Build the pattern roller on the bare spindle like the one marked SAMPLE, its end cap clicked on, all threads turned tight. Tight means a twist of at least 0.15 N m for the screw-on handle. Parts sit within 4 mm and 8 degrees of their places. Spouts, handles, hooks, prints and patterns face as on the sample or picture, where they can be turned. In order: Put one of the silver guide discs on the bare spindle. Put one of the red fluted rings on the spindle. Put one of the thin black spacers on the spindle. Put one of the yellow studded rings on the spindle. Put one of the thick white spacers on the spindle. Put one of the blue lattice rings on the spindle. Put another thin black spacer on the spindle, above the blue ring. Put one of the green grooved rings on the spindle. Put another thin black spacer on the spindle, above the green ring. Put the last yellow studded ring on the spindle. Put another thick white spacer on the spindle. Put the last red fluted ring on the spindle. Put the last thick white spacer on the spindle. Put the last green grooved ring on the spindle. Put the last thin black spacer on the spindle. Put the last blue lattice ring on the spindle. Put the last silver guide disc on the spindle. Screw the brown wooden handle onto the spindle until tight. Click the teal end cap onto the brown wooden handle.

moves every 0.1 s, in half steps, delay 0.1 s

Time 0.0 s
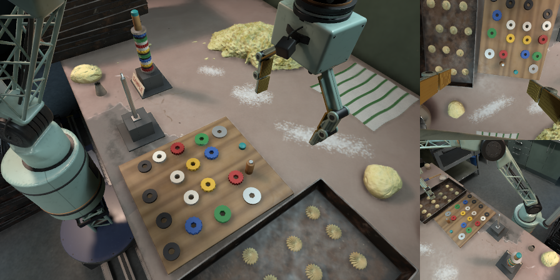C552 R543608353500600500449500586176e428533380

hold
B500498501
B500492504
B500484508
B500476512
B500469516
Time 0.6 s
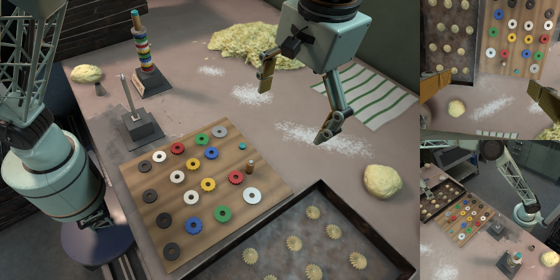C552 R547608352500600500447500585176e431533377

B500462519
B499455523
B498448526
B496443529
B495439531
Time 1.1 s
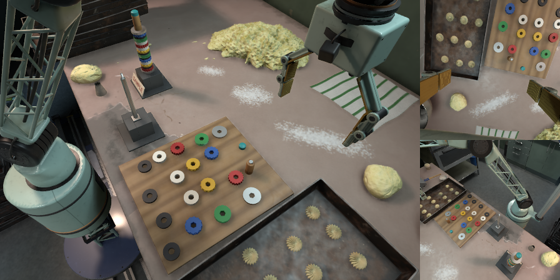C552 R562608350500600500440500580176e445533364

B494436532
B492433533
B490431535
B488431535
B486431535
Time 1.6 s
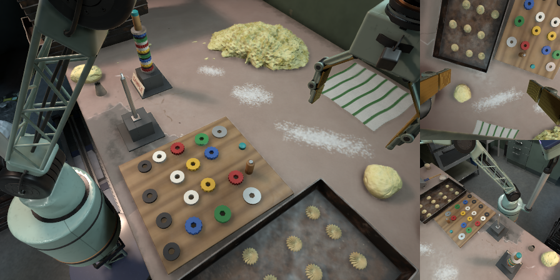C552 R582608347500600500431500572176e464533346

B484433534
B483435534
B483439532
B483443530
B483448528
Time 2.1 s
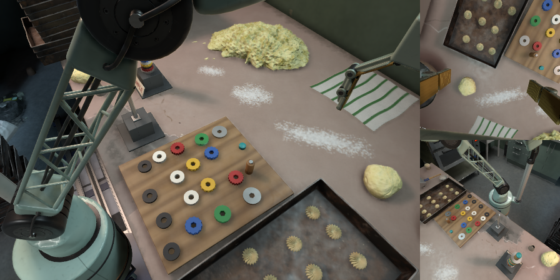C552 R597608343500600500422500563176e481533328

B483454525
B484460522
B486466519
B489473515
B492480511
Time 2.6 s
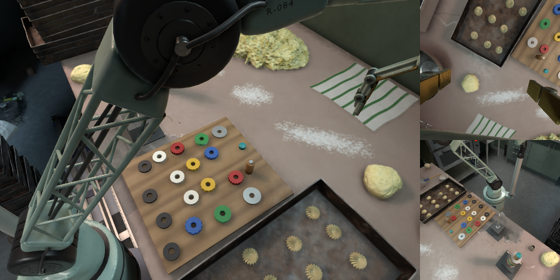C552 R605608341500600500418500557176e490533317

B494488507
B497494503
hold
hold
hold
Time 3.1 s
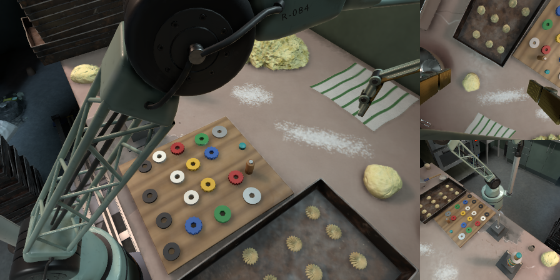C552 R607608341500600500417500556176e492533315

hold
hold
R487514500497506503460
R473530502493514504460
R456550505490522507460
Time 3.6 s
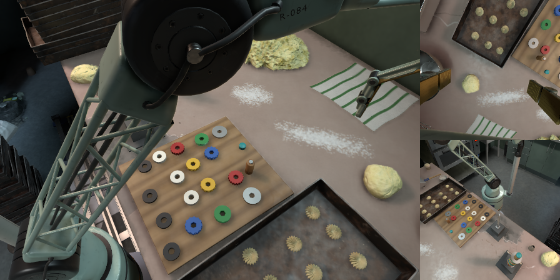C552 R604611341498600498420500560175e490532316

R440562503486528510500
R434572503486532515460
R434570503486532517460
R435570505488532516460
R434570503489532518460
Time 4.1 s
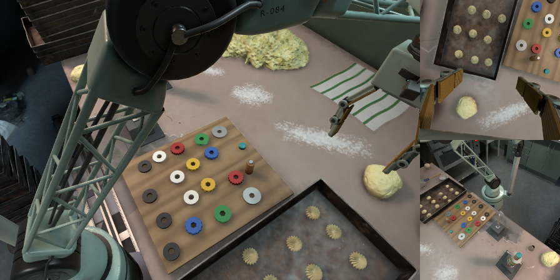C552 R587630342486598488440501580120e487531320

R434572503491532517460
R437572504491532519469
R435570505493532519500
R437572504494534521500
R436572503494534521500
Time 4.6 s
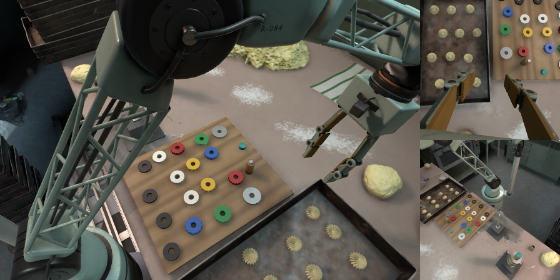C552 R570649343467594488467501594075e490533322

R439572504496532522500
R437570504498532521500
R436568503500534521500
R434568503499534519500
R434566501502532520500
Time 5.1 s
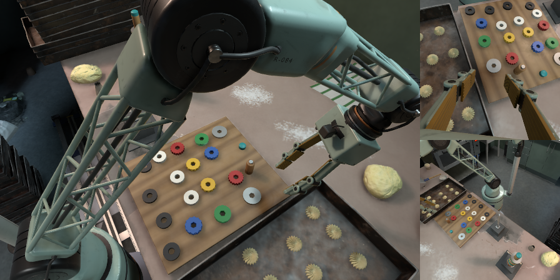C552 R553668344449586497496501600075e496537320

R430564504504532520500
R432560502503532518500
R444544500503526516500
R461528501503520511500
R482512501
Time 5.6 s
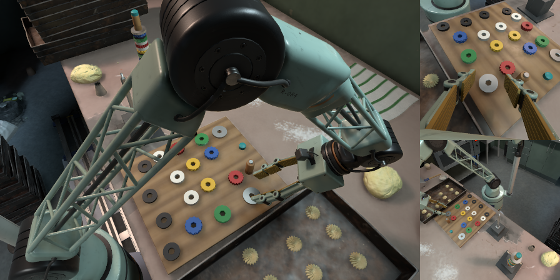C552 R537682344437577513521501598075e501540315

R494502500
hold
hold
R498514501
R496528501
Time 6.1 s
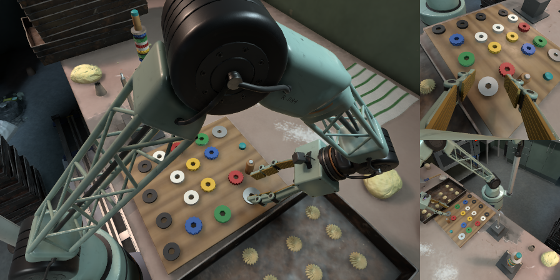C552 R536683344437577514523500597075e501540315

R496538501
R496540499
R498538499
R500530500500500500477
R500516500
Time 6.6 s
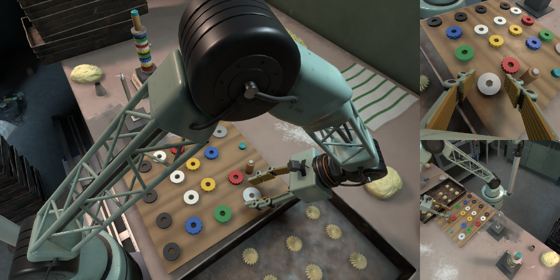C552 R535692345437576514522500597075e506545316

R500508500
R500502500
hold
hold
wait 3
R500482500
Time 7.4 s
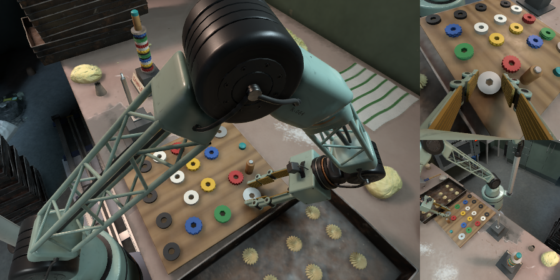C552 R535693345437576514522500597059e507545316

R495462504
R470440519499502498504
R445432539500504500500
R426434552500504500500
R421440557501506502500
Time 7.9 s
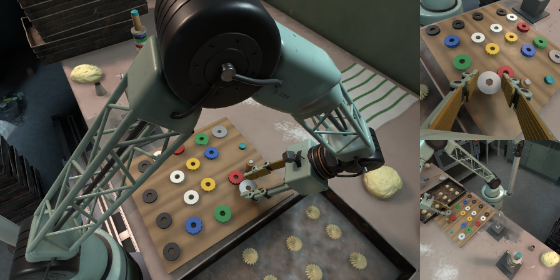C552 R527681350439578515524500597059e492534318

R419444558501506504500
R419444558503506503500
R417444558504506505500
R417442558502506506500
R420442560501506504500
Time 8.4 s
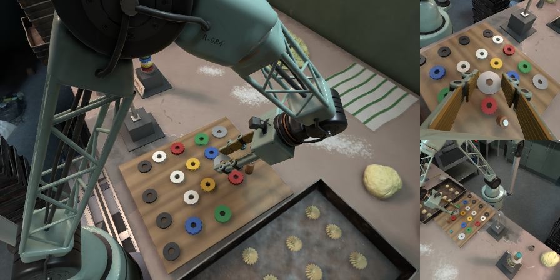C552 R506666365440578518529500596059e470521321

R417444558503506503500
R417444558503506503500
R419444558504506505500
R420442560504506505500
R418442560504506505500
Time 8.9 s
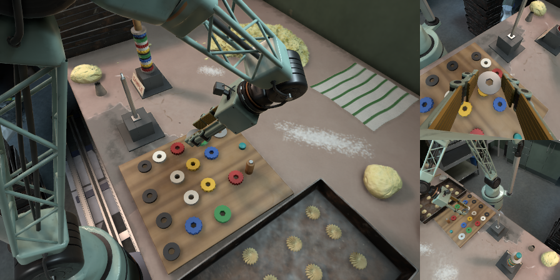C552 R484651381441578520533501594059e448512321

R417442558503506503500
R419444558503506503500
R417444558504506505500
R418444560504506505500
R420442560504506505500
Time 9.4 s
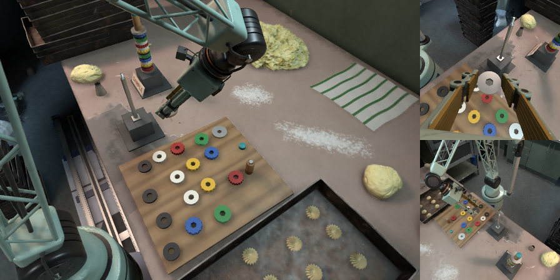C552 R462636396442578523538501593059e429507317

R419442558503506503500
R418444560504506505500
R416450561504506505500
R415464563504508505500
R414478561
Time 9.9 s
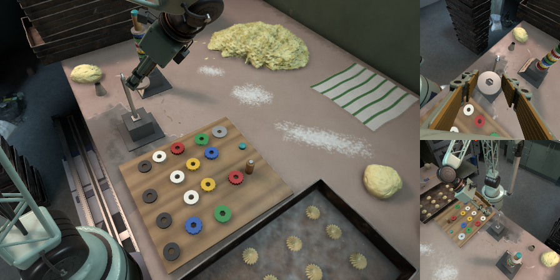C552 R441622412443578525542501591059e415504313

R431492550506506505500
R454500535
R478500517
R493502506
hold
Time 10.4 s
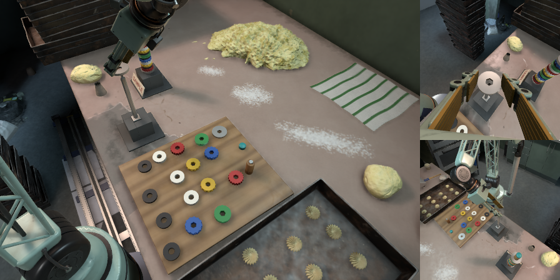C552 R427620422443577529545500590058e412504312

hold
hold
hold
R500514500499502498500
R502528499499504498500
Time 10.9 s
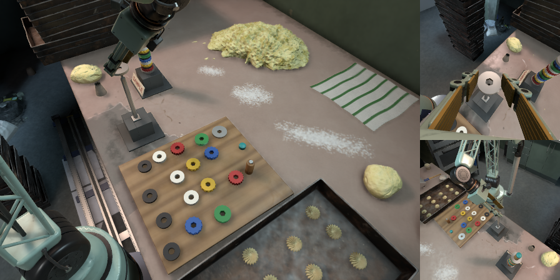C552 R427622421443577529545500589058e412504312

R501540502500504500500
R502546499
R500558500
R500570500
R500584500
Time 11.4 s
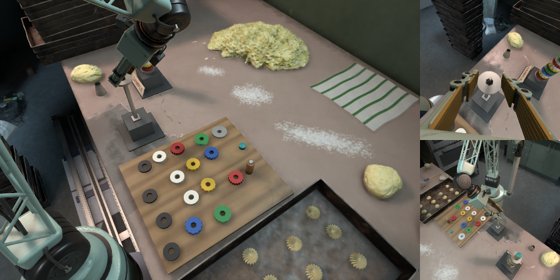C552 R427636422442576530547500589058e417505318

R500592500
R502594499
R502594499
R500594500
R500590500
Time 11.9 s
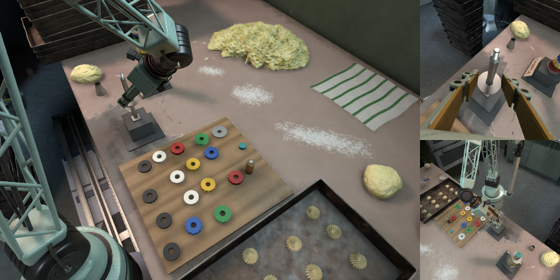C552 R427661422442576530546500589058e428510333

R499578498
R501562498
R499544498
R500526500499500498516
R500512500
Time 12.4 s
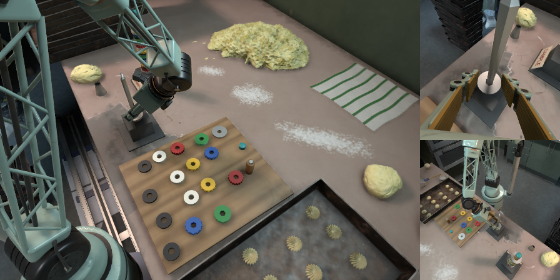C552 R427676422443576530547500589058e435514343

hold
hold
hold
hold
R515496493
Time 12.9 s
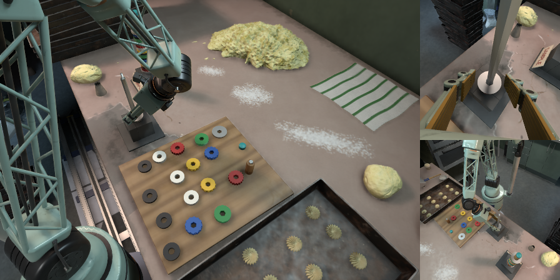C552 R427676422443576530547500589075e435514343

R533494484
R557490468
R575492457500498500492
R584500447500494500500
R586514445498490499500
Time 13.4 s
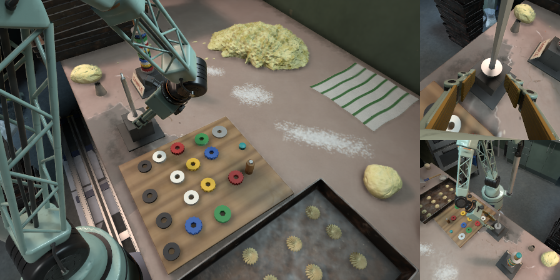C552 R443675412442576530545499589066e443515338

R585526441498488499500
R582532440498488499500
R579538443498488499500
R572540449495488497500
R557534462495490497500
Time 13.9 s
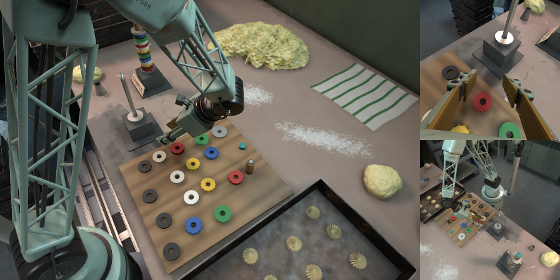C552 R464683397439575525537499593067e461521338

R536524475497492497500
R515514487
R505506496
hold
hold
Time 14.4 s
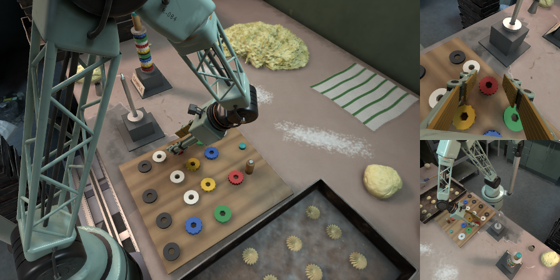C552 R469686394439576522533500594067e465523339

R498514501
R498528501
R501534502
R500530500500500500478
R500518500
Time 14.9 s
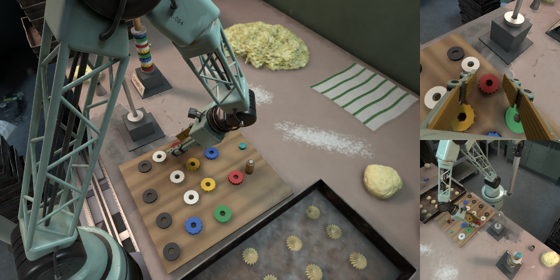C552 R469692394439576521533500594067e469526342

R500508500
hold
hold
hold
hold
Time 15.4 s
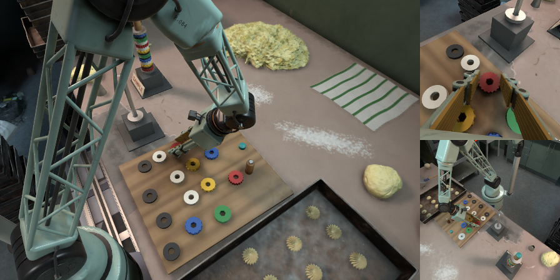C552 R469693394439576522533500594051e470527342

R500502500500500500492
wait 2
R500482500
R497460503
R484428509
R470408519500502500500
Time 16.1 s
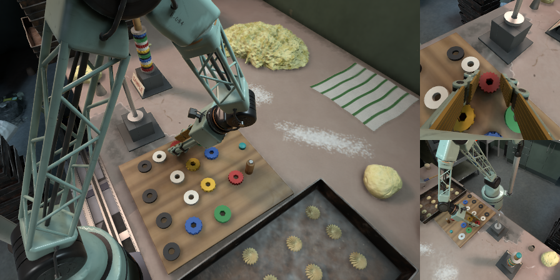C552 R468687395440577522534500594051e463522339

R459398525
R454400528
R453400531
R453400533502502506500
R453400531
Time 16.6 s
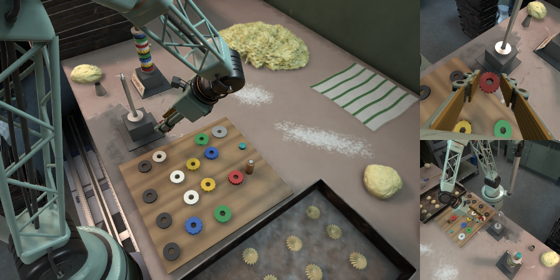C552 R457661402442578521534500594051e439511329

R453400531502502506500
R453400531502502506500
R453400533
R452400533504502505500
R450404534
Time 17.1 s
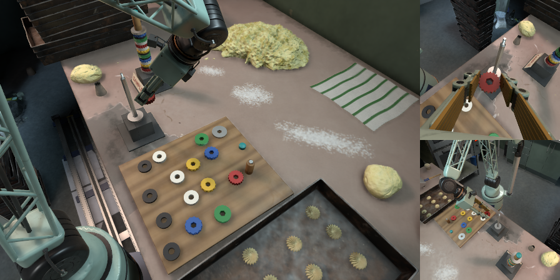C552 R445634410442578522536500593051e422506318

R437424542502502506500
R427448549502502508500
R434476545
R453494531504502505500
R478502517
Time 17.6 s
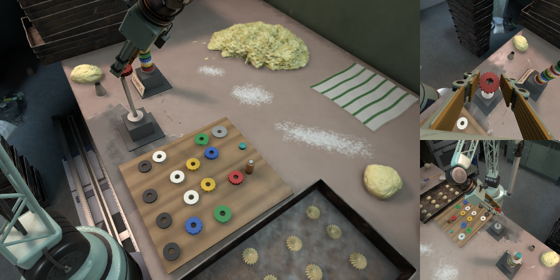C552 R429620420441578523537501593051e414505315

hold
hold
R500514500
R500530500500498500500
R500540500
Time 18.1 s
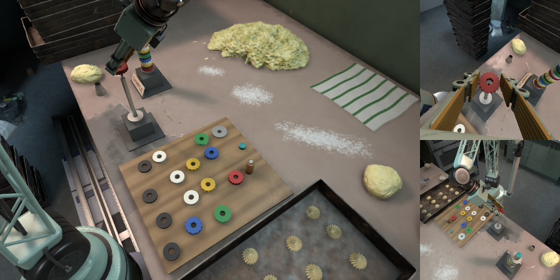C552 R427622422440577524538500593051e415505317

R500546500
R500556500
R502568501
R500580500
R500588500
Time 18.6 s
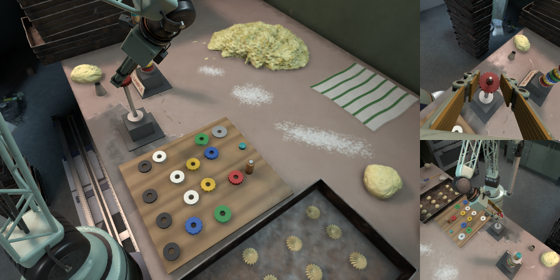C552 R427637422439576524537500593051e421507325

R500592500
R502592499
R501592498
R500588500
R500576500
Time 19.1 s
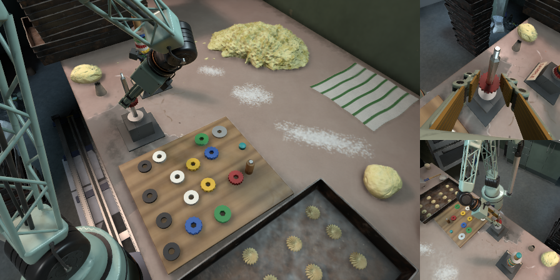C552 R427662422439576524537500593051e432512338

R500560500
R501540498
R500526500499500496516
R499512498
hold
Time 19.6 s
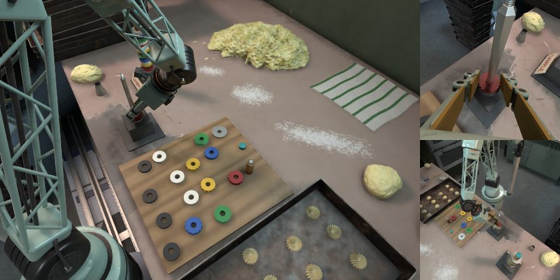C552 R427674422440576524537500593051e436515345

hold
hold
hold
hold
hold
R515496495
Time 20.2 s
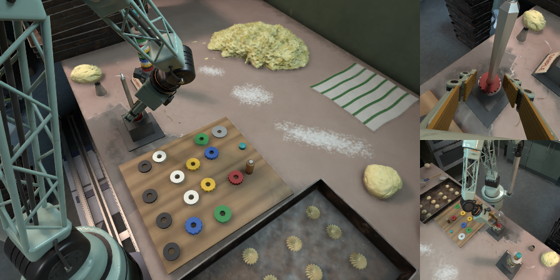C552 R427674422441577524537500593068e435515345

R535492485500500500496
R559488468
R573488451
R566494428500502500500
R548502408
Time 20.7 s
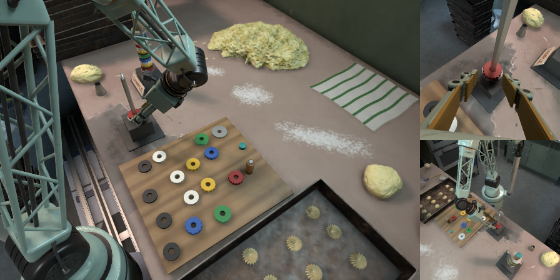C552 R440672413440576525537499593064e441514338

R532506397
R527510394496500499500
R524510393496500499500
R524510393
R524510393
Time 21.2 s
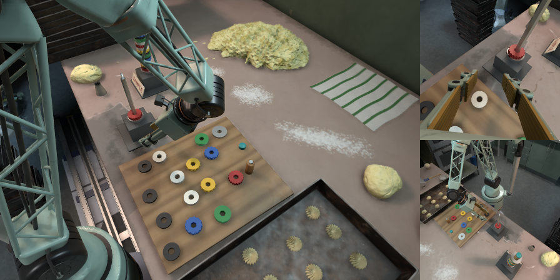C552 R449673386441576528540498592064e444512324

R525510394493498498500
R525510394494500500500
R525510394
R526510392
R524510393493498498500
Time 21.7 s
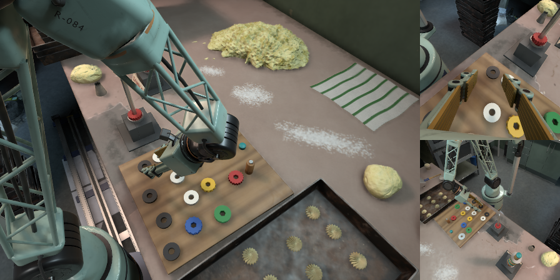C552 R455676358441575529542498591064e448511311

R527510394
R525510394
R525510394
R525510394494498500500
R527514394
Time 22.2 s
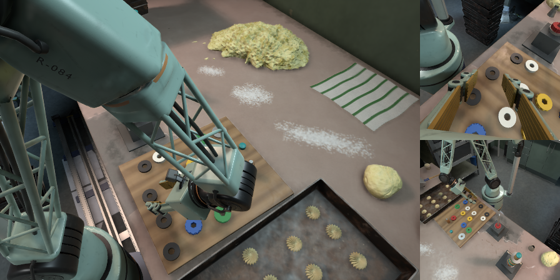C552 R462678330442576530543497590064e453512298

R527518394
R528524400492496500500
R526530407
R522530429493498498500
R515524454
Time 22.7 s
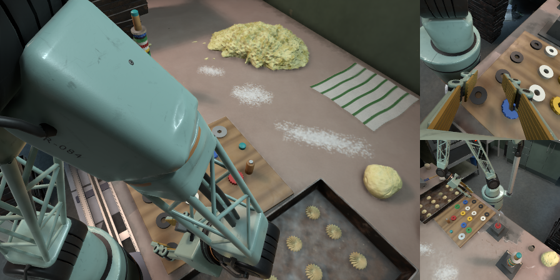C552 R469684304442575531545498589064e463516285

R506512479
R503506495494496500500
hold
hold
R502512501
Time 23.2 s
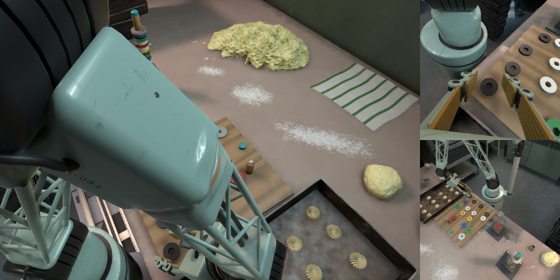C552 R470686300442576528544500590064e465517285

R502526501
R502532501
R500528500500500500477
R500518500499500498500
R500508500
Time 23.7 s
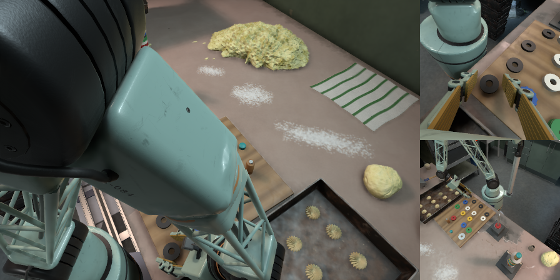C552 R470692300441576528543500590062e472521284

R500502500
hold
hold
hold
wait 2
R500482500
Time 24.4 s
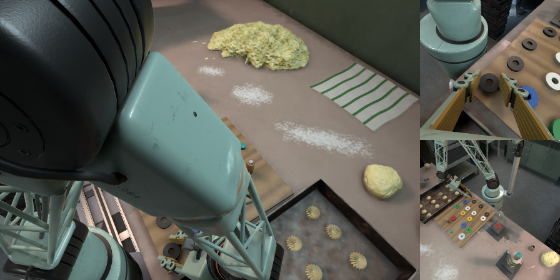C552 R471693300442576528543500590049e472520284

R498462507
R486442531
R479434561
R470434580
R466440589
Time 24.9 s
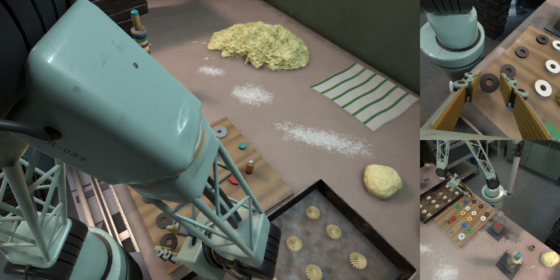C552 R468680309443578526543501590048e453512293

R466444594
R466444594507504504500
R467444591
R465442592
R466444594
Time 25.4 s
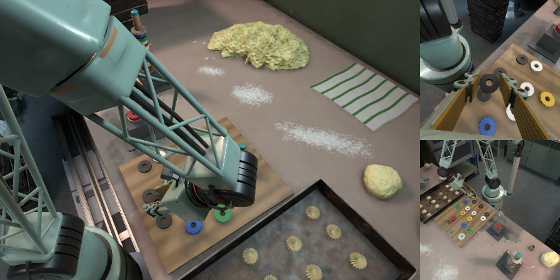C552 R459665333443579525542502591048e432506301

R466442594
R467442593507506504500
R467444591
R467444591
R466442594
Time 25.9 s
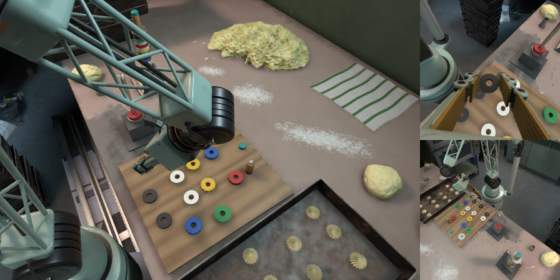C552 R450651358444579526544502590048e416504303

R466442594
R467444593
R467444591
R465444592
R466442594
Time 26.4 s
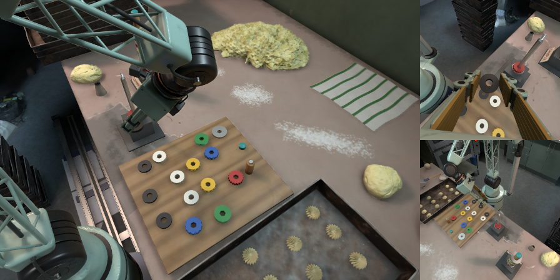C552 R441635382444579526544502590048e409503302

R467442593
R467446593506504507500
R466450596
R465464600
R463480599
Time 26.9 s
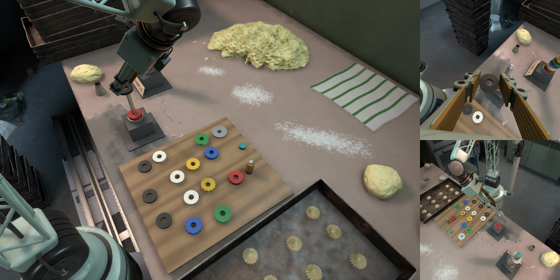C552 R433621407444578527544502590048e409503307

R472494580
R481502554
R491502526
R496502507504504501500
hold
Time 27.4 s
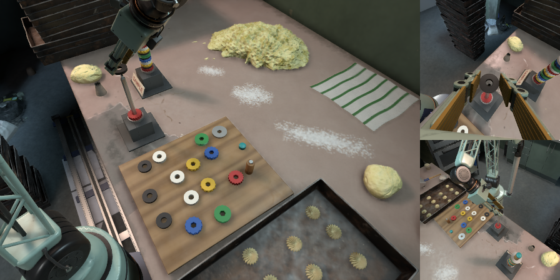C552 R427620422442577528545501589048e412504312

hold
R501516502
R499532502
R499544502
R500550500
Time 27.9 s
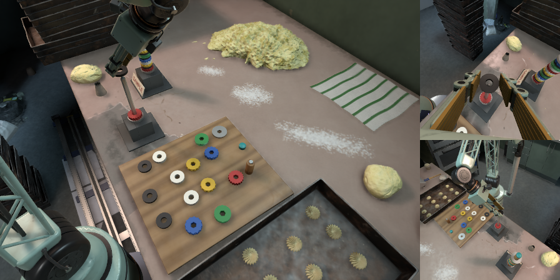C552 R427625422443576530546500589048e413504314

R502566499
R502582499
R500594500
R500598500
R500600500
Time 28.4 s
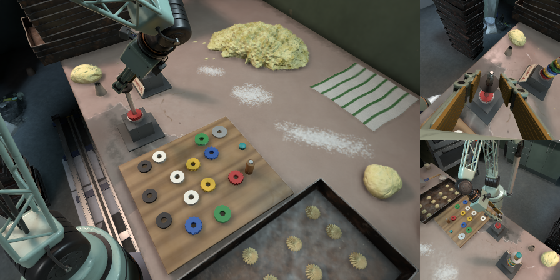C552 R427645422442576530546500589048e422507325

R500598500
R499588498
R499572498
R499550498
R502530499499500496516
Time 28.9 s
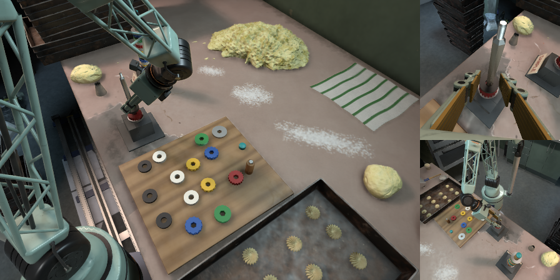C552 R427668422442576530546500589048e432512339

R500512500
R500504500
hold
hold
hold
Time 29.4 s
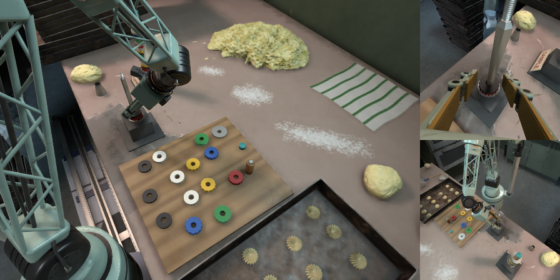C552 R427671422443577529546500589064e432512339

R515496493
R535492483500500500503
R561488465
R577490452
R584498439498494501500
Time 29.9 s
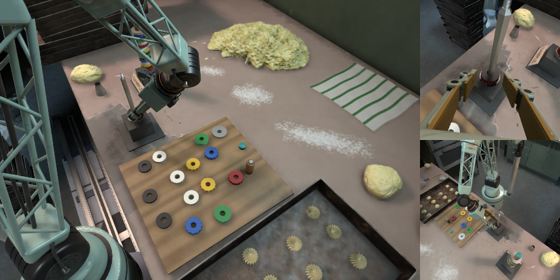C552 R438669415443576530546499589067e436512335

R582508432498488499500
R578516426498486499500
R574518421498486499500
R574520421496486499500
R574520421495484497500
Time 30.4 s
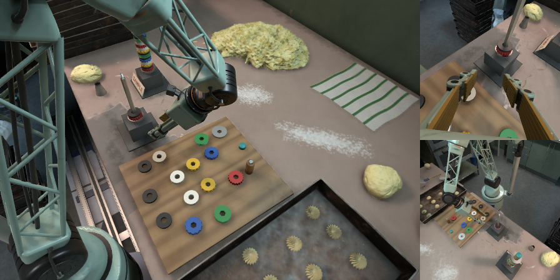C552 R459672396439576525537499593067e450515332

R574520421495484497500
R573520424496484499500
R575520423496484499500
R574520421497484497500
R574520421497484497500
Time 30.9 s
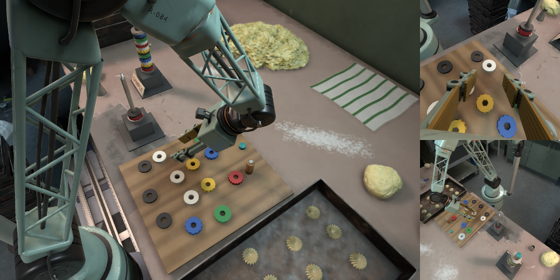C552 R478677375437576517525499597067e465520328

R573524424495484497500
R574532428495484497500
R567536432495486497500
R552534449495488497500
R534526467497490497500
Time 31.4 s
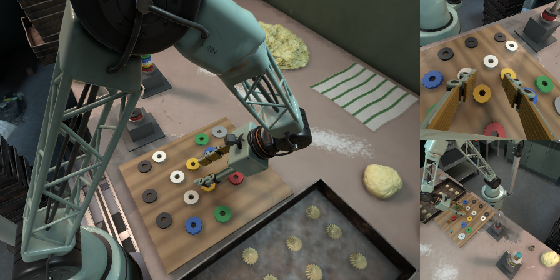C552 R496684357436576510515499599067e481528324

R516514485
hold
hold
hold
R500514500
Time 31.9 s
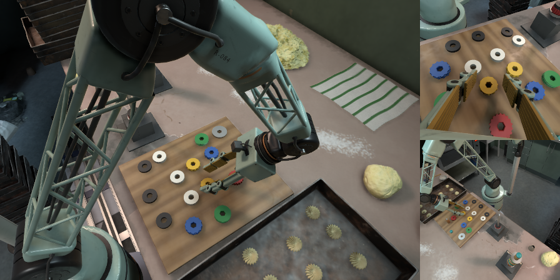C552 R498686355436577508512500599067e482529324

R498528501
R498534501
R500528500500500500477
R500518500
R500508500
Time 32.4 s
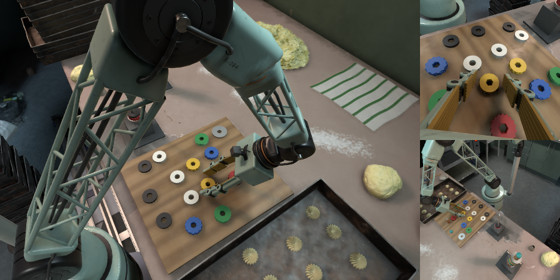C552 R498693355436576508512500599058e487532326

hold
hold
hold
hold
R500484500
R497464505
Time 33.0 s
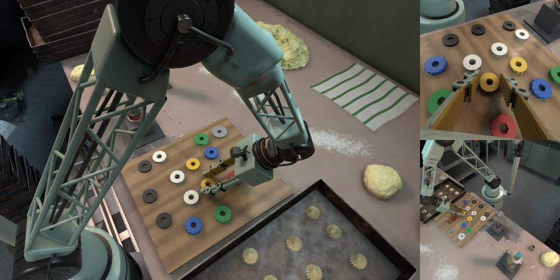C552 R498692355436577508512500599051e486531325

R479440519
R459428537
R445424552499502502500
R440428558
R437430561
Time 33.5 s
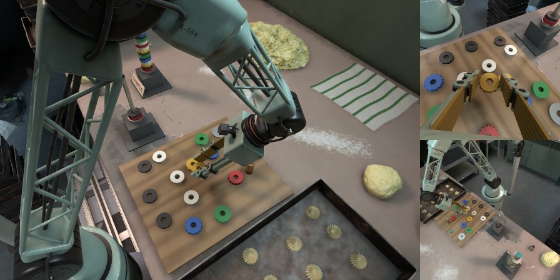C552 R487674365438578507512501599051e467521326

R436430559504502505500
R436432559504504505500
R436432559
R437432561
R437430561504504505500
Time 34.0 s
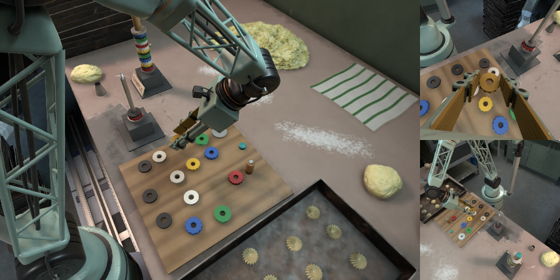C552 R471656381438578507513501599051e447513326

R437432561
R437432561
R437432561
R437430561502504506500
R437430561
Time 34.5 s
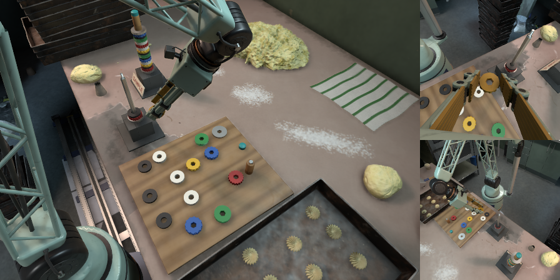C552 R454637397438578508515501599051e431508323

R437432561504504505500
R435434561
R434438564504504505500
R431454569
R431474569
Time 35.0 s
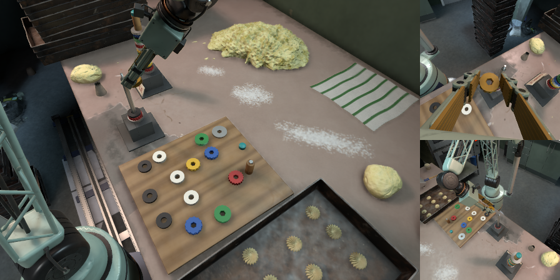C552 R436621413438578509516501599051e421506322

R442492557
R462500539504504505500
R483502520
hold
R502502501
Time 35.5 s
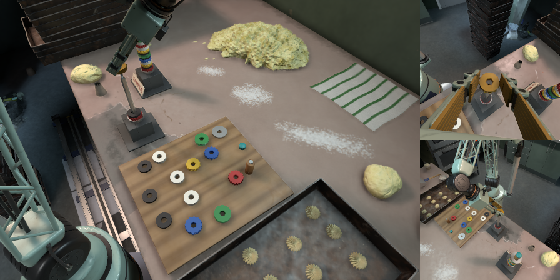C552 R427620422437577511518500598051e419506324

hold
hold
hold
R500514500500502500500
R500530500500504500500
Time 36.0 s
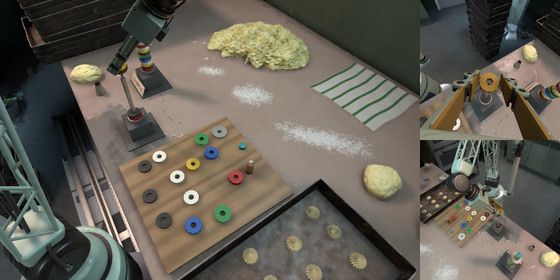C552 R427621422437577512518500598051e419507324

R500542500
R500550500
R500564500
R500578500
R502588499
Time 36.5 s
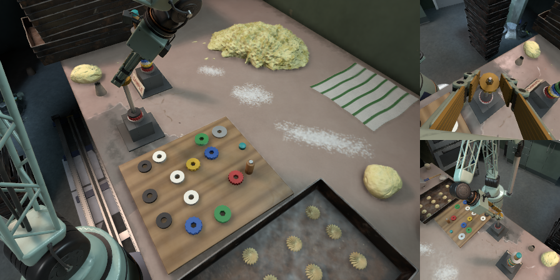C552 R427636422436576512519500598051e424508330

R500594500
R500598500
R499596498
R501582498
R500568500
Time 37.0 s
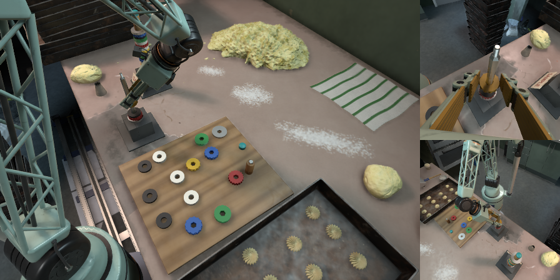C552 R427661422435575512519500598051e433514343

R499548498
R500528500499500496516
R499512498
R500504500
hold
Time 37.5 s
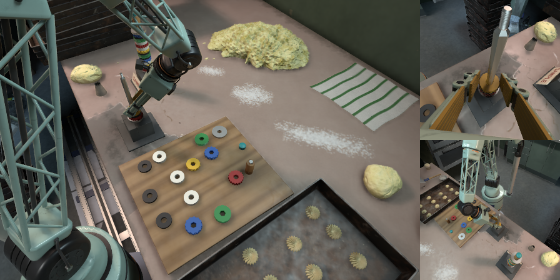C552 R427669422437576512519501598062e436516347

hold
hold
hold
hold
R518500497
R539500490500500500497
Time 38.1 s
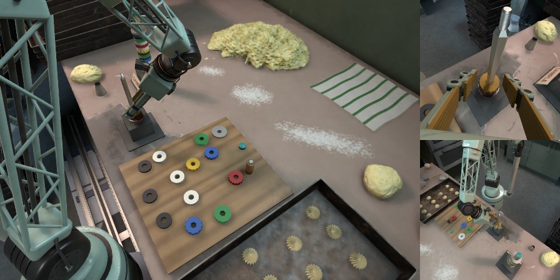C552 R428669422437577512519500598067e436516347

R566502478
R583504463
R582508440
R568512419500500500500
R555516406
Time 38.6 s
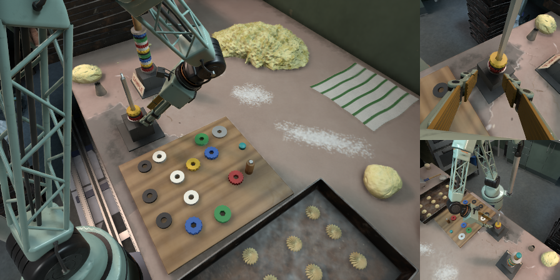C552 R447670409436576514520499598064e446517342

R554518402
R550516402
R552516401
R552516401
R552516403
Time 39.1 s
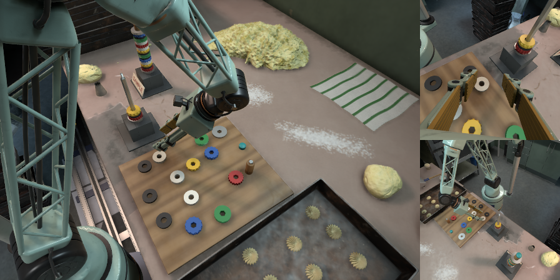C552 R461674383436575515521498598064e455517331

R550516403
R550518403
R552520403
R552524403
R553530407
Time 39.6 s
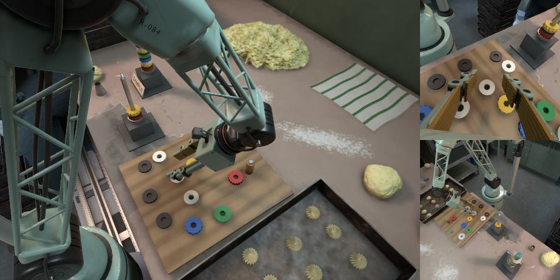C552 R475679358436575516521498598064e465519320

R552534416
R541532435
R527524458
R511514482
hold
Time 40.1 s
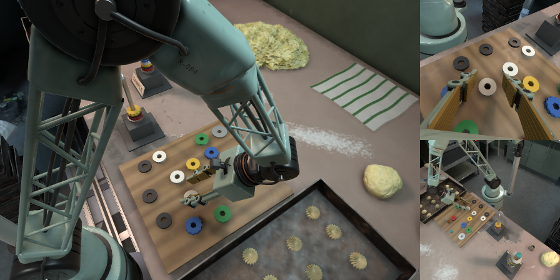C552 R484686343436576515521499598064e475523315

R500500500
hold
R500502500
R498514501
R500526500
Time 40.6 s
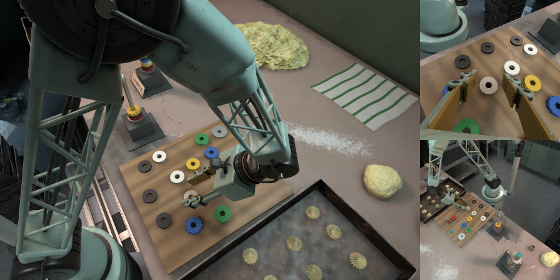C552 R484687343437576513520500598064e475523316

R502532499
R500530500500500500477
R498520501
R500508500499500498500
hold
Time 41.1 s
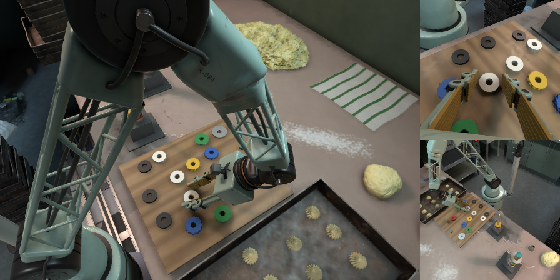C552 R484693343436576513520500598048e481526317

hold
hold
R500500500500500500493
R500500500500500500504
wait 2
R500482500
R497462503
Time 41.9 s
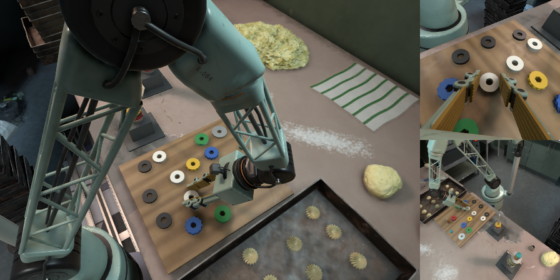C552 R484692343437576513520500598047e479525317

R484440522500502500500
R468428545500504500500
R456426561501506502500
R449428567501508504500
R450432569504510505500
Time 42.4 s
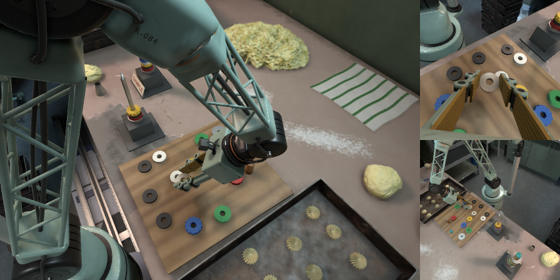C552 R475674355439578513523501597047e458515317

R448430572504510505500
R448432572504508505500
R448432572504508505500
R450432571506510505500
R450430571506510505500
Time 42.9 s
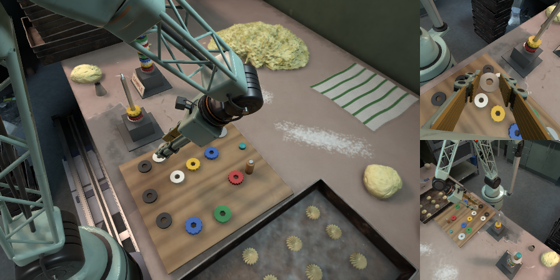C552 R462656373440578517529502596047e438509317

R448430572506510505500
R448430572504510505500
R448430572504510505500
R450432571506508505500
R448432572506508505500
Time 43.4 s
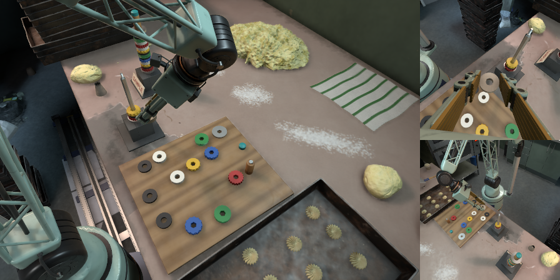C552 R449637392442578521536501593047e421505313

R448430572506510505500
R447432574506510505500
R447438574504510505500
R445456581504508505500
R443474582506508505500
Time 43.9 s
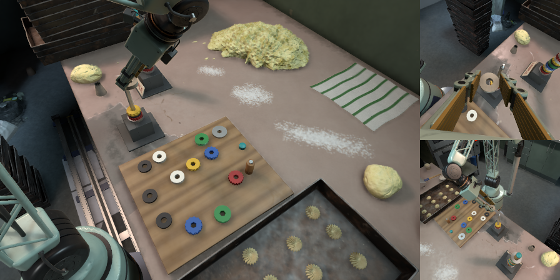C552 R434621411443578525542502591047e412504310

R454490568506508505500
R467500543
R485502521
R496502507
R502500501502502501500
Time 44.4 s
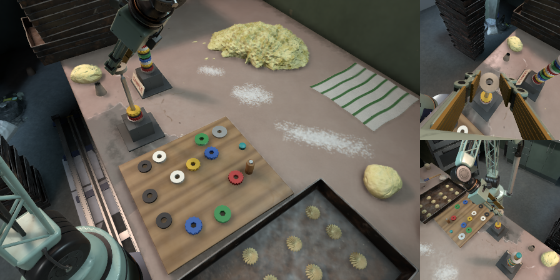C552 R427620421443577529545500589047e412504312

hold
R500502500
R500514500
R500528500
R501540502
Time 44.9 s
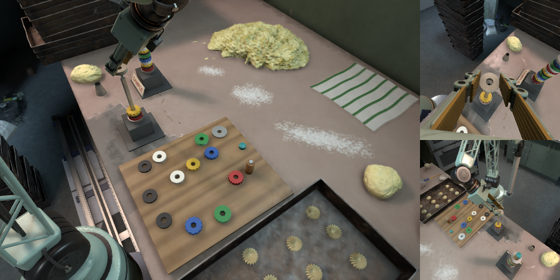C552 R427623422443576529546500589047e413504313

R500546500
R500558500
R502570499
R500582500
R500590500
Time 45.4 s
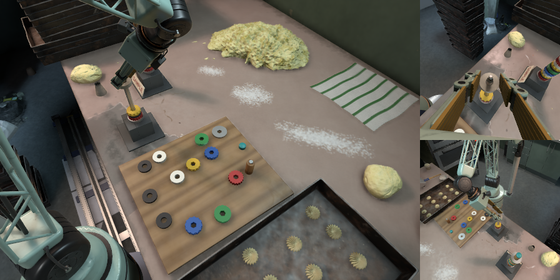C552 R427640422442576529545500589047e419506321

R500592500
R502590499
R501578498
R499562498
R500542500
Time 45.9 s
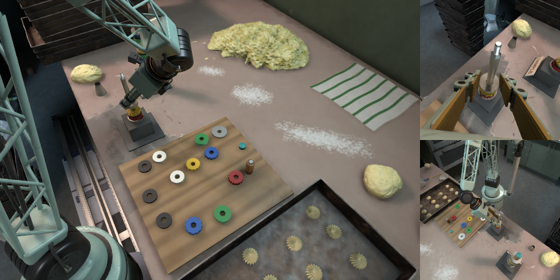C552 R427662422442576530545500589047e428510334

R500526500499500496516
R500512500
hold
hold
hold
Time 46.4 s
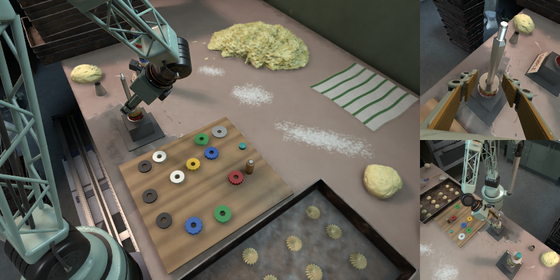C552 R427665422443577529545500589064e430511336

hold
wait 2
R516500491
R534500481500500500504
R558500464
R572504449
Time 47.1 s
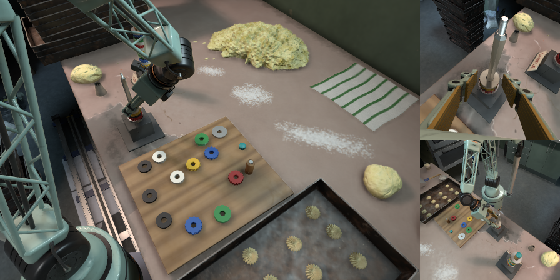C552 R432665419443577529545500589064e432511334

R572508428
R560514413
R548516404
R548518402
R546518403
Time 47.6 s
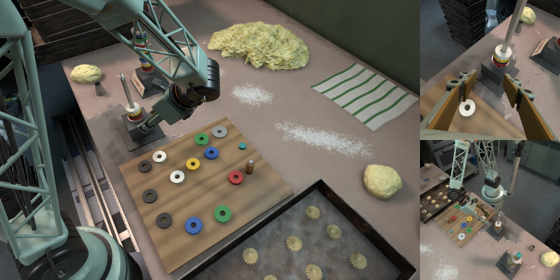C552 R448668398442576531546498589068e440511326

R544518403
R544518403
R546516403
R546516403
R544518403
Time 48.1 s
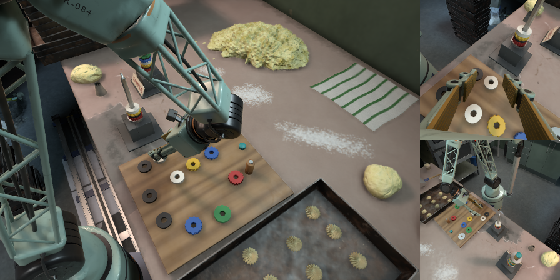C552 R461672372443575532547498588068e448512316

R544520403
R544518403
R545516401
R545518401
R546522403
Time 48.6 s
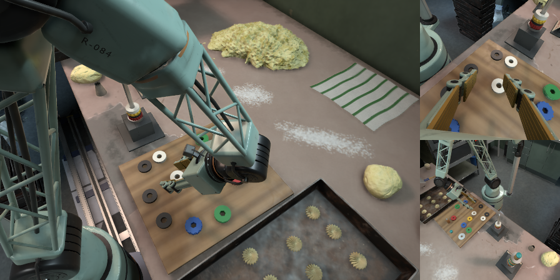C552 R473676347443576532547498588068e458514305

R547524407
R546530409
R543536414
R535532435
R521524460
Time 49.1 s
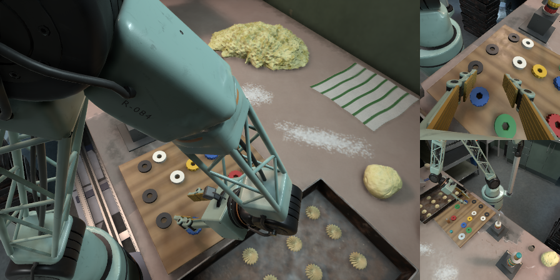C552 R485683323443576532547498588068e472520295

R509514483
hold
R500500500
hold
R500502500
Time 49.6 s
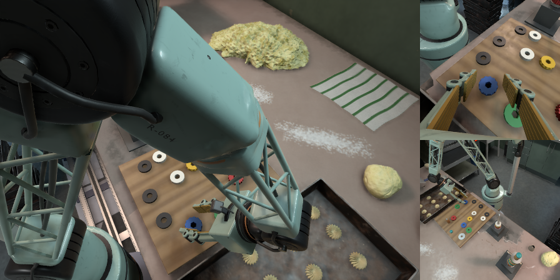C552 R486686319443576530546500589068e473520295

R500514500
R499526498
R500532500
R500528500500500500477
R500518500
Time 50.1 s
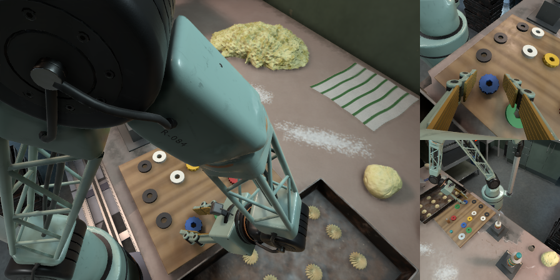C552 R486691319442576529545500589068e479523295

R500508500
hold
R500502500
hold
R500502500500500500492
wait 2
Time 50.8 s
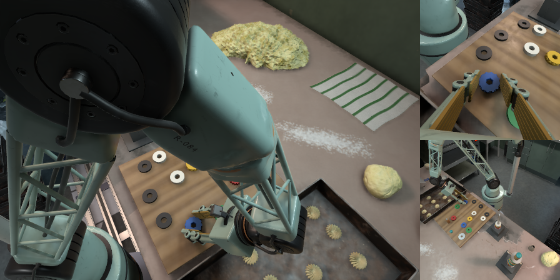C552 R486693319443576529545500589051e479524295

R498482501
R495462506
R481440529
R469432555
R458430575
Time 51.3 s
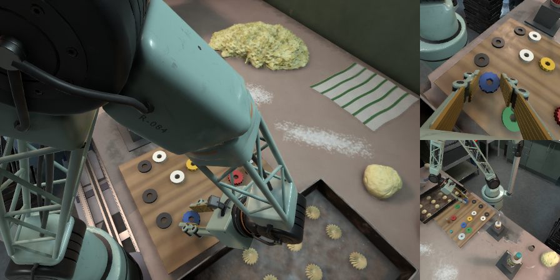C552 R483682325443578528545500589051e466517298

R452434583
R450438584
R450438584
R452438583506502505500
R453438585
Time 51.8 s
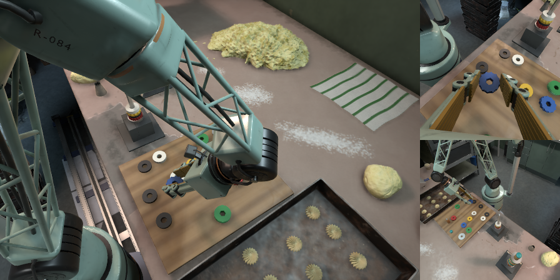C552 R470665347444578526544502590051e443509306

R453438585
R451438586506502505500
R451438586
R453438585
R453438585
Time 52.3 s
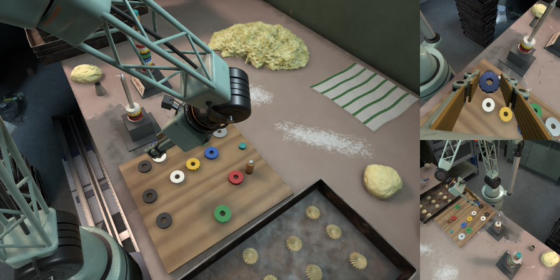C552 R457648369444579526544502590051e425505308

R452438583
R452438583506500505500
R451438586
R453438587
R451438586
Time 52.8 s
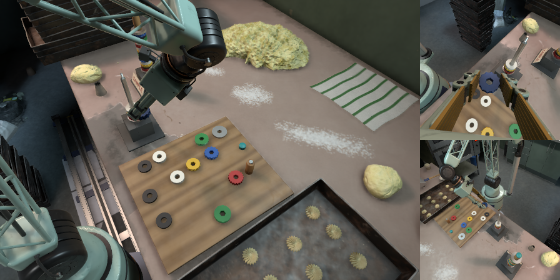C552 R445632392444579525543502590051e414504307

R451440586
R451444588
R450458592
R448476591
R458492575
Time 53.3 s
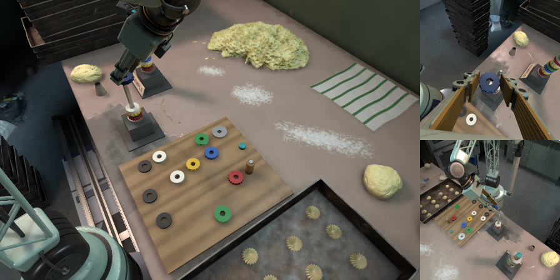C552 R431620415443579525543502590051e411504310

R471500550506502505500
R487502525
R497502509505502503500
hold
hold
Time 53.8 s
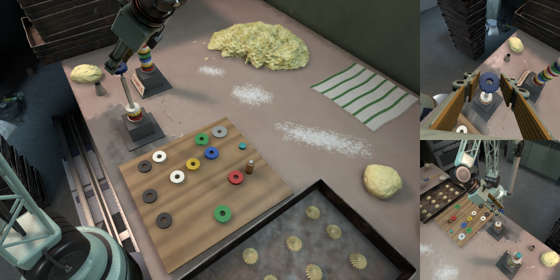C552 R427620422442576528543500590051e412504313

R502514499
R502526499
R501538502
R501544502
R500554500
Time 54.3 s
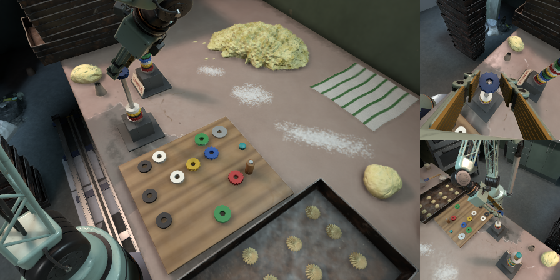C552 R427627422441576528543501590051e415505316

R499562498
R500574500
R500584500
R502590499
R502586499
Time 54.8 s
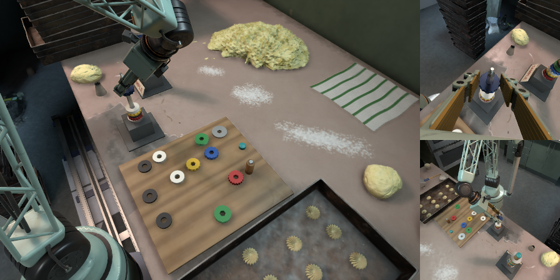C552 R427648422441576528543501590051e423507326

R502572499
R499556498
R499538498
R500524500499500496516
R500510500
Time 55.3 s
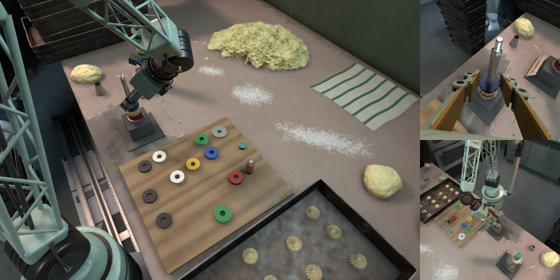C552 R427661422442576528543500590051e428510334

hold
R500500500500500500500
hold
hold
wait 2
R517500493
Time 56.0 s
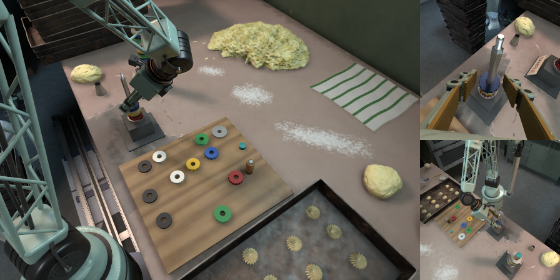C552 R427662422442577528543500590068e428510334

R534500481500500500496
R558502464
R570504448
R561510425500498500500
R543518408498494499500
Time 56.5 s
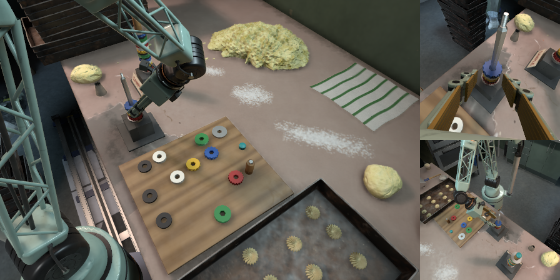C552 R440662413442576529544500590064e435511331

R528522400498494499500
R525524396497494497500
R523524395495492497500
R521524396495492497500
R523524397493492498500
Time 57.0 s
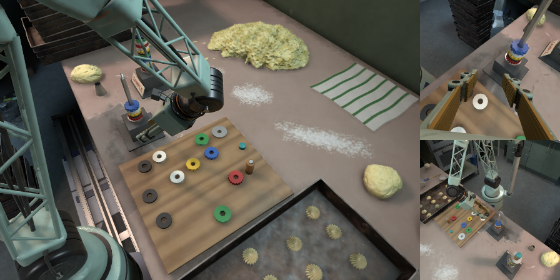C552 R447668386441576527540498592064e439510321

R521522396494492500500
R523524397493490498500
R523524395493490498500
R521522396493490498500
R523524397
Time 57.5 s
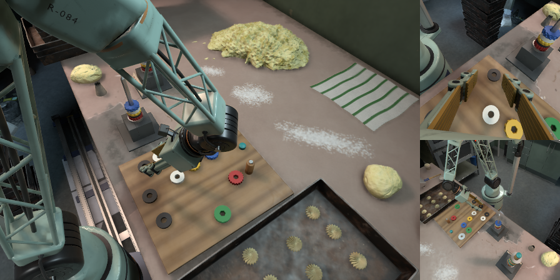C552 R454674359440576525536498593064e446511313

R523526397494492500500
R523528397493490498500
R525534403493490498500
R523538410493490498500
R521534431
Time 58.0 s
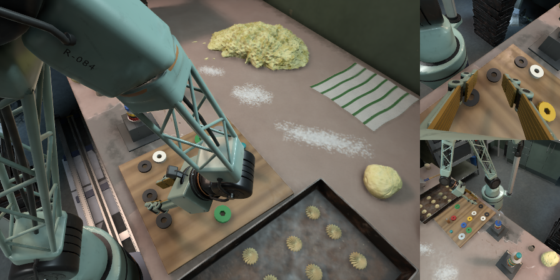C552 R460681332438576523532498595064e458514303

R514524456493492498500
R506512479
hold
hold
R500500500
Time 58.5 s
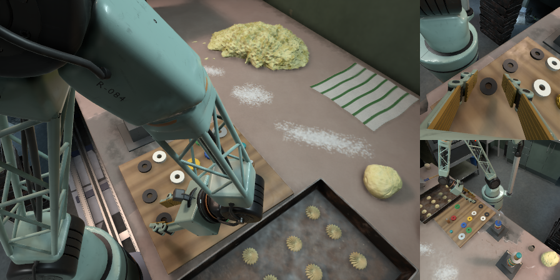C552 R463686324438576519529500596064e462516302

R500502500
R500514500
R500526500
R500532500
R500528500500500500478
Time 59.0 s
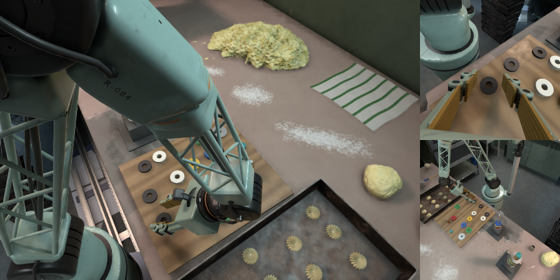C552 R463689324438576518529501596064e467518303

R500520500
R500508500
hold
hold
hold
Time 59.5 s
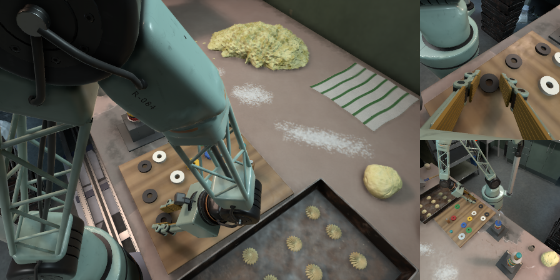C552 R463693324438576518529501596049e470519303

R500500500500500500491
hold
hold
R498482501
R497460505
R488438529500502500500
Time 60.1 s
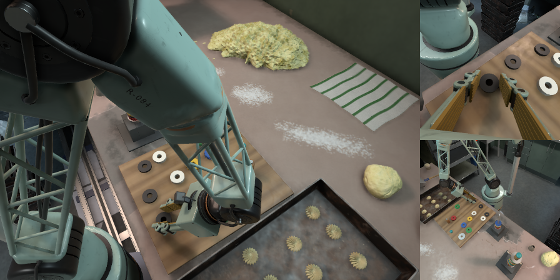C552 R462689324438577518529501596048e465517303

R480428558500504500500
R471426578501504502500
R467428585505506503500
R468430589
R468430587506508507500
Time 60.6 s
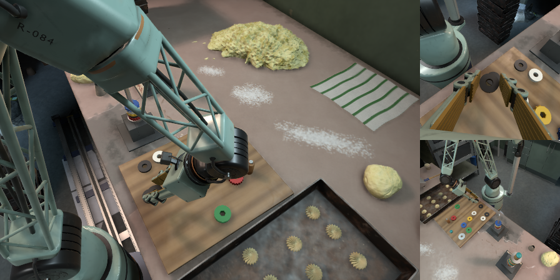C552 R455670344441579518531502595048e439508308

R468432589506508507500
R468432589506508505500
R468432589507508504500
R468432587507508504500
R468432587506508507500
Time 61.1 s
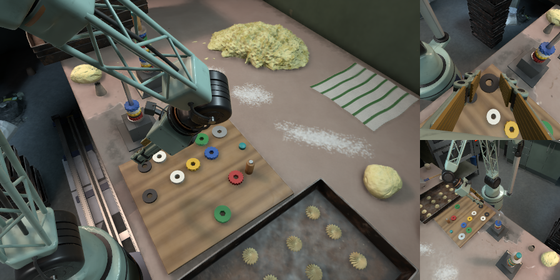C552 R447652367442579520535502594048e421505307

R468430589506508507500
R471430590506508505500
R468432589507508504500
R466432589507508504500
R468432589506508505500
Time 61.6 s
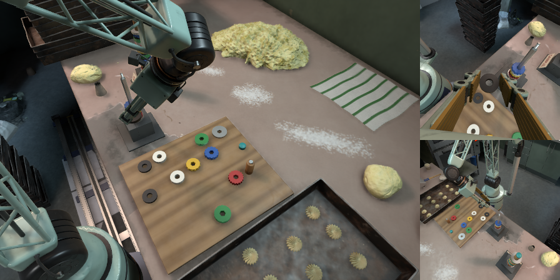C552 R439634390443579523539502592048e412503306

R468432589506508505500
R467438591506508507500
R464452596506508507500
R467472598506506505500
R472488581506506505500
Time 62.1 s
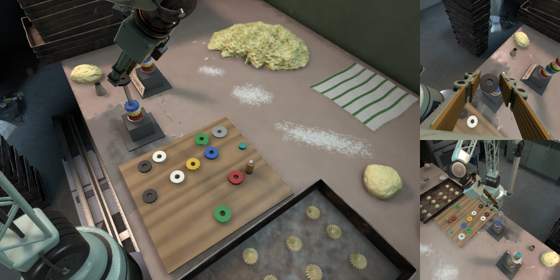C552 R430620414443578526544502590048e411504309

R481500556
R490502528
hold
hold
hold
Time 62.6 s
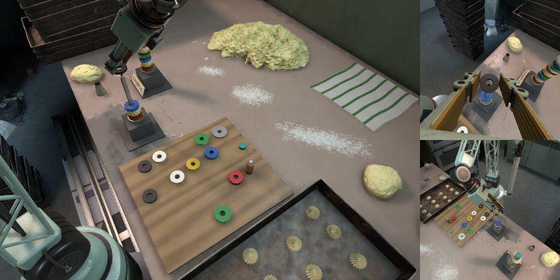C552 R427620422442576529545500589048e412504312

R501516502
R500532500
R500544500
R502548499
R502564499
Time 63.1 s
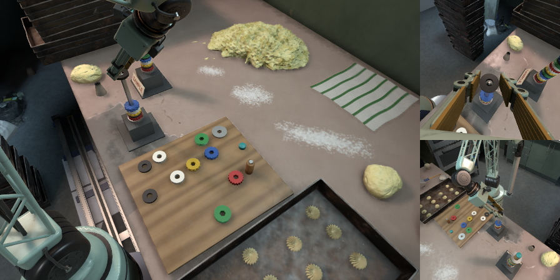C552 R427628422442576529545501589048e415505316

R500578500
R500590500
R500594500
R500586500
R500570500
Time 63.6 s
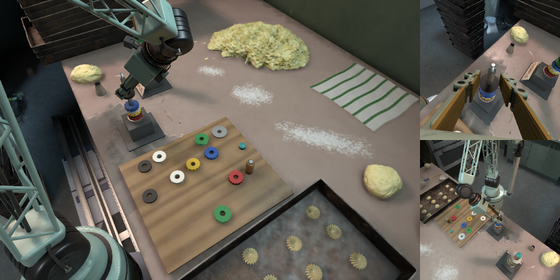C552 R427651422441575529545501589048e424508328

R501546498
R499528498499502496515
R499512498
R500504500
hold
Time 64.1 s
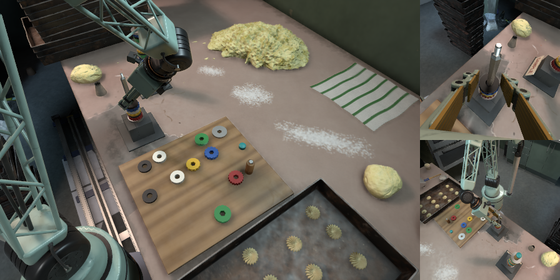C552 R427659421442576529546501589064e426509331

hold
hold
R517500493
R536500481500500500504
R564502462500498500500
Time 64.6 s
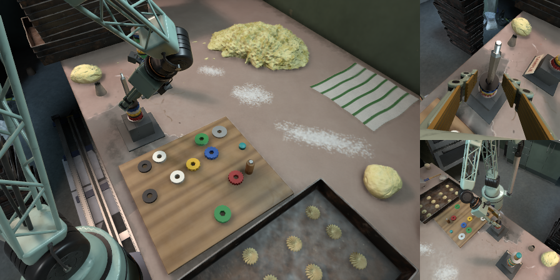C552 R431659420443577529546500589064e428509331

R580504447
R584512433500494500500
R576520421498488499500
R571524416498484499500
R570524412496484499500
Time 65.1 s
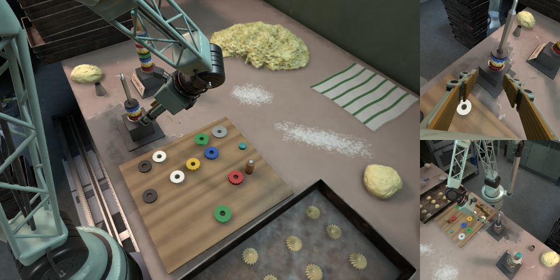C552 R451662402440576527540499592068e439511328

R568524413495484497500
R568526413495484497500
R568526413495484497500
R570526412495484497500
R568524413495484497500
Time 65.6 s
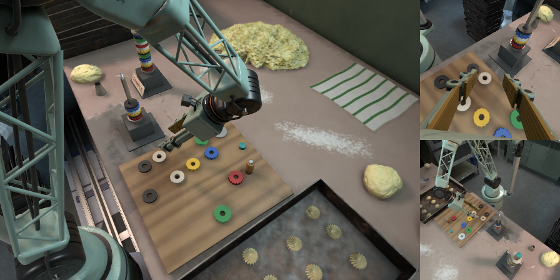C552 R469668379438576520529499596068e454515325

R568524413495484497500
R568524415495484497500
R568524415495484497500
R568524413496484499500
R570526412496482499500
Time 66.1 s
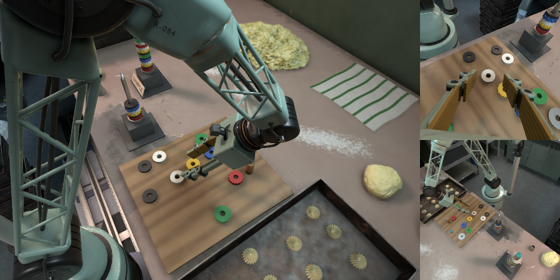C552 R487674356436576513518499598068e469520320

R570528414495482497500
R566530415495484497500
R567536417495484497500
R564540422495484497500
R550534443497486497500
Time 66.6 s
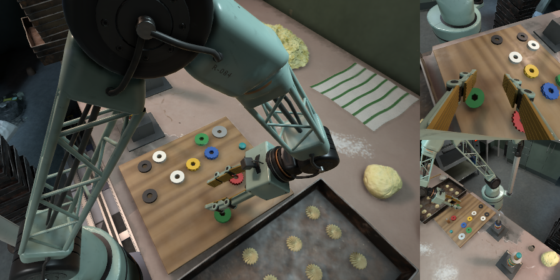C552 R505682334435576504505499600068e485529314

R533524463497490497500
R515514481
hold
hold
hold
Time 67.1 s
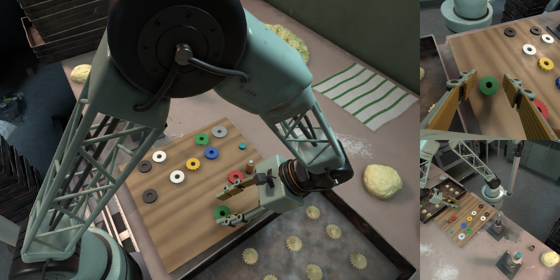C552 R510686329435576501501500600068e489531313

R500514500
R498528501
R501534502
R500530500500500500477
R500520500
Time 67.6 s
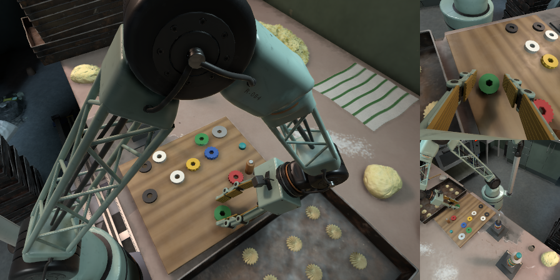C552 R510692329435576500501500600068e493534314

R500508500
hold
hold
hold
R500500500500500500492
hold
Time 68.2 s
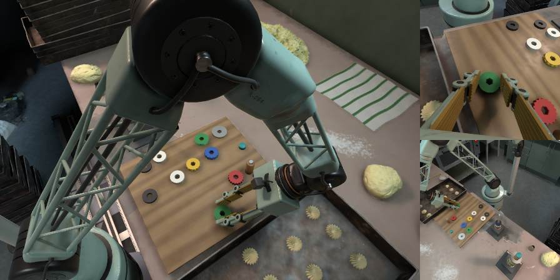C552 R510693329436577500501500600051e494534314

hold
R500482500
R495462504
R477444521500504500500
R461436543500508500500
R448434562501510502500
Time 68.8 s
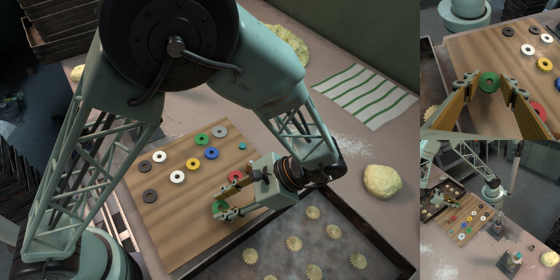C552 R505682333437577502504501600051e484528314

R441440568501512502500
R438444571501514504500
R436444571504514505500
R438442571504516505500
R438442571504516505500
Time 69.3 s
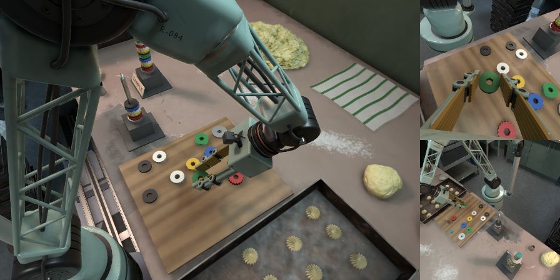C552 R489667352438578507514502599051e463517318

R438444571503516503500
R438444573503514503500
R438444571506514505500
R438442571506514505500
R438442571504516505500
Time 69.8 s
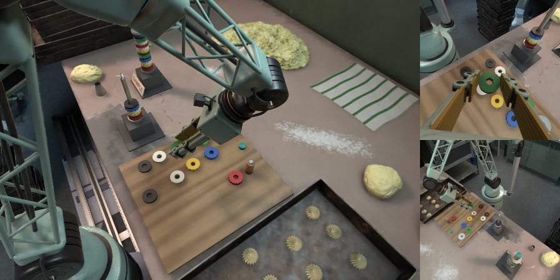C552 R473652370439578515525501597051e443510317

R438442573503516503500
R438444571505514503500
R438444571506514505500
R438444573506516505500
R438442573504516505500
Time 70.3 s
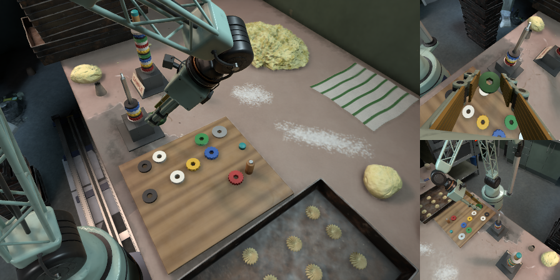C552 R456637389442578522537501593051e425506313

R438442571504514505500
R438442571506514505500
R438446573506516505500
R436450573505516503500
R436464578505514503500
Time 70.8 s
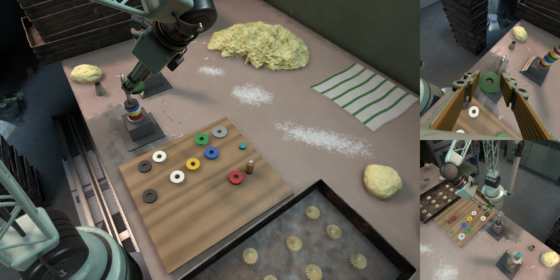C552 R439622408445578529548501588051e412504308

R433478576506514505500
R448494562506512505500
R466502539
R485504519505504503500
R496502507
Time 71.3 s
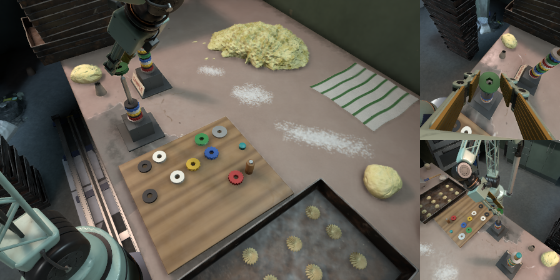C552 R427620421446577534554501584051e409503308

hold
hold
hold
hold
R500514500
R500530500
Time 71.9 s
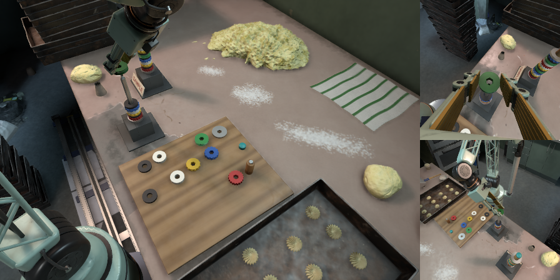C552 R427620422446577535554500584051e409503308

R500540500
R500548500
R500560500
R500574500
R500584500499502498500
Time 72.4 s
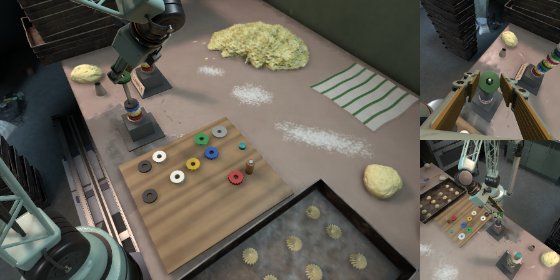C552 R427634422445576535554500584051e414504315

R500590500
R499580498
R501566498
R501544498
R500528500499500498516
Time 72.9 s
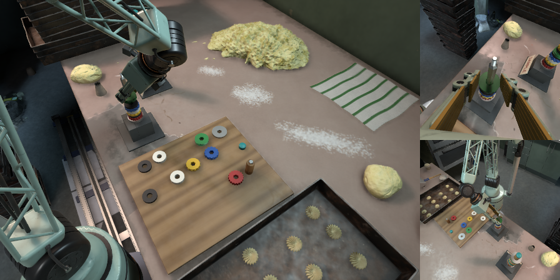C552 R427654421445576535555500584051e422507325

hold
R500504500
hold
R500500500
hold
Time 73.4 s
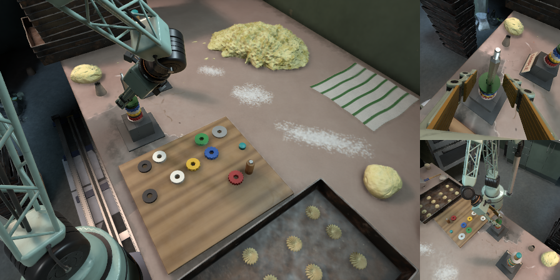C552 R427656421446576535555500584067e423507326

hold
R514500492
R531500478500500500497
R554504457
R565510439500496500500
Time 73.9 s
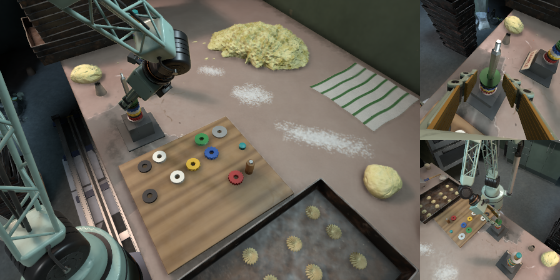C552 R433657417446576536555500584064e425507325

R553520419498488499500
R531532407498478499500
R514538400498474499500
R514542400496472499500
R511542398495470497500
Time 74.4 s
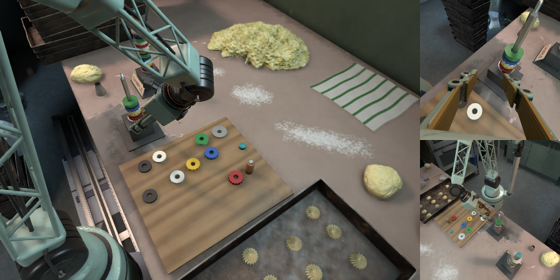C552 R442664393440575528540498591064e434509323

R510542401495470497500
R509540399493470498500
R509540399493470498500
R512542400495470497500
R512542400495470497500
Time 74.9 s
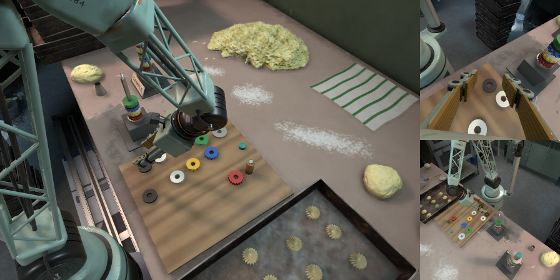C552 R445675367436576513517498598064e445512323

R515546404493470498500
R517546409493472498500
R513538431495476497500
R509526453495482497500
R504514478
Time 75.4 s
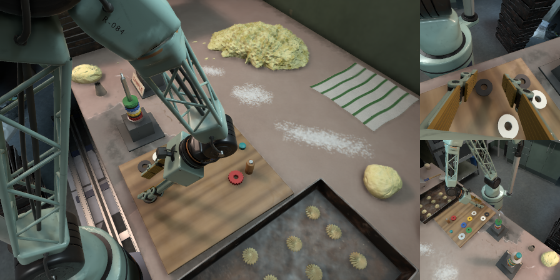C552 R448685346434575500498498600064e456516323

hold
hold
hold
R500514500
R500526500
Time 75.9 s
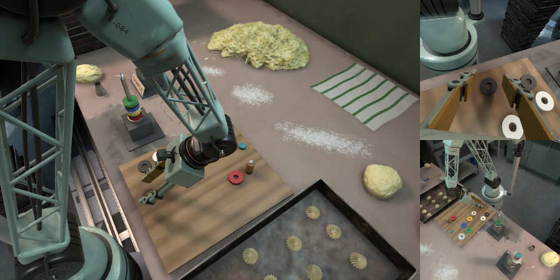C552 R448687345435576497496500600064e457516324

R502532501
R500528500499500498477
R500520500
hold
R500502500
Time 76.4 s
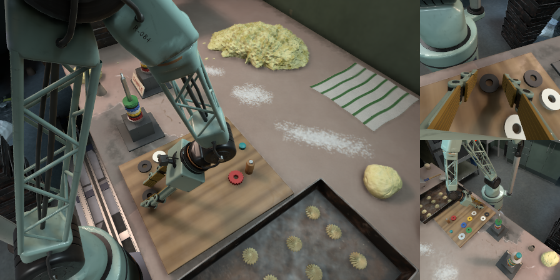C552 R449693346436576497496500600053e463519327

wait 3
R500500500500500500492
hold
hold
R500484500
R499462502
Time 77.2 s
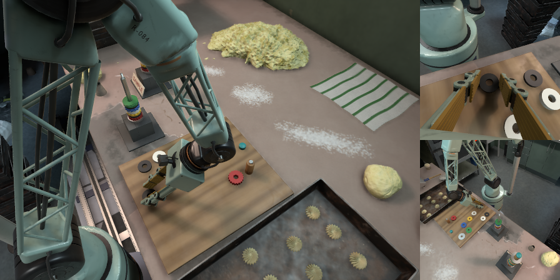C552 R449692346436576497496501600048e461518327

R492438521500504500500
R487424546501508502500
R482418564501510502500
R480420571501514504500
R479422575504516505500
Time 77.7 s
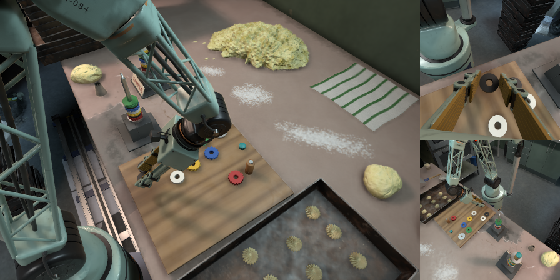C552 R445673358438578500502502600048e440510321

R479422575504516507500
R479422575504516507500
R479424575504516505500
R479422575504516505500
R479422575506516505500
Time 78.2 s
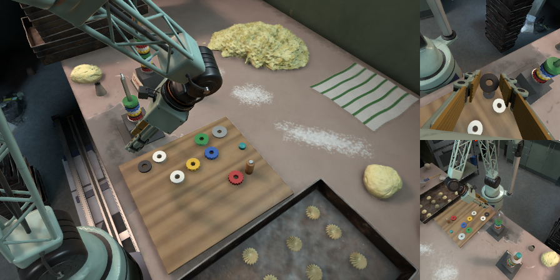C552 R440652377438578507514502599048e425506316

R479422577506516505500
R479422577506516505500
R479422575504516505500
R479422575504516505500
R477424578504516505500
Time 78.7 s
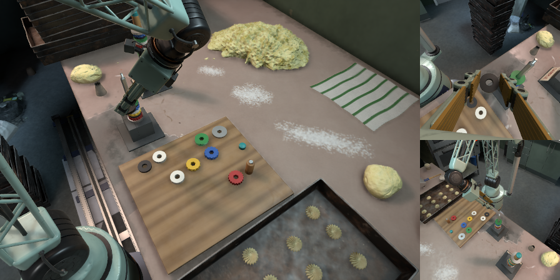C552 R434631397440578515527501596048e415504311

R479430582504516505500
R476448589506516505500
R476468593506514505500
R477488578506512505500
R486500552506510505500
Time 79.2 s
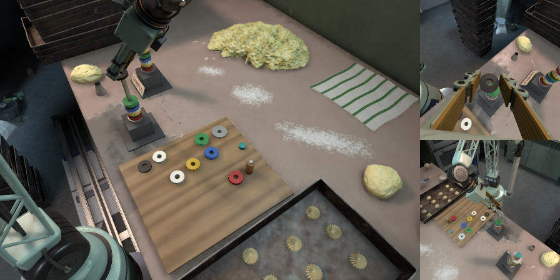C552 R428620419441578521536502593048e413504314

R493502525
hold
hold
hold
hold
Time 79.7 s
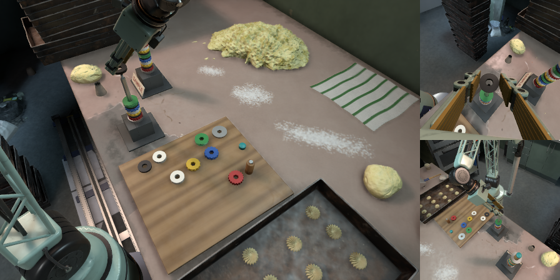C552 R427620422441576526540500592048e414504315

hold
R501500502
R501502502
R501502502
hold
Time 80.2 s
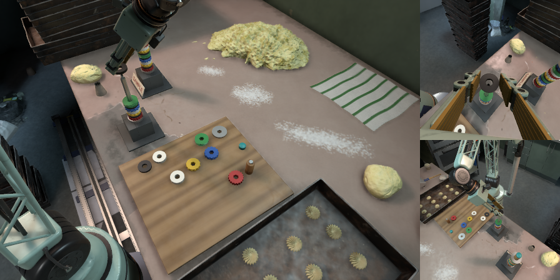C552 R427620422441576525539500592048e414504315

hold
R500512500
R500526500
R500538500
R499544498
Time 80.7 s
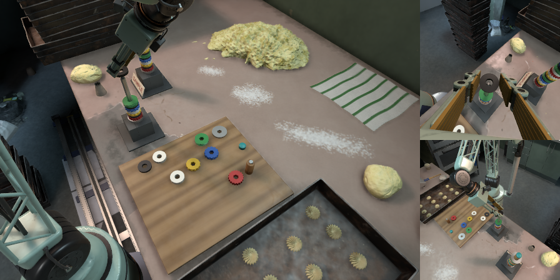C552 R427625422440576525539500592048e416505317

R499554498
R500564500
R500576500
R500582500
R502574499
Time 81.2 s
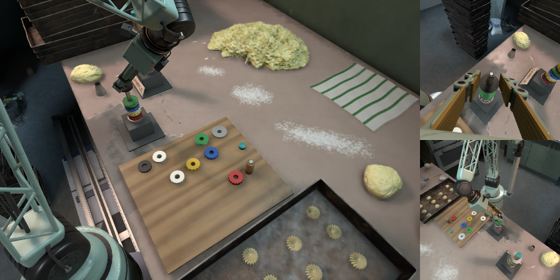C552 R427643422440576525539500592048e422507326

R502558499
R500538500
R500524500499500496516
R499510498
hold
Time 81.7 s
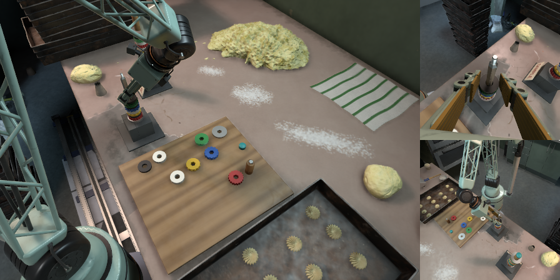C552 R427653422440576525539500592048e426509331

hold
hold
hold
hold
hold
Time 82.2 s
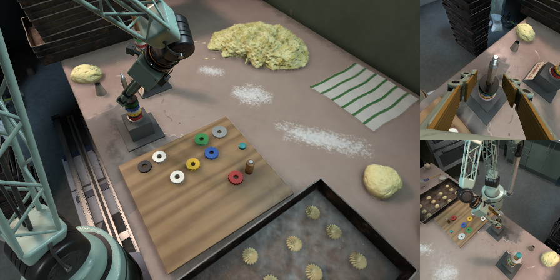C552 R427653422441577525539500592064e425509330

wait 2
R519502492
R539502484500500500503
R568506469500498500500
R585514456500494500500
R588530444500482500500
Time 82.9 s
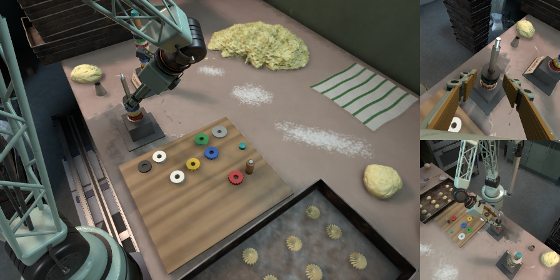C552 R440654416440576525538500593067e432510331

R581544436498468499500
R574554434498462499500
R574556432498462499500
R574556432497462497500
R574556432495460497500
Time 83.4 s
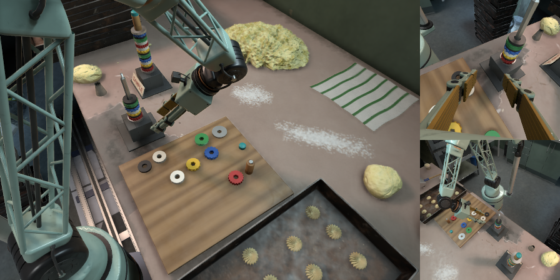C552 R460667398435576507509498600067e452518340

R572556433495460497500
R574558434497460497500
R572558434496462495500
R570556439496462495500
R556544452496470495500
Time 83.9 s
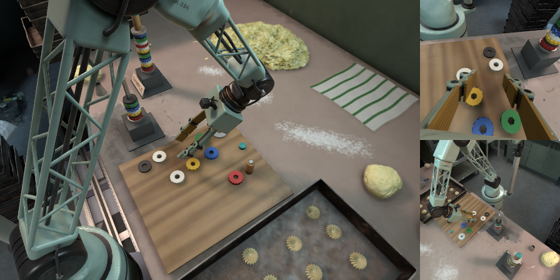C552 R479682381436576485476498597067e471529347

R538530468497478497500
R518516484
R506506498498494494500
hold
hold
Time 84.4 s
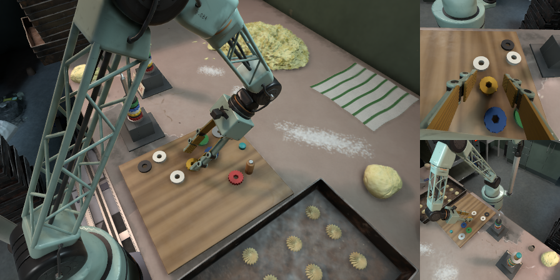C552 R484686377439576479466500594067e474531350

R500514500
R498526501
R498534501
R500530500500500500477
R500520500
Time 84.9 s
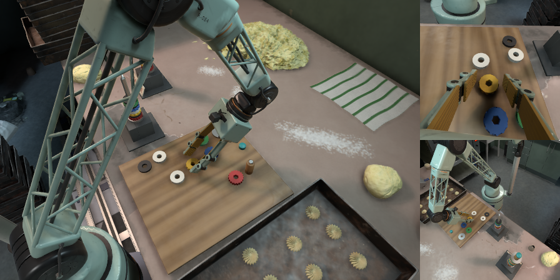C552 R484692377439576478466500594067e477534352

hold
hold
R500500500
hold
hold
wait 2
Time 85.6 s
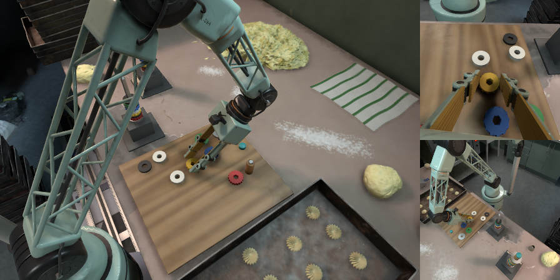C552 R484693377440577478466500594051e477535352

R500484500
R497464503
R484440511500508500500
R470426524500516500500
R456418534501522502500
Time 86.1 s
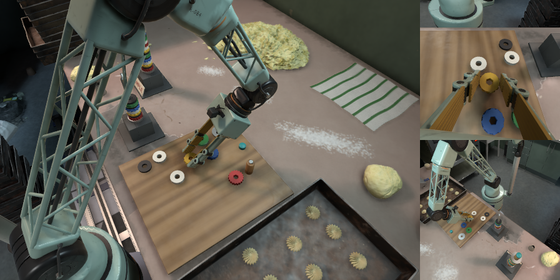C552 R481682379440577481471501596051e469528348

R448420541501526504500
R446422543500528506500
R444422544500530506500
R444422544502530506500
R444422542503528503500
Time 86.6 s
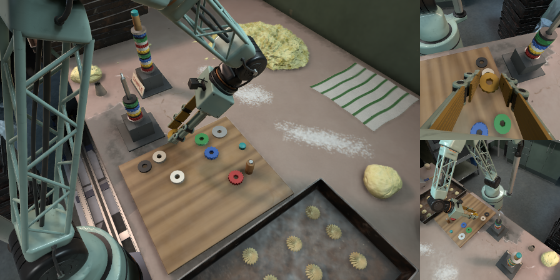C552 R467661390437578496495501600051e451517338

R444422544503530503500
R445422546502530506500
R447422545502528506500
R446422543502528506500
R444420544503530503500
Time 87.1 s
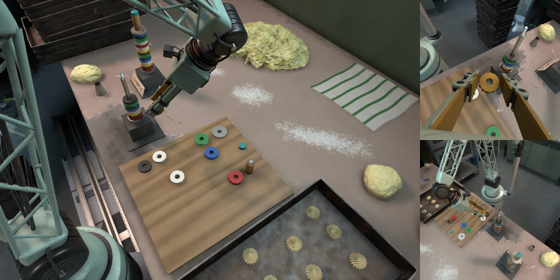C552 R452640402438578512520501598051e432509325

R444420544503530503500
R441424547503528503500
R440432549504528505500
R433450554504528505500
R431470554503528503500
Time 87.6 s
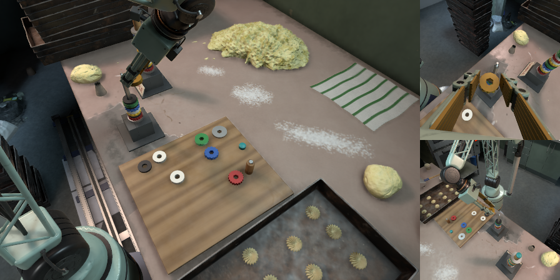C552 R436622414443578527544501590051e414504312

R443488546503522503500
R461498530505514503500
R484502515505508503500
hold
hold
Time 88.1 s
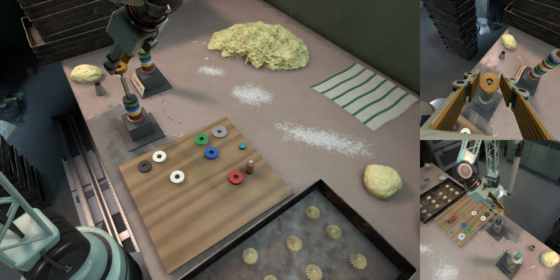C552 R427620421446577535554500584051e408503308

R501502502
hold
R501508502500498500500
R498518501500496500500
R499530502500496500500
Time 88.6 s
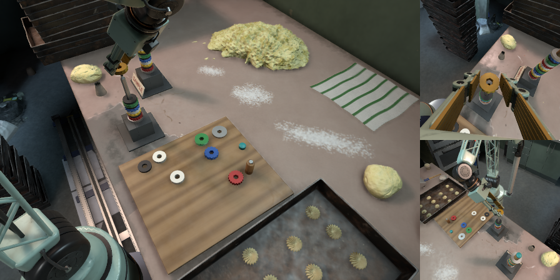C552 R427622422446577534553500585051e410503309

R498538501
R500548500
R500556500
R502564499
R502576499
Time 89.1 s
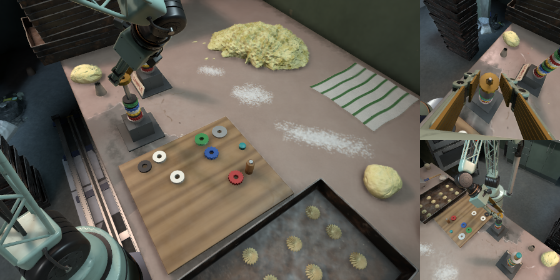C552 R427635422445576534552500585051e415505316

R499576498
R500562500
R499544498
R499528498
R500516500499500498516
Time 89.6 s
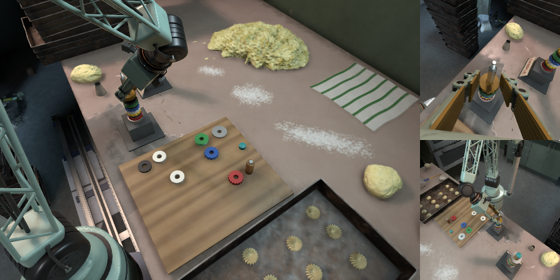C552 R427650422445576534552500585051e421507323

R500506500
hold
hold
hold
hold
hold
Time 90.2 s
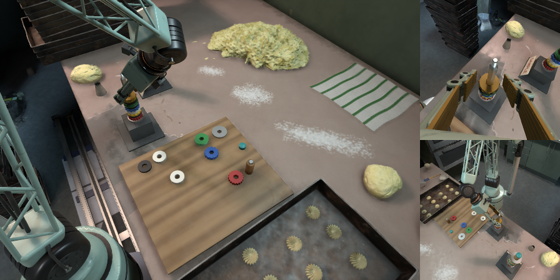C552 R427651422445577534552500585067e421507324

hold
R514500492
R530500483
R554502465
R567510451498498501497
R568524436498494501500
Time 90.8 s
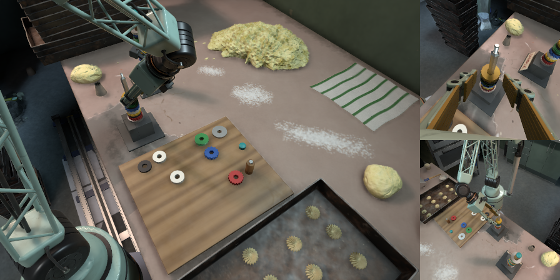C552 R437652415445576534552500585067e425507323

R560538430498490499500
R550548424498488499500
R545552422498486499500
R543554422495486497500
R545552422495486497500
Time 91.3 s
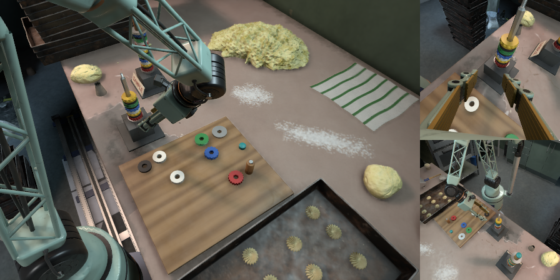C552 R451663395441575530544499590064e438510324

R545552422495486497500
R545554422495486497500
R543554422495484497500
R546554424495484497500
R547554425494486495500
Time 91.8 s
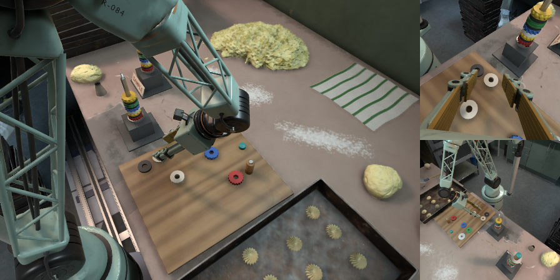C552 R463677375438575523534499594064e456516325

R544552430494486495500
R534540446495488497500
R523528466495492497500
R509512483
R503504495
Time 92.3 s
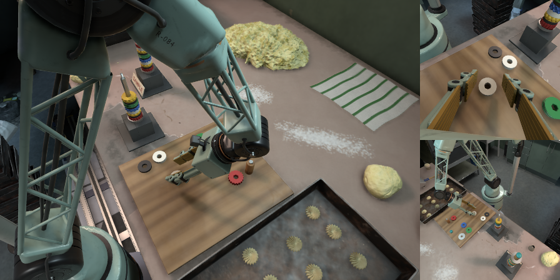C552 R471686363437576518527499596064e468521324

hold
hold
R498514501
R499526502
R501532502
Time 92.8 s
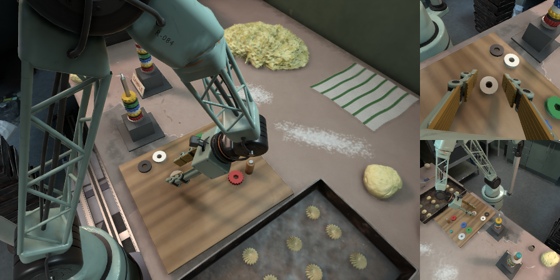C552 R471689363438577517526500596064e469522325

R500528500500498500477
R499520498
R500510500
hold
hold
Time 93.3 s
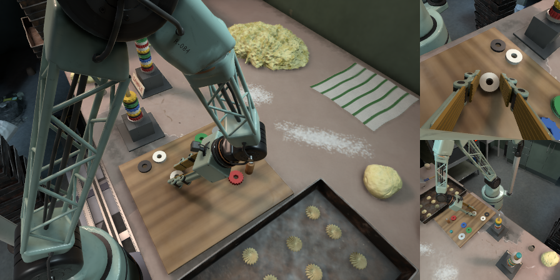C552 R471693363437576516526500597049e473524327

hold
R500500500500500500492
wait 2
R500484500
R497464503
R486440517499502498500
R476424532500504500500
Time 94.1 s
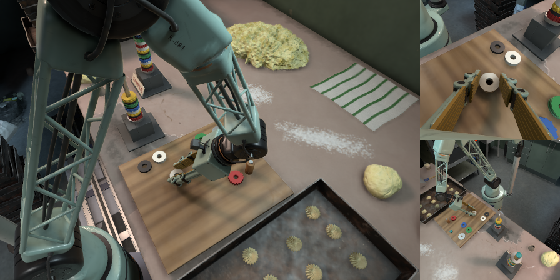C552 R470688363438577516526500597048e466520325

R466418546501506502500
R462420553503506503500
R459422558504506505500
R457422559504508505500
R457422557504508505500
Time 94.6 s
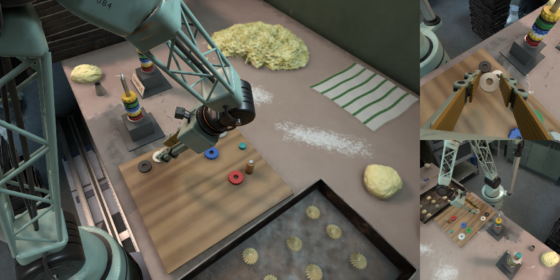C552 R461667376440578518530501595048e442511321

R457422557504508505500
R459422558504508505500
R459422558504508505500
R459422558504508505500
R457422557504508505500
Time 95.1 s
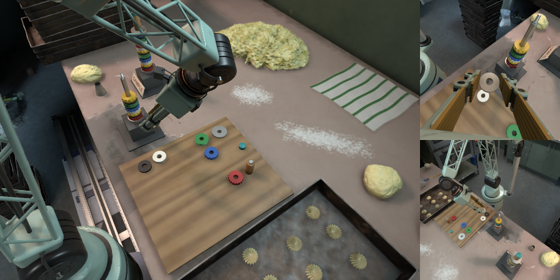C552 R450646391442578522536501593048e425506316

R457422559504508505500
R457422559504508505500
R458424561506508505500
R454430564506506505500
R448450570504506505500
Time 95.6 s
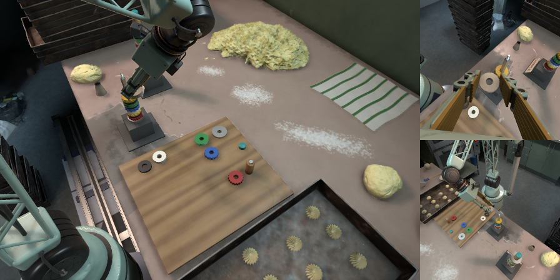C552 R438626407443578525541501591048e413504310

R447470574504508505500
R458488561
R472498540
R487502521505504503500
R496502507
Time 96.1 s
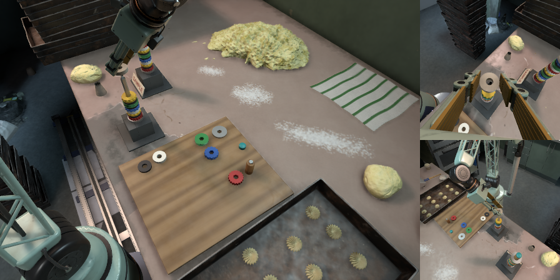C552 R427620421443577528544501590048e412504312

hold
hold
R500516500
R500530500
R501542502
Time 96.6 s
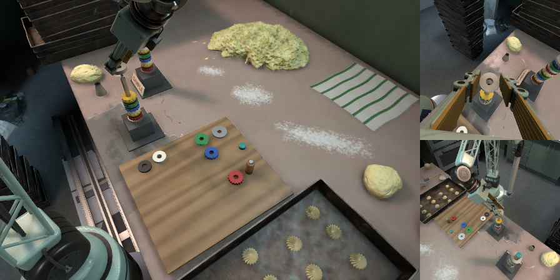C552 R427622422443577529545500589048e412504313

R502550499
R502564499
R502574499
R500574500
R500568500
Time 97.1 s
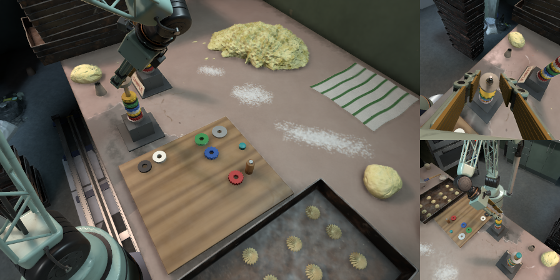C552 R427638422442576529545500589048e419506321

R500548500
R500530500499500498515
hold
hold
R499500498
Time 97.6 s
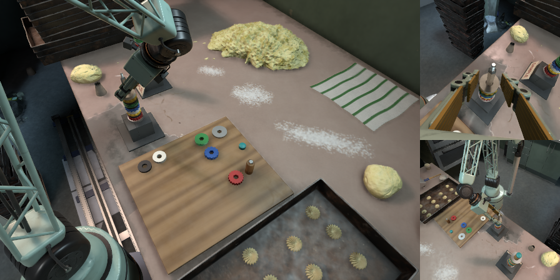C552 R427648422442576529545500589064e422507325

hold
hold
hold
hold
R517500493
R538500480500500500504
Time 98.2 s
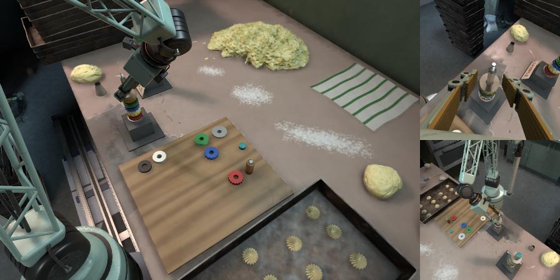C552 R427648422442576529545500589064e422507325

R567504465500498500500
R586510453500494500500
R597522448498484501500
R596532444498474499500
R594540445498468499500
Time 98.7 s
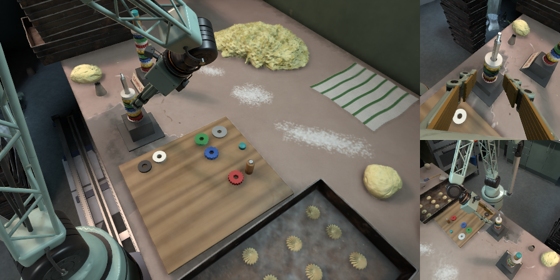C552 R447650410440576526539499592068e435510328

R592542443498466499500
R593544443497466497500
R592542443497466497500
R591540441497466497500
R592542443495466497500
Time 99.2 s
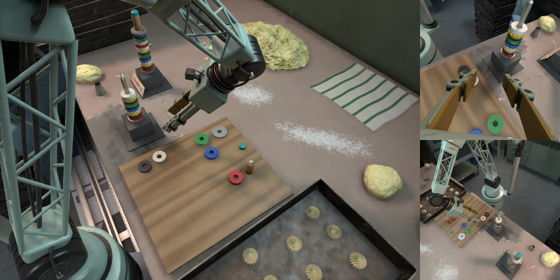C552 R472661395435576508511498599068e457519337

R590542444495466497500
R592542443497466497500
R591542441499466496500
R591542441497466497500
R592542443497466497500
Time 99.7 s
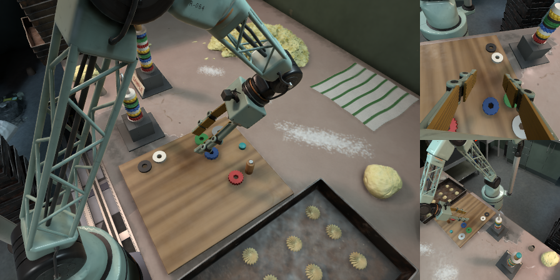C552 R496671380435576489482498598068e477531343

R592544445497466497500
R590546444496466495500
R583548450498466494500
R565540460499472496500
R544530472497482497500
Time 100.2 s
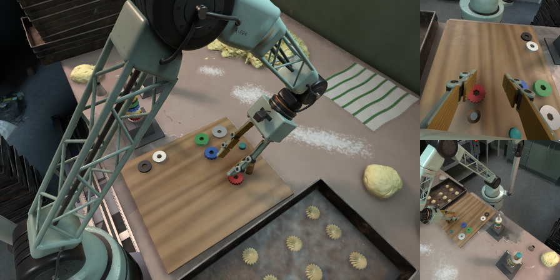C552 R518683366441576472455498589068e492542346

R521516487496490495500
hold
hold
R501500502
R501504502
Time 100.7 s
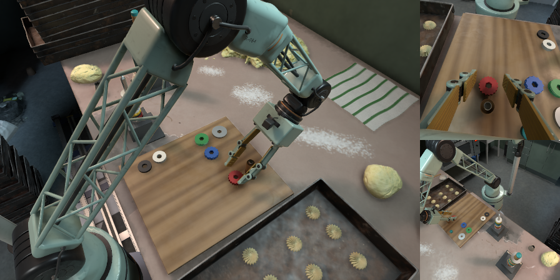C552 R522686363444576467450500587068e492543347

R500514500
R500526500
R500532500
R501528502502500499477
R501518502
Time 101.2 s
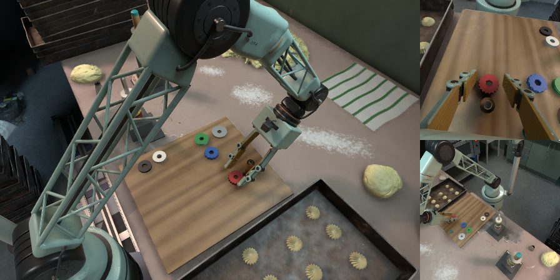C552 R522691363444576467450501587068e495546349

R500508500
R500504500500500500500
hold
R500502500
R499502498500500500492
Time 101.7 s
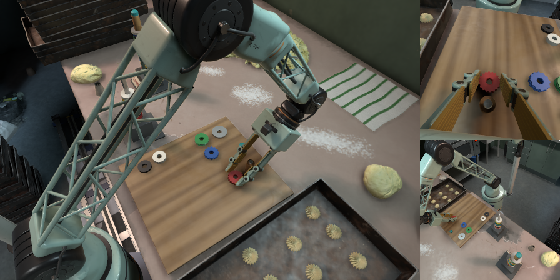C552 R522693363444576468450500586051e496546349

hold
hold
R498484501
R495464504
R474442516500508500500
R451430531500516500500
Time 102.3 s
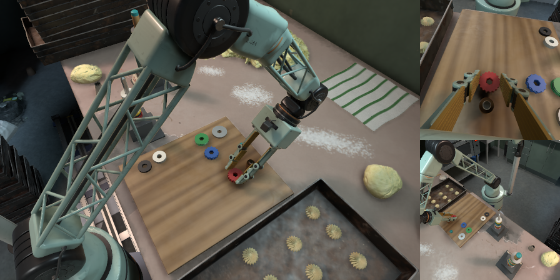C552 R520686364444577469452500588051e491542347

R433428541500522500500
R426434545501526502500
R423438548501528504500
R423438548502530506500
R421436549502530506500
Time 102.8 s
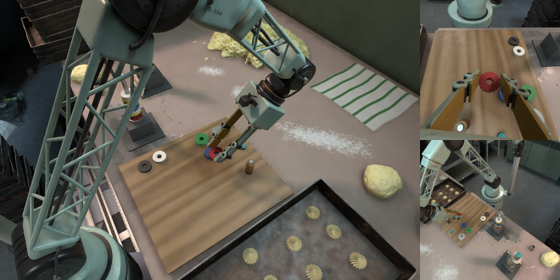C552 R501668376440578481472502596051e474529343

R421438549502528506500
R421438549502528506500
R422438546501528504500
R422436546503530503500
R421436549503530503500
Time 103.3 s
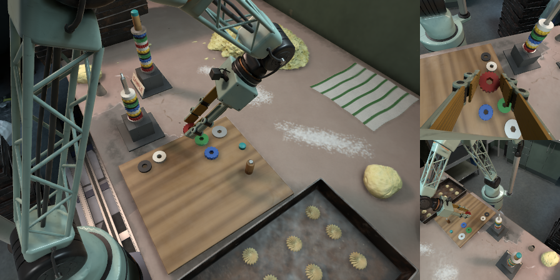C552 R480652389437578496496501600051e455518335

R423436548504528505500
R421438549504528505500
R423436548503528503500
R421436549501528504500
R421436549501528504500
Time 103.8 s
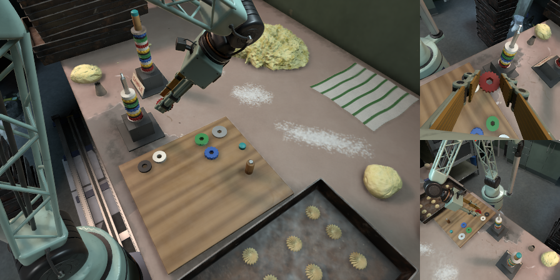C552 R460635402439578512521501598051e434509325

R423438548503528503500
R420440547506528505500
R419444549506528505500
R416460553503528503500
R414476553503526503500
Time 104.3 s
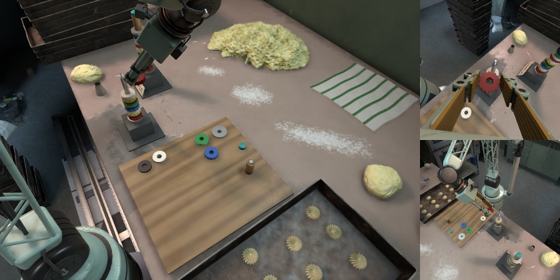C552 R438621415443578527544501590051e415504313

R432490544503522503500
R454500528503516503500
R479502515
R493502506
hold
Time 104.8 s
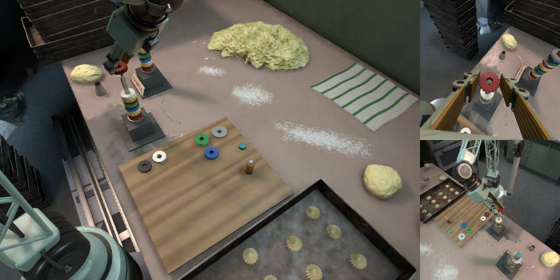C552 R427620421446577534554500584051e409503308

hold
R500514500500496500500
R500528500500494500500
R501540502
R502544499500498500500
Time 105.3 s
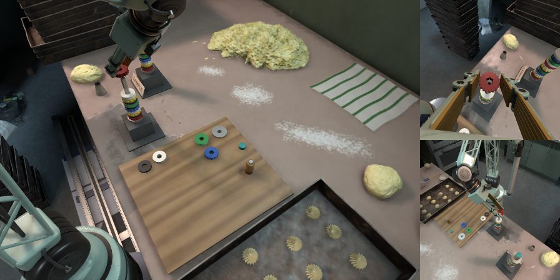C552 R427625422444576533551501586051e412504312

R500556500
R500566500
R500566500
R500556500
R499540498
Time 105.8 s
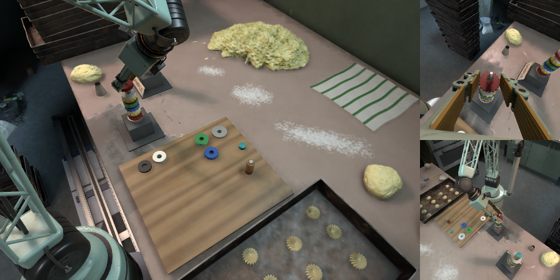C552 R427641421443576533551501586051e418505319

R500524500499500496516
R499510498499500498500
R500504500
hold
hold
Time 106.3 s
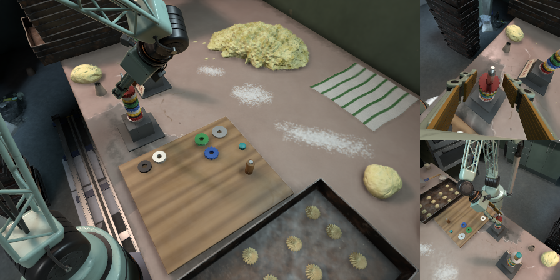C552 R427644421444576533551500586067e419506321

hold
R516500491
R534502479500500500497
R557510462
R568522448500496500500
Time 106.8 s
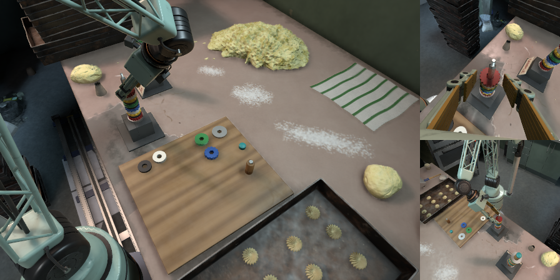C552 R434645417444576533551500586064e421506320

R558550443499486498500
R537576443498478499500
R521592446496472499500
R519594444496472499500
R518592442497472497500
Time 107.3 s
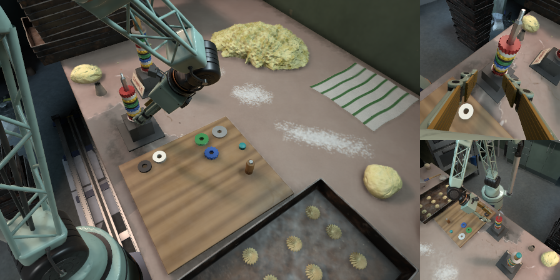C552 R444664402438575523535499594064e438511330

R521590439497472497500
R527584438496472495500
R532576440496474495500
R528554448497478497500
R523534464497484497500
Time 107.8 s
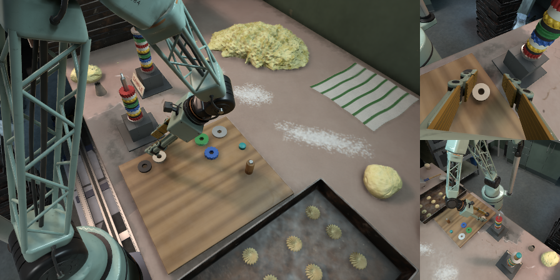C552 R451684387435575510513499599064e457520340

R511516482
R503504495496496495500
hold
hold
R500514500
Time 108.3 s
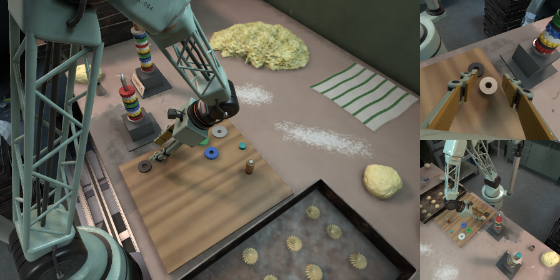C552 R453686385436576506509500600064e458521341

R500528500
R500534500
R500528500500500500477
R500518500
R500508500
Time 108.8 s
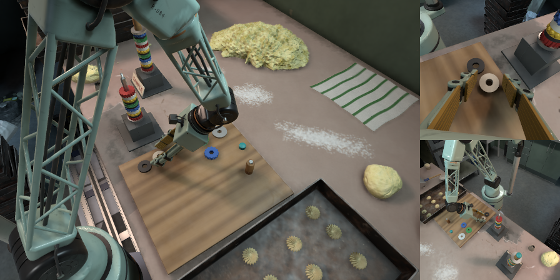C552 R452693385435576506509500600063e463524345

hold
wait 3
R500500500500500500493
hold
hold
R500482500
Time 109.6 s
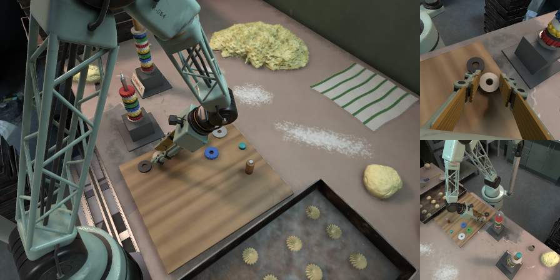C552 R452693385436576506509500600048e463524345

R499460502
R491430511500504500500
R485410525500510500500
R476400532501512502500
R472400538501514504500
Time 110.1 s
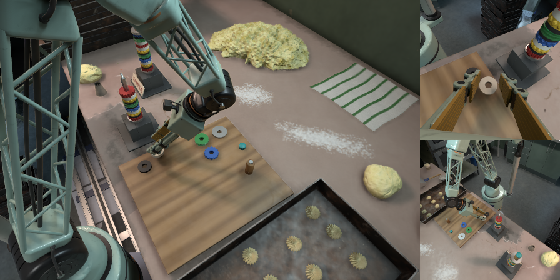C552 R450674389438578509515500599043e447515335

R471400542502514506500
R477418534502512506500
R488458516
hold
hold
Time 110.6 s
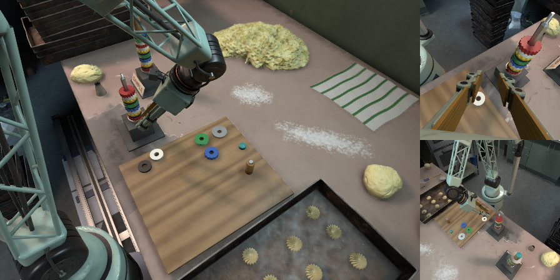C552 R445658395438578514522500597041e435510327

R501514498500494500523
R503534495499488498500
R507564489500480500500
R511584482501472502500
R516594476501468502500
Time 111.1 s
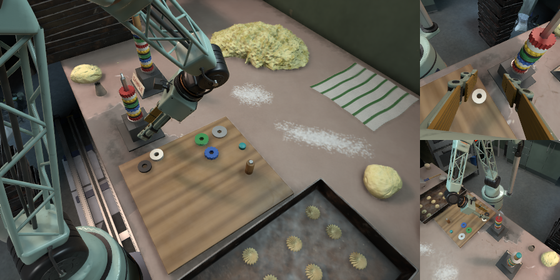C552 R446670393436577506508500600064e444515337

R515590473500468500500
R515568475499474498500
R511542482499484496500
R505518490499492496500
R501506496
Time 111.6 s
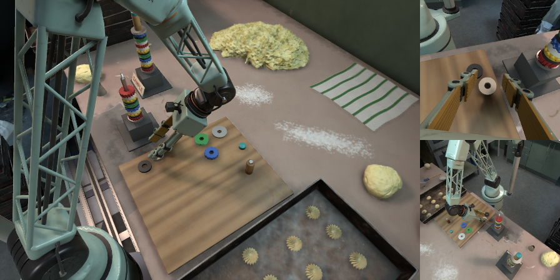C552 R450686388435576493489499599064e457523349

hold
hold
hold
hold
hold
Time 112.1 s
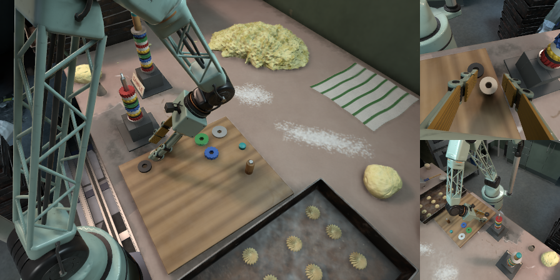C552 R450686387436577493489500599064e456523349

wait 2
R500512500
R500526500
R500534500
R500530500500500500477
R499518498
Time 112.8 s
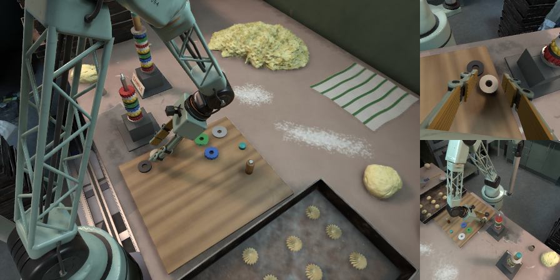C552 R449691387436576493489500599064e460526352

R502508499
hold
hold
hold
R500502500499500498491
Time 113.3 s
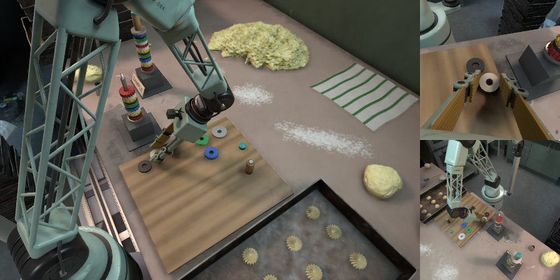C552 R450693387436576493489500599049e461526353

hold
hold
R500484500
R499462502
R490432509500506500500
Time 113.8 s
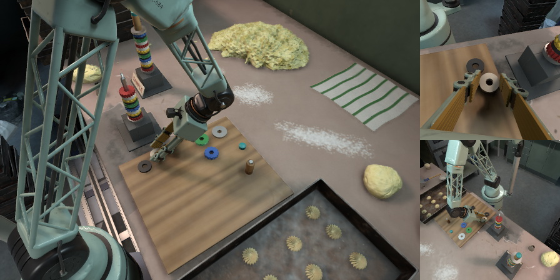C552 R450689388436577493489500599049e458524350

R485410521501512502500
R481398529501516502500
R479398534501518504500
R475400537499520504500
R475400537500520506500
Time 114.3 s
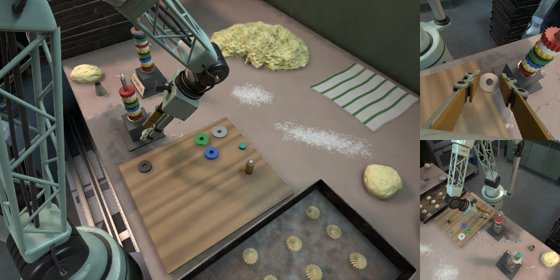C552 R445664395438578501503501600049e439513335

R475398537502520506500
R477398536502522506500
R475398537502522506500
R475398537502520506500
R474398539504520505500
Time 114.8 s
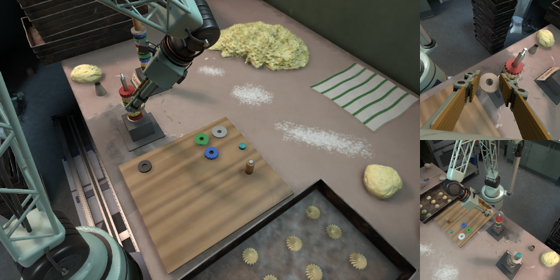C552 R438637404439578513521501598049e423506321

R473404543503520503500
R462424555502520506500
R456448568502520506500
R463476563504516505500
R473494543503512503500
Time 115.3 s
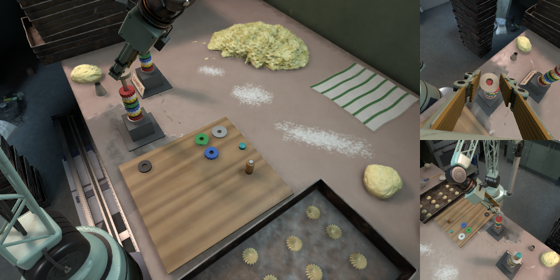C552 R429619419441578522536501593049e414504314

R486504523
hold
hold
hold
R501500502
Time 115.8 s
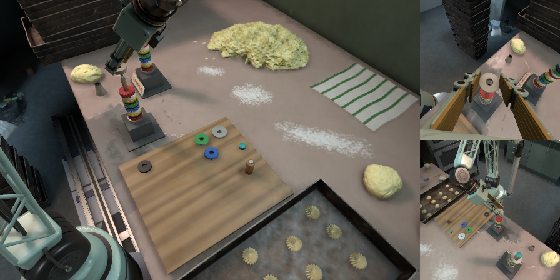C552 R427620421441577525539500592049e413504314

R501500502500500500500
R501506502
R501518502
R501530502
R500538500
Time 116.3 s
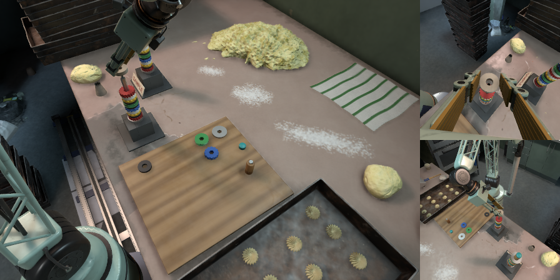C552 R427623422441576525539500592049e415505316

R499546498
R500552500
R502554499
R502550499
R499540498
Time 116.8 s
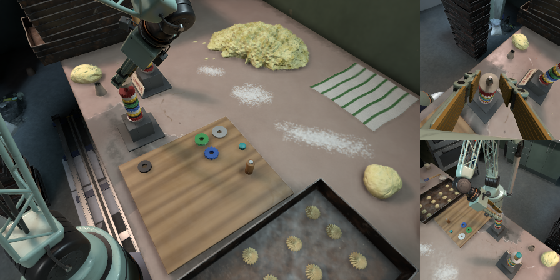C552 R427636422440576525539500592049e419506322

R500528500
R500516500499500498515
hold
hold
hold
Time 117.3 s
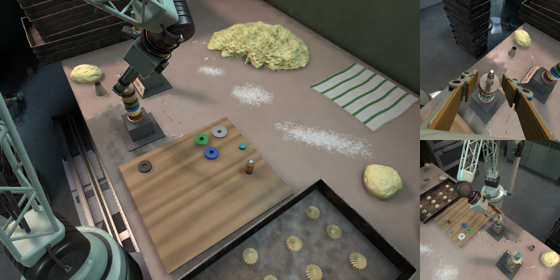C552 R427641422441576525539500592064e420507324

R500500500
hold
hold
R519500492
R539502484500500500504
R569510473
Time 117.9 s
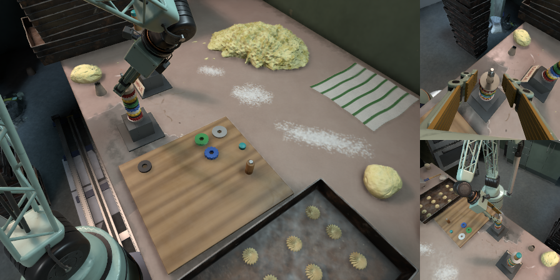C552 R431641420441576525539500592064e422507324

R588522467500496500500
R596544471500490500500
R592564479498486499500
R585578483498484499500
R585580483497484497500
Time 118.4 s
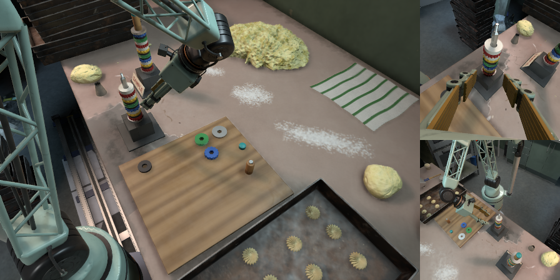C552 R454653413438576521531500595068e441513334

R583582483497484497500
R583582483497484497500
R585580483499484496500
R587578482499484496500
R587576482499484496500
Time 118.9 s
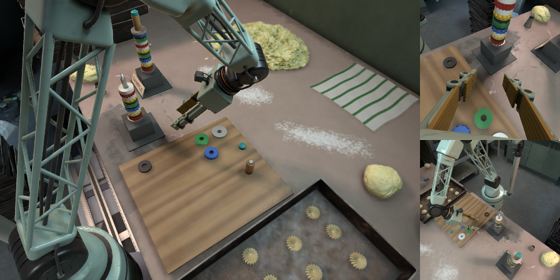C552 R477674408435575511517500598068e466526347

R583572483498484494500
R566554484498488494500
R545534489499492496500
R524516495
hold
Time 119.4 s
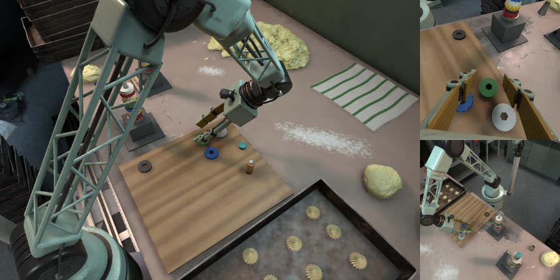C552 R492686405434575505508500600068e480537353

R500500500
hold
R500502500
R498514501
R499526502
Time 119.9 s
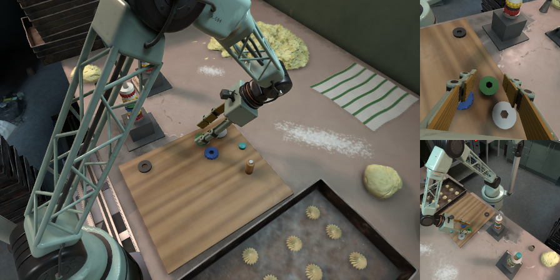C552 R492687405436576505508500600068e480537353

R501532502
R500528500500500500477
R499520498
R500510500
R500502500
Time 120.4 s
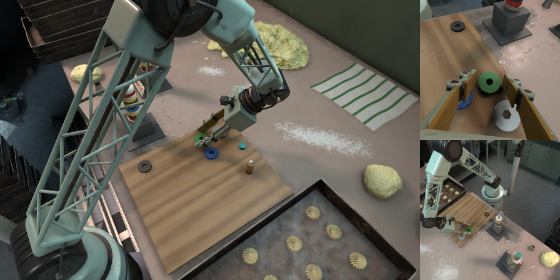C552 R492693405435576505508500600056e483540356

hold
hold
hold
R500500500499500498492
hold
hold
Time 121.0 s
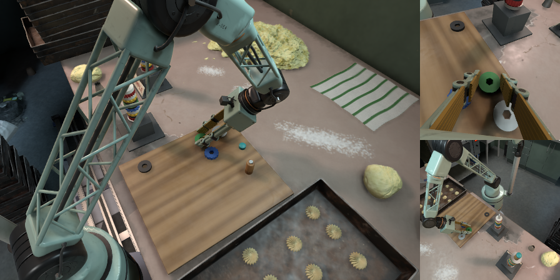C552 R492693405436577505508501600051e482539355

R500482500
R496460501
R478434504500504500500
R457418511501510502500
R441410513501514502500
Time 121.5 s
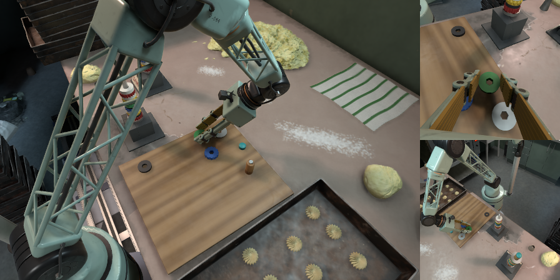C552 R489683406437577506510501599051e474532350

R434410518501516502500
R432412516501516504500
R432412518501516504500
R432412516501518504500
R432412518501518504500
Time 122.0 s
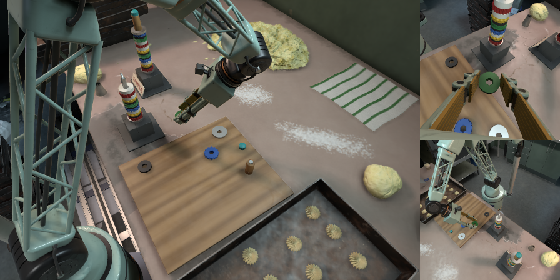C552 R472659410439578515525500597051e450517338

R430412517502516506500
R432412518502516506500
R432412518502518506500
R432412516501518504500
R430414517501516504500
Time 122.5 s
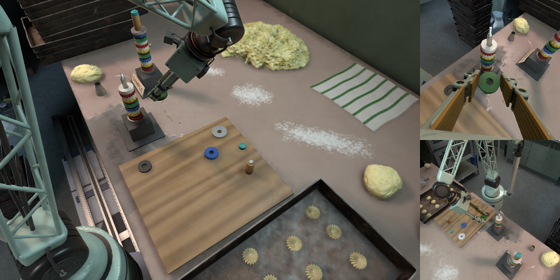C552 R453636415442578525540500592051e427507322

R427418520501516504500
R417436523504516505500
R409458523504516505500
R425482521503514503500
R448498514503508503500
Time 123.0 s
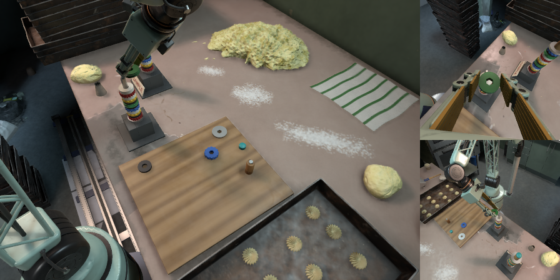C552 R432620420447578533553500585051e409503308

R475502507
R493502504501502504500
R502500501
hold
hold
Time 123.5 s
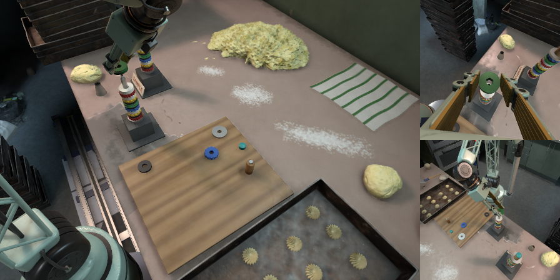C552 R427620422446577536556500583051e408503307

hold
R500514500
R498530501
R498544501
R500548500
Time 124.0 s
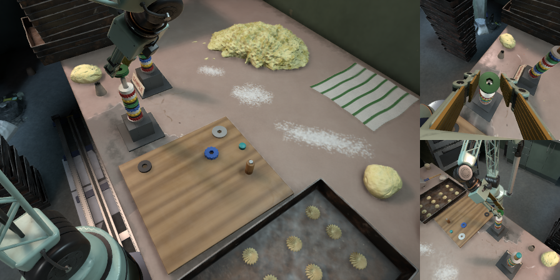C552 R427626422446576536556500583051e410504309

R502552499
R502554499
R499542498
R499528498499500498516
R500512500
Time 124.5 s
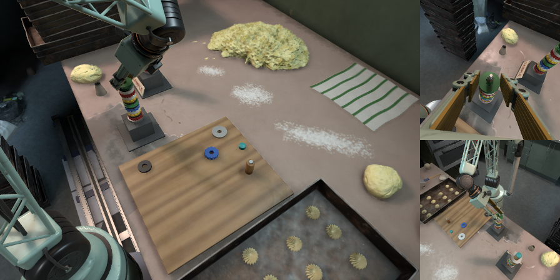C552 R427637421446576536556500583051e414504315

hold
hold
hold
hold
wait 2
R514500490
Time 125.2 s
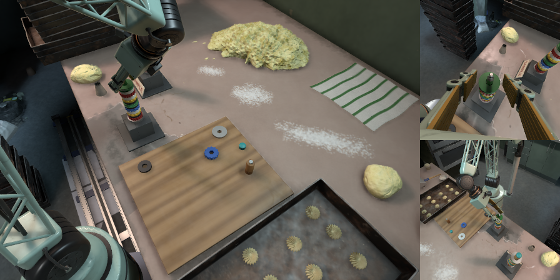C552 R427638422446577536556500583067e414504315

R529502479500500500497
R551508460
R561520446500498500500
R546546436498490499500
R518572436498484499500
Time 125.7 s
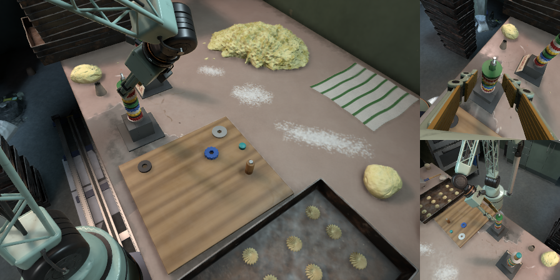C552 R438640412446576536555499584064e419505315

R501586441498480499500
R496588439498480499500
R494588439495480497500
R496588439495480497500
R497586436495478497500
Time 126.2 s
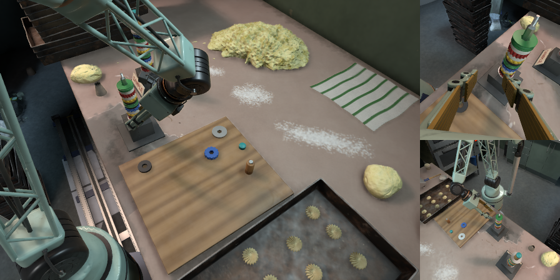C552 R438663396440575527540499591064e433509324

R501584433497478497500
R502578430496480495500
R508570431494480495500
R508550443494484495500
R509532462495488497500
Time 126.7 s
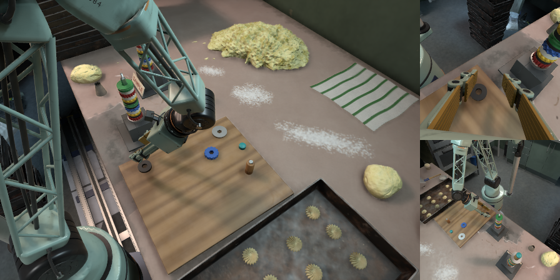C552 R439683378436575517524499597064e449515332

R504514480
hold
hold
hold
hold
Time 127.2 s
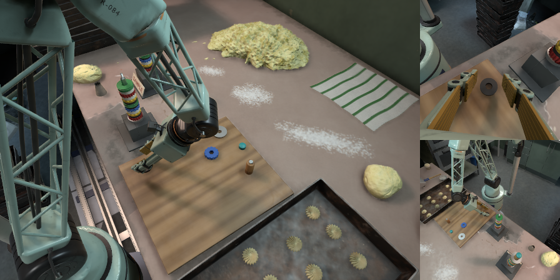C552 R440686375437576513521500598064e451516333

hold
R500514500
R500526500
R500532500
R500528500499500498477
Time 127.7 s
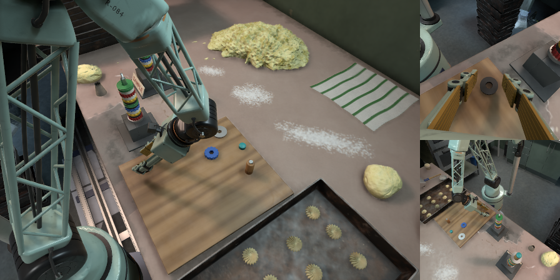C552 R440689375437576513521501598064e455518336

R500520500
R500508500
hold
R500502500
hold
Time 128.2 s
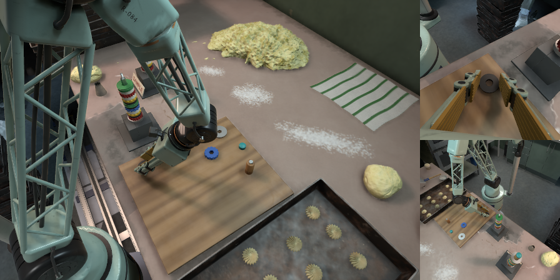C552 R440693375437577513521501598047e456519337

R500502500502500499493
R500502500502500499504
hold
hold
R500484500
R499460502
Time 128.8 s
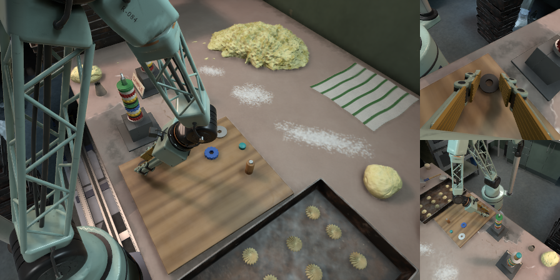C552 R440692375437577513521500598047e455518336

R494428516500504500500
R491410534500506500500
R486400544501508502500
R483398549502510506500
R485398553502510506500
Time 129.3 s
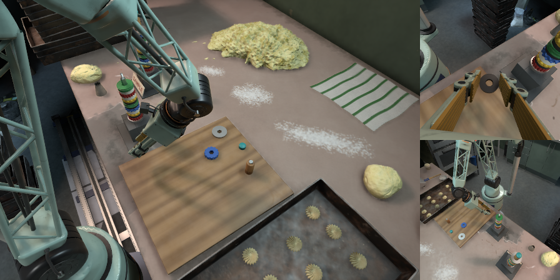C552 R437669383440578516526501597047e433509324

R487400554504510505500
R486400552504512505500
R486400552504512507500
R485400553504512507500
R485400555504510505500
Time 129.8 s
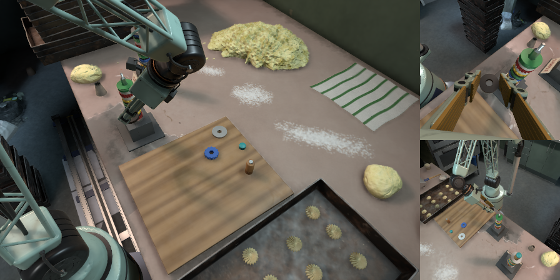C552 R434642397441578521535501594047e417504313

R485400555504510505500
R484406559502512506500
R480424573502512506500
R475448585504510505500
R479476577506508505500
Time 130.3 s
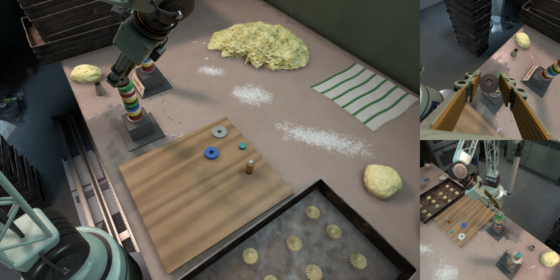C552 R429620414443578526543501590047e410504309

R488496556506508505500
R494502529
hold
hold
hold
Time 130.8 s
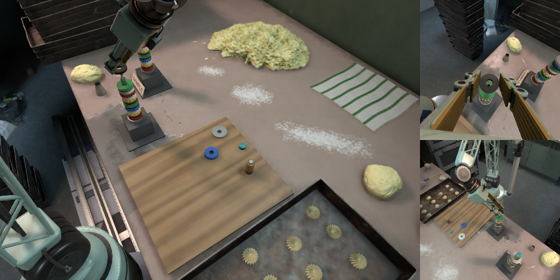C552 R427620422443576530546500589047e412504312

hold
hold
R500512500
R500526500
R500538500
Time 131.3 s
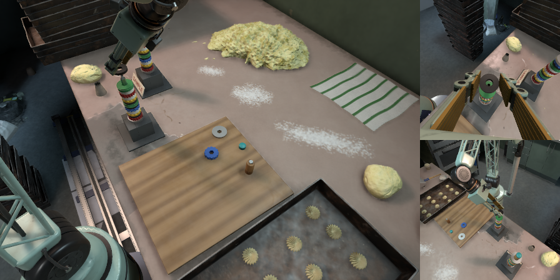C552 R427622422443576530546500589047e412504313

R500542500
R500542500
R500538500
R500530500
R500522500499500498517
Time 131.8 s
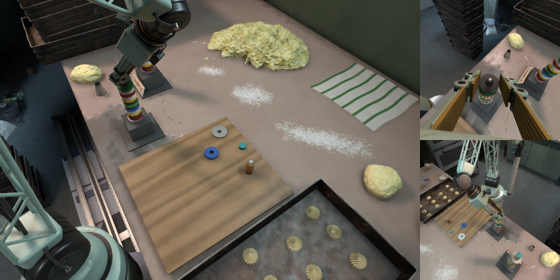C552 R427633422442576530546500589047e416505317

R502512499
hold
hold
hold
hold
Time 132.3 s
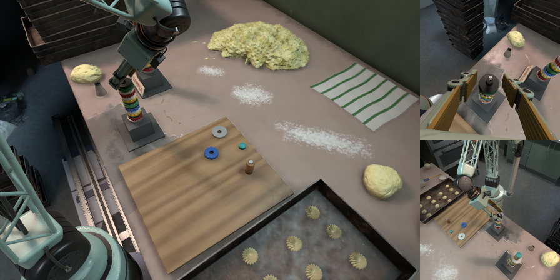C552 R427634422443577529546500589064e416505318

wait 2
R514500492
R532500482500500500503
R560504470
R578514462500498500500
R587532461498490501500
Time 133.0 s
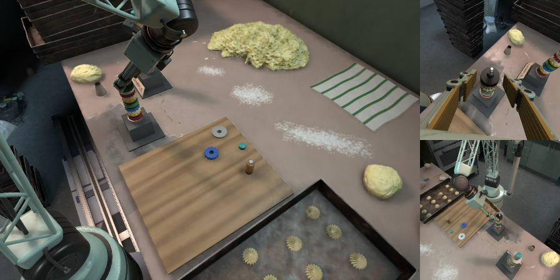C552 R436635417443576530546500589067e420506318

R583550465498484499500
R580564468498480499500
R577568464498478499500
R578570468497478497500
R576570469497480497500
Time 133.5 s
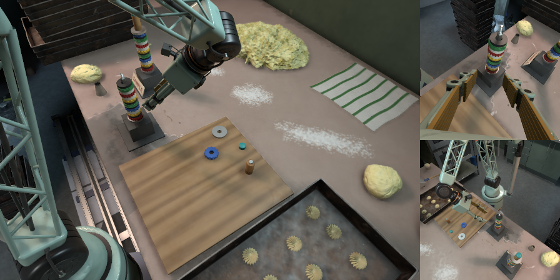C552 R458649408438575521532500595068e442513331

R576568467497480497500
R578570468499480496500
R576570469499478496500
R576568467497478497500
R578568468496480495500
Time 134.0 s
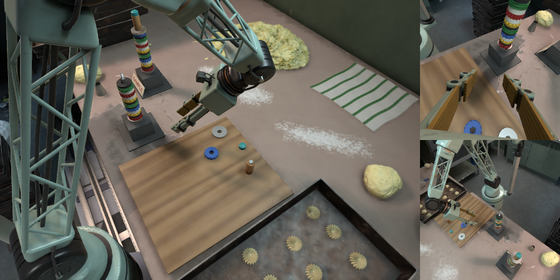C552 R478667399435575510514499599068e465524341

R578568468498480494500
R578564466499480496500
R574560469499480496500
R559546474499484496500
R537528483499490496500
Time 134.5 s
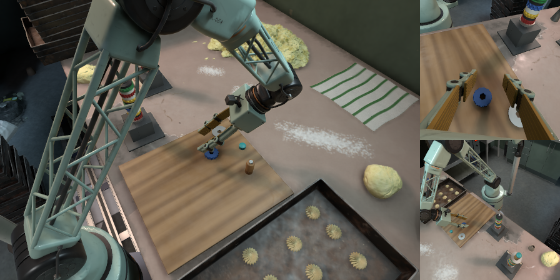C552 R498683390434575499497499600068e484537347

R519514492498494494500
hold
hold
hold
R500514500500500500500
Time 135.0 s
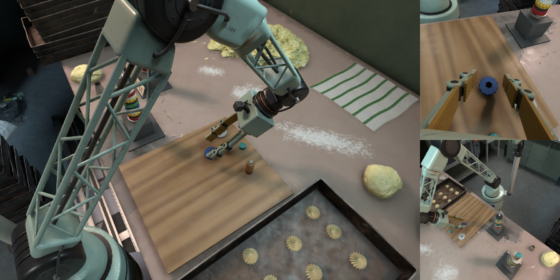C552 R501686389436577496494500600068e485538348

R498526501
R500534500
R500530500500500500477
R500520500
R500508500
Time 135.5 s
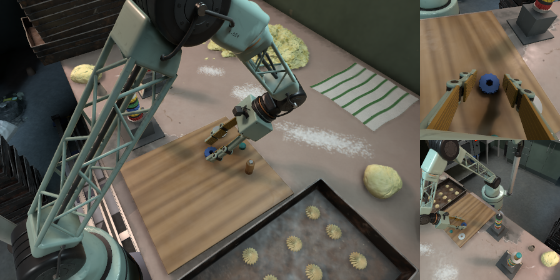C552 R501693389435576496494500600064e488541350

hold
hold
hold
R500500500499500498492
hold
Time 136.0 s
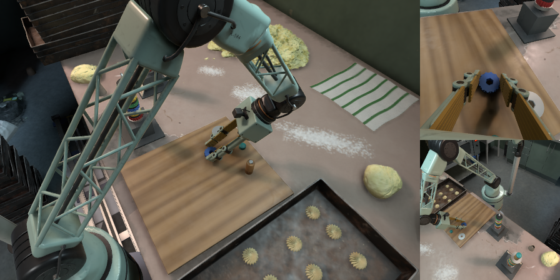C552 R501693389436577496494500600051e488541350

R500500500500500500500
hold
R500498500
R500482500
R496462501
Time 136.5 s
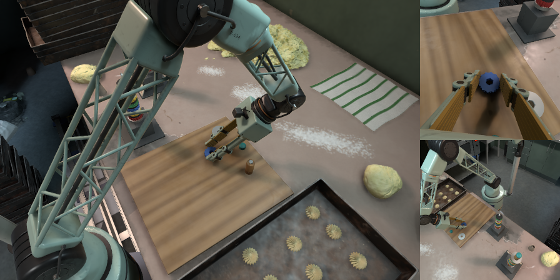C552 R501692389436576496494500600051e487540350

R476438509500504500500
R454424520500510500500
R439418527500514500500
R432420531501514502500
R428422532501516504500
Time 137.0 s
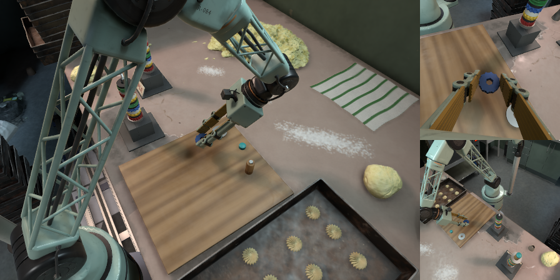C552 R489673394438578501503501600051e470527344

R429422534502516506500
R428422532502516506500
R428424532502516506500
R426422531502516506500
R428422532501516504500
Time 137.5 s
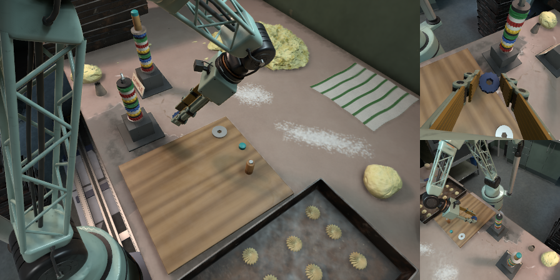C552 R470652403438578510517501599051e449516335

R428422532501518504500
R426422533501518504500
R428422532504516505500
R429422534504516505500
R427424535502516506500
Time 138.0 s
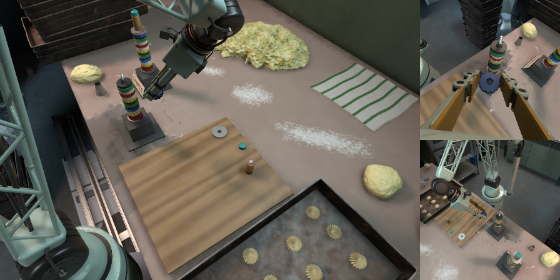C552 R451632411440578519531500595051e428508323

R423430536501516504500
R415448538503516503500
R413466539504516505500
R428486532504512505500
R452498523503508503500
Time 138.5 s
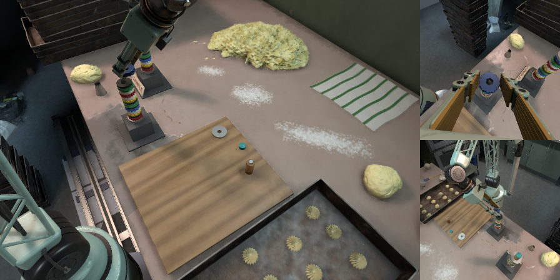C552 R430620420443578527544501590051e413504313

R477504513
hold
hold
R502500499
R500502500
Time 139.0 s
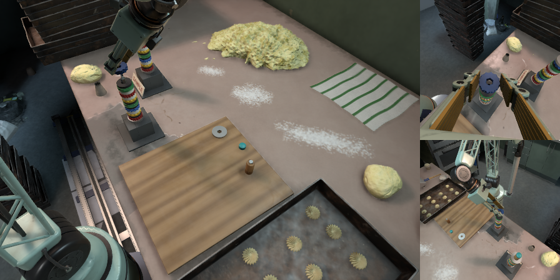C552 R427620422443577529545500589051e412504312

R500516500
R500530500500502500500
R500542500
R502546499
R502542499
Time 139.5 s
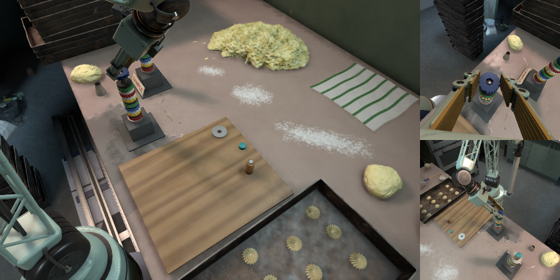C552 R427628422442576529546500589051e414505315

R500528500499500498516
R499514498
R500504500
hold
hold
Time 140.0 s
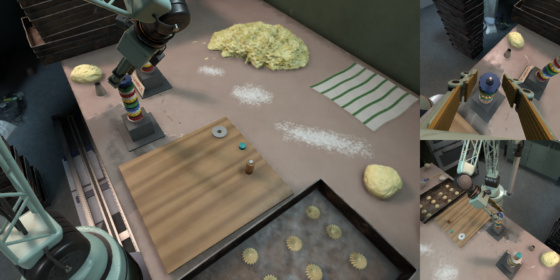C552 R427632422443577529546500589068e415505317

hold
hold
hold
R517500493
R535500483500500500508
R564506470
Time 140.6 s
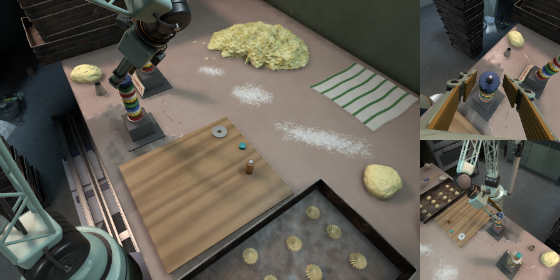C552 R431632420443577530546500589067e416505316

R584516466500496500500
R593538476498488501500
R591556491498482501500
R588568501498478499500
R586570501498476499500
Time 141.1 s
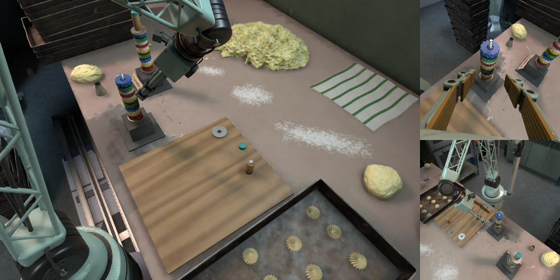C552 R454642415439576524536500593075e435510329

R587572503497476497500
R587574503499478496500
R584572502499478496500
R585572504499478496500
R587572505499478498500
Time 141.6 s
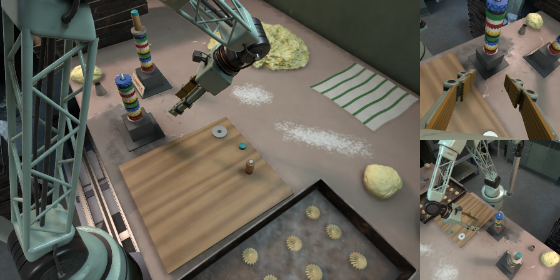C552 R476661416436576510515500599075e460524347

R586572501499478498500
R586572501499478496500
R584570502499478496500
R586568501501478496500
R585564499501478496500
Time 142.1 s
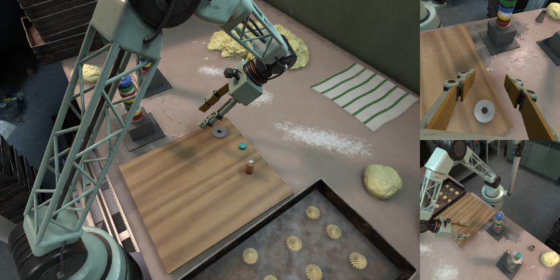C552 R499678416435576497495500600075e482542361

R564548497501482496500
R544532499499488496500
R521516500
hold
R498500499501500498500
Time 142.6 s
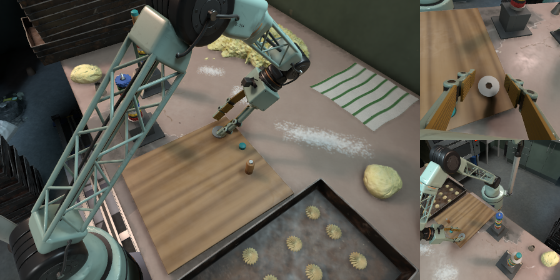C552 R510686415436576490486501599075e490550366

hold
hold
R501514502
R501528502
R501534502
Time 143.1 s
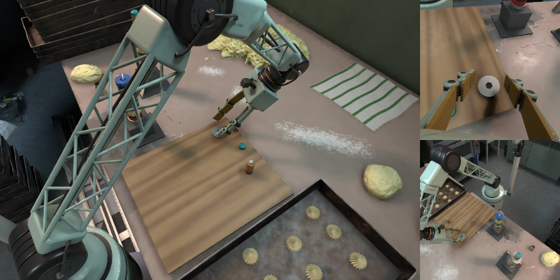C552 R510689416436577491486500599075e490551366

R500528500500500500477
R500518500
R500510500
hold
hold
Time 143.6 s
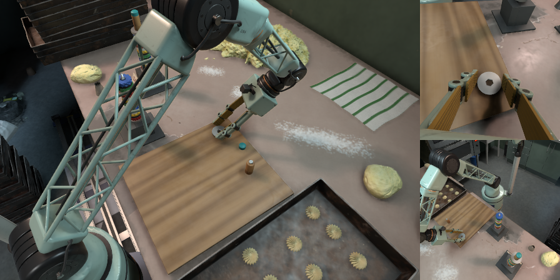C552 R510693415436576491486500599059e492553367

hold
hold
R500500500500500500493
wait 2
R500482500
R496462501
R475436501
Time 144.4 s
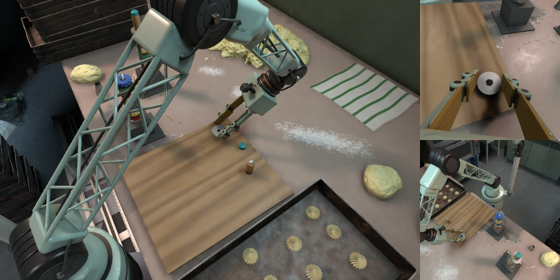C552 R509689416436576491486500599059e490551366

R449422503
R430416504500500500500
R423420507
R421422507
R419422508499502504500
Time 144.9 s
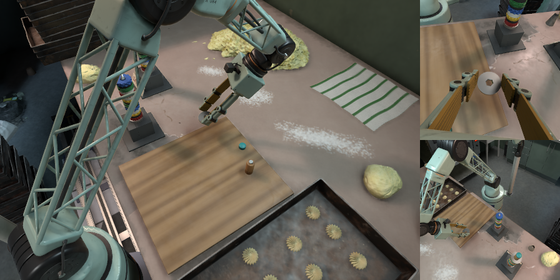C552 R492669417438578492486500599059e472535360

R419422508
R418422506
R419422508
R421422507
R421422507499502504500
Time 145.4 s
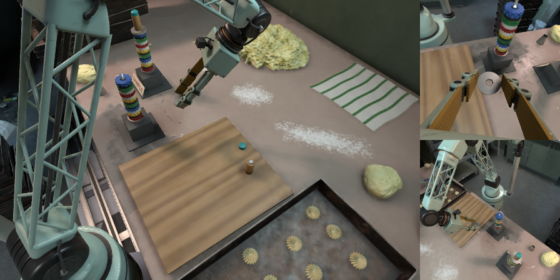C552 R471648419438578492487500599059e453523352

R418422506
R419422508
R419422508
R419424508
R414430507500502506500
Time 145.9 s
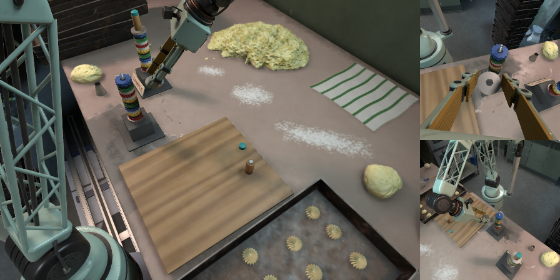C552 R449628420438578492488500599059e435514342

R407448509
R405468510
R421486507
R447498503501502504500
R474502504
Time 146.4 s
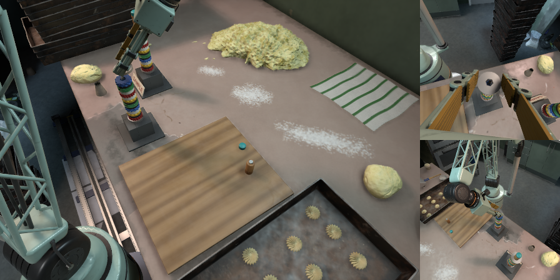C552 R428620422437577493489500599059e424510335

hold
hold
hold
R500512500
R500524500
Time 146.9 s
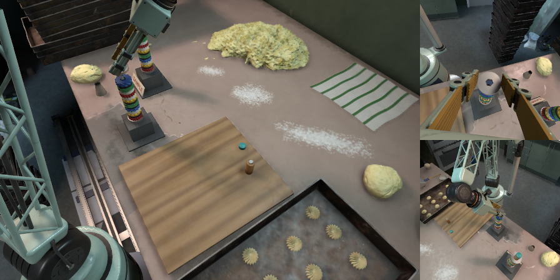C552 R427621422436577493489500599059e424510336

R500532500
R500532500
R500528500
R500520500499500498516
R500510500
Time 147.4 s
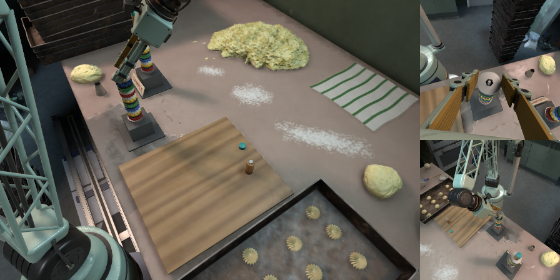C552 R427628422436576493489500599060e426511339

hold
hold
hold
hold
R517500501
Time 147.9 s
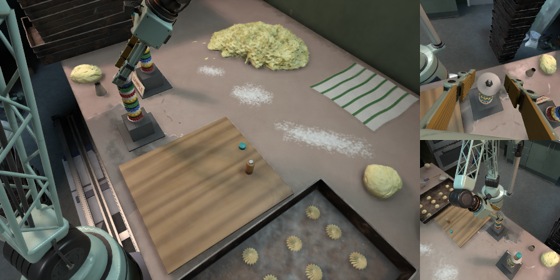C552 R427629422436577493489500599075e426511339

R539500503500500500472
R568504503
R585508499500498500500
R586516489500486494500
R574524476503472489500
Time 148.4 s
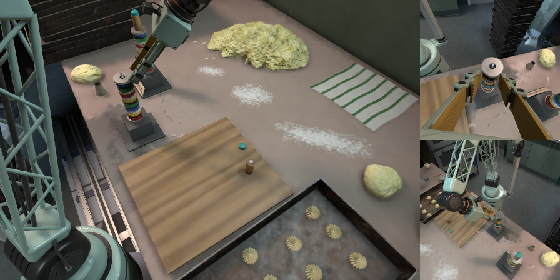C552 R444630422437577491486500599047e434514343

R564530468504466484500
R564530462503466482500
R564530462503464482500
R564532462504464484500
R564534462504464484500
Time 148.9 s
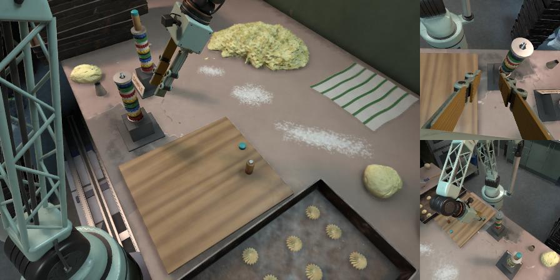C552 R461638412451584478457499590047e438516346

R563532460506464484500
R561530461507464483500
R564530462508464485500
R563530460508464485500
R565530460508464485500
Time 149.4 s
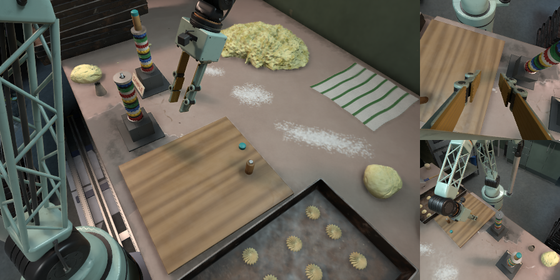C552 R478646402468591472431498572047e439515344

R565530460511466486500
R564530462511466486500
R564530462511464486500
R564530462511464488500
R566530461514464490500
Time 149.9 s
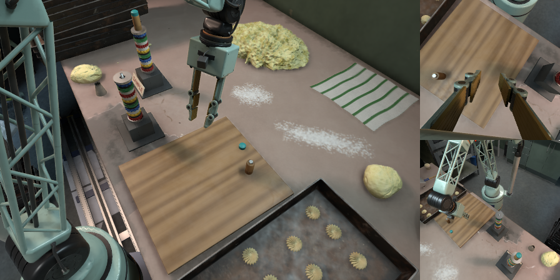C552 R495655392484595474412498548047e440514339

R565530460514466490500
R563528460514466490500
R564530462514464492500
R566530461514464492500
R566530461514466492500
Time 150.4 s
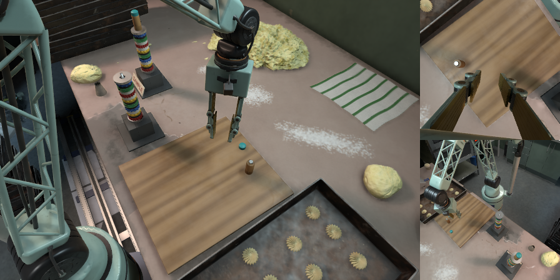C552 R512663381495599484402498518047e442513332

R564532462513466494500
R564534462513466496500
R564536464513466496500
R561534465513466496500
R550530472511472497500
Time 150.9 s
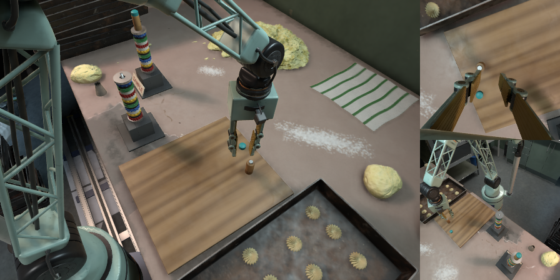C552 R529672372499600496401498487047e451514327

R536524481508480498500
R518512490503490497500
R506504498501496498500
hold
hold
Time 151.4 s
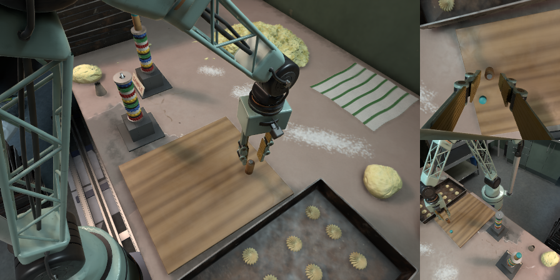C552 R534675369499600500403500478047e454515325

R501514502
R501528502
R502548501
R500554500
R500550500
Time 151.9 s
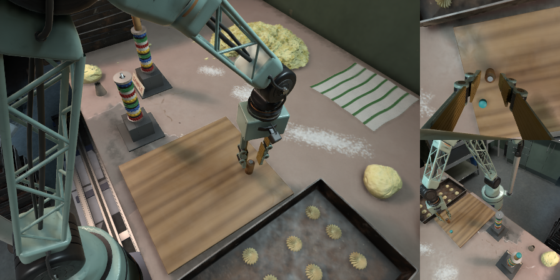C552 R534683369500600500402499478047e459518328

R500538500500500500472
R500520500
R500510500
hold
hold
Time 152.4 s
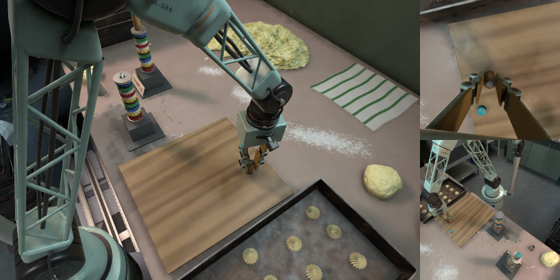C552 R534689370499600500402499478028e463520330

hold
hold
R498482501
R494464502
R478446509500490500500
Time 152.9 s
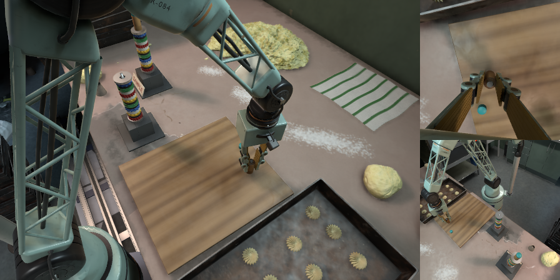C552 R533685370500600500402500478027e460518329

R462442520500478500500
R445444527500470500500
R438450531500466500500
R434454532501464502500
R434456532499464504500
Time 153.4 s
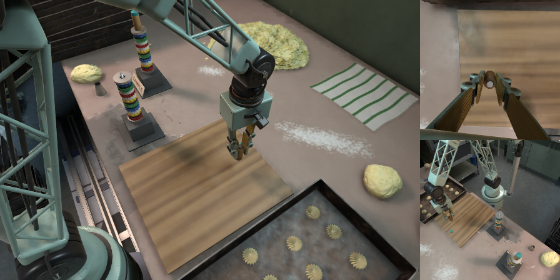C552 R520671377502600500412502453027e443512325

R436456532499462504500
R436456532501462504500
R434454530501464504500
R434454532501464504500
R434456532502464506500
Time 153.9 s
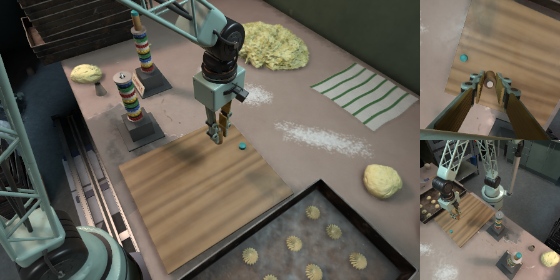C552 R503659385502600499433501426027e428507321

R434456532502464506500
R434454532501464504500
R434454532501464504500
R436454532501462504500
R436456532499462504500
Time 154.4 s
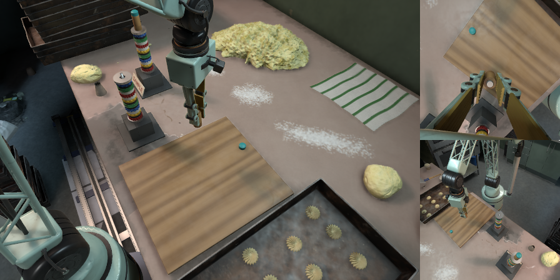C552 R485647393502600500461500408027e416505315

R434456532499464504500
R434456532501464504500
R434454532502464506500
R435454534502464506500
R435456534499464504500
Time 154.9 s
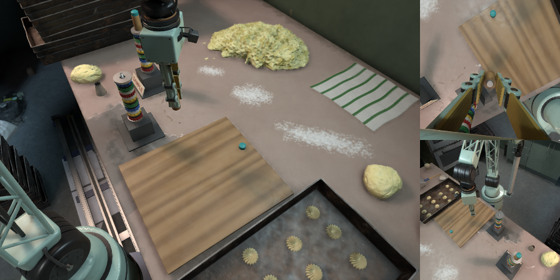C552 R468635402502600500494500400027e409504310

R434456532501462504500
R434456532501462504500
R436454532502464506500
R435454534500464506500
R435456534499464504500
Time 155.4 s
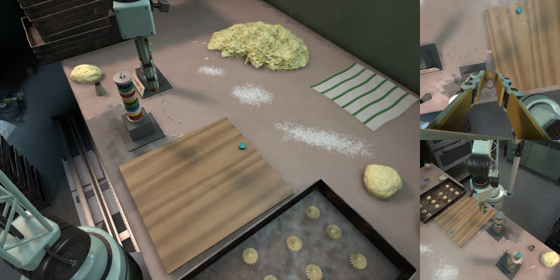C552 R451622410501600500527499404027e404503307

R433460535501464504500
R431466535501462504500
R427478536499462504500
R427490536499464504500
R440500530501472504500
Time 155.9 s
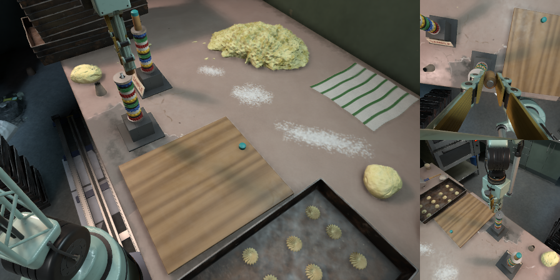C552 R432615419502600499558498418027e402503308

R456504521502480506500
R477504513502488506500
hold
hold
hold
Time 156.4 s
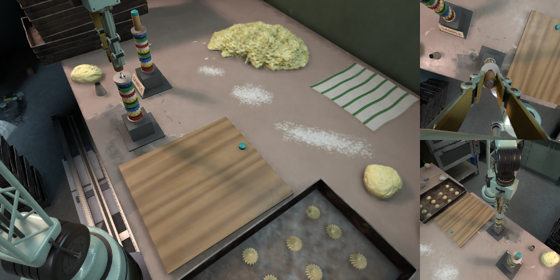C552 R426615422500600500566500425027e402503310

R500510500
R498520501
R498524501
R500522500
R502518499
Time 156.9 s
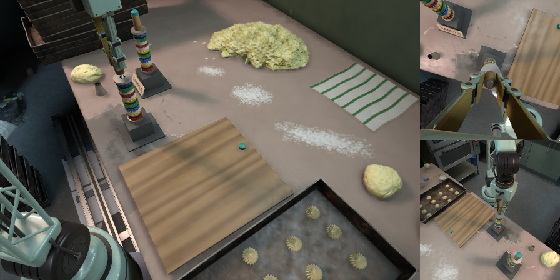C552 R426620422500600500566500425027e402503311

R500514500
R500508500
hold
R500502500
hold
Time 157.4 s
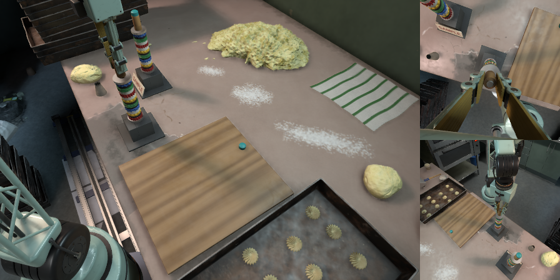C552 R426622422500600500566500425027e403503312

R500502500500506500500
R500502500500536500500
R500502500500566500500
R499502498500580500500
R499502498500584500500
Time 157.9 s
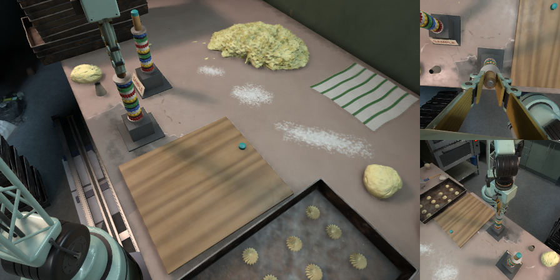C552 R426622422500600500531500405027e403503312

R500502500500586500500
R500502500499584498500
R500502500500584500500
R500502500500584500500
R500502500500584500500
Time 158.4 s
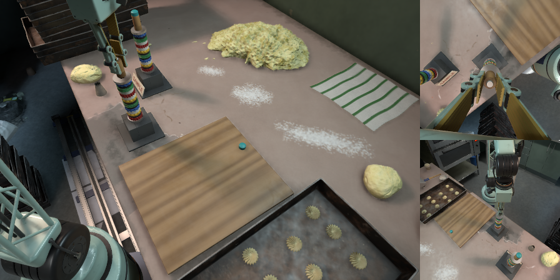C552 R426622422500600500455500411027e402503311

R498502501500584500500
R498502499500584500500
R498502501500584500500
R500502500498584501500
R500502500498584501500
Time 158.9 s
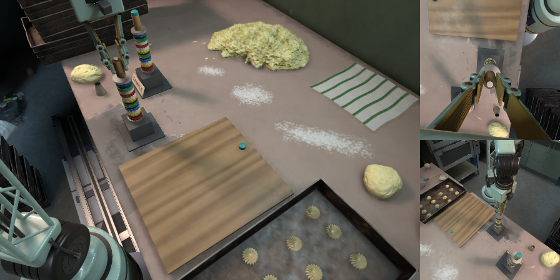C552 R426622422500600500405500469027e402503311

R500502500500582500500
R498502499500584500500
R500502500500584500500
R500502500500584500500
R500502500500584500500
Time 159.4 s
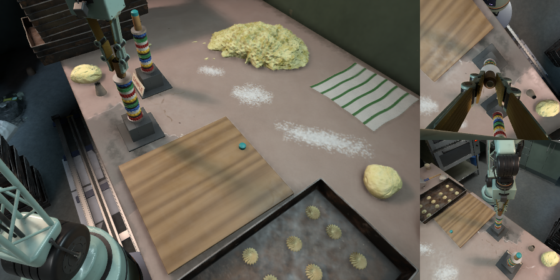C552 R426622422500600500410500544027e402503311

R500502500500584500500
R500502500500584500500
R500502500500582500500
R500502500500582500500
R500502500500584500500
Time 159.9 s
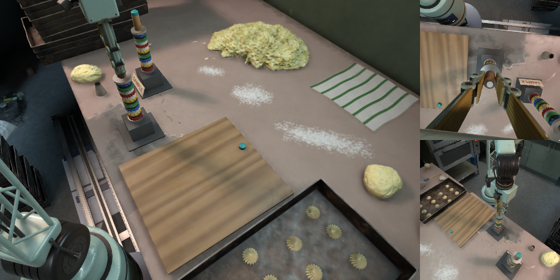C552 R426622422500600500467500594027e402503311

R500502500500584500500
R500502500500584500500
R500502500500584500500
R500502500501584502500
R500502500501584502500
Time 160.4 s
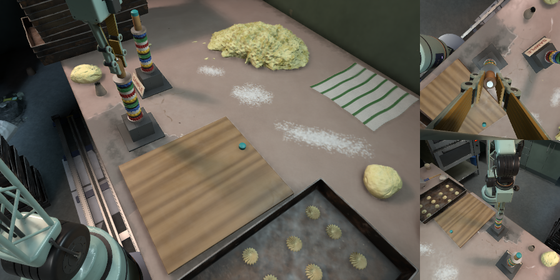C552 R426622422500600500543500590027e402503311

R500502500500584500500
R500502500500584500500
R500502500500584500500
R500502500501582502500
R500502500500582500500
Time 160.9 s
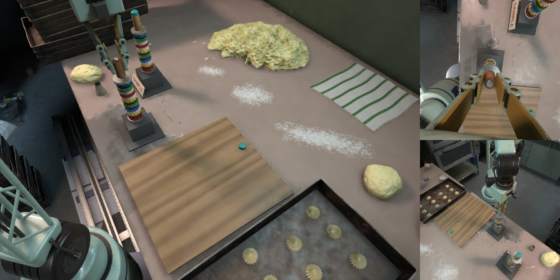C552 R426622422500600500594500534027e402503311

R500502500500578500500
R500502500500550500500
hold
hold
hold
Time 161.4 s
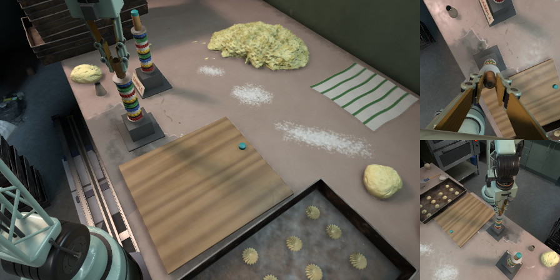C552 R426622422501600500600499497027e402503311

R500502500498466501512
R500502500498430501500
R500502500500414500500
R500500500501414502500
R502500499500416500500
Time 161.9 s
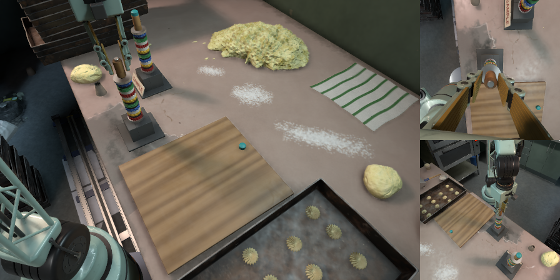C552 R426622422500600500586500551039e402503312

R502500501500416500500
R498500501500416500500
R500500500500416500500
R500500500500416500500
R500500500500416500500
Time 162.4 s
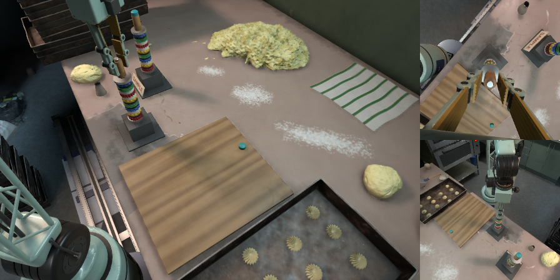C552 R426622422500600500525500597039e402503312

R500500500500416500500
R500500500500416500500
R500498500500416500500
R500500500500416500500
R500500500500416500500
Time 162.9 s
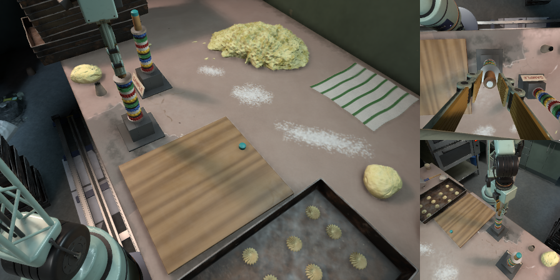C552 R426622422500600500449500586039e402503312

R500500500500416500500
R500500500500418500500
R500500500500416500500
R500500500500416500500
R500500500500416500500
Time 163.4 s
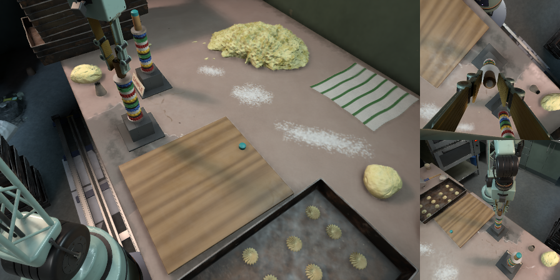C552 R426622422499600500403500526039e403503312

R500500500500416500500
R500500500500416500500
R500500500500416500500
R500500500500416500500
R500500500502416499500
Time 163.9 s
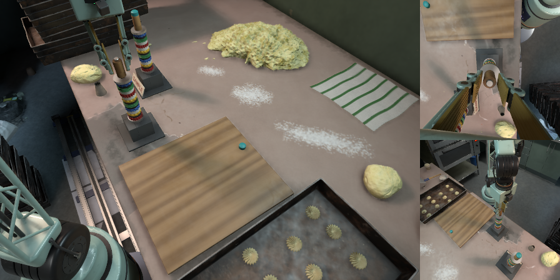C552 R426622422499600500413499450039e403503312

R500500500502416499500
R499500498500418500500
R500500500500418500500
R500500500500416500500
R500498500500416500500
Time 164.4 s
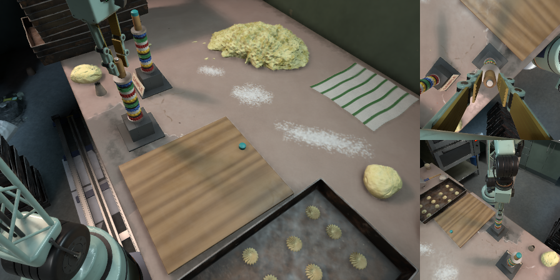C552 R426622422500600500473500404039e402503312

R500500500500416500500
R500500500500416500500
R500500500500416500500
R500500500500416500500
R500500500500416500500
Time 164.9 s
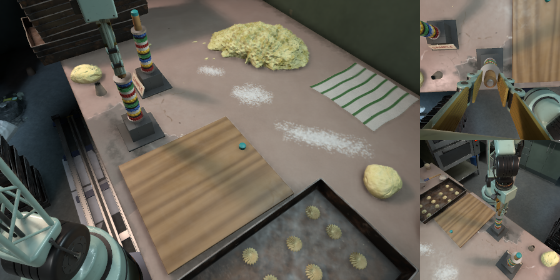C552 R426622422500600500549500413039e403503312

R500500500502416499500
R500500500502416499500
R500500500500432500486
R500500500500460500500
R500500500500502500500
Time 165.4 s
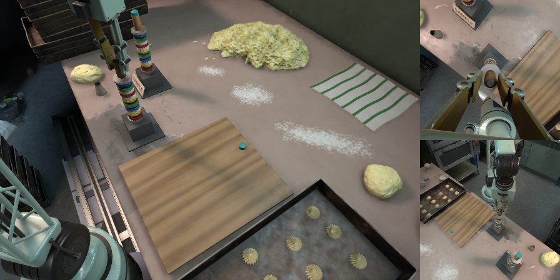C552 R426622422500600500592500460036e402503312

R499500498500546500500
R501500502500572500500
R501500502500582500500
R500500500500582500500
R500500500500582500500
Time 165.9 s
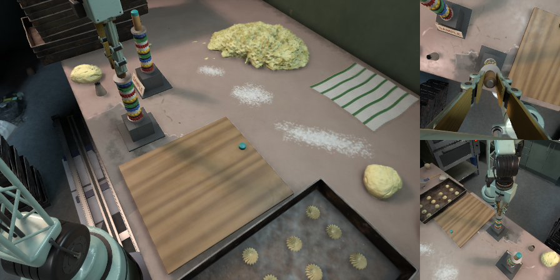C552 R426622422500600500553500415028e402503312

R500500500500582500500
R500500500500582500500
R500500500500580500500
R500500500498580501500
R500500500498582501500
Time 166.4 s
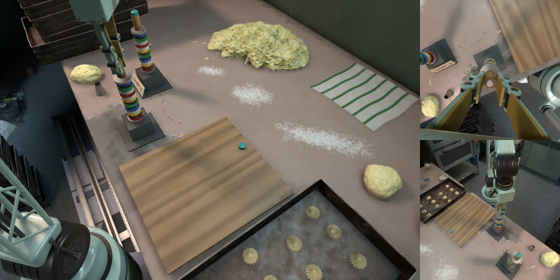C552 R426622422500600500481500402028e402503312

R500500500500582500500
R499500498500580500500
R500500500500580500500
R501500502500582500500
R500500500498582501500
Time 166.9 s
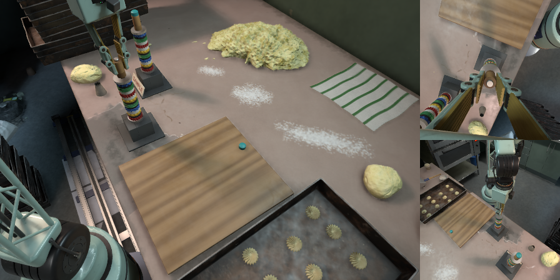C552 R426622422500600500418500442028e402503311

R500500500500580500500
R500500500500580500500
R499500498500582500500
R500500500500582500500
R500500500500582500500
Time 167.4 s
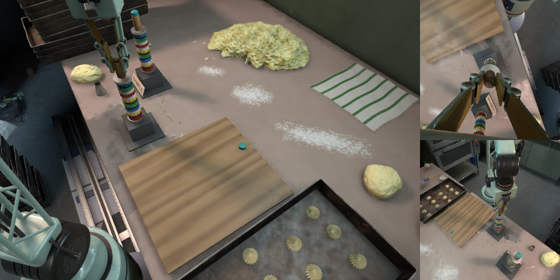C552 R426622422500600500401500514028e402503312

R500500500500582500500
R500500500501580502500
R500500500500580500500
R500500500500582500500
R498500501500582500500
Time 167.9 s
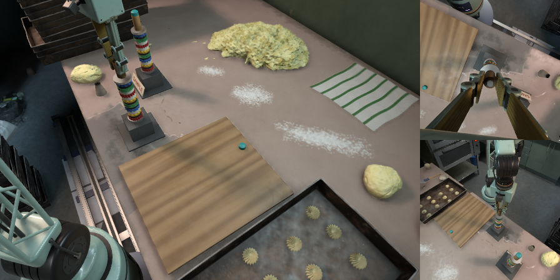C552 R426622422500600500438500578028e402503312

R500500500500580500500
R500500500500580500500
R500500500500582500500
R500500500500582500500
R500500500500582500500
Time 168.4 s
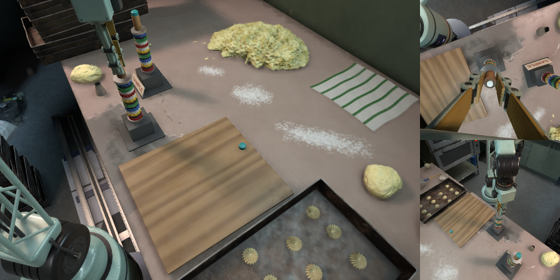C552 R426622422500600500508500600028e402503312

R500500500500580500500
R500500500500580500500
R500500500500582500500
R500500500500582500500
R500500500500582500500
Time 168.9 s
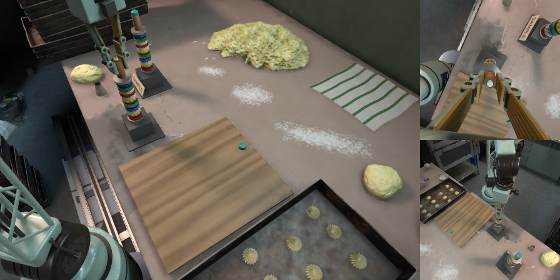C552 R426622422500600500574500567028e402503312

R500500500500580500500
R500500500500580500500
R498500501500582500500
R498500501500564500500
R500500500500530500500
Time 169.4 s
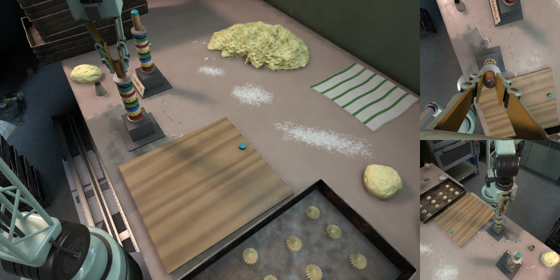C552 R426622422500600500600500502028e402503312

hold
hold
R500500500500466500511
R500500500500432500500
R500500500500416500500
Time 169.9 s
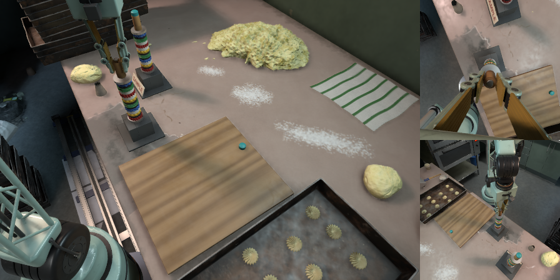C552 R426622422500600500597500523040e402503312

R500500500500416500500
R500500500500416500500
R500500500500418500500
R500500500500418500500
R500500500500416500500
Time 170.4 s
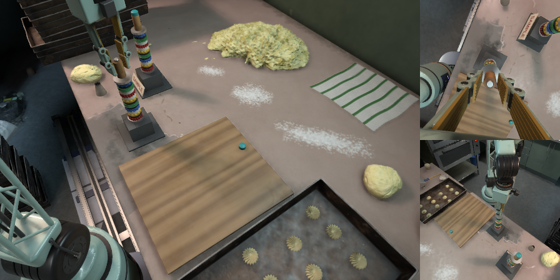C552 R426622422500600500554500584039e402503311

R500500500500416500500
R500500500500418500500
R500500500500418500500
R500500500500416500500
R500500500500416500500
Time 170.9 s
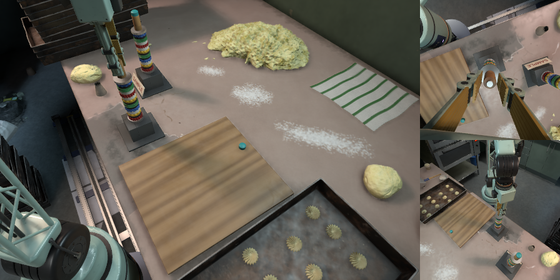C552 R426622422500600500479500598039e402503311

R500500500500418500500
R500500500500418500500
R500500500500418500500
R500500500499418498500
R500500500499416498500
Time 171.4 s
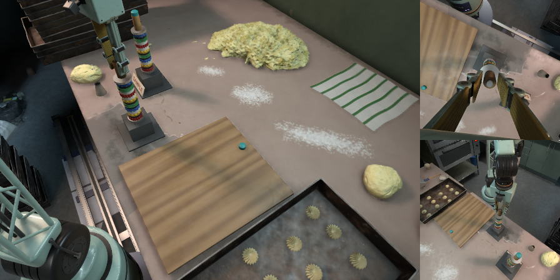C552 R426622422500600500417500556039e402503311

R498500501500416500500
R500500500500418500500
R500500500500418500500
R500500500500418500500
R500500500500418500500
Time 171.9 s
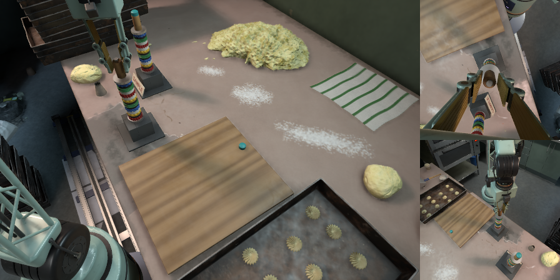C552 R426622422500600500402500482039e402503312

R500500500500416500500
R500500500500416500500
R500500500500418500500
R500500500500418500500
R500500500500418500500
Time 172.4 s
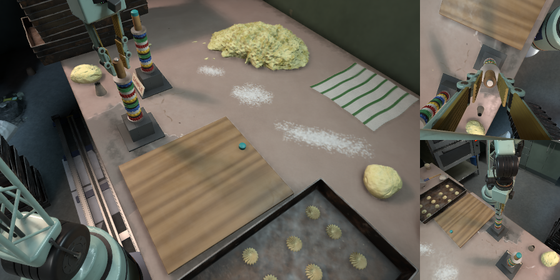C552 R426622422500600500442500418039e402503312

R500500500500416500500
R500500500500416500500
R500500500500418500500
R500500500500418500500
R500500500500418500500
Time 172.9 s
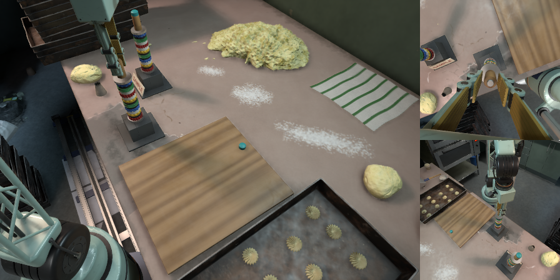C552 R426622422500600500516500401039e403503312

R500500500500418500500
R500500500500416500500
R500500500500416500500
R500500500500418500500
R500500500500426500486
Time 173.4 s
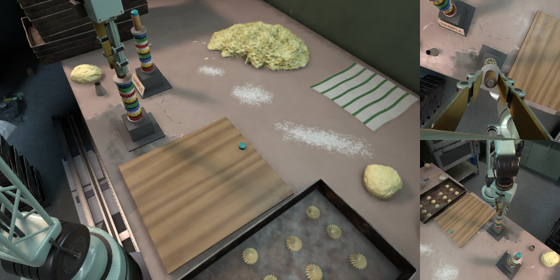C552 R426622422500600500580500441039e403503312

R500500500500452500500
R500500500500486500500
R500500500500532500500
R500500500500568500500
R500500500500582500500
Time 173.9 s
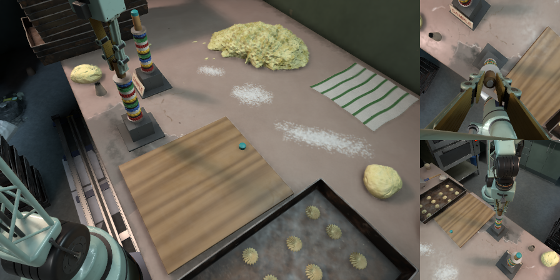C552 R426622422500600500579500438028e403503312

R500500500500582500500
R500500500500582500500
R500500500500582500500
R500500500500580500500
R500500500500580500500
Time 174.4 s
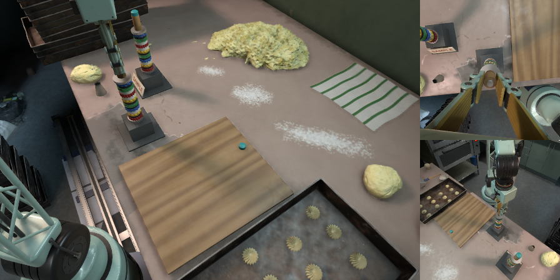C552 R426622422500600500515500401028e403503312

R500500500500582500500
R500500500500582500500
R500500500500580500500
R500500500500580500500
R500500500500582500500
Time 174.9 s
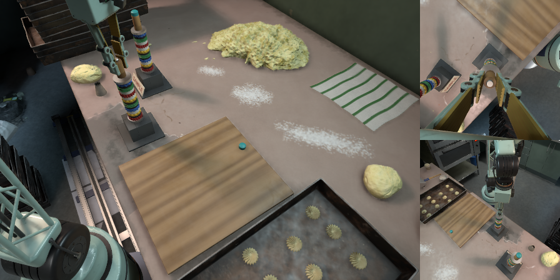C552 R426622422500600500443500418028e402503311

R500500500498582501500
R500500500498582501500
R500500500500580500500
R500500500500580500500
R500500500501582502500
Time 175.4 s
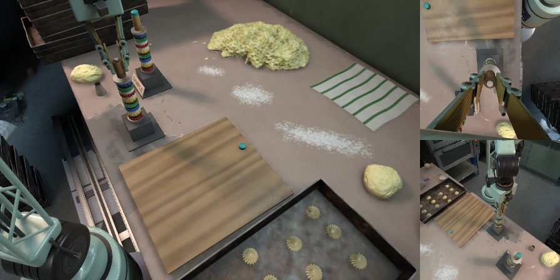C552 R426622422500600500402500479028e402503312

R500500500501582502500
R500500500500580500500
R498500501500580500500
R500500500500582500500
R500500500501582502500
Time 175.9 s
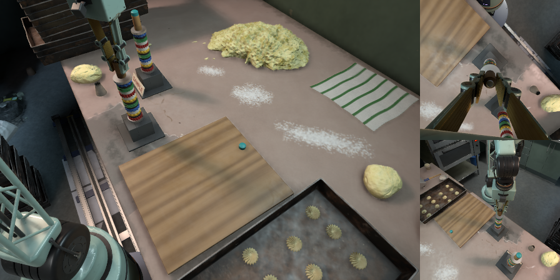C552 R426622422501600500415500552028e402503312

R500500500501582502500
R500500500500582500500
R498500501500580500500
R500500500500580500500
R500500500501582502500
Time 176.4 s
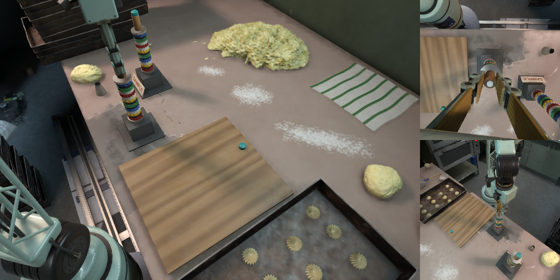C552 R426622422500600500474500597028e402503312

R500500500500582500500
R500500500500580500500
R498500501500580500500
R500500500500582500500
R500500500500582500500
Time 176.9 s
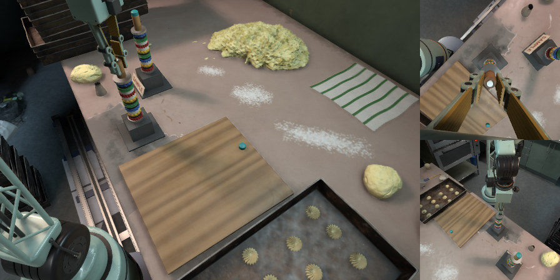C552 R426622422500600500548500588028e402503312

R500500500500580500500
R500500500500580500500
R500500500500582500500
R500500500500582500500
R500500500500582500500
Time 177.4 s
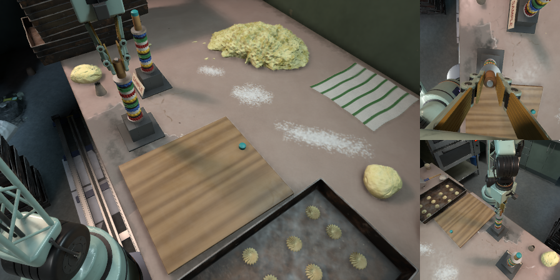C552 R426622422500600500595500531028e402503312

R500500500500570500500
R500500500500540500500
hold
R500500500500502500500
hold
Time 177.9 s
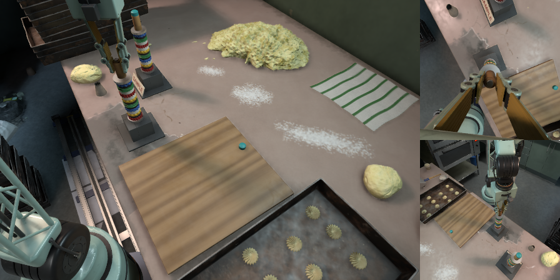C552 R426622422500600500600500498028e402503312

hold
R500500500500466500512
R500500500500430500500
R500500500500416500500
R500500500500416500500
R500500500500416500500
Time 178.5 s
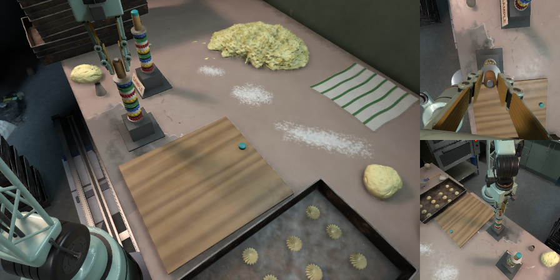C552 R426622422500600500589500545040e402503312

R500500500500418500500
R500500500500418500500
R500500500500416500500
R500500500500416500500
R500500500500418500500
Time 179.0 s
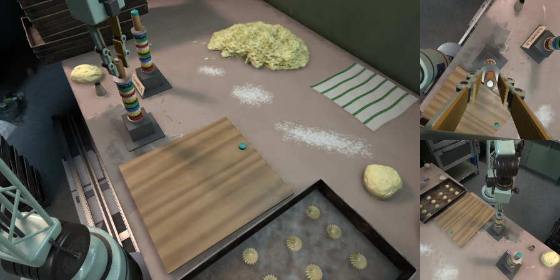C552 R426623422500600500532500595040e402503312

R500500500500418500500
R500500500500418500500
R500500500500416500500
R500500500500416500500
R500500500500418500500
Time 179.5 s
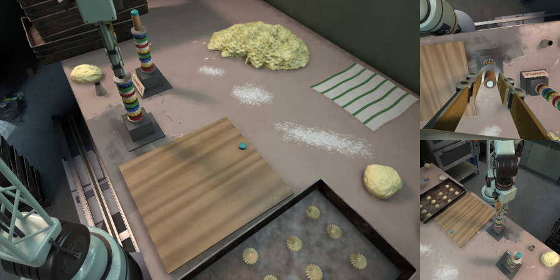C552 R426622422500600500457500590040e403503312

R500500500499418498500
R500500500499418498500
R498500501500416500500
R500500500500416500500
R500500500500418500500
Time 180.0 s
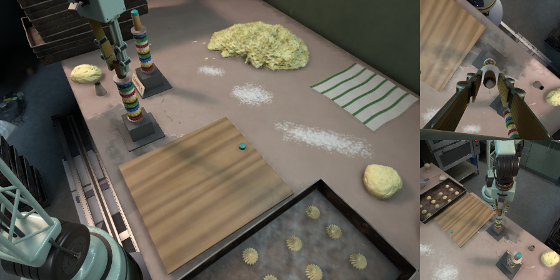C552 R426623422500600500406500535040e402503312

R500500500500418500500
R500500500500416500500
R500500500500416500500
R500500500500418500500
R500500500500418500500
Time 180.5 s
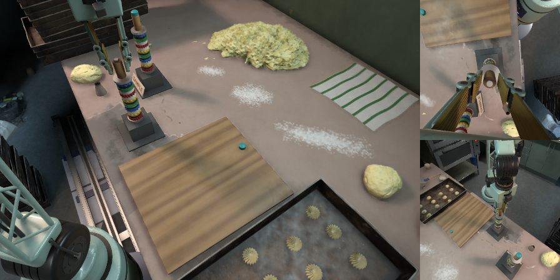C552 R426622422500600500409500459040e403503312

R500500500500418500500
R500500500500416500500
R500500500500416500500
R500500500500418500500
R500500500500418500500
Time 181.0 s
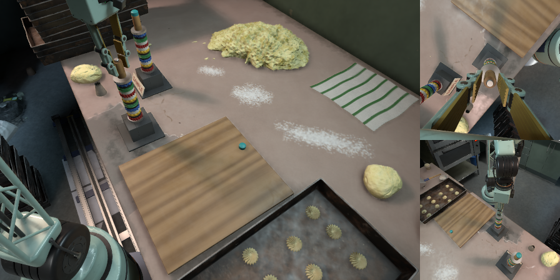C552 R426622422500600500463500407040e403503312

R500502500500418500500
R500500500500416500500
R500500500500416500500
R500500500500418500500
R500500500500418500500
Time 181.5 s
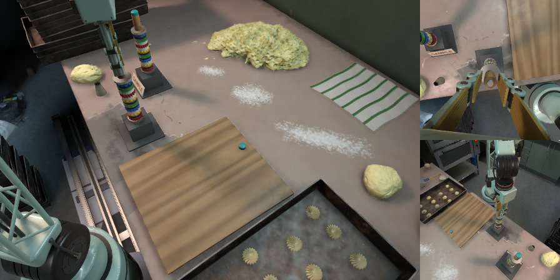C552 R426623422500600500539500408040e403503312

R500500500500416500500
R500500500500418500500
R500500500500426500485
R500500500500452500500
R500500500500486500500
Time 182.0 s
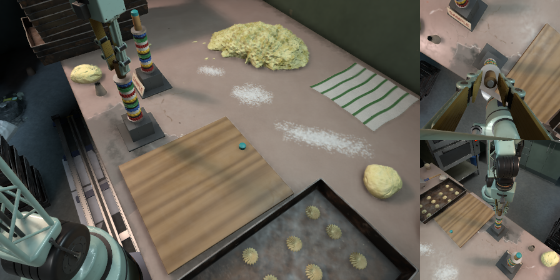C552 R426623422500600500590500456036e403503312

R500500500500532500500
R500500500500568500500
R500500500500582500500
R500500500500582500500
R500500500500582500500
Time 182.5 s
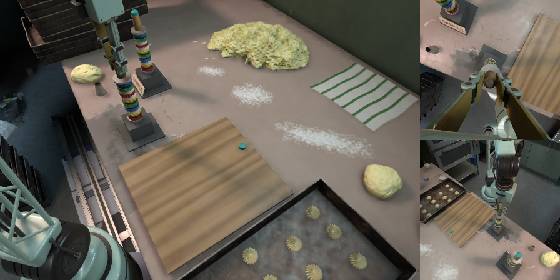C552 R426623422500600500563500422028e403503312

R500500500500582500500
R500500500500582500500
R500500500500582500500
R500500500500580500500
R500500500500580500500
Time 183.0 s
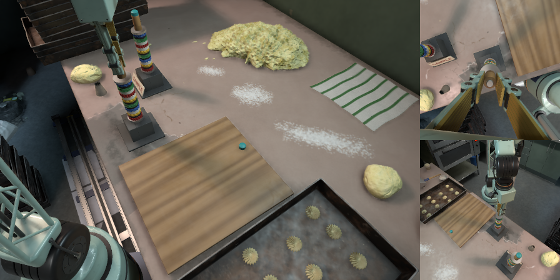C552 R426623422500600500492500400028e402503312

R500500500500582500500
R500500500500582500500
R500500500500582500500
R500500500500582500500
R500500500500580500500
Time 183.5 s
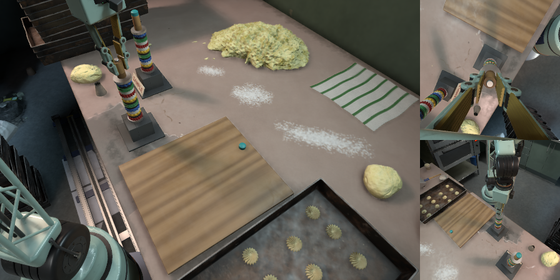C552 R426623422500600500425500433028e402503312

R500500500498580501500
R500500500498582501500
R500500500500582500500
R500500500500580500500
R500500500501580502500
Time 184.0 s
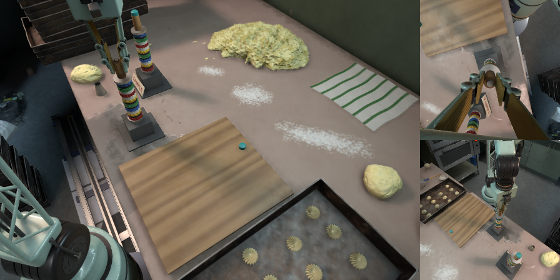C552 R426623422500600500400500503028e403503312

R500500500501582502500
R499500498500582500500
R498500501500582500500
R498500501500582500500
R500500500500582500500
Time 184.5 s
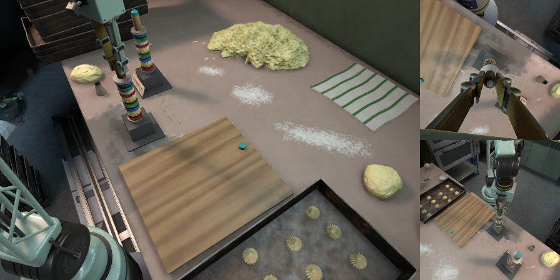C552 R426623422500600500429500571028e402503312

R500500500500580500500
R500500500500580500500
R500500500500582500500
R500500500500582500500
R500500500500582500500
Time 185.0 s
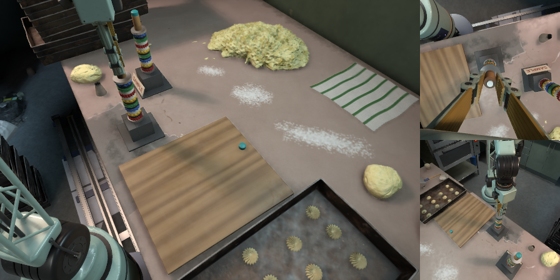C552 R426623422500600500497500600028e402503312

R500500500500582500500
R500500500500580500500
R500500500500580500500
R500500500500582500500
R500500500500582500500
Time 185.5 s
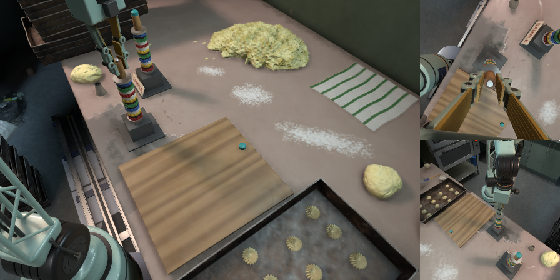C552 R426623422500600500566500575028e402503312

R500500500500580500500
R500500500500580500500
R500500500501568502490
R500500500501540502500
R500502500500518500500
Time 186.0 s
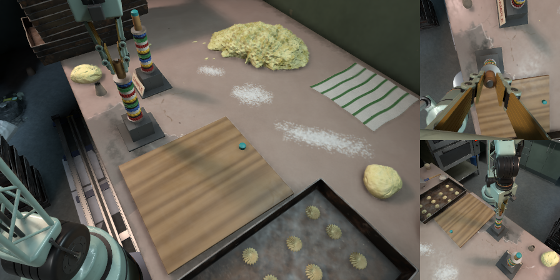C552 R426623422500600500599500516028e402503312

R498504501500510500500
R500504500500512500500
R500504500500520500500
R500504500500520500500
hold
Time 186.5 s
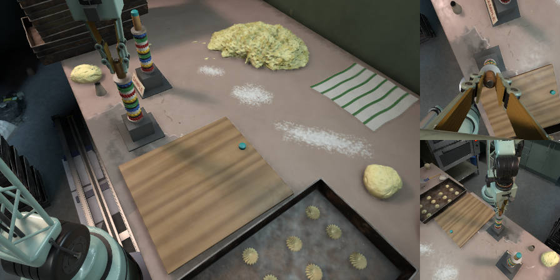C552 R426623422500600500600500501027e402503312

hold
R500504500498466501512
R500504500498432501500
R500504500500416500500
R500502500500416500500
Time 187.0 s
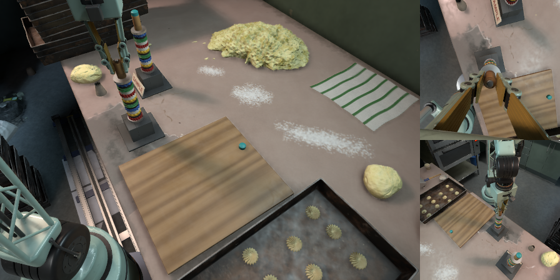C552 R426623422500600500595500530040e403503312

R500500500500416500500
R501500502500416500500
R500498500500418500500
R500498500500418500500
R500500500500418500500
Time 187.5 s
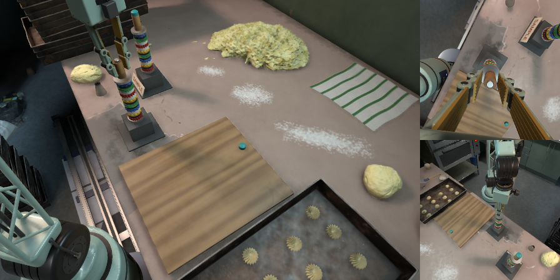C552 R426623422500600500547500588039e403503312

R500500500500418500500
R500500500500416500500
R500500500500416500500
R500500500500418500500
R500500500500418500500
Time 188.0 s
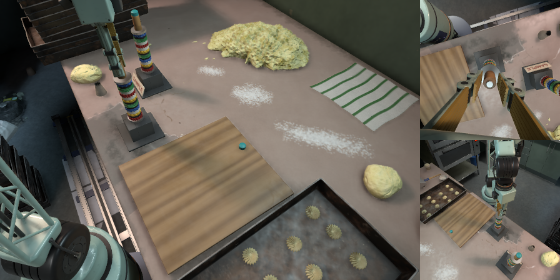C552 R426623422500600500472500596039e403503312

R500500500500418500500
R500500500500416500500
R500500500500416500500
R500500500500418500500
R500500500500418500500
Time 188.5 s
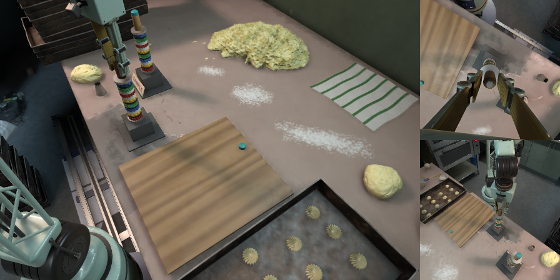C552 R426623422500600500413500549039e403503312

R500500500500418500500
R500500500500418500500
R500500500500416500500
R500500500500416500500
R500500500499418498500
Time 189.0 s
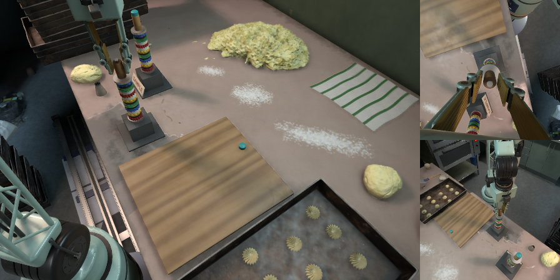C552 R426623422499600500403499474039e403503312

R500500500499418498500
R500500500500418500500
R500500500500418500500
R500500500500416500500
R500500500500416500500
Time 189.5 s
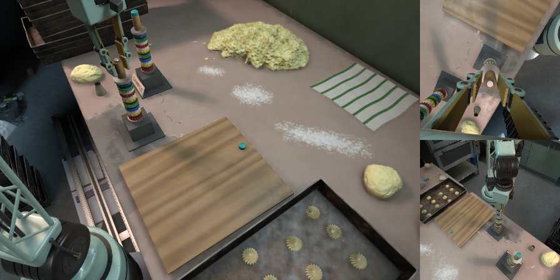C552 R426623422500600500448500414039e403503312

R500500500500418500500
R500500500500418500500
R500500500500418500500
R500500500500418500500
R500500500500416500500
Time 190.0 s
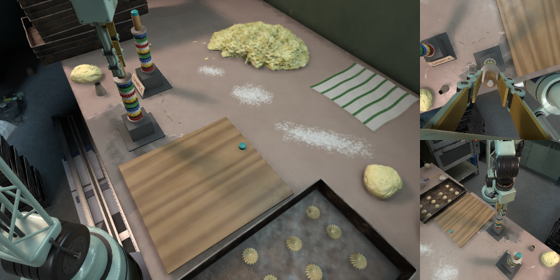C552 R426623422500600500523500403039e403503312

R500498500500416500500
R500500500500418500500
R500500500500418500500
R500500500500426500486
R500500500500452500500
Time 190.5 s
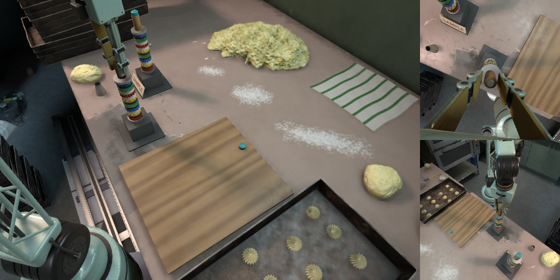C552 R426623422500600500584500446039e402503312

R500500500500486500500
R500500500500532500500
R500500500500566500500
R500500500500582500500
R500500500500584500500
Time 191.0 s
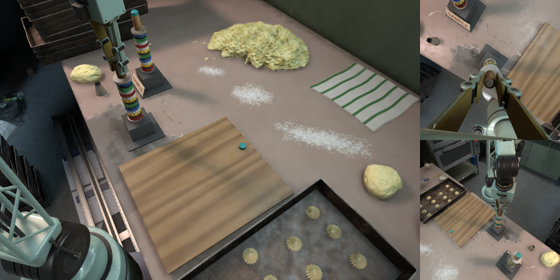C552 R426623422500600500574500432028e402503312

R500500500500582500500
R500500500500582500500
R500500500500582500500
R500500500500582500500
R500500500500580500500
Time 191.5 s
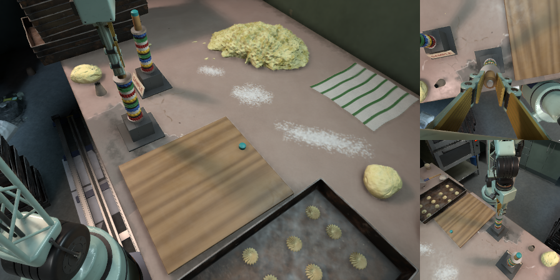C552 R426623422500600500506500400028e402503312

R500500500500580500500
R500500500500582500500
R500500500500582500500
R500500500500582500500
R500500500501582502500
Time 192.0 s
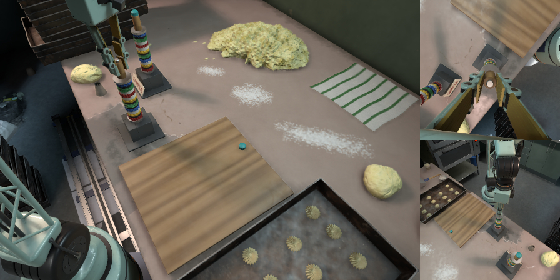C552 R426623422500600500436500423028e402503312

R500500500501580502500
R500500500500580500500
R498500501500582500500
R500500500500582500500
R500500500500582500500
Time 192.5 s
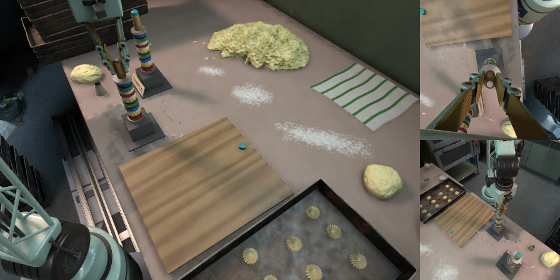C552 R426623422500600500401500488028e402503312

R500500500498582501500
R500500500501580502500
R500500500501580502500
R499500498500582500500
R498500501500582500500
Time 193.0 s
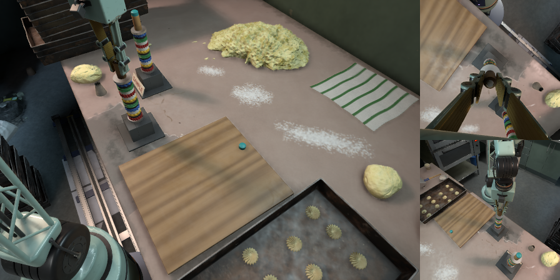C552 R426623422500600500420500560028e403503312

R498500501500582500500
R500500500500582500500
R501500502500582500500
R500500500501582502500
R500500500501582502500
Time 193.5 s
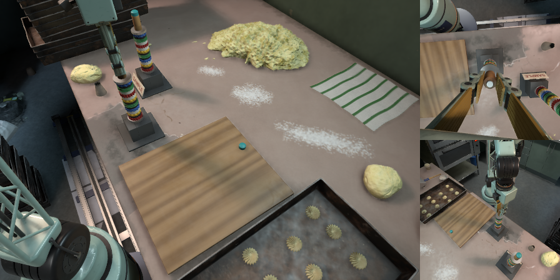C552 R426623422500600500482500598029e403503312

R500500500500582500500
R500500500500582500500
R500500500500584500500
R500500500500584500500
R500500500500582500500
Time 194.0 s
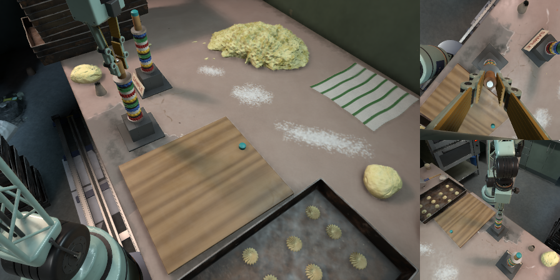C552 R426623422500600500554500584029e403503312

R500500500500582500500
R500500500500582500500
R500500500500584500500
R500500500500570500490
R499500498500542500500
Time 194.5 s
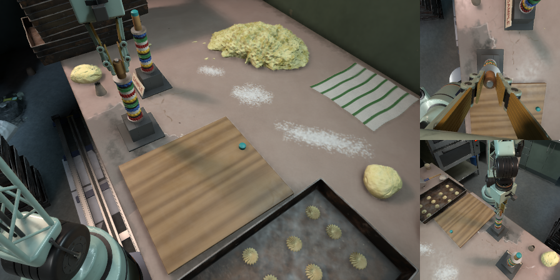C552 R426623422500600500597500524029e403503312

R500502500500520500500
R500504500500512500500
R500504500500514500500
R500504500500522500500
R500504500500522500500
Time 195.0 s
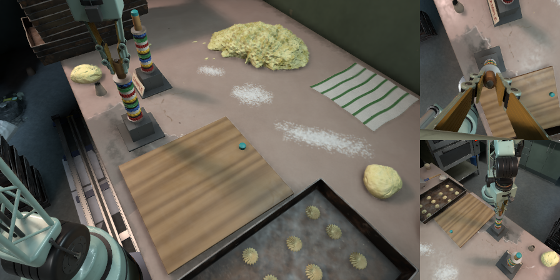C552 R426623422500600500600500506027e403503312

hold
R498504501500506500500
hold
hold
R500504500500470500512
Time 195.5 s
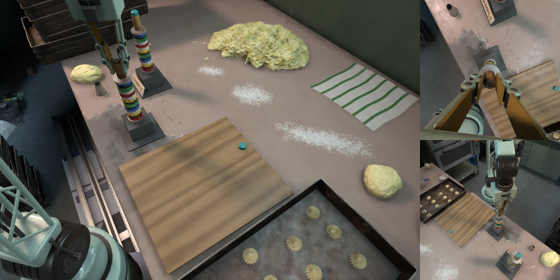C552 R426623422500600500600500499027e402503312

R500504500500436500500
R500502500498418501500
R500500500500418500500
R500500500500418500500
R500498500500420500486
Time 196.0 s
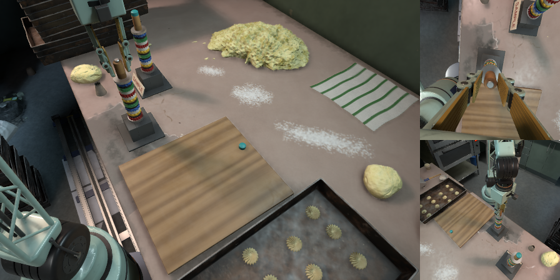C552 R426624422500600500578500563039e403503312

R501498502500438500500
R500500500500466500500
R500500500500510500500
R500500500500548500500
R500500500500570500500
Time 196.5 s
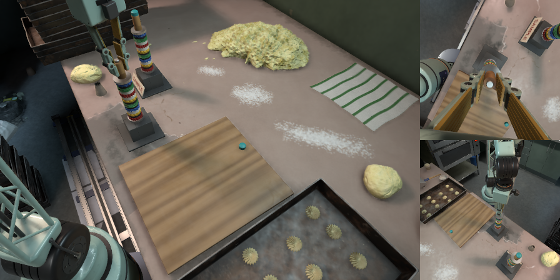C552 R426624422500600500568500573028e403503312

R500500500500576500500
R500500500500576500500
R500500500500576500490
R500500500500558500500
R500500500500532500500
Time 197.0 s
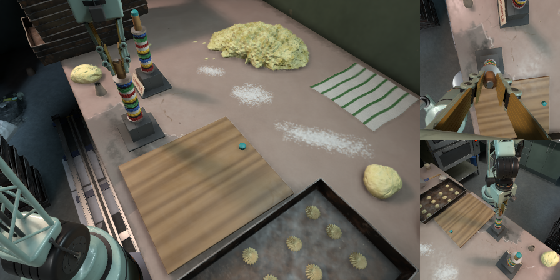C552 R426624422500600500598500517028e403503312

R499502498500516500500
R499504498500512500500
R500504500500516500500
R500504500500524500500
R500504500500520500500
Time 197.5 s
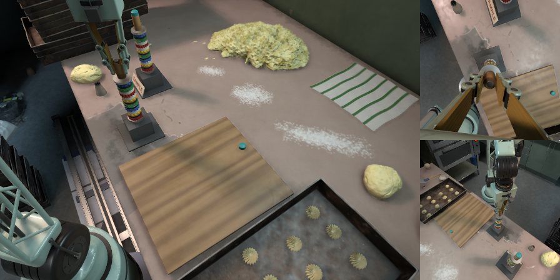C552 R426624422500600500600500502027e403503312

hold
hold
R500504500500504500518
hold
hold
hold
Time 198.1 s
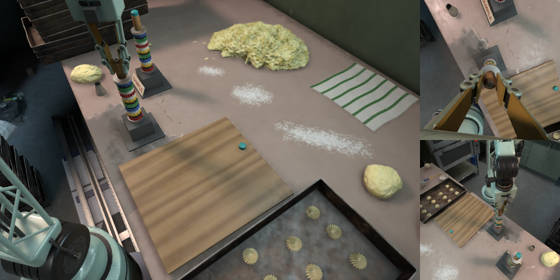C552 R426624422500600500600500499042e403503312

hold
hold
hold
R500488500
R500470500
R500440500
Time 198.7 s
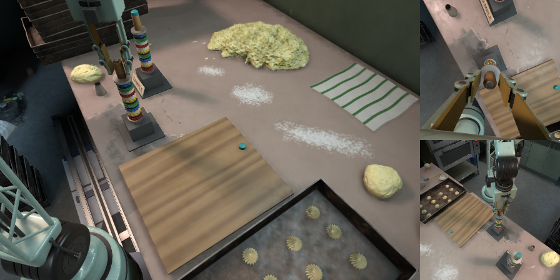C552 R426623422500600500600500498045e402503311

R499414498
R521414494498498501500
R550436487498496501500
R581472484498496501500
R596502478498494501500
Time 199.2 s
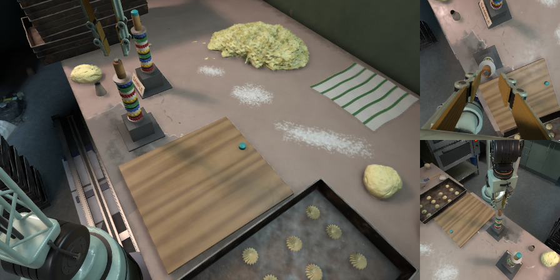C552 R433604421500600501600500500045e403503307

R599532476498492499500
R596552478499492496500
R587566478499492496500
R584572479499492496500
R580578480498494494500
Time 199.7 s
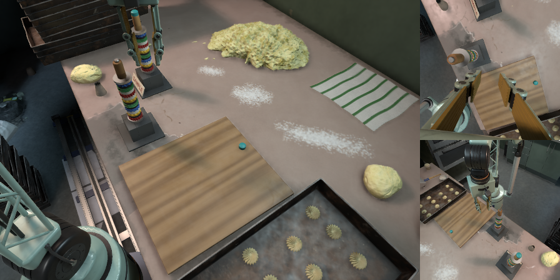C552 R457615415498600500600502507045e408504312

R577578479498494494500
R577578479500492494500
R580578480501492496500
R577576479501492496500
R578578481498492494500
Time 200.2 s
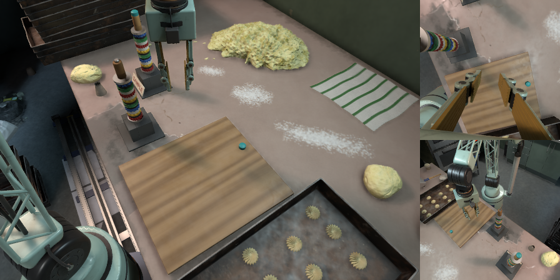C552 R477635410498600500599502513045e418506321

R578578481498492494500
R577578479501492496500
R579578478501492496500
R579578478501492496500
R578580481498492494500
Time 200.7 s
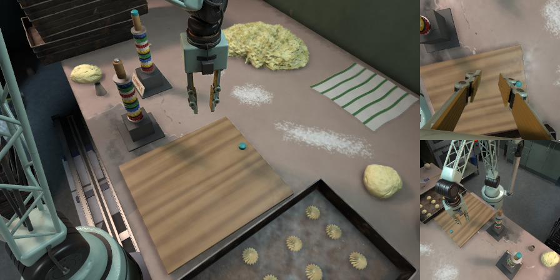C552 R498655404498600500598502521045e433510331

R577578479498494494500
R577578479501494496500
R579578478501492496500
R577578479501492496500
R574576482499492496500
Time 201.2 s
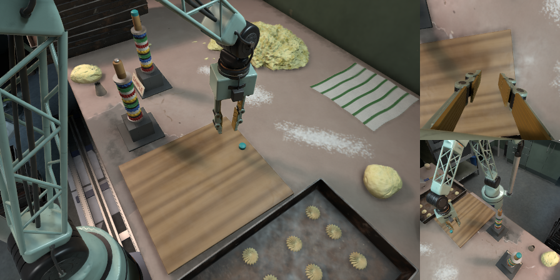C552 R518675399498600500596502527045e452518340

R562564484499494496500
R543546489
R520524492500498494500
R510510497
hold
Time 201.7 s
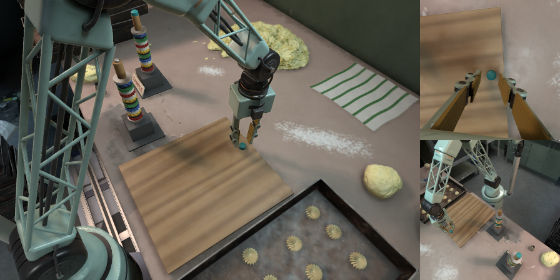C552 R530688396499600500595501531045e462523343

hold
R499514502
R499526504
R499532504
R498528501500500500472
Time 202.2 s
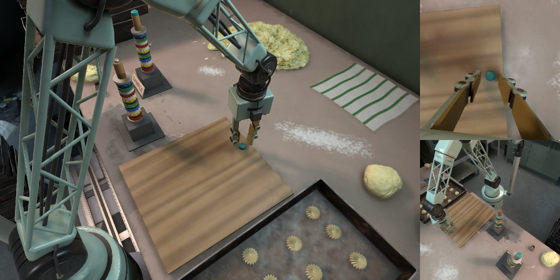C552 R530691397500600500595500531045e463525345

R500520500
R500510500
hold
hold
hold
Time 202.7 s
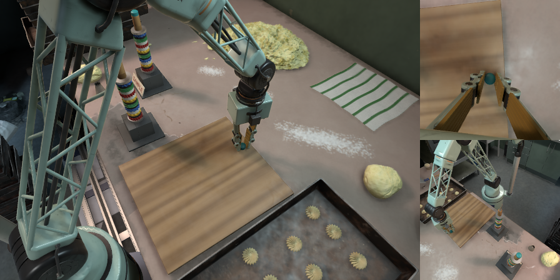C552 R530694397500600500595500531026e464525346

hold
hold
R500482500
R496460501
R471436507
R446426514
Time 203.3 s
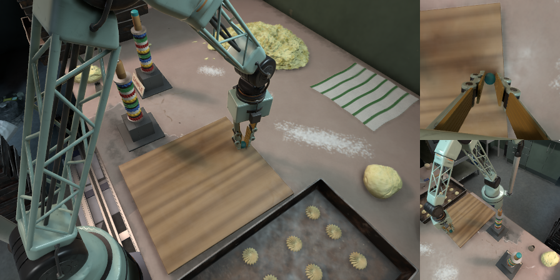C552 R529689397500600500595500531025e459522343

R425420516
R418424518
R416428521
R416426521
R416426521
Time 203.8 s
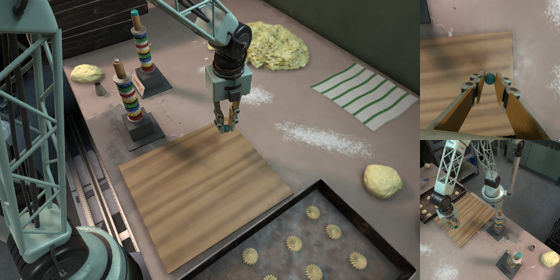C552 R509668402502600500595498531025e438512334

R415428521
R415428521
R416428519
R416426519
R415426521
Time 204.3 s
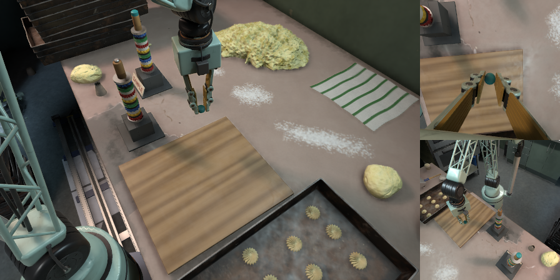C552 R487649407502600500595498531025e420507324

R415426521
R416428521
R416428521
R417426523
R415426521
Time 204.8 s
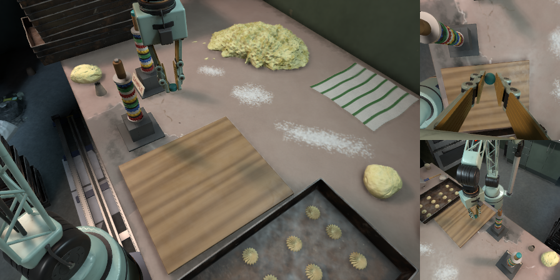C552 R464629413502600500595498531025e409504314

R415428521
R415430521
R413434524
R405450524
R401470526
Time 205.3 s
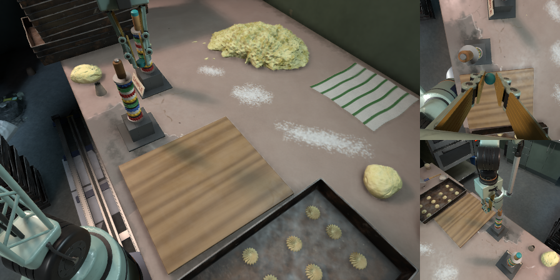C552 R441610418502600500595498531025e403503308

R419488522
R444500515
R473506508
hold
hold
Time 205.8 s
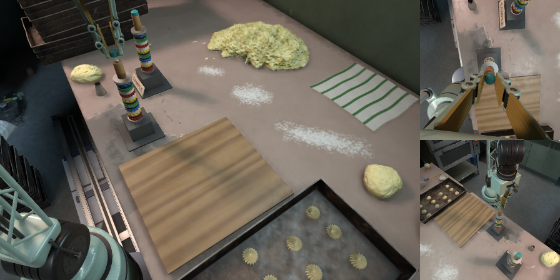C552 R426608422501600500595499531025e402503308

hold
R498512501
R499524502
R499528502
R500522500
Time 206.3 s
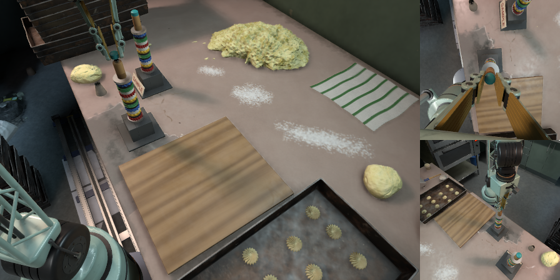C552 R426611423500600500595500531025e402503310

R500518500
R500522500
R500522500
R500530500
R500530500
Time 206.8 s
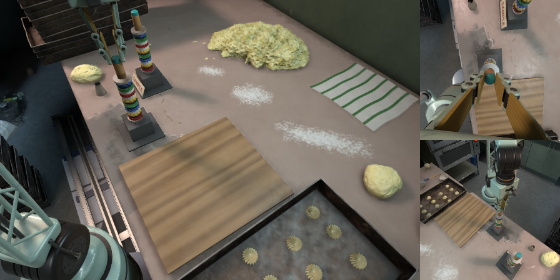C552 R426614422500600500595500531026e402503310

hold
hold
R500518500
R500512500
R500504500
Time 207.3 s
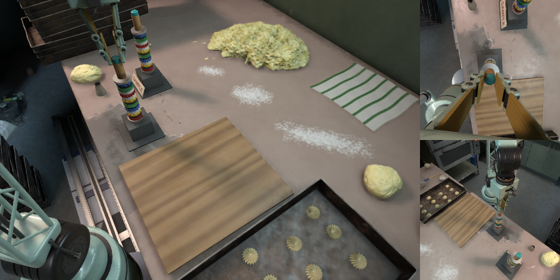C552 R426614422500600500595500531025e402503310

R500500500
R500498500
hold
R500498500
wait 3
R500498500
R500496500
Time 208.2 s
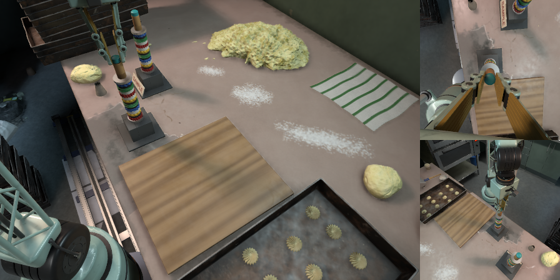C552 R426614422500600500595500531025e402503310

hold
hold
hold
R500492500
R500484500
R500486500
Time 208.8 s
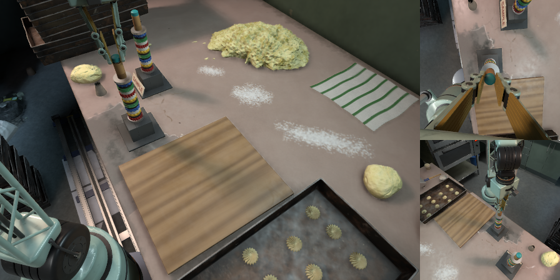C552 R426612422500600500595500531025e402503309

hold
hold
hold
R500506500
R500514500
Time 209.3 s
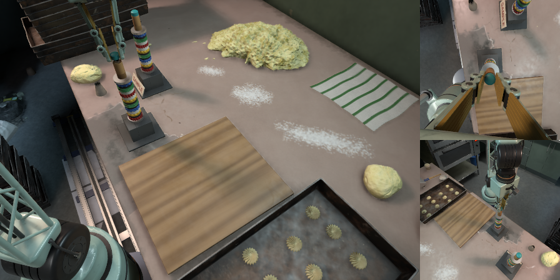C552 R426611423500600500595500531025e402503309

R500516500
R500514500
hold
R498504501
hold
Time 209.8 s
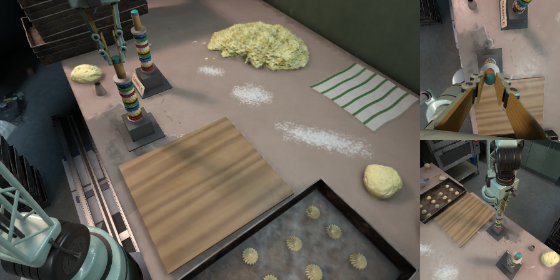C552 R426614423500600500595500531025e402503310

hold
R500502500500500500514
hold
hold
hold
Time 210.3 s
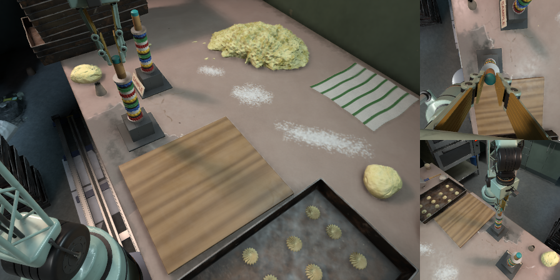C552 R426614423500600500595500531039e402503310

R500500500
hold
R500496500
R500488500
R501476498
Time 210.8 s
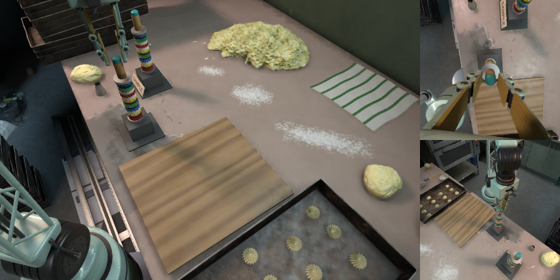C552 R426613423500600500595500531040e402503310

R501470498
R500472500
R500484500
R500496500
hold
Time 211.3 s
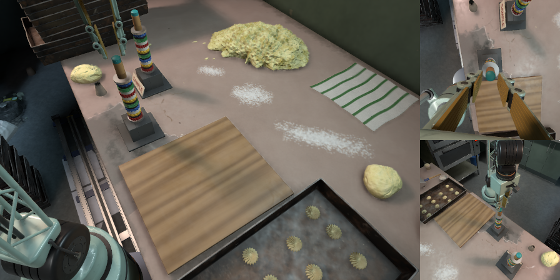C552 R426608422500600500595500531040e402503308

R500500500500500500460
R500500500
R500500500
hold
hold
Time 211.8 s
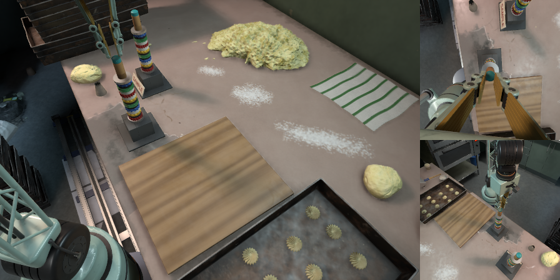C552 R426608422500600500595500531007e402503308

hold
hold
R500506500
R500514500
R500518500
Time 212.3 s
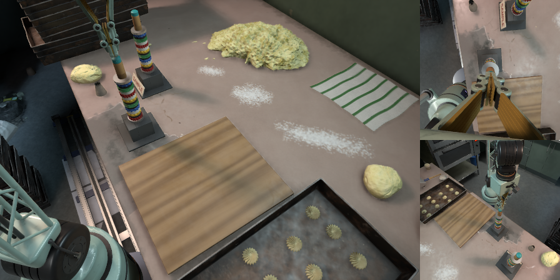C552 R426609422500600500595500531000e402503309

R500518500
R500518500
R500524500
R500530500
R500534500
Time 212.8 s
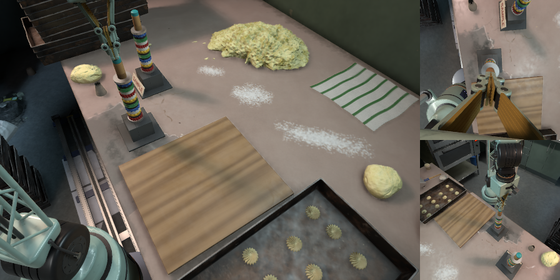C552 R426611422501600501595499531000e402503309

R501536502
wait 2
R500534500
R500532500
R500522500
R501508502
R501496502
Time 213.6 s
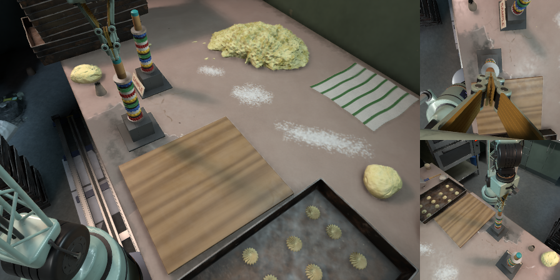C552 R426611422501600501595499531000e402503309

R501486502498500501534
R500484500
hold
hold
hold
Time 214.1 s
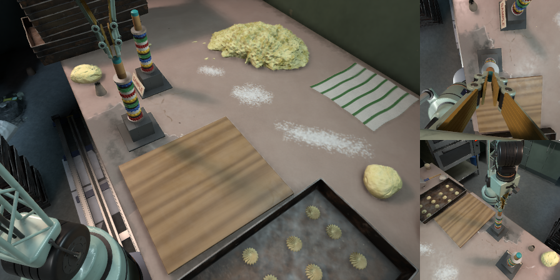C552 R426609422500600500595500531025e402503309

hold
hold
R500508500
R500516500
R500520500
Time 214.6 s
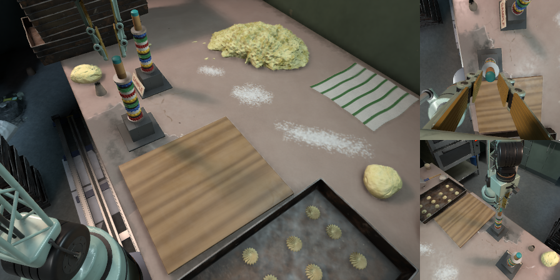C552 R426610422500600500595500531040e402503309

R500518500
R500510500
R500504500
hold
R500500500500500500483
hold
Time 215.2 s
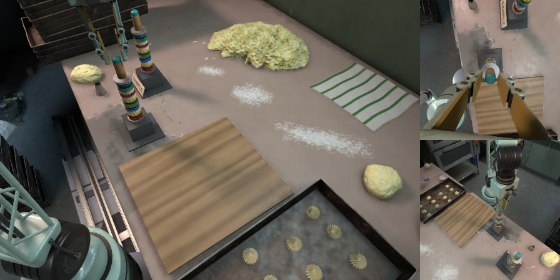C552 R426613422500600499595500531040e402503310

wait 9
R500498500
hold
hold
R500496500
hold
hold
R500496500502500499524
hold
hold
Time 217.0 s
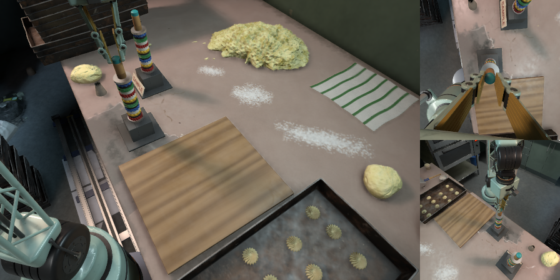C552 R426613423500600500595500531028e402503309

hold
hold
hold
R500492500
R500478500
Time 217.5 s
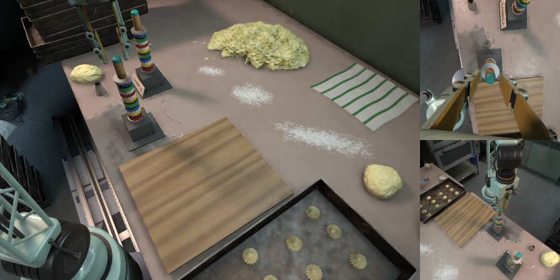C552 R426612423500600500595500531050e402503309

R510458497
R531442491
R558444485
R580460480
R578476481498500501500
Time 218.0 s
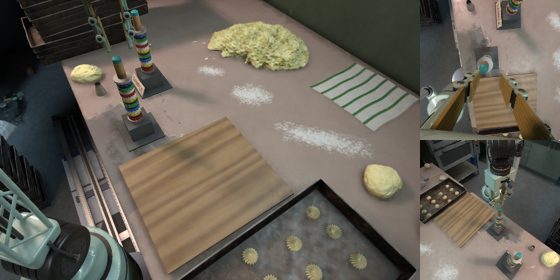C552 R437599420500600501595500531050e402503307

R560486484
R535494492
R514498498
hold
R500500500
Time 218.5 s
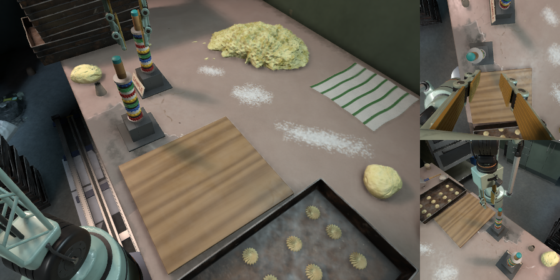C552 R445597418499600500595501531050e404503307

hold
hold
hold
hold
hold
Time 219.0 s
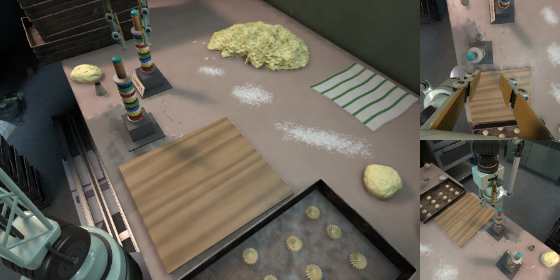C552 R445597418500600500595500531050e404503307

hold
hold
hold
hold
hold
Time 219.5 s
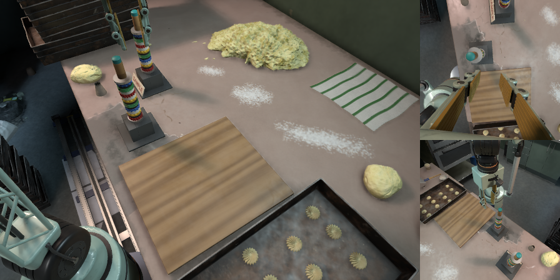C552 R445597418500600500595500531050e404503307

done
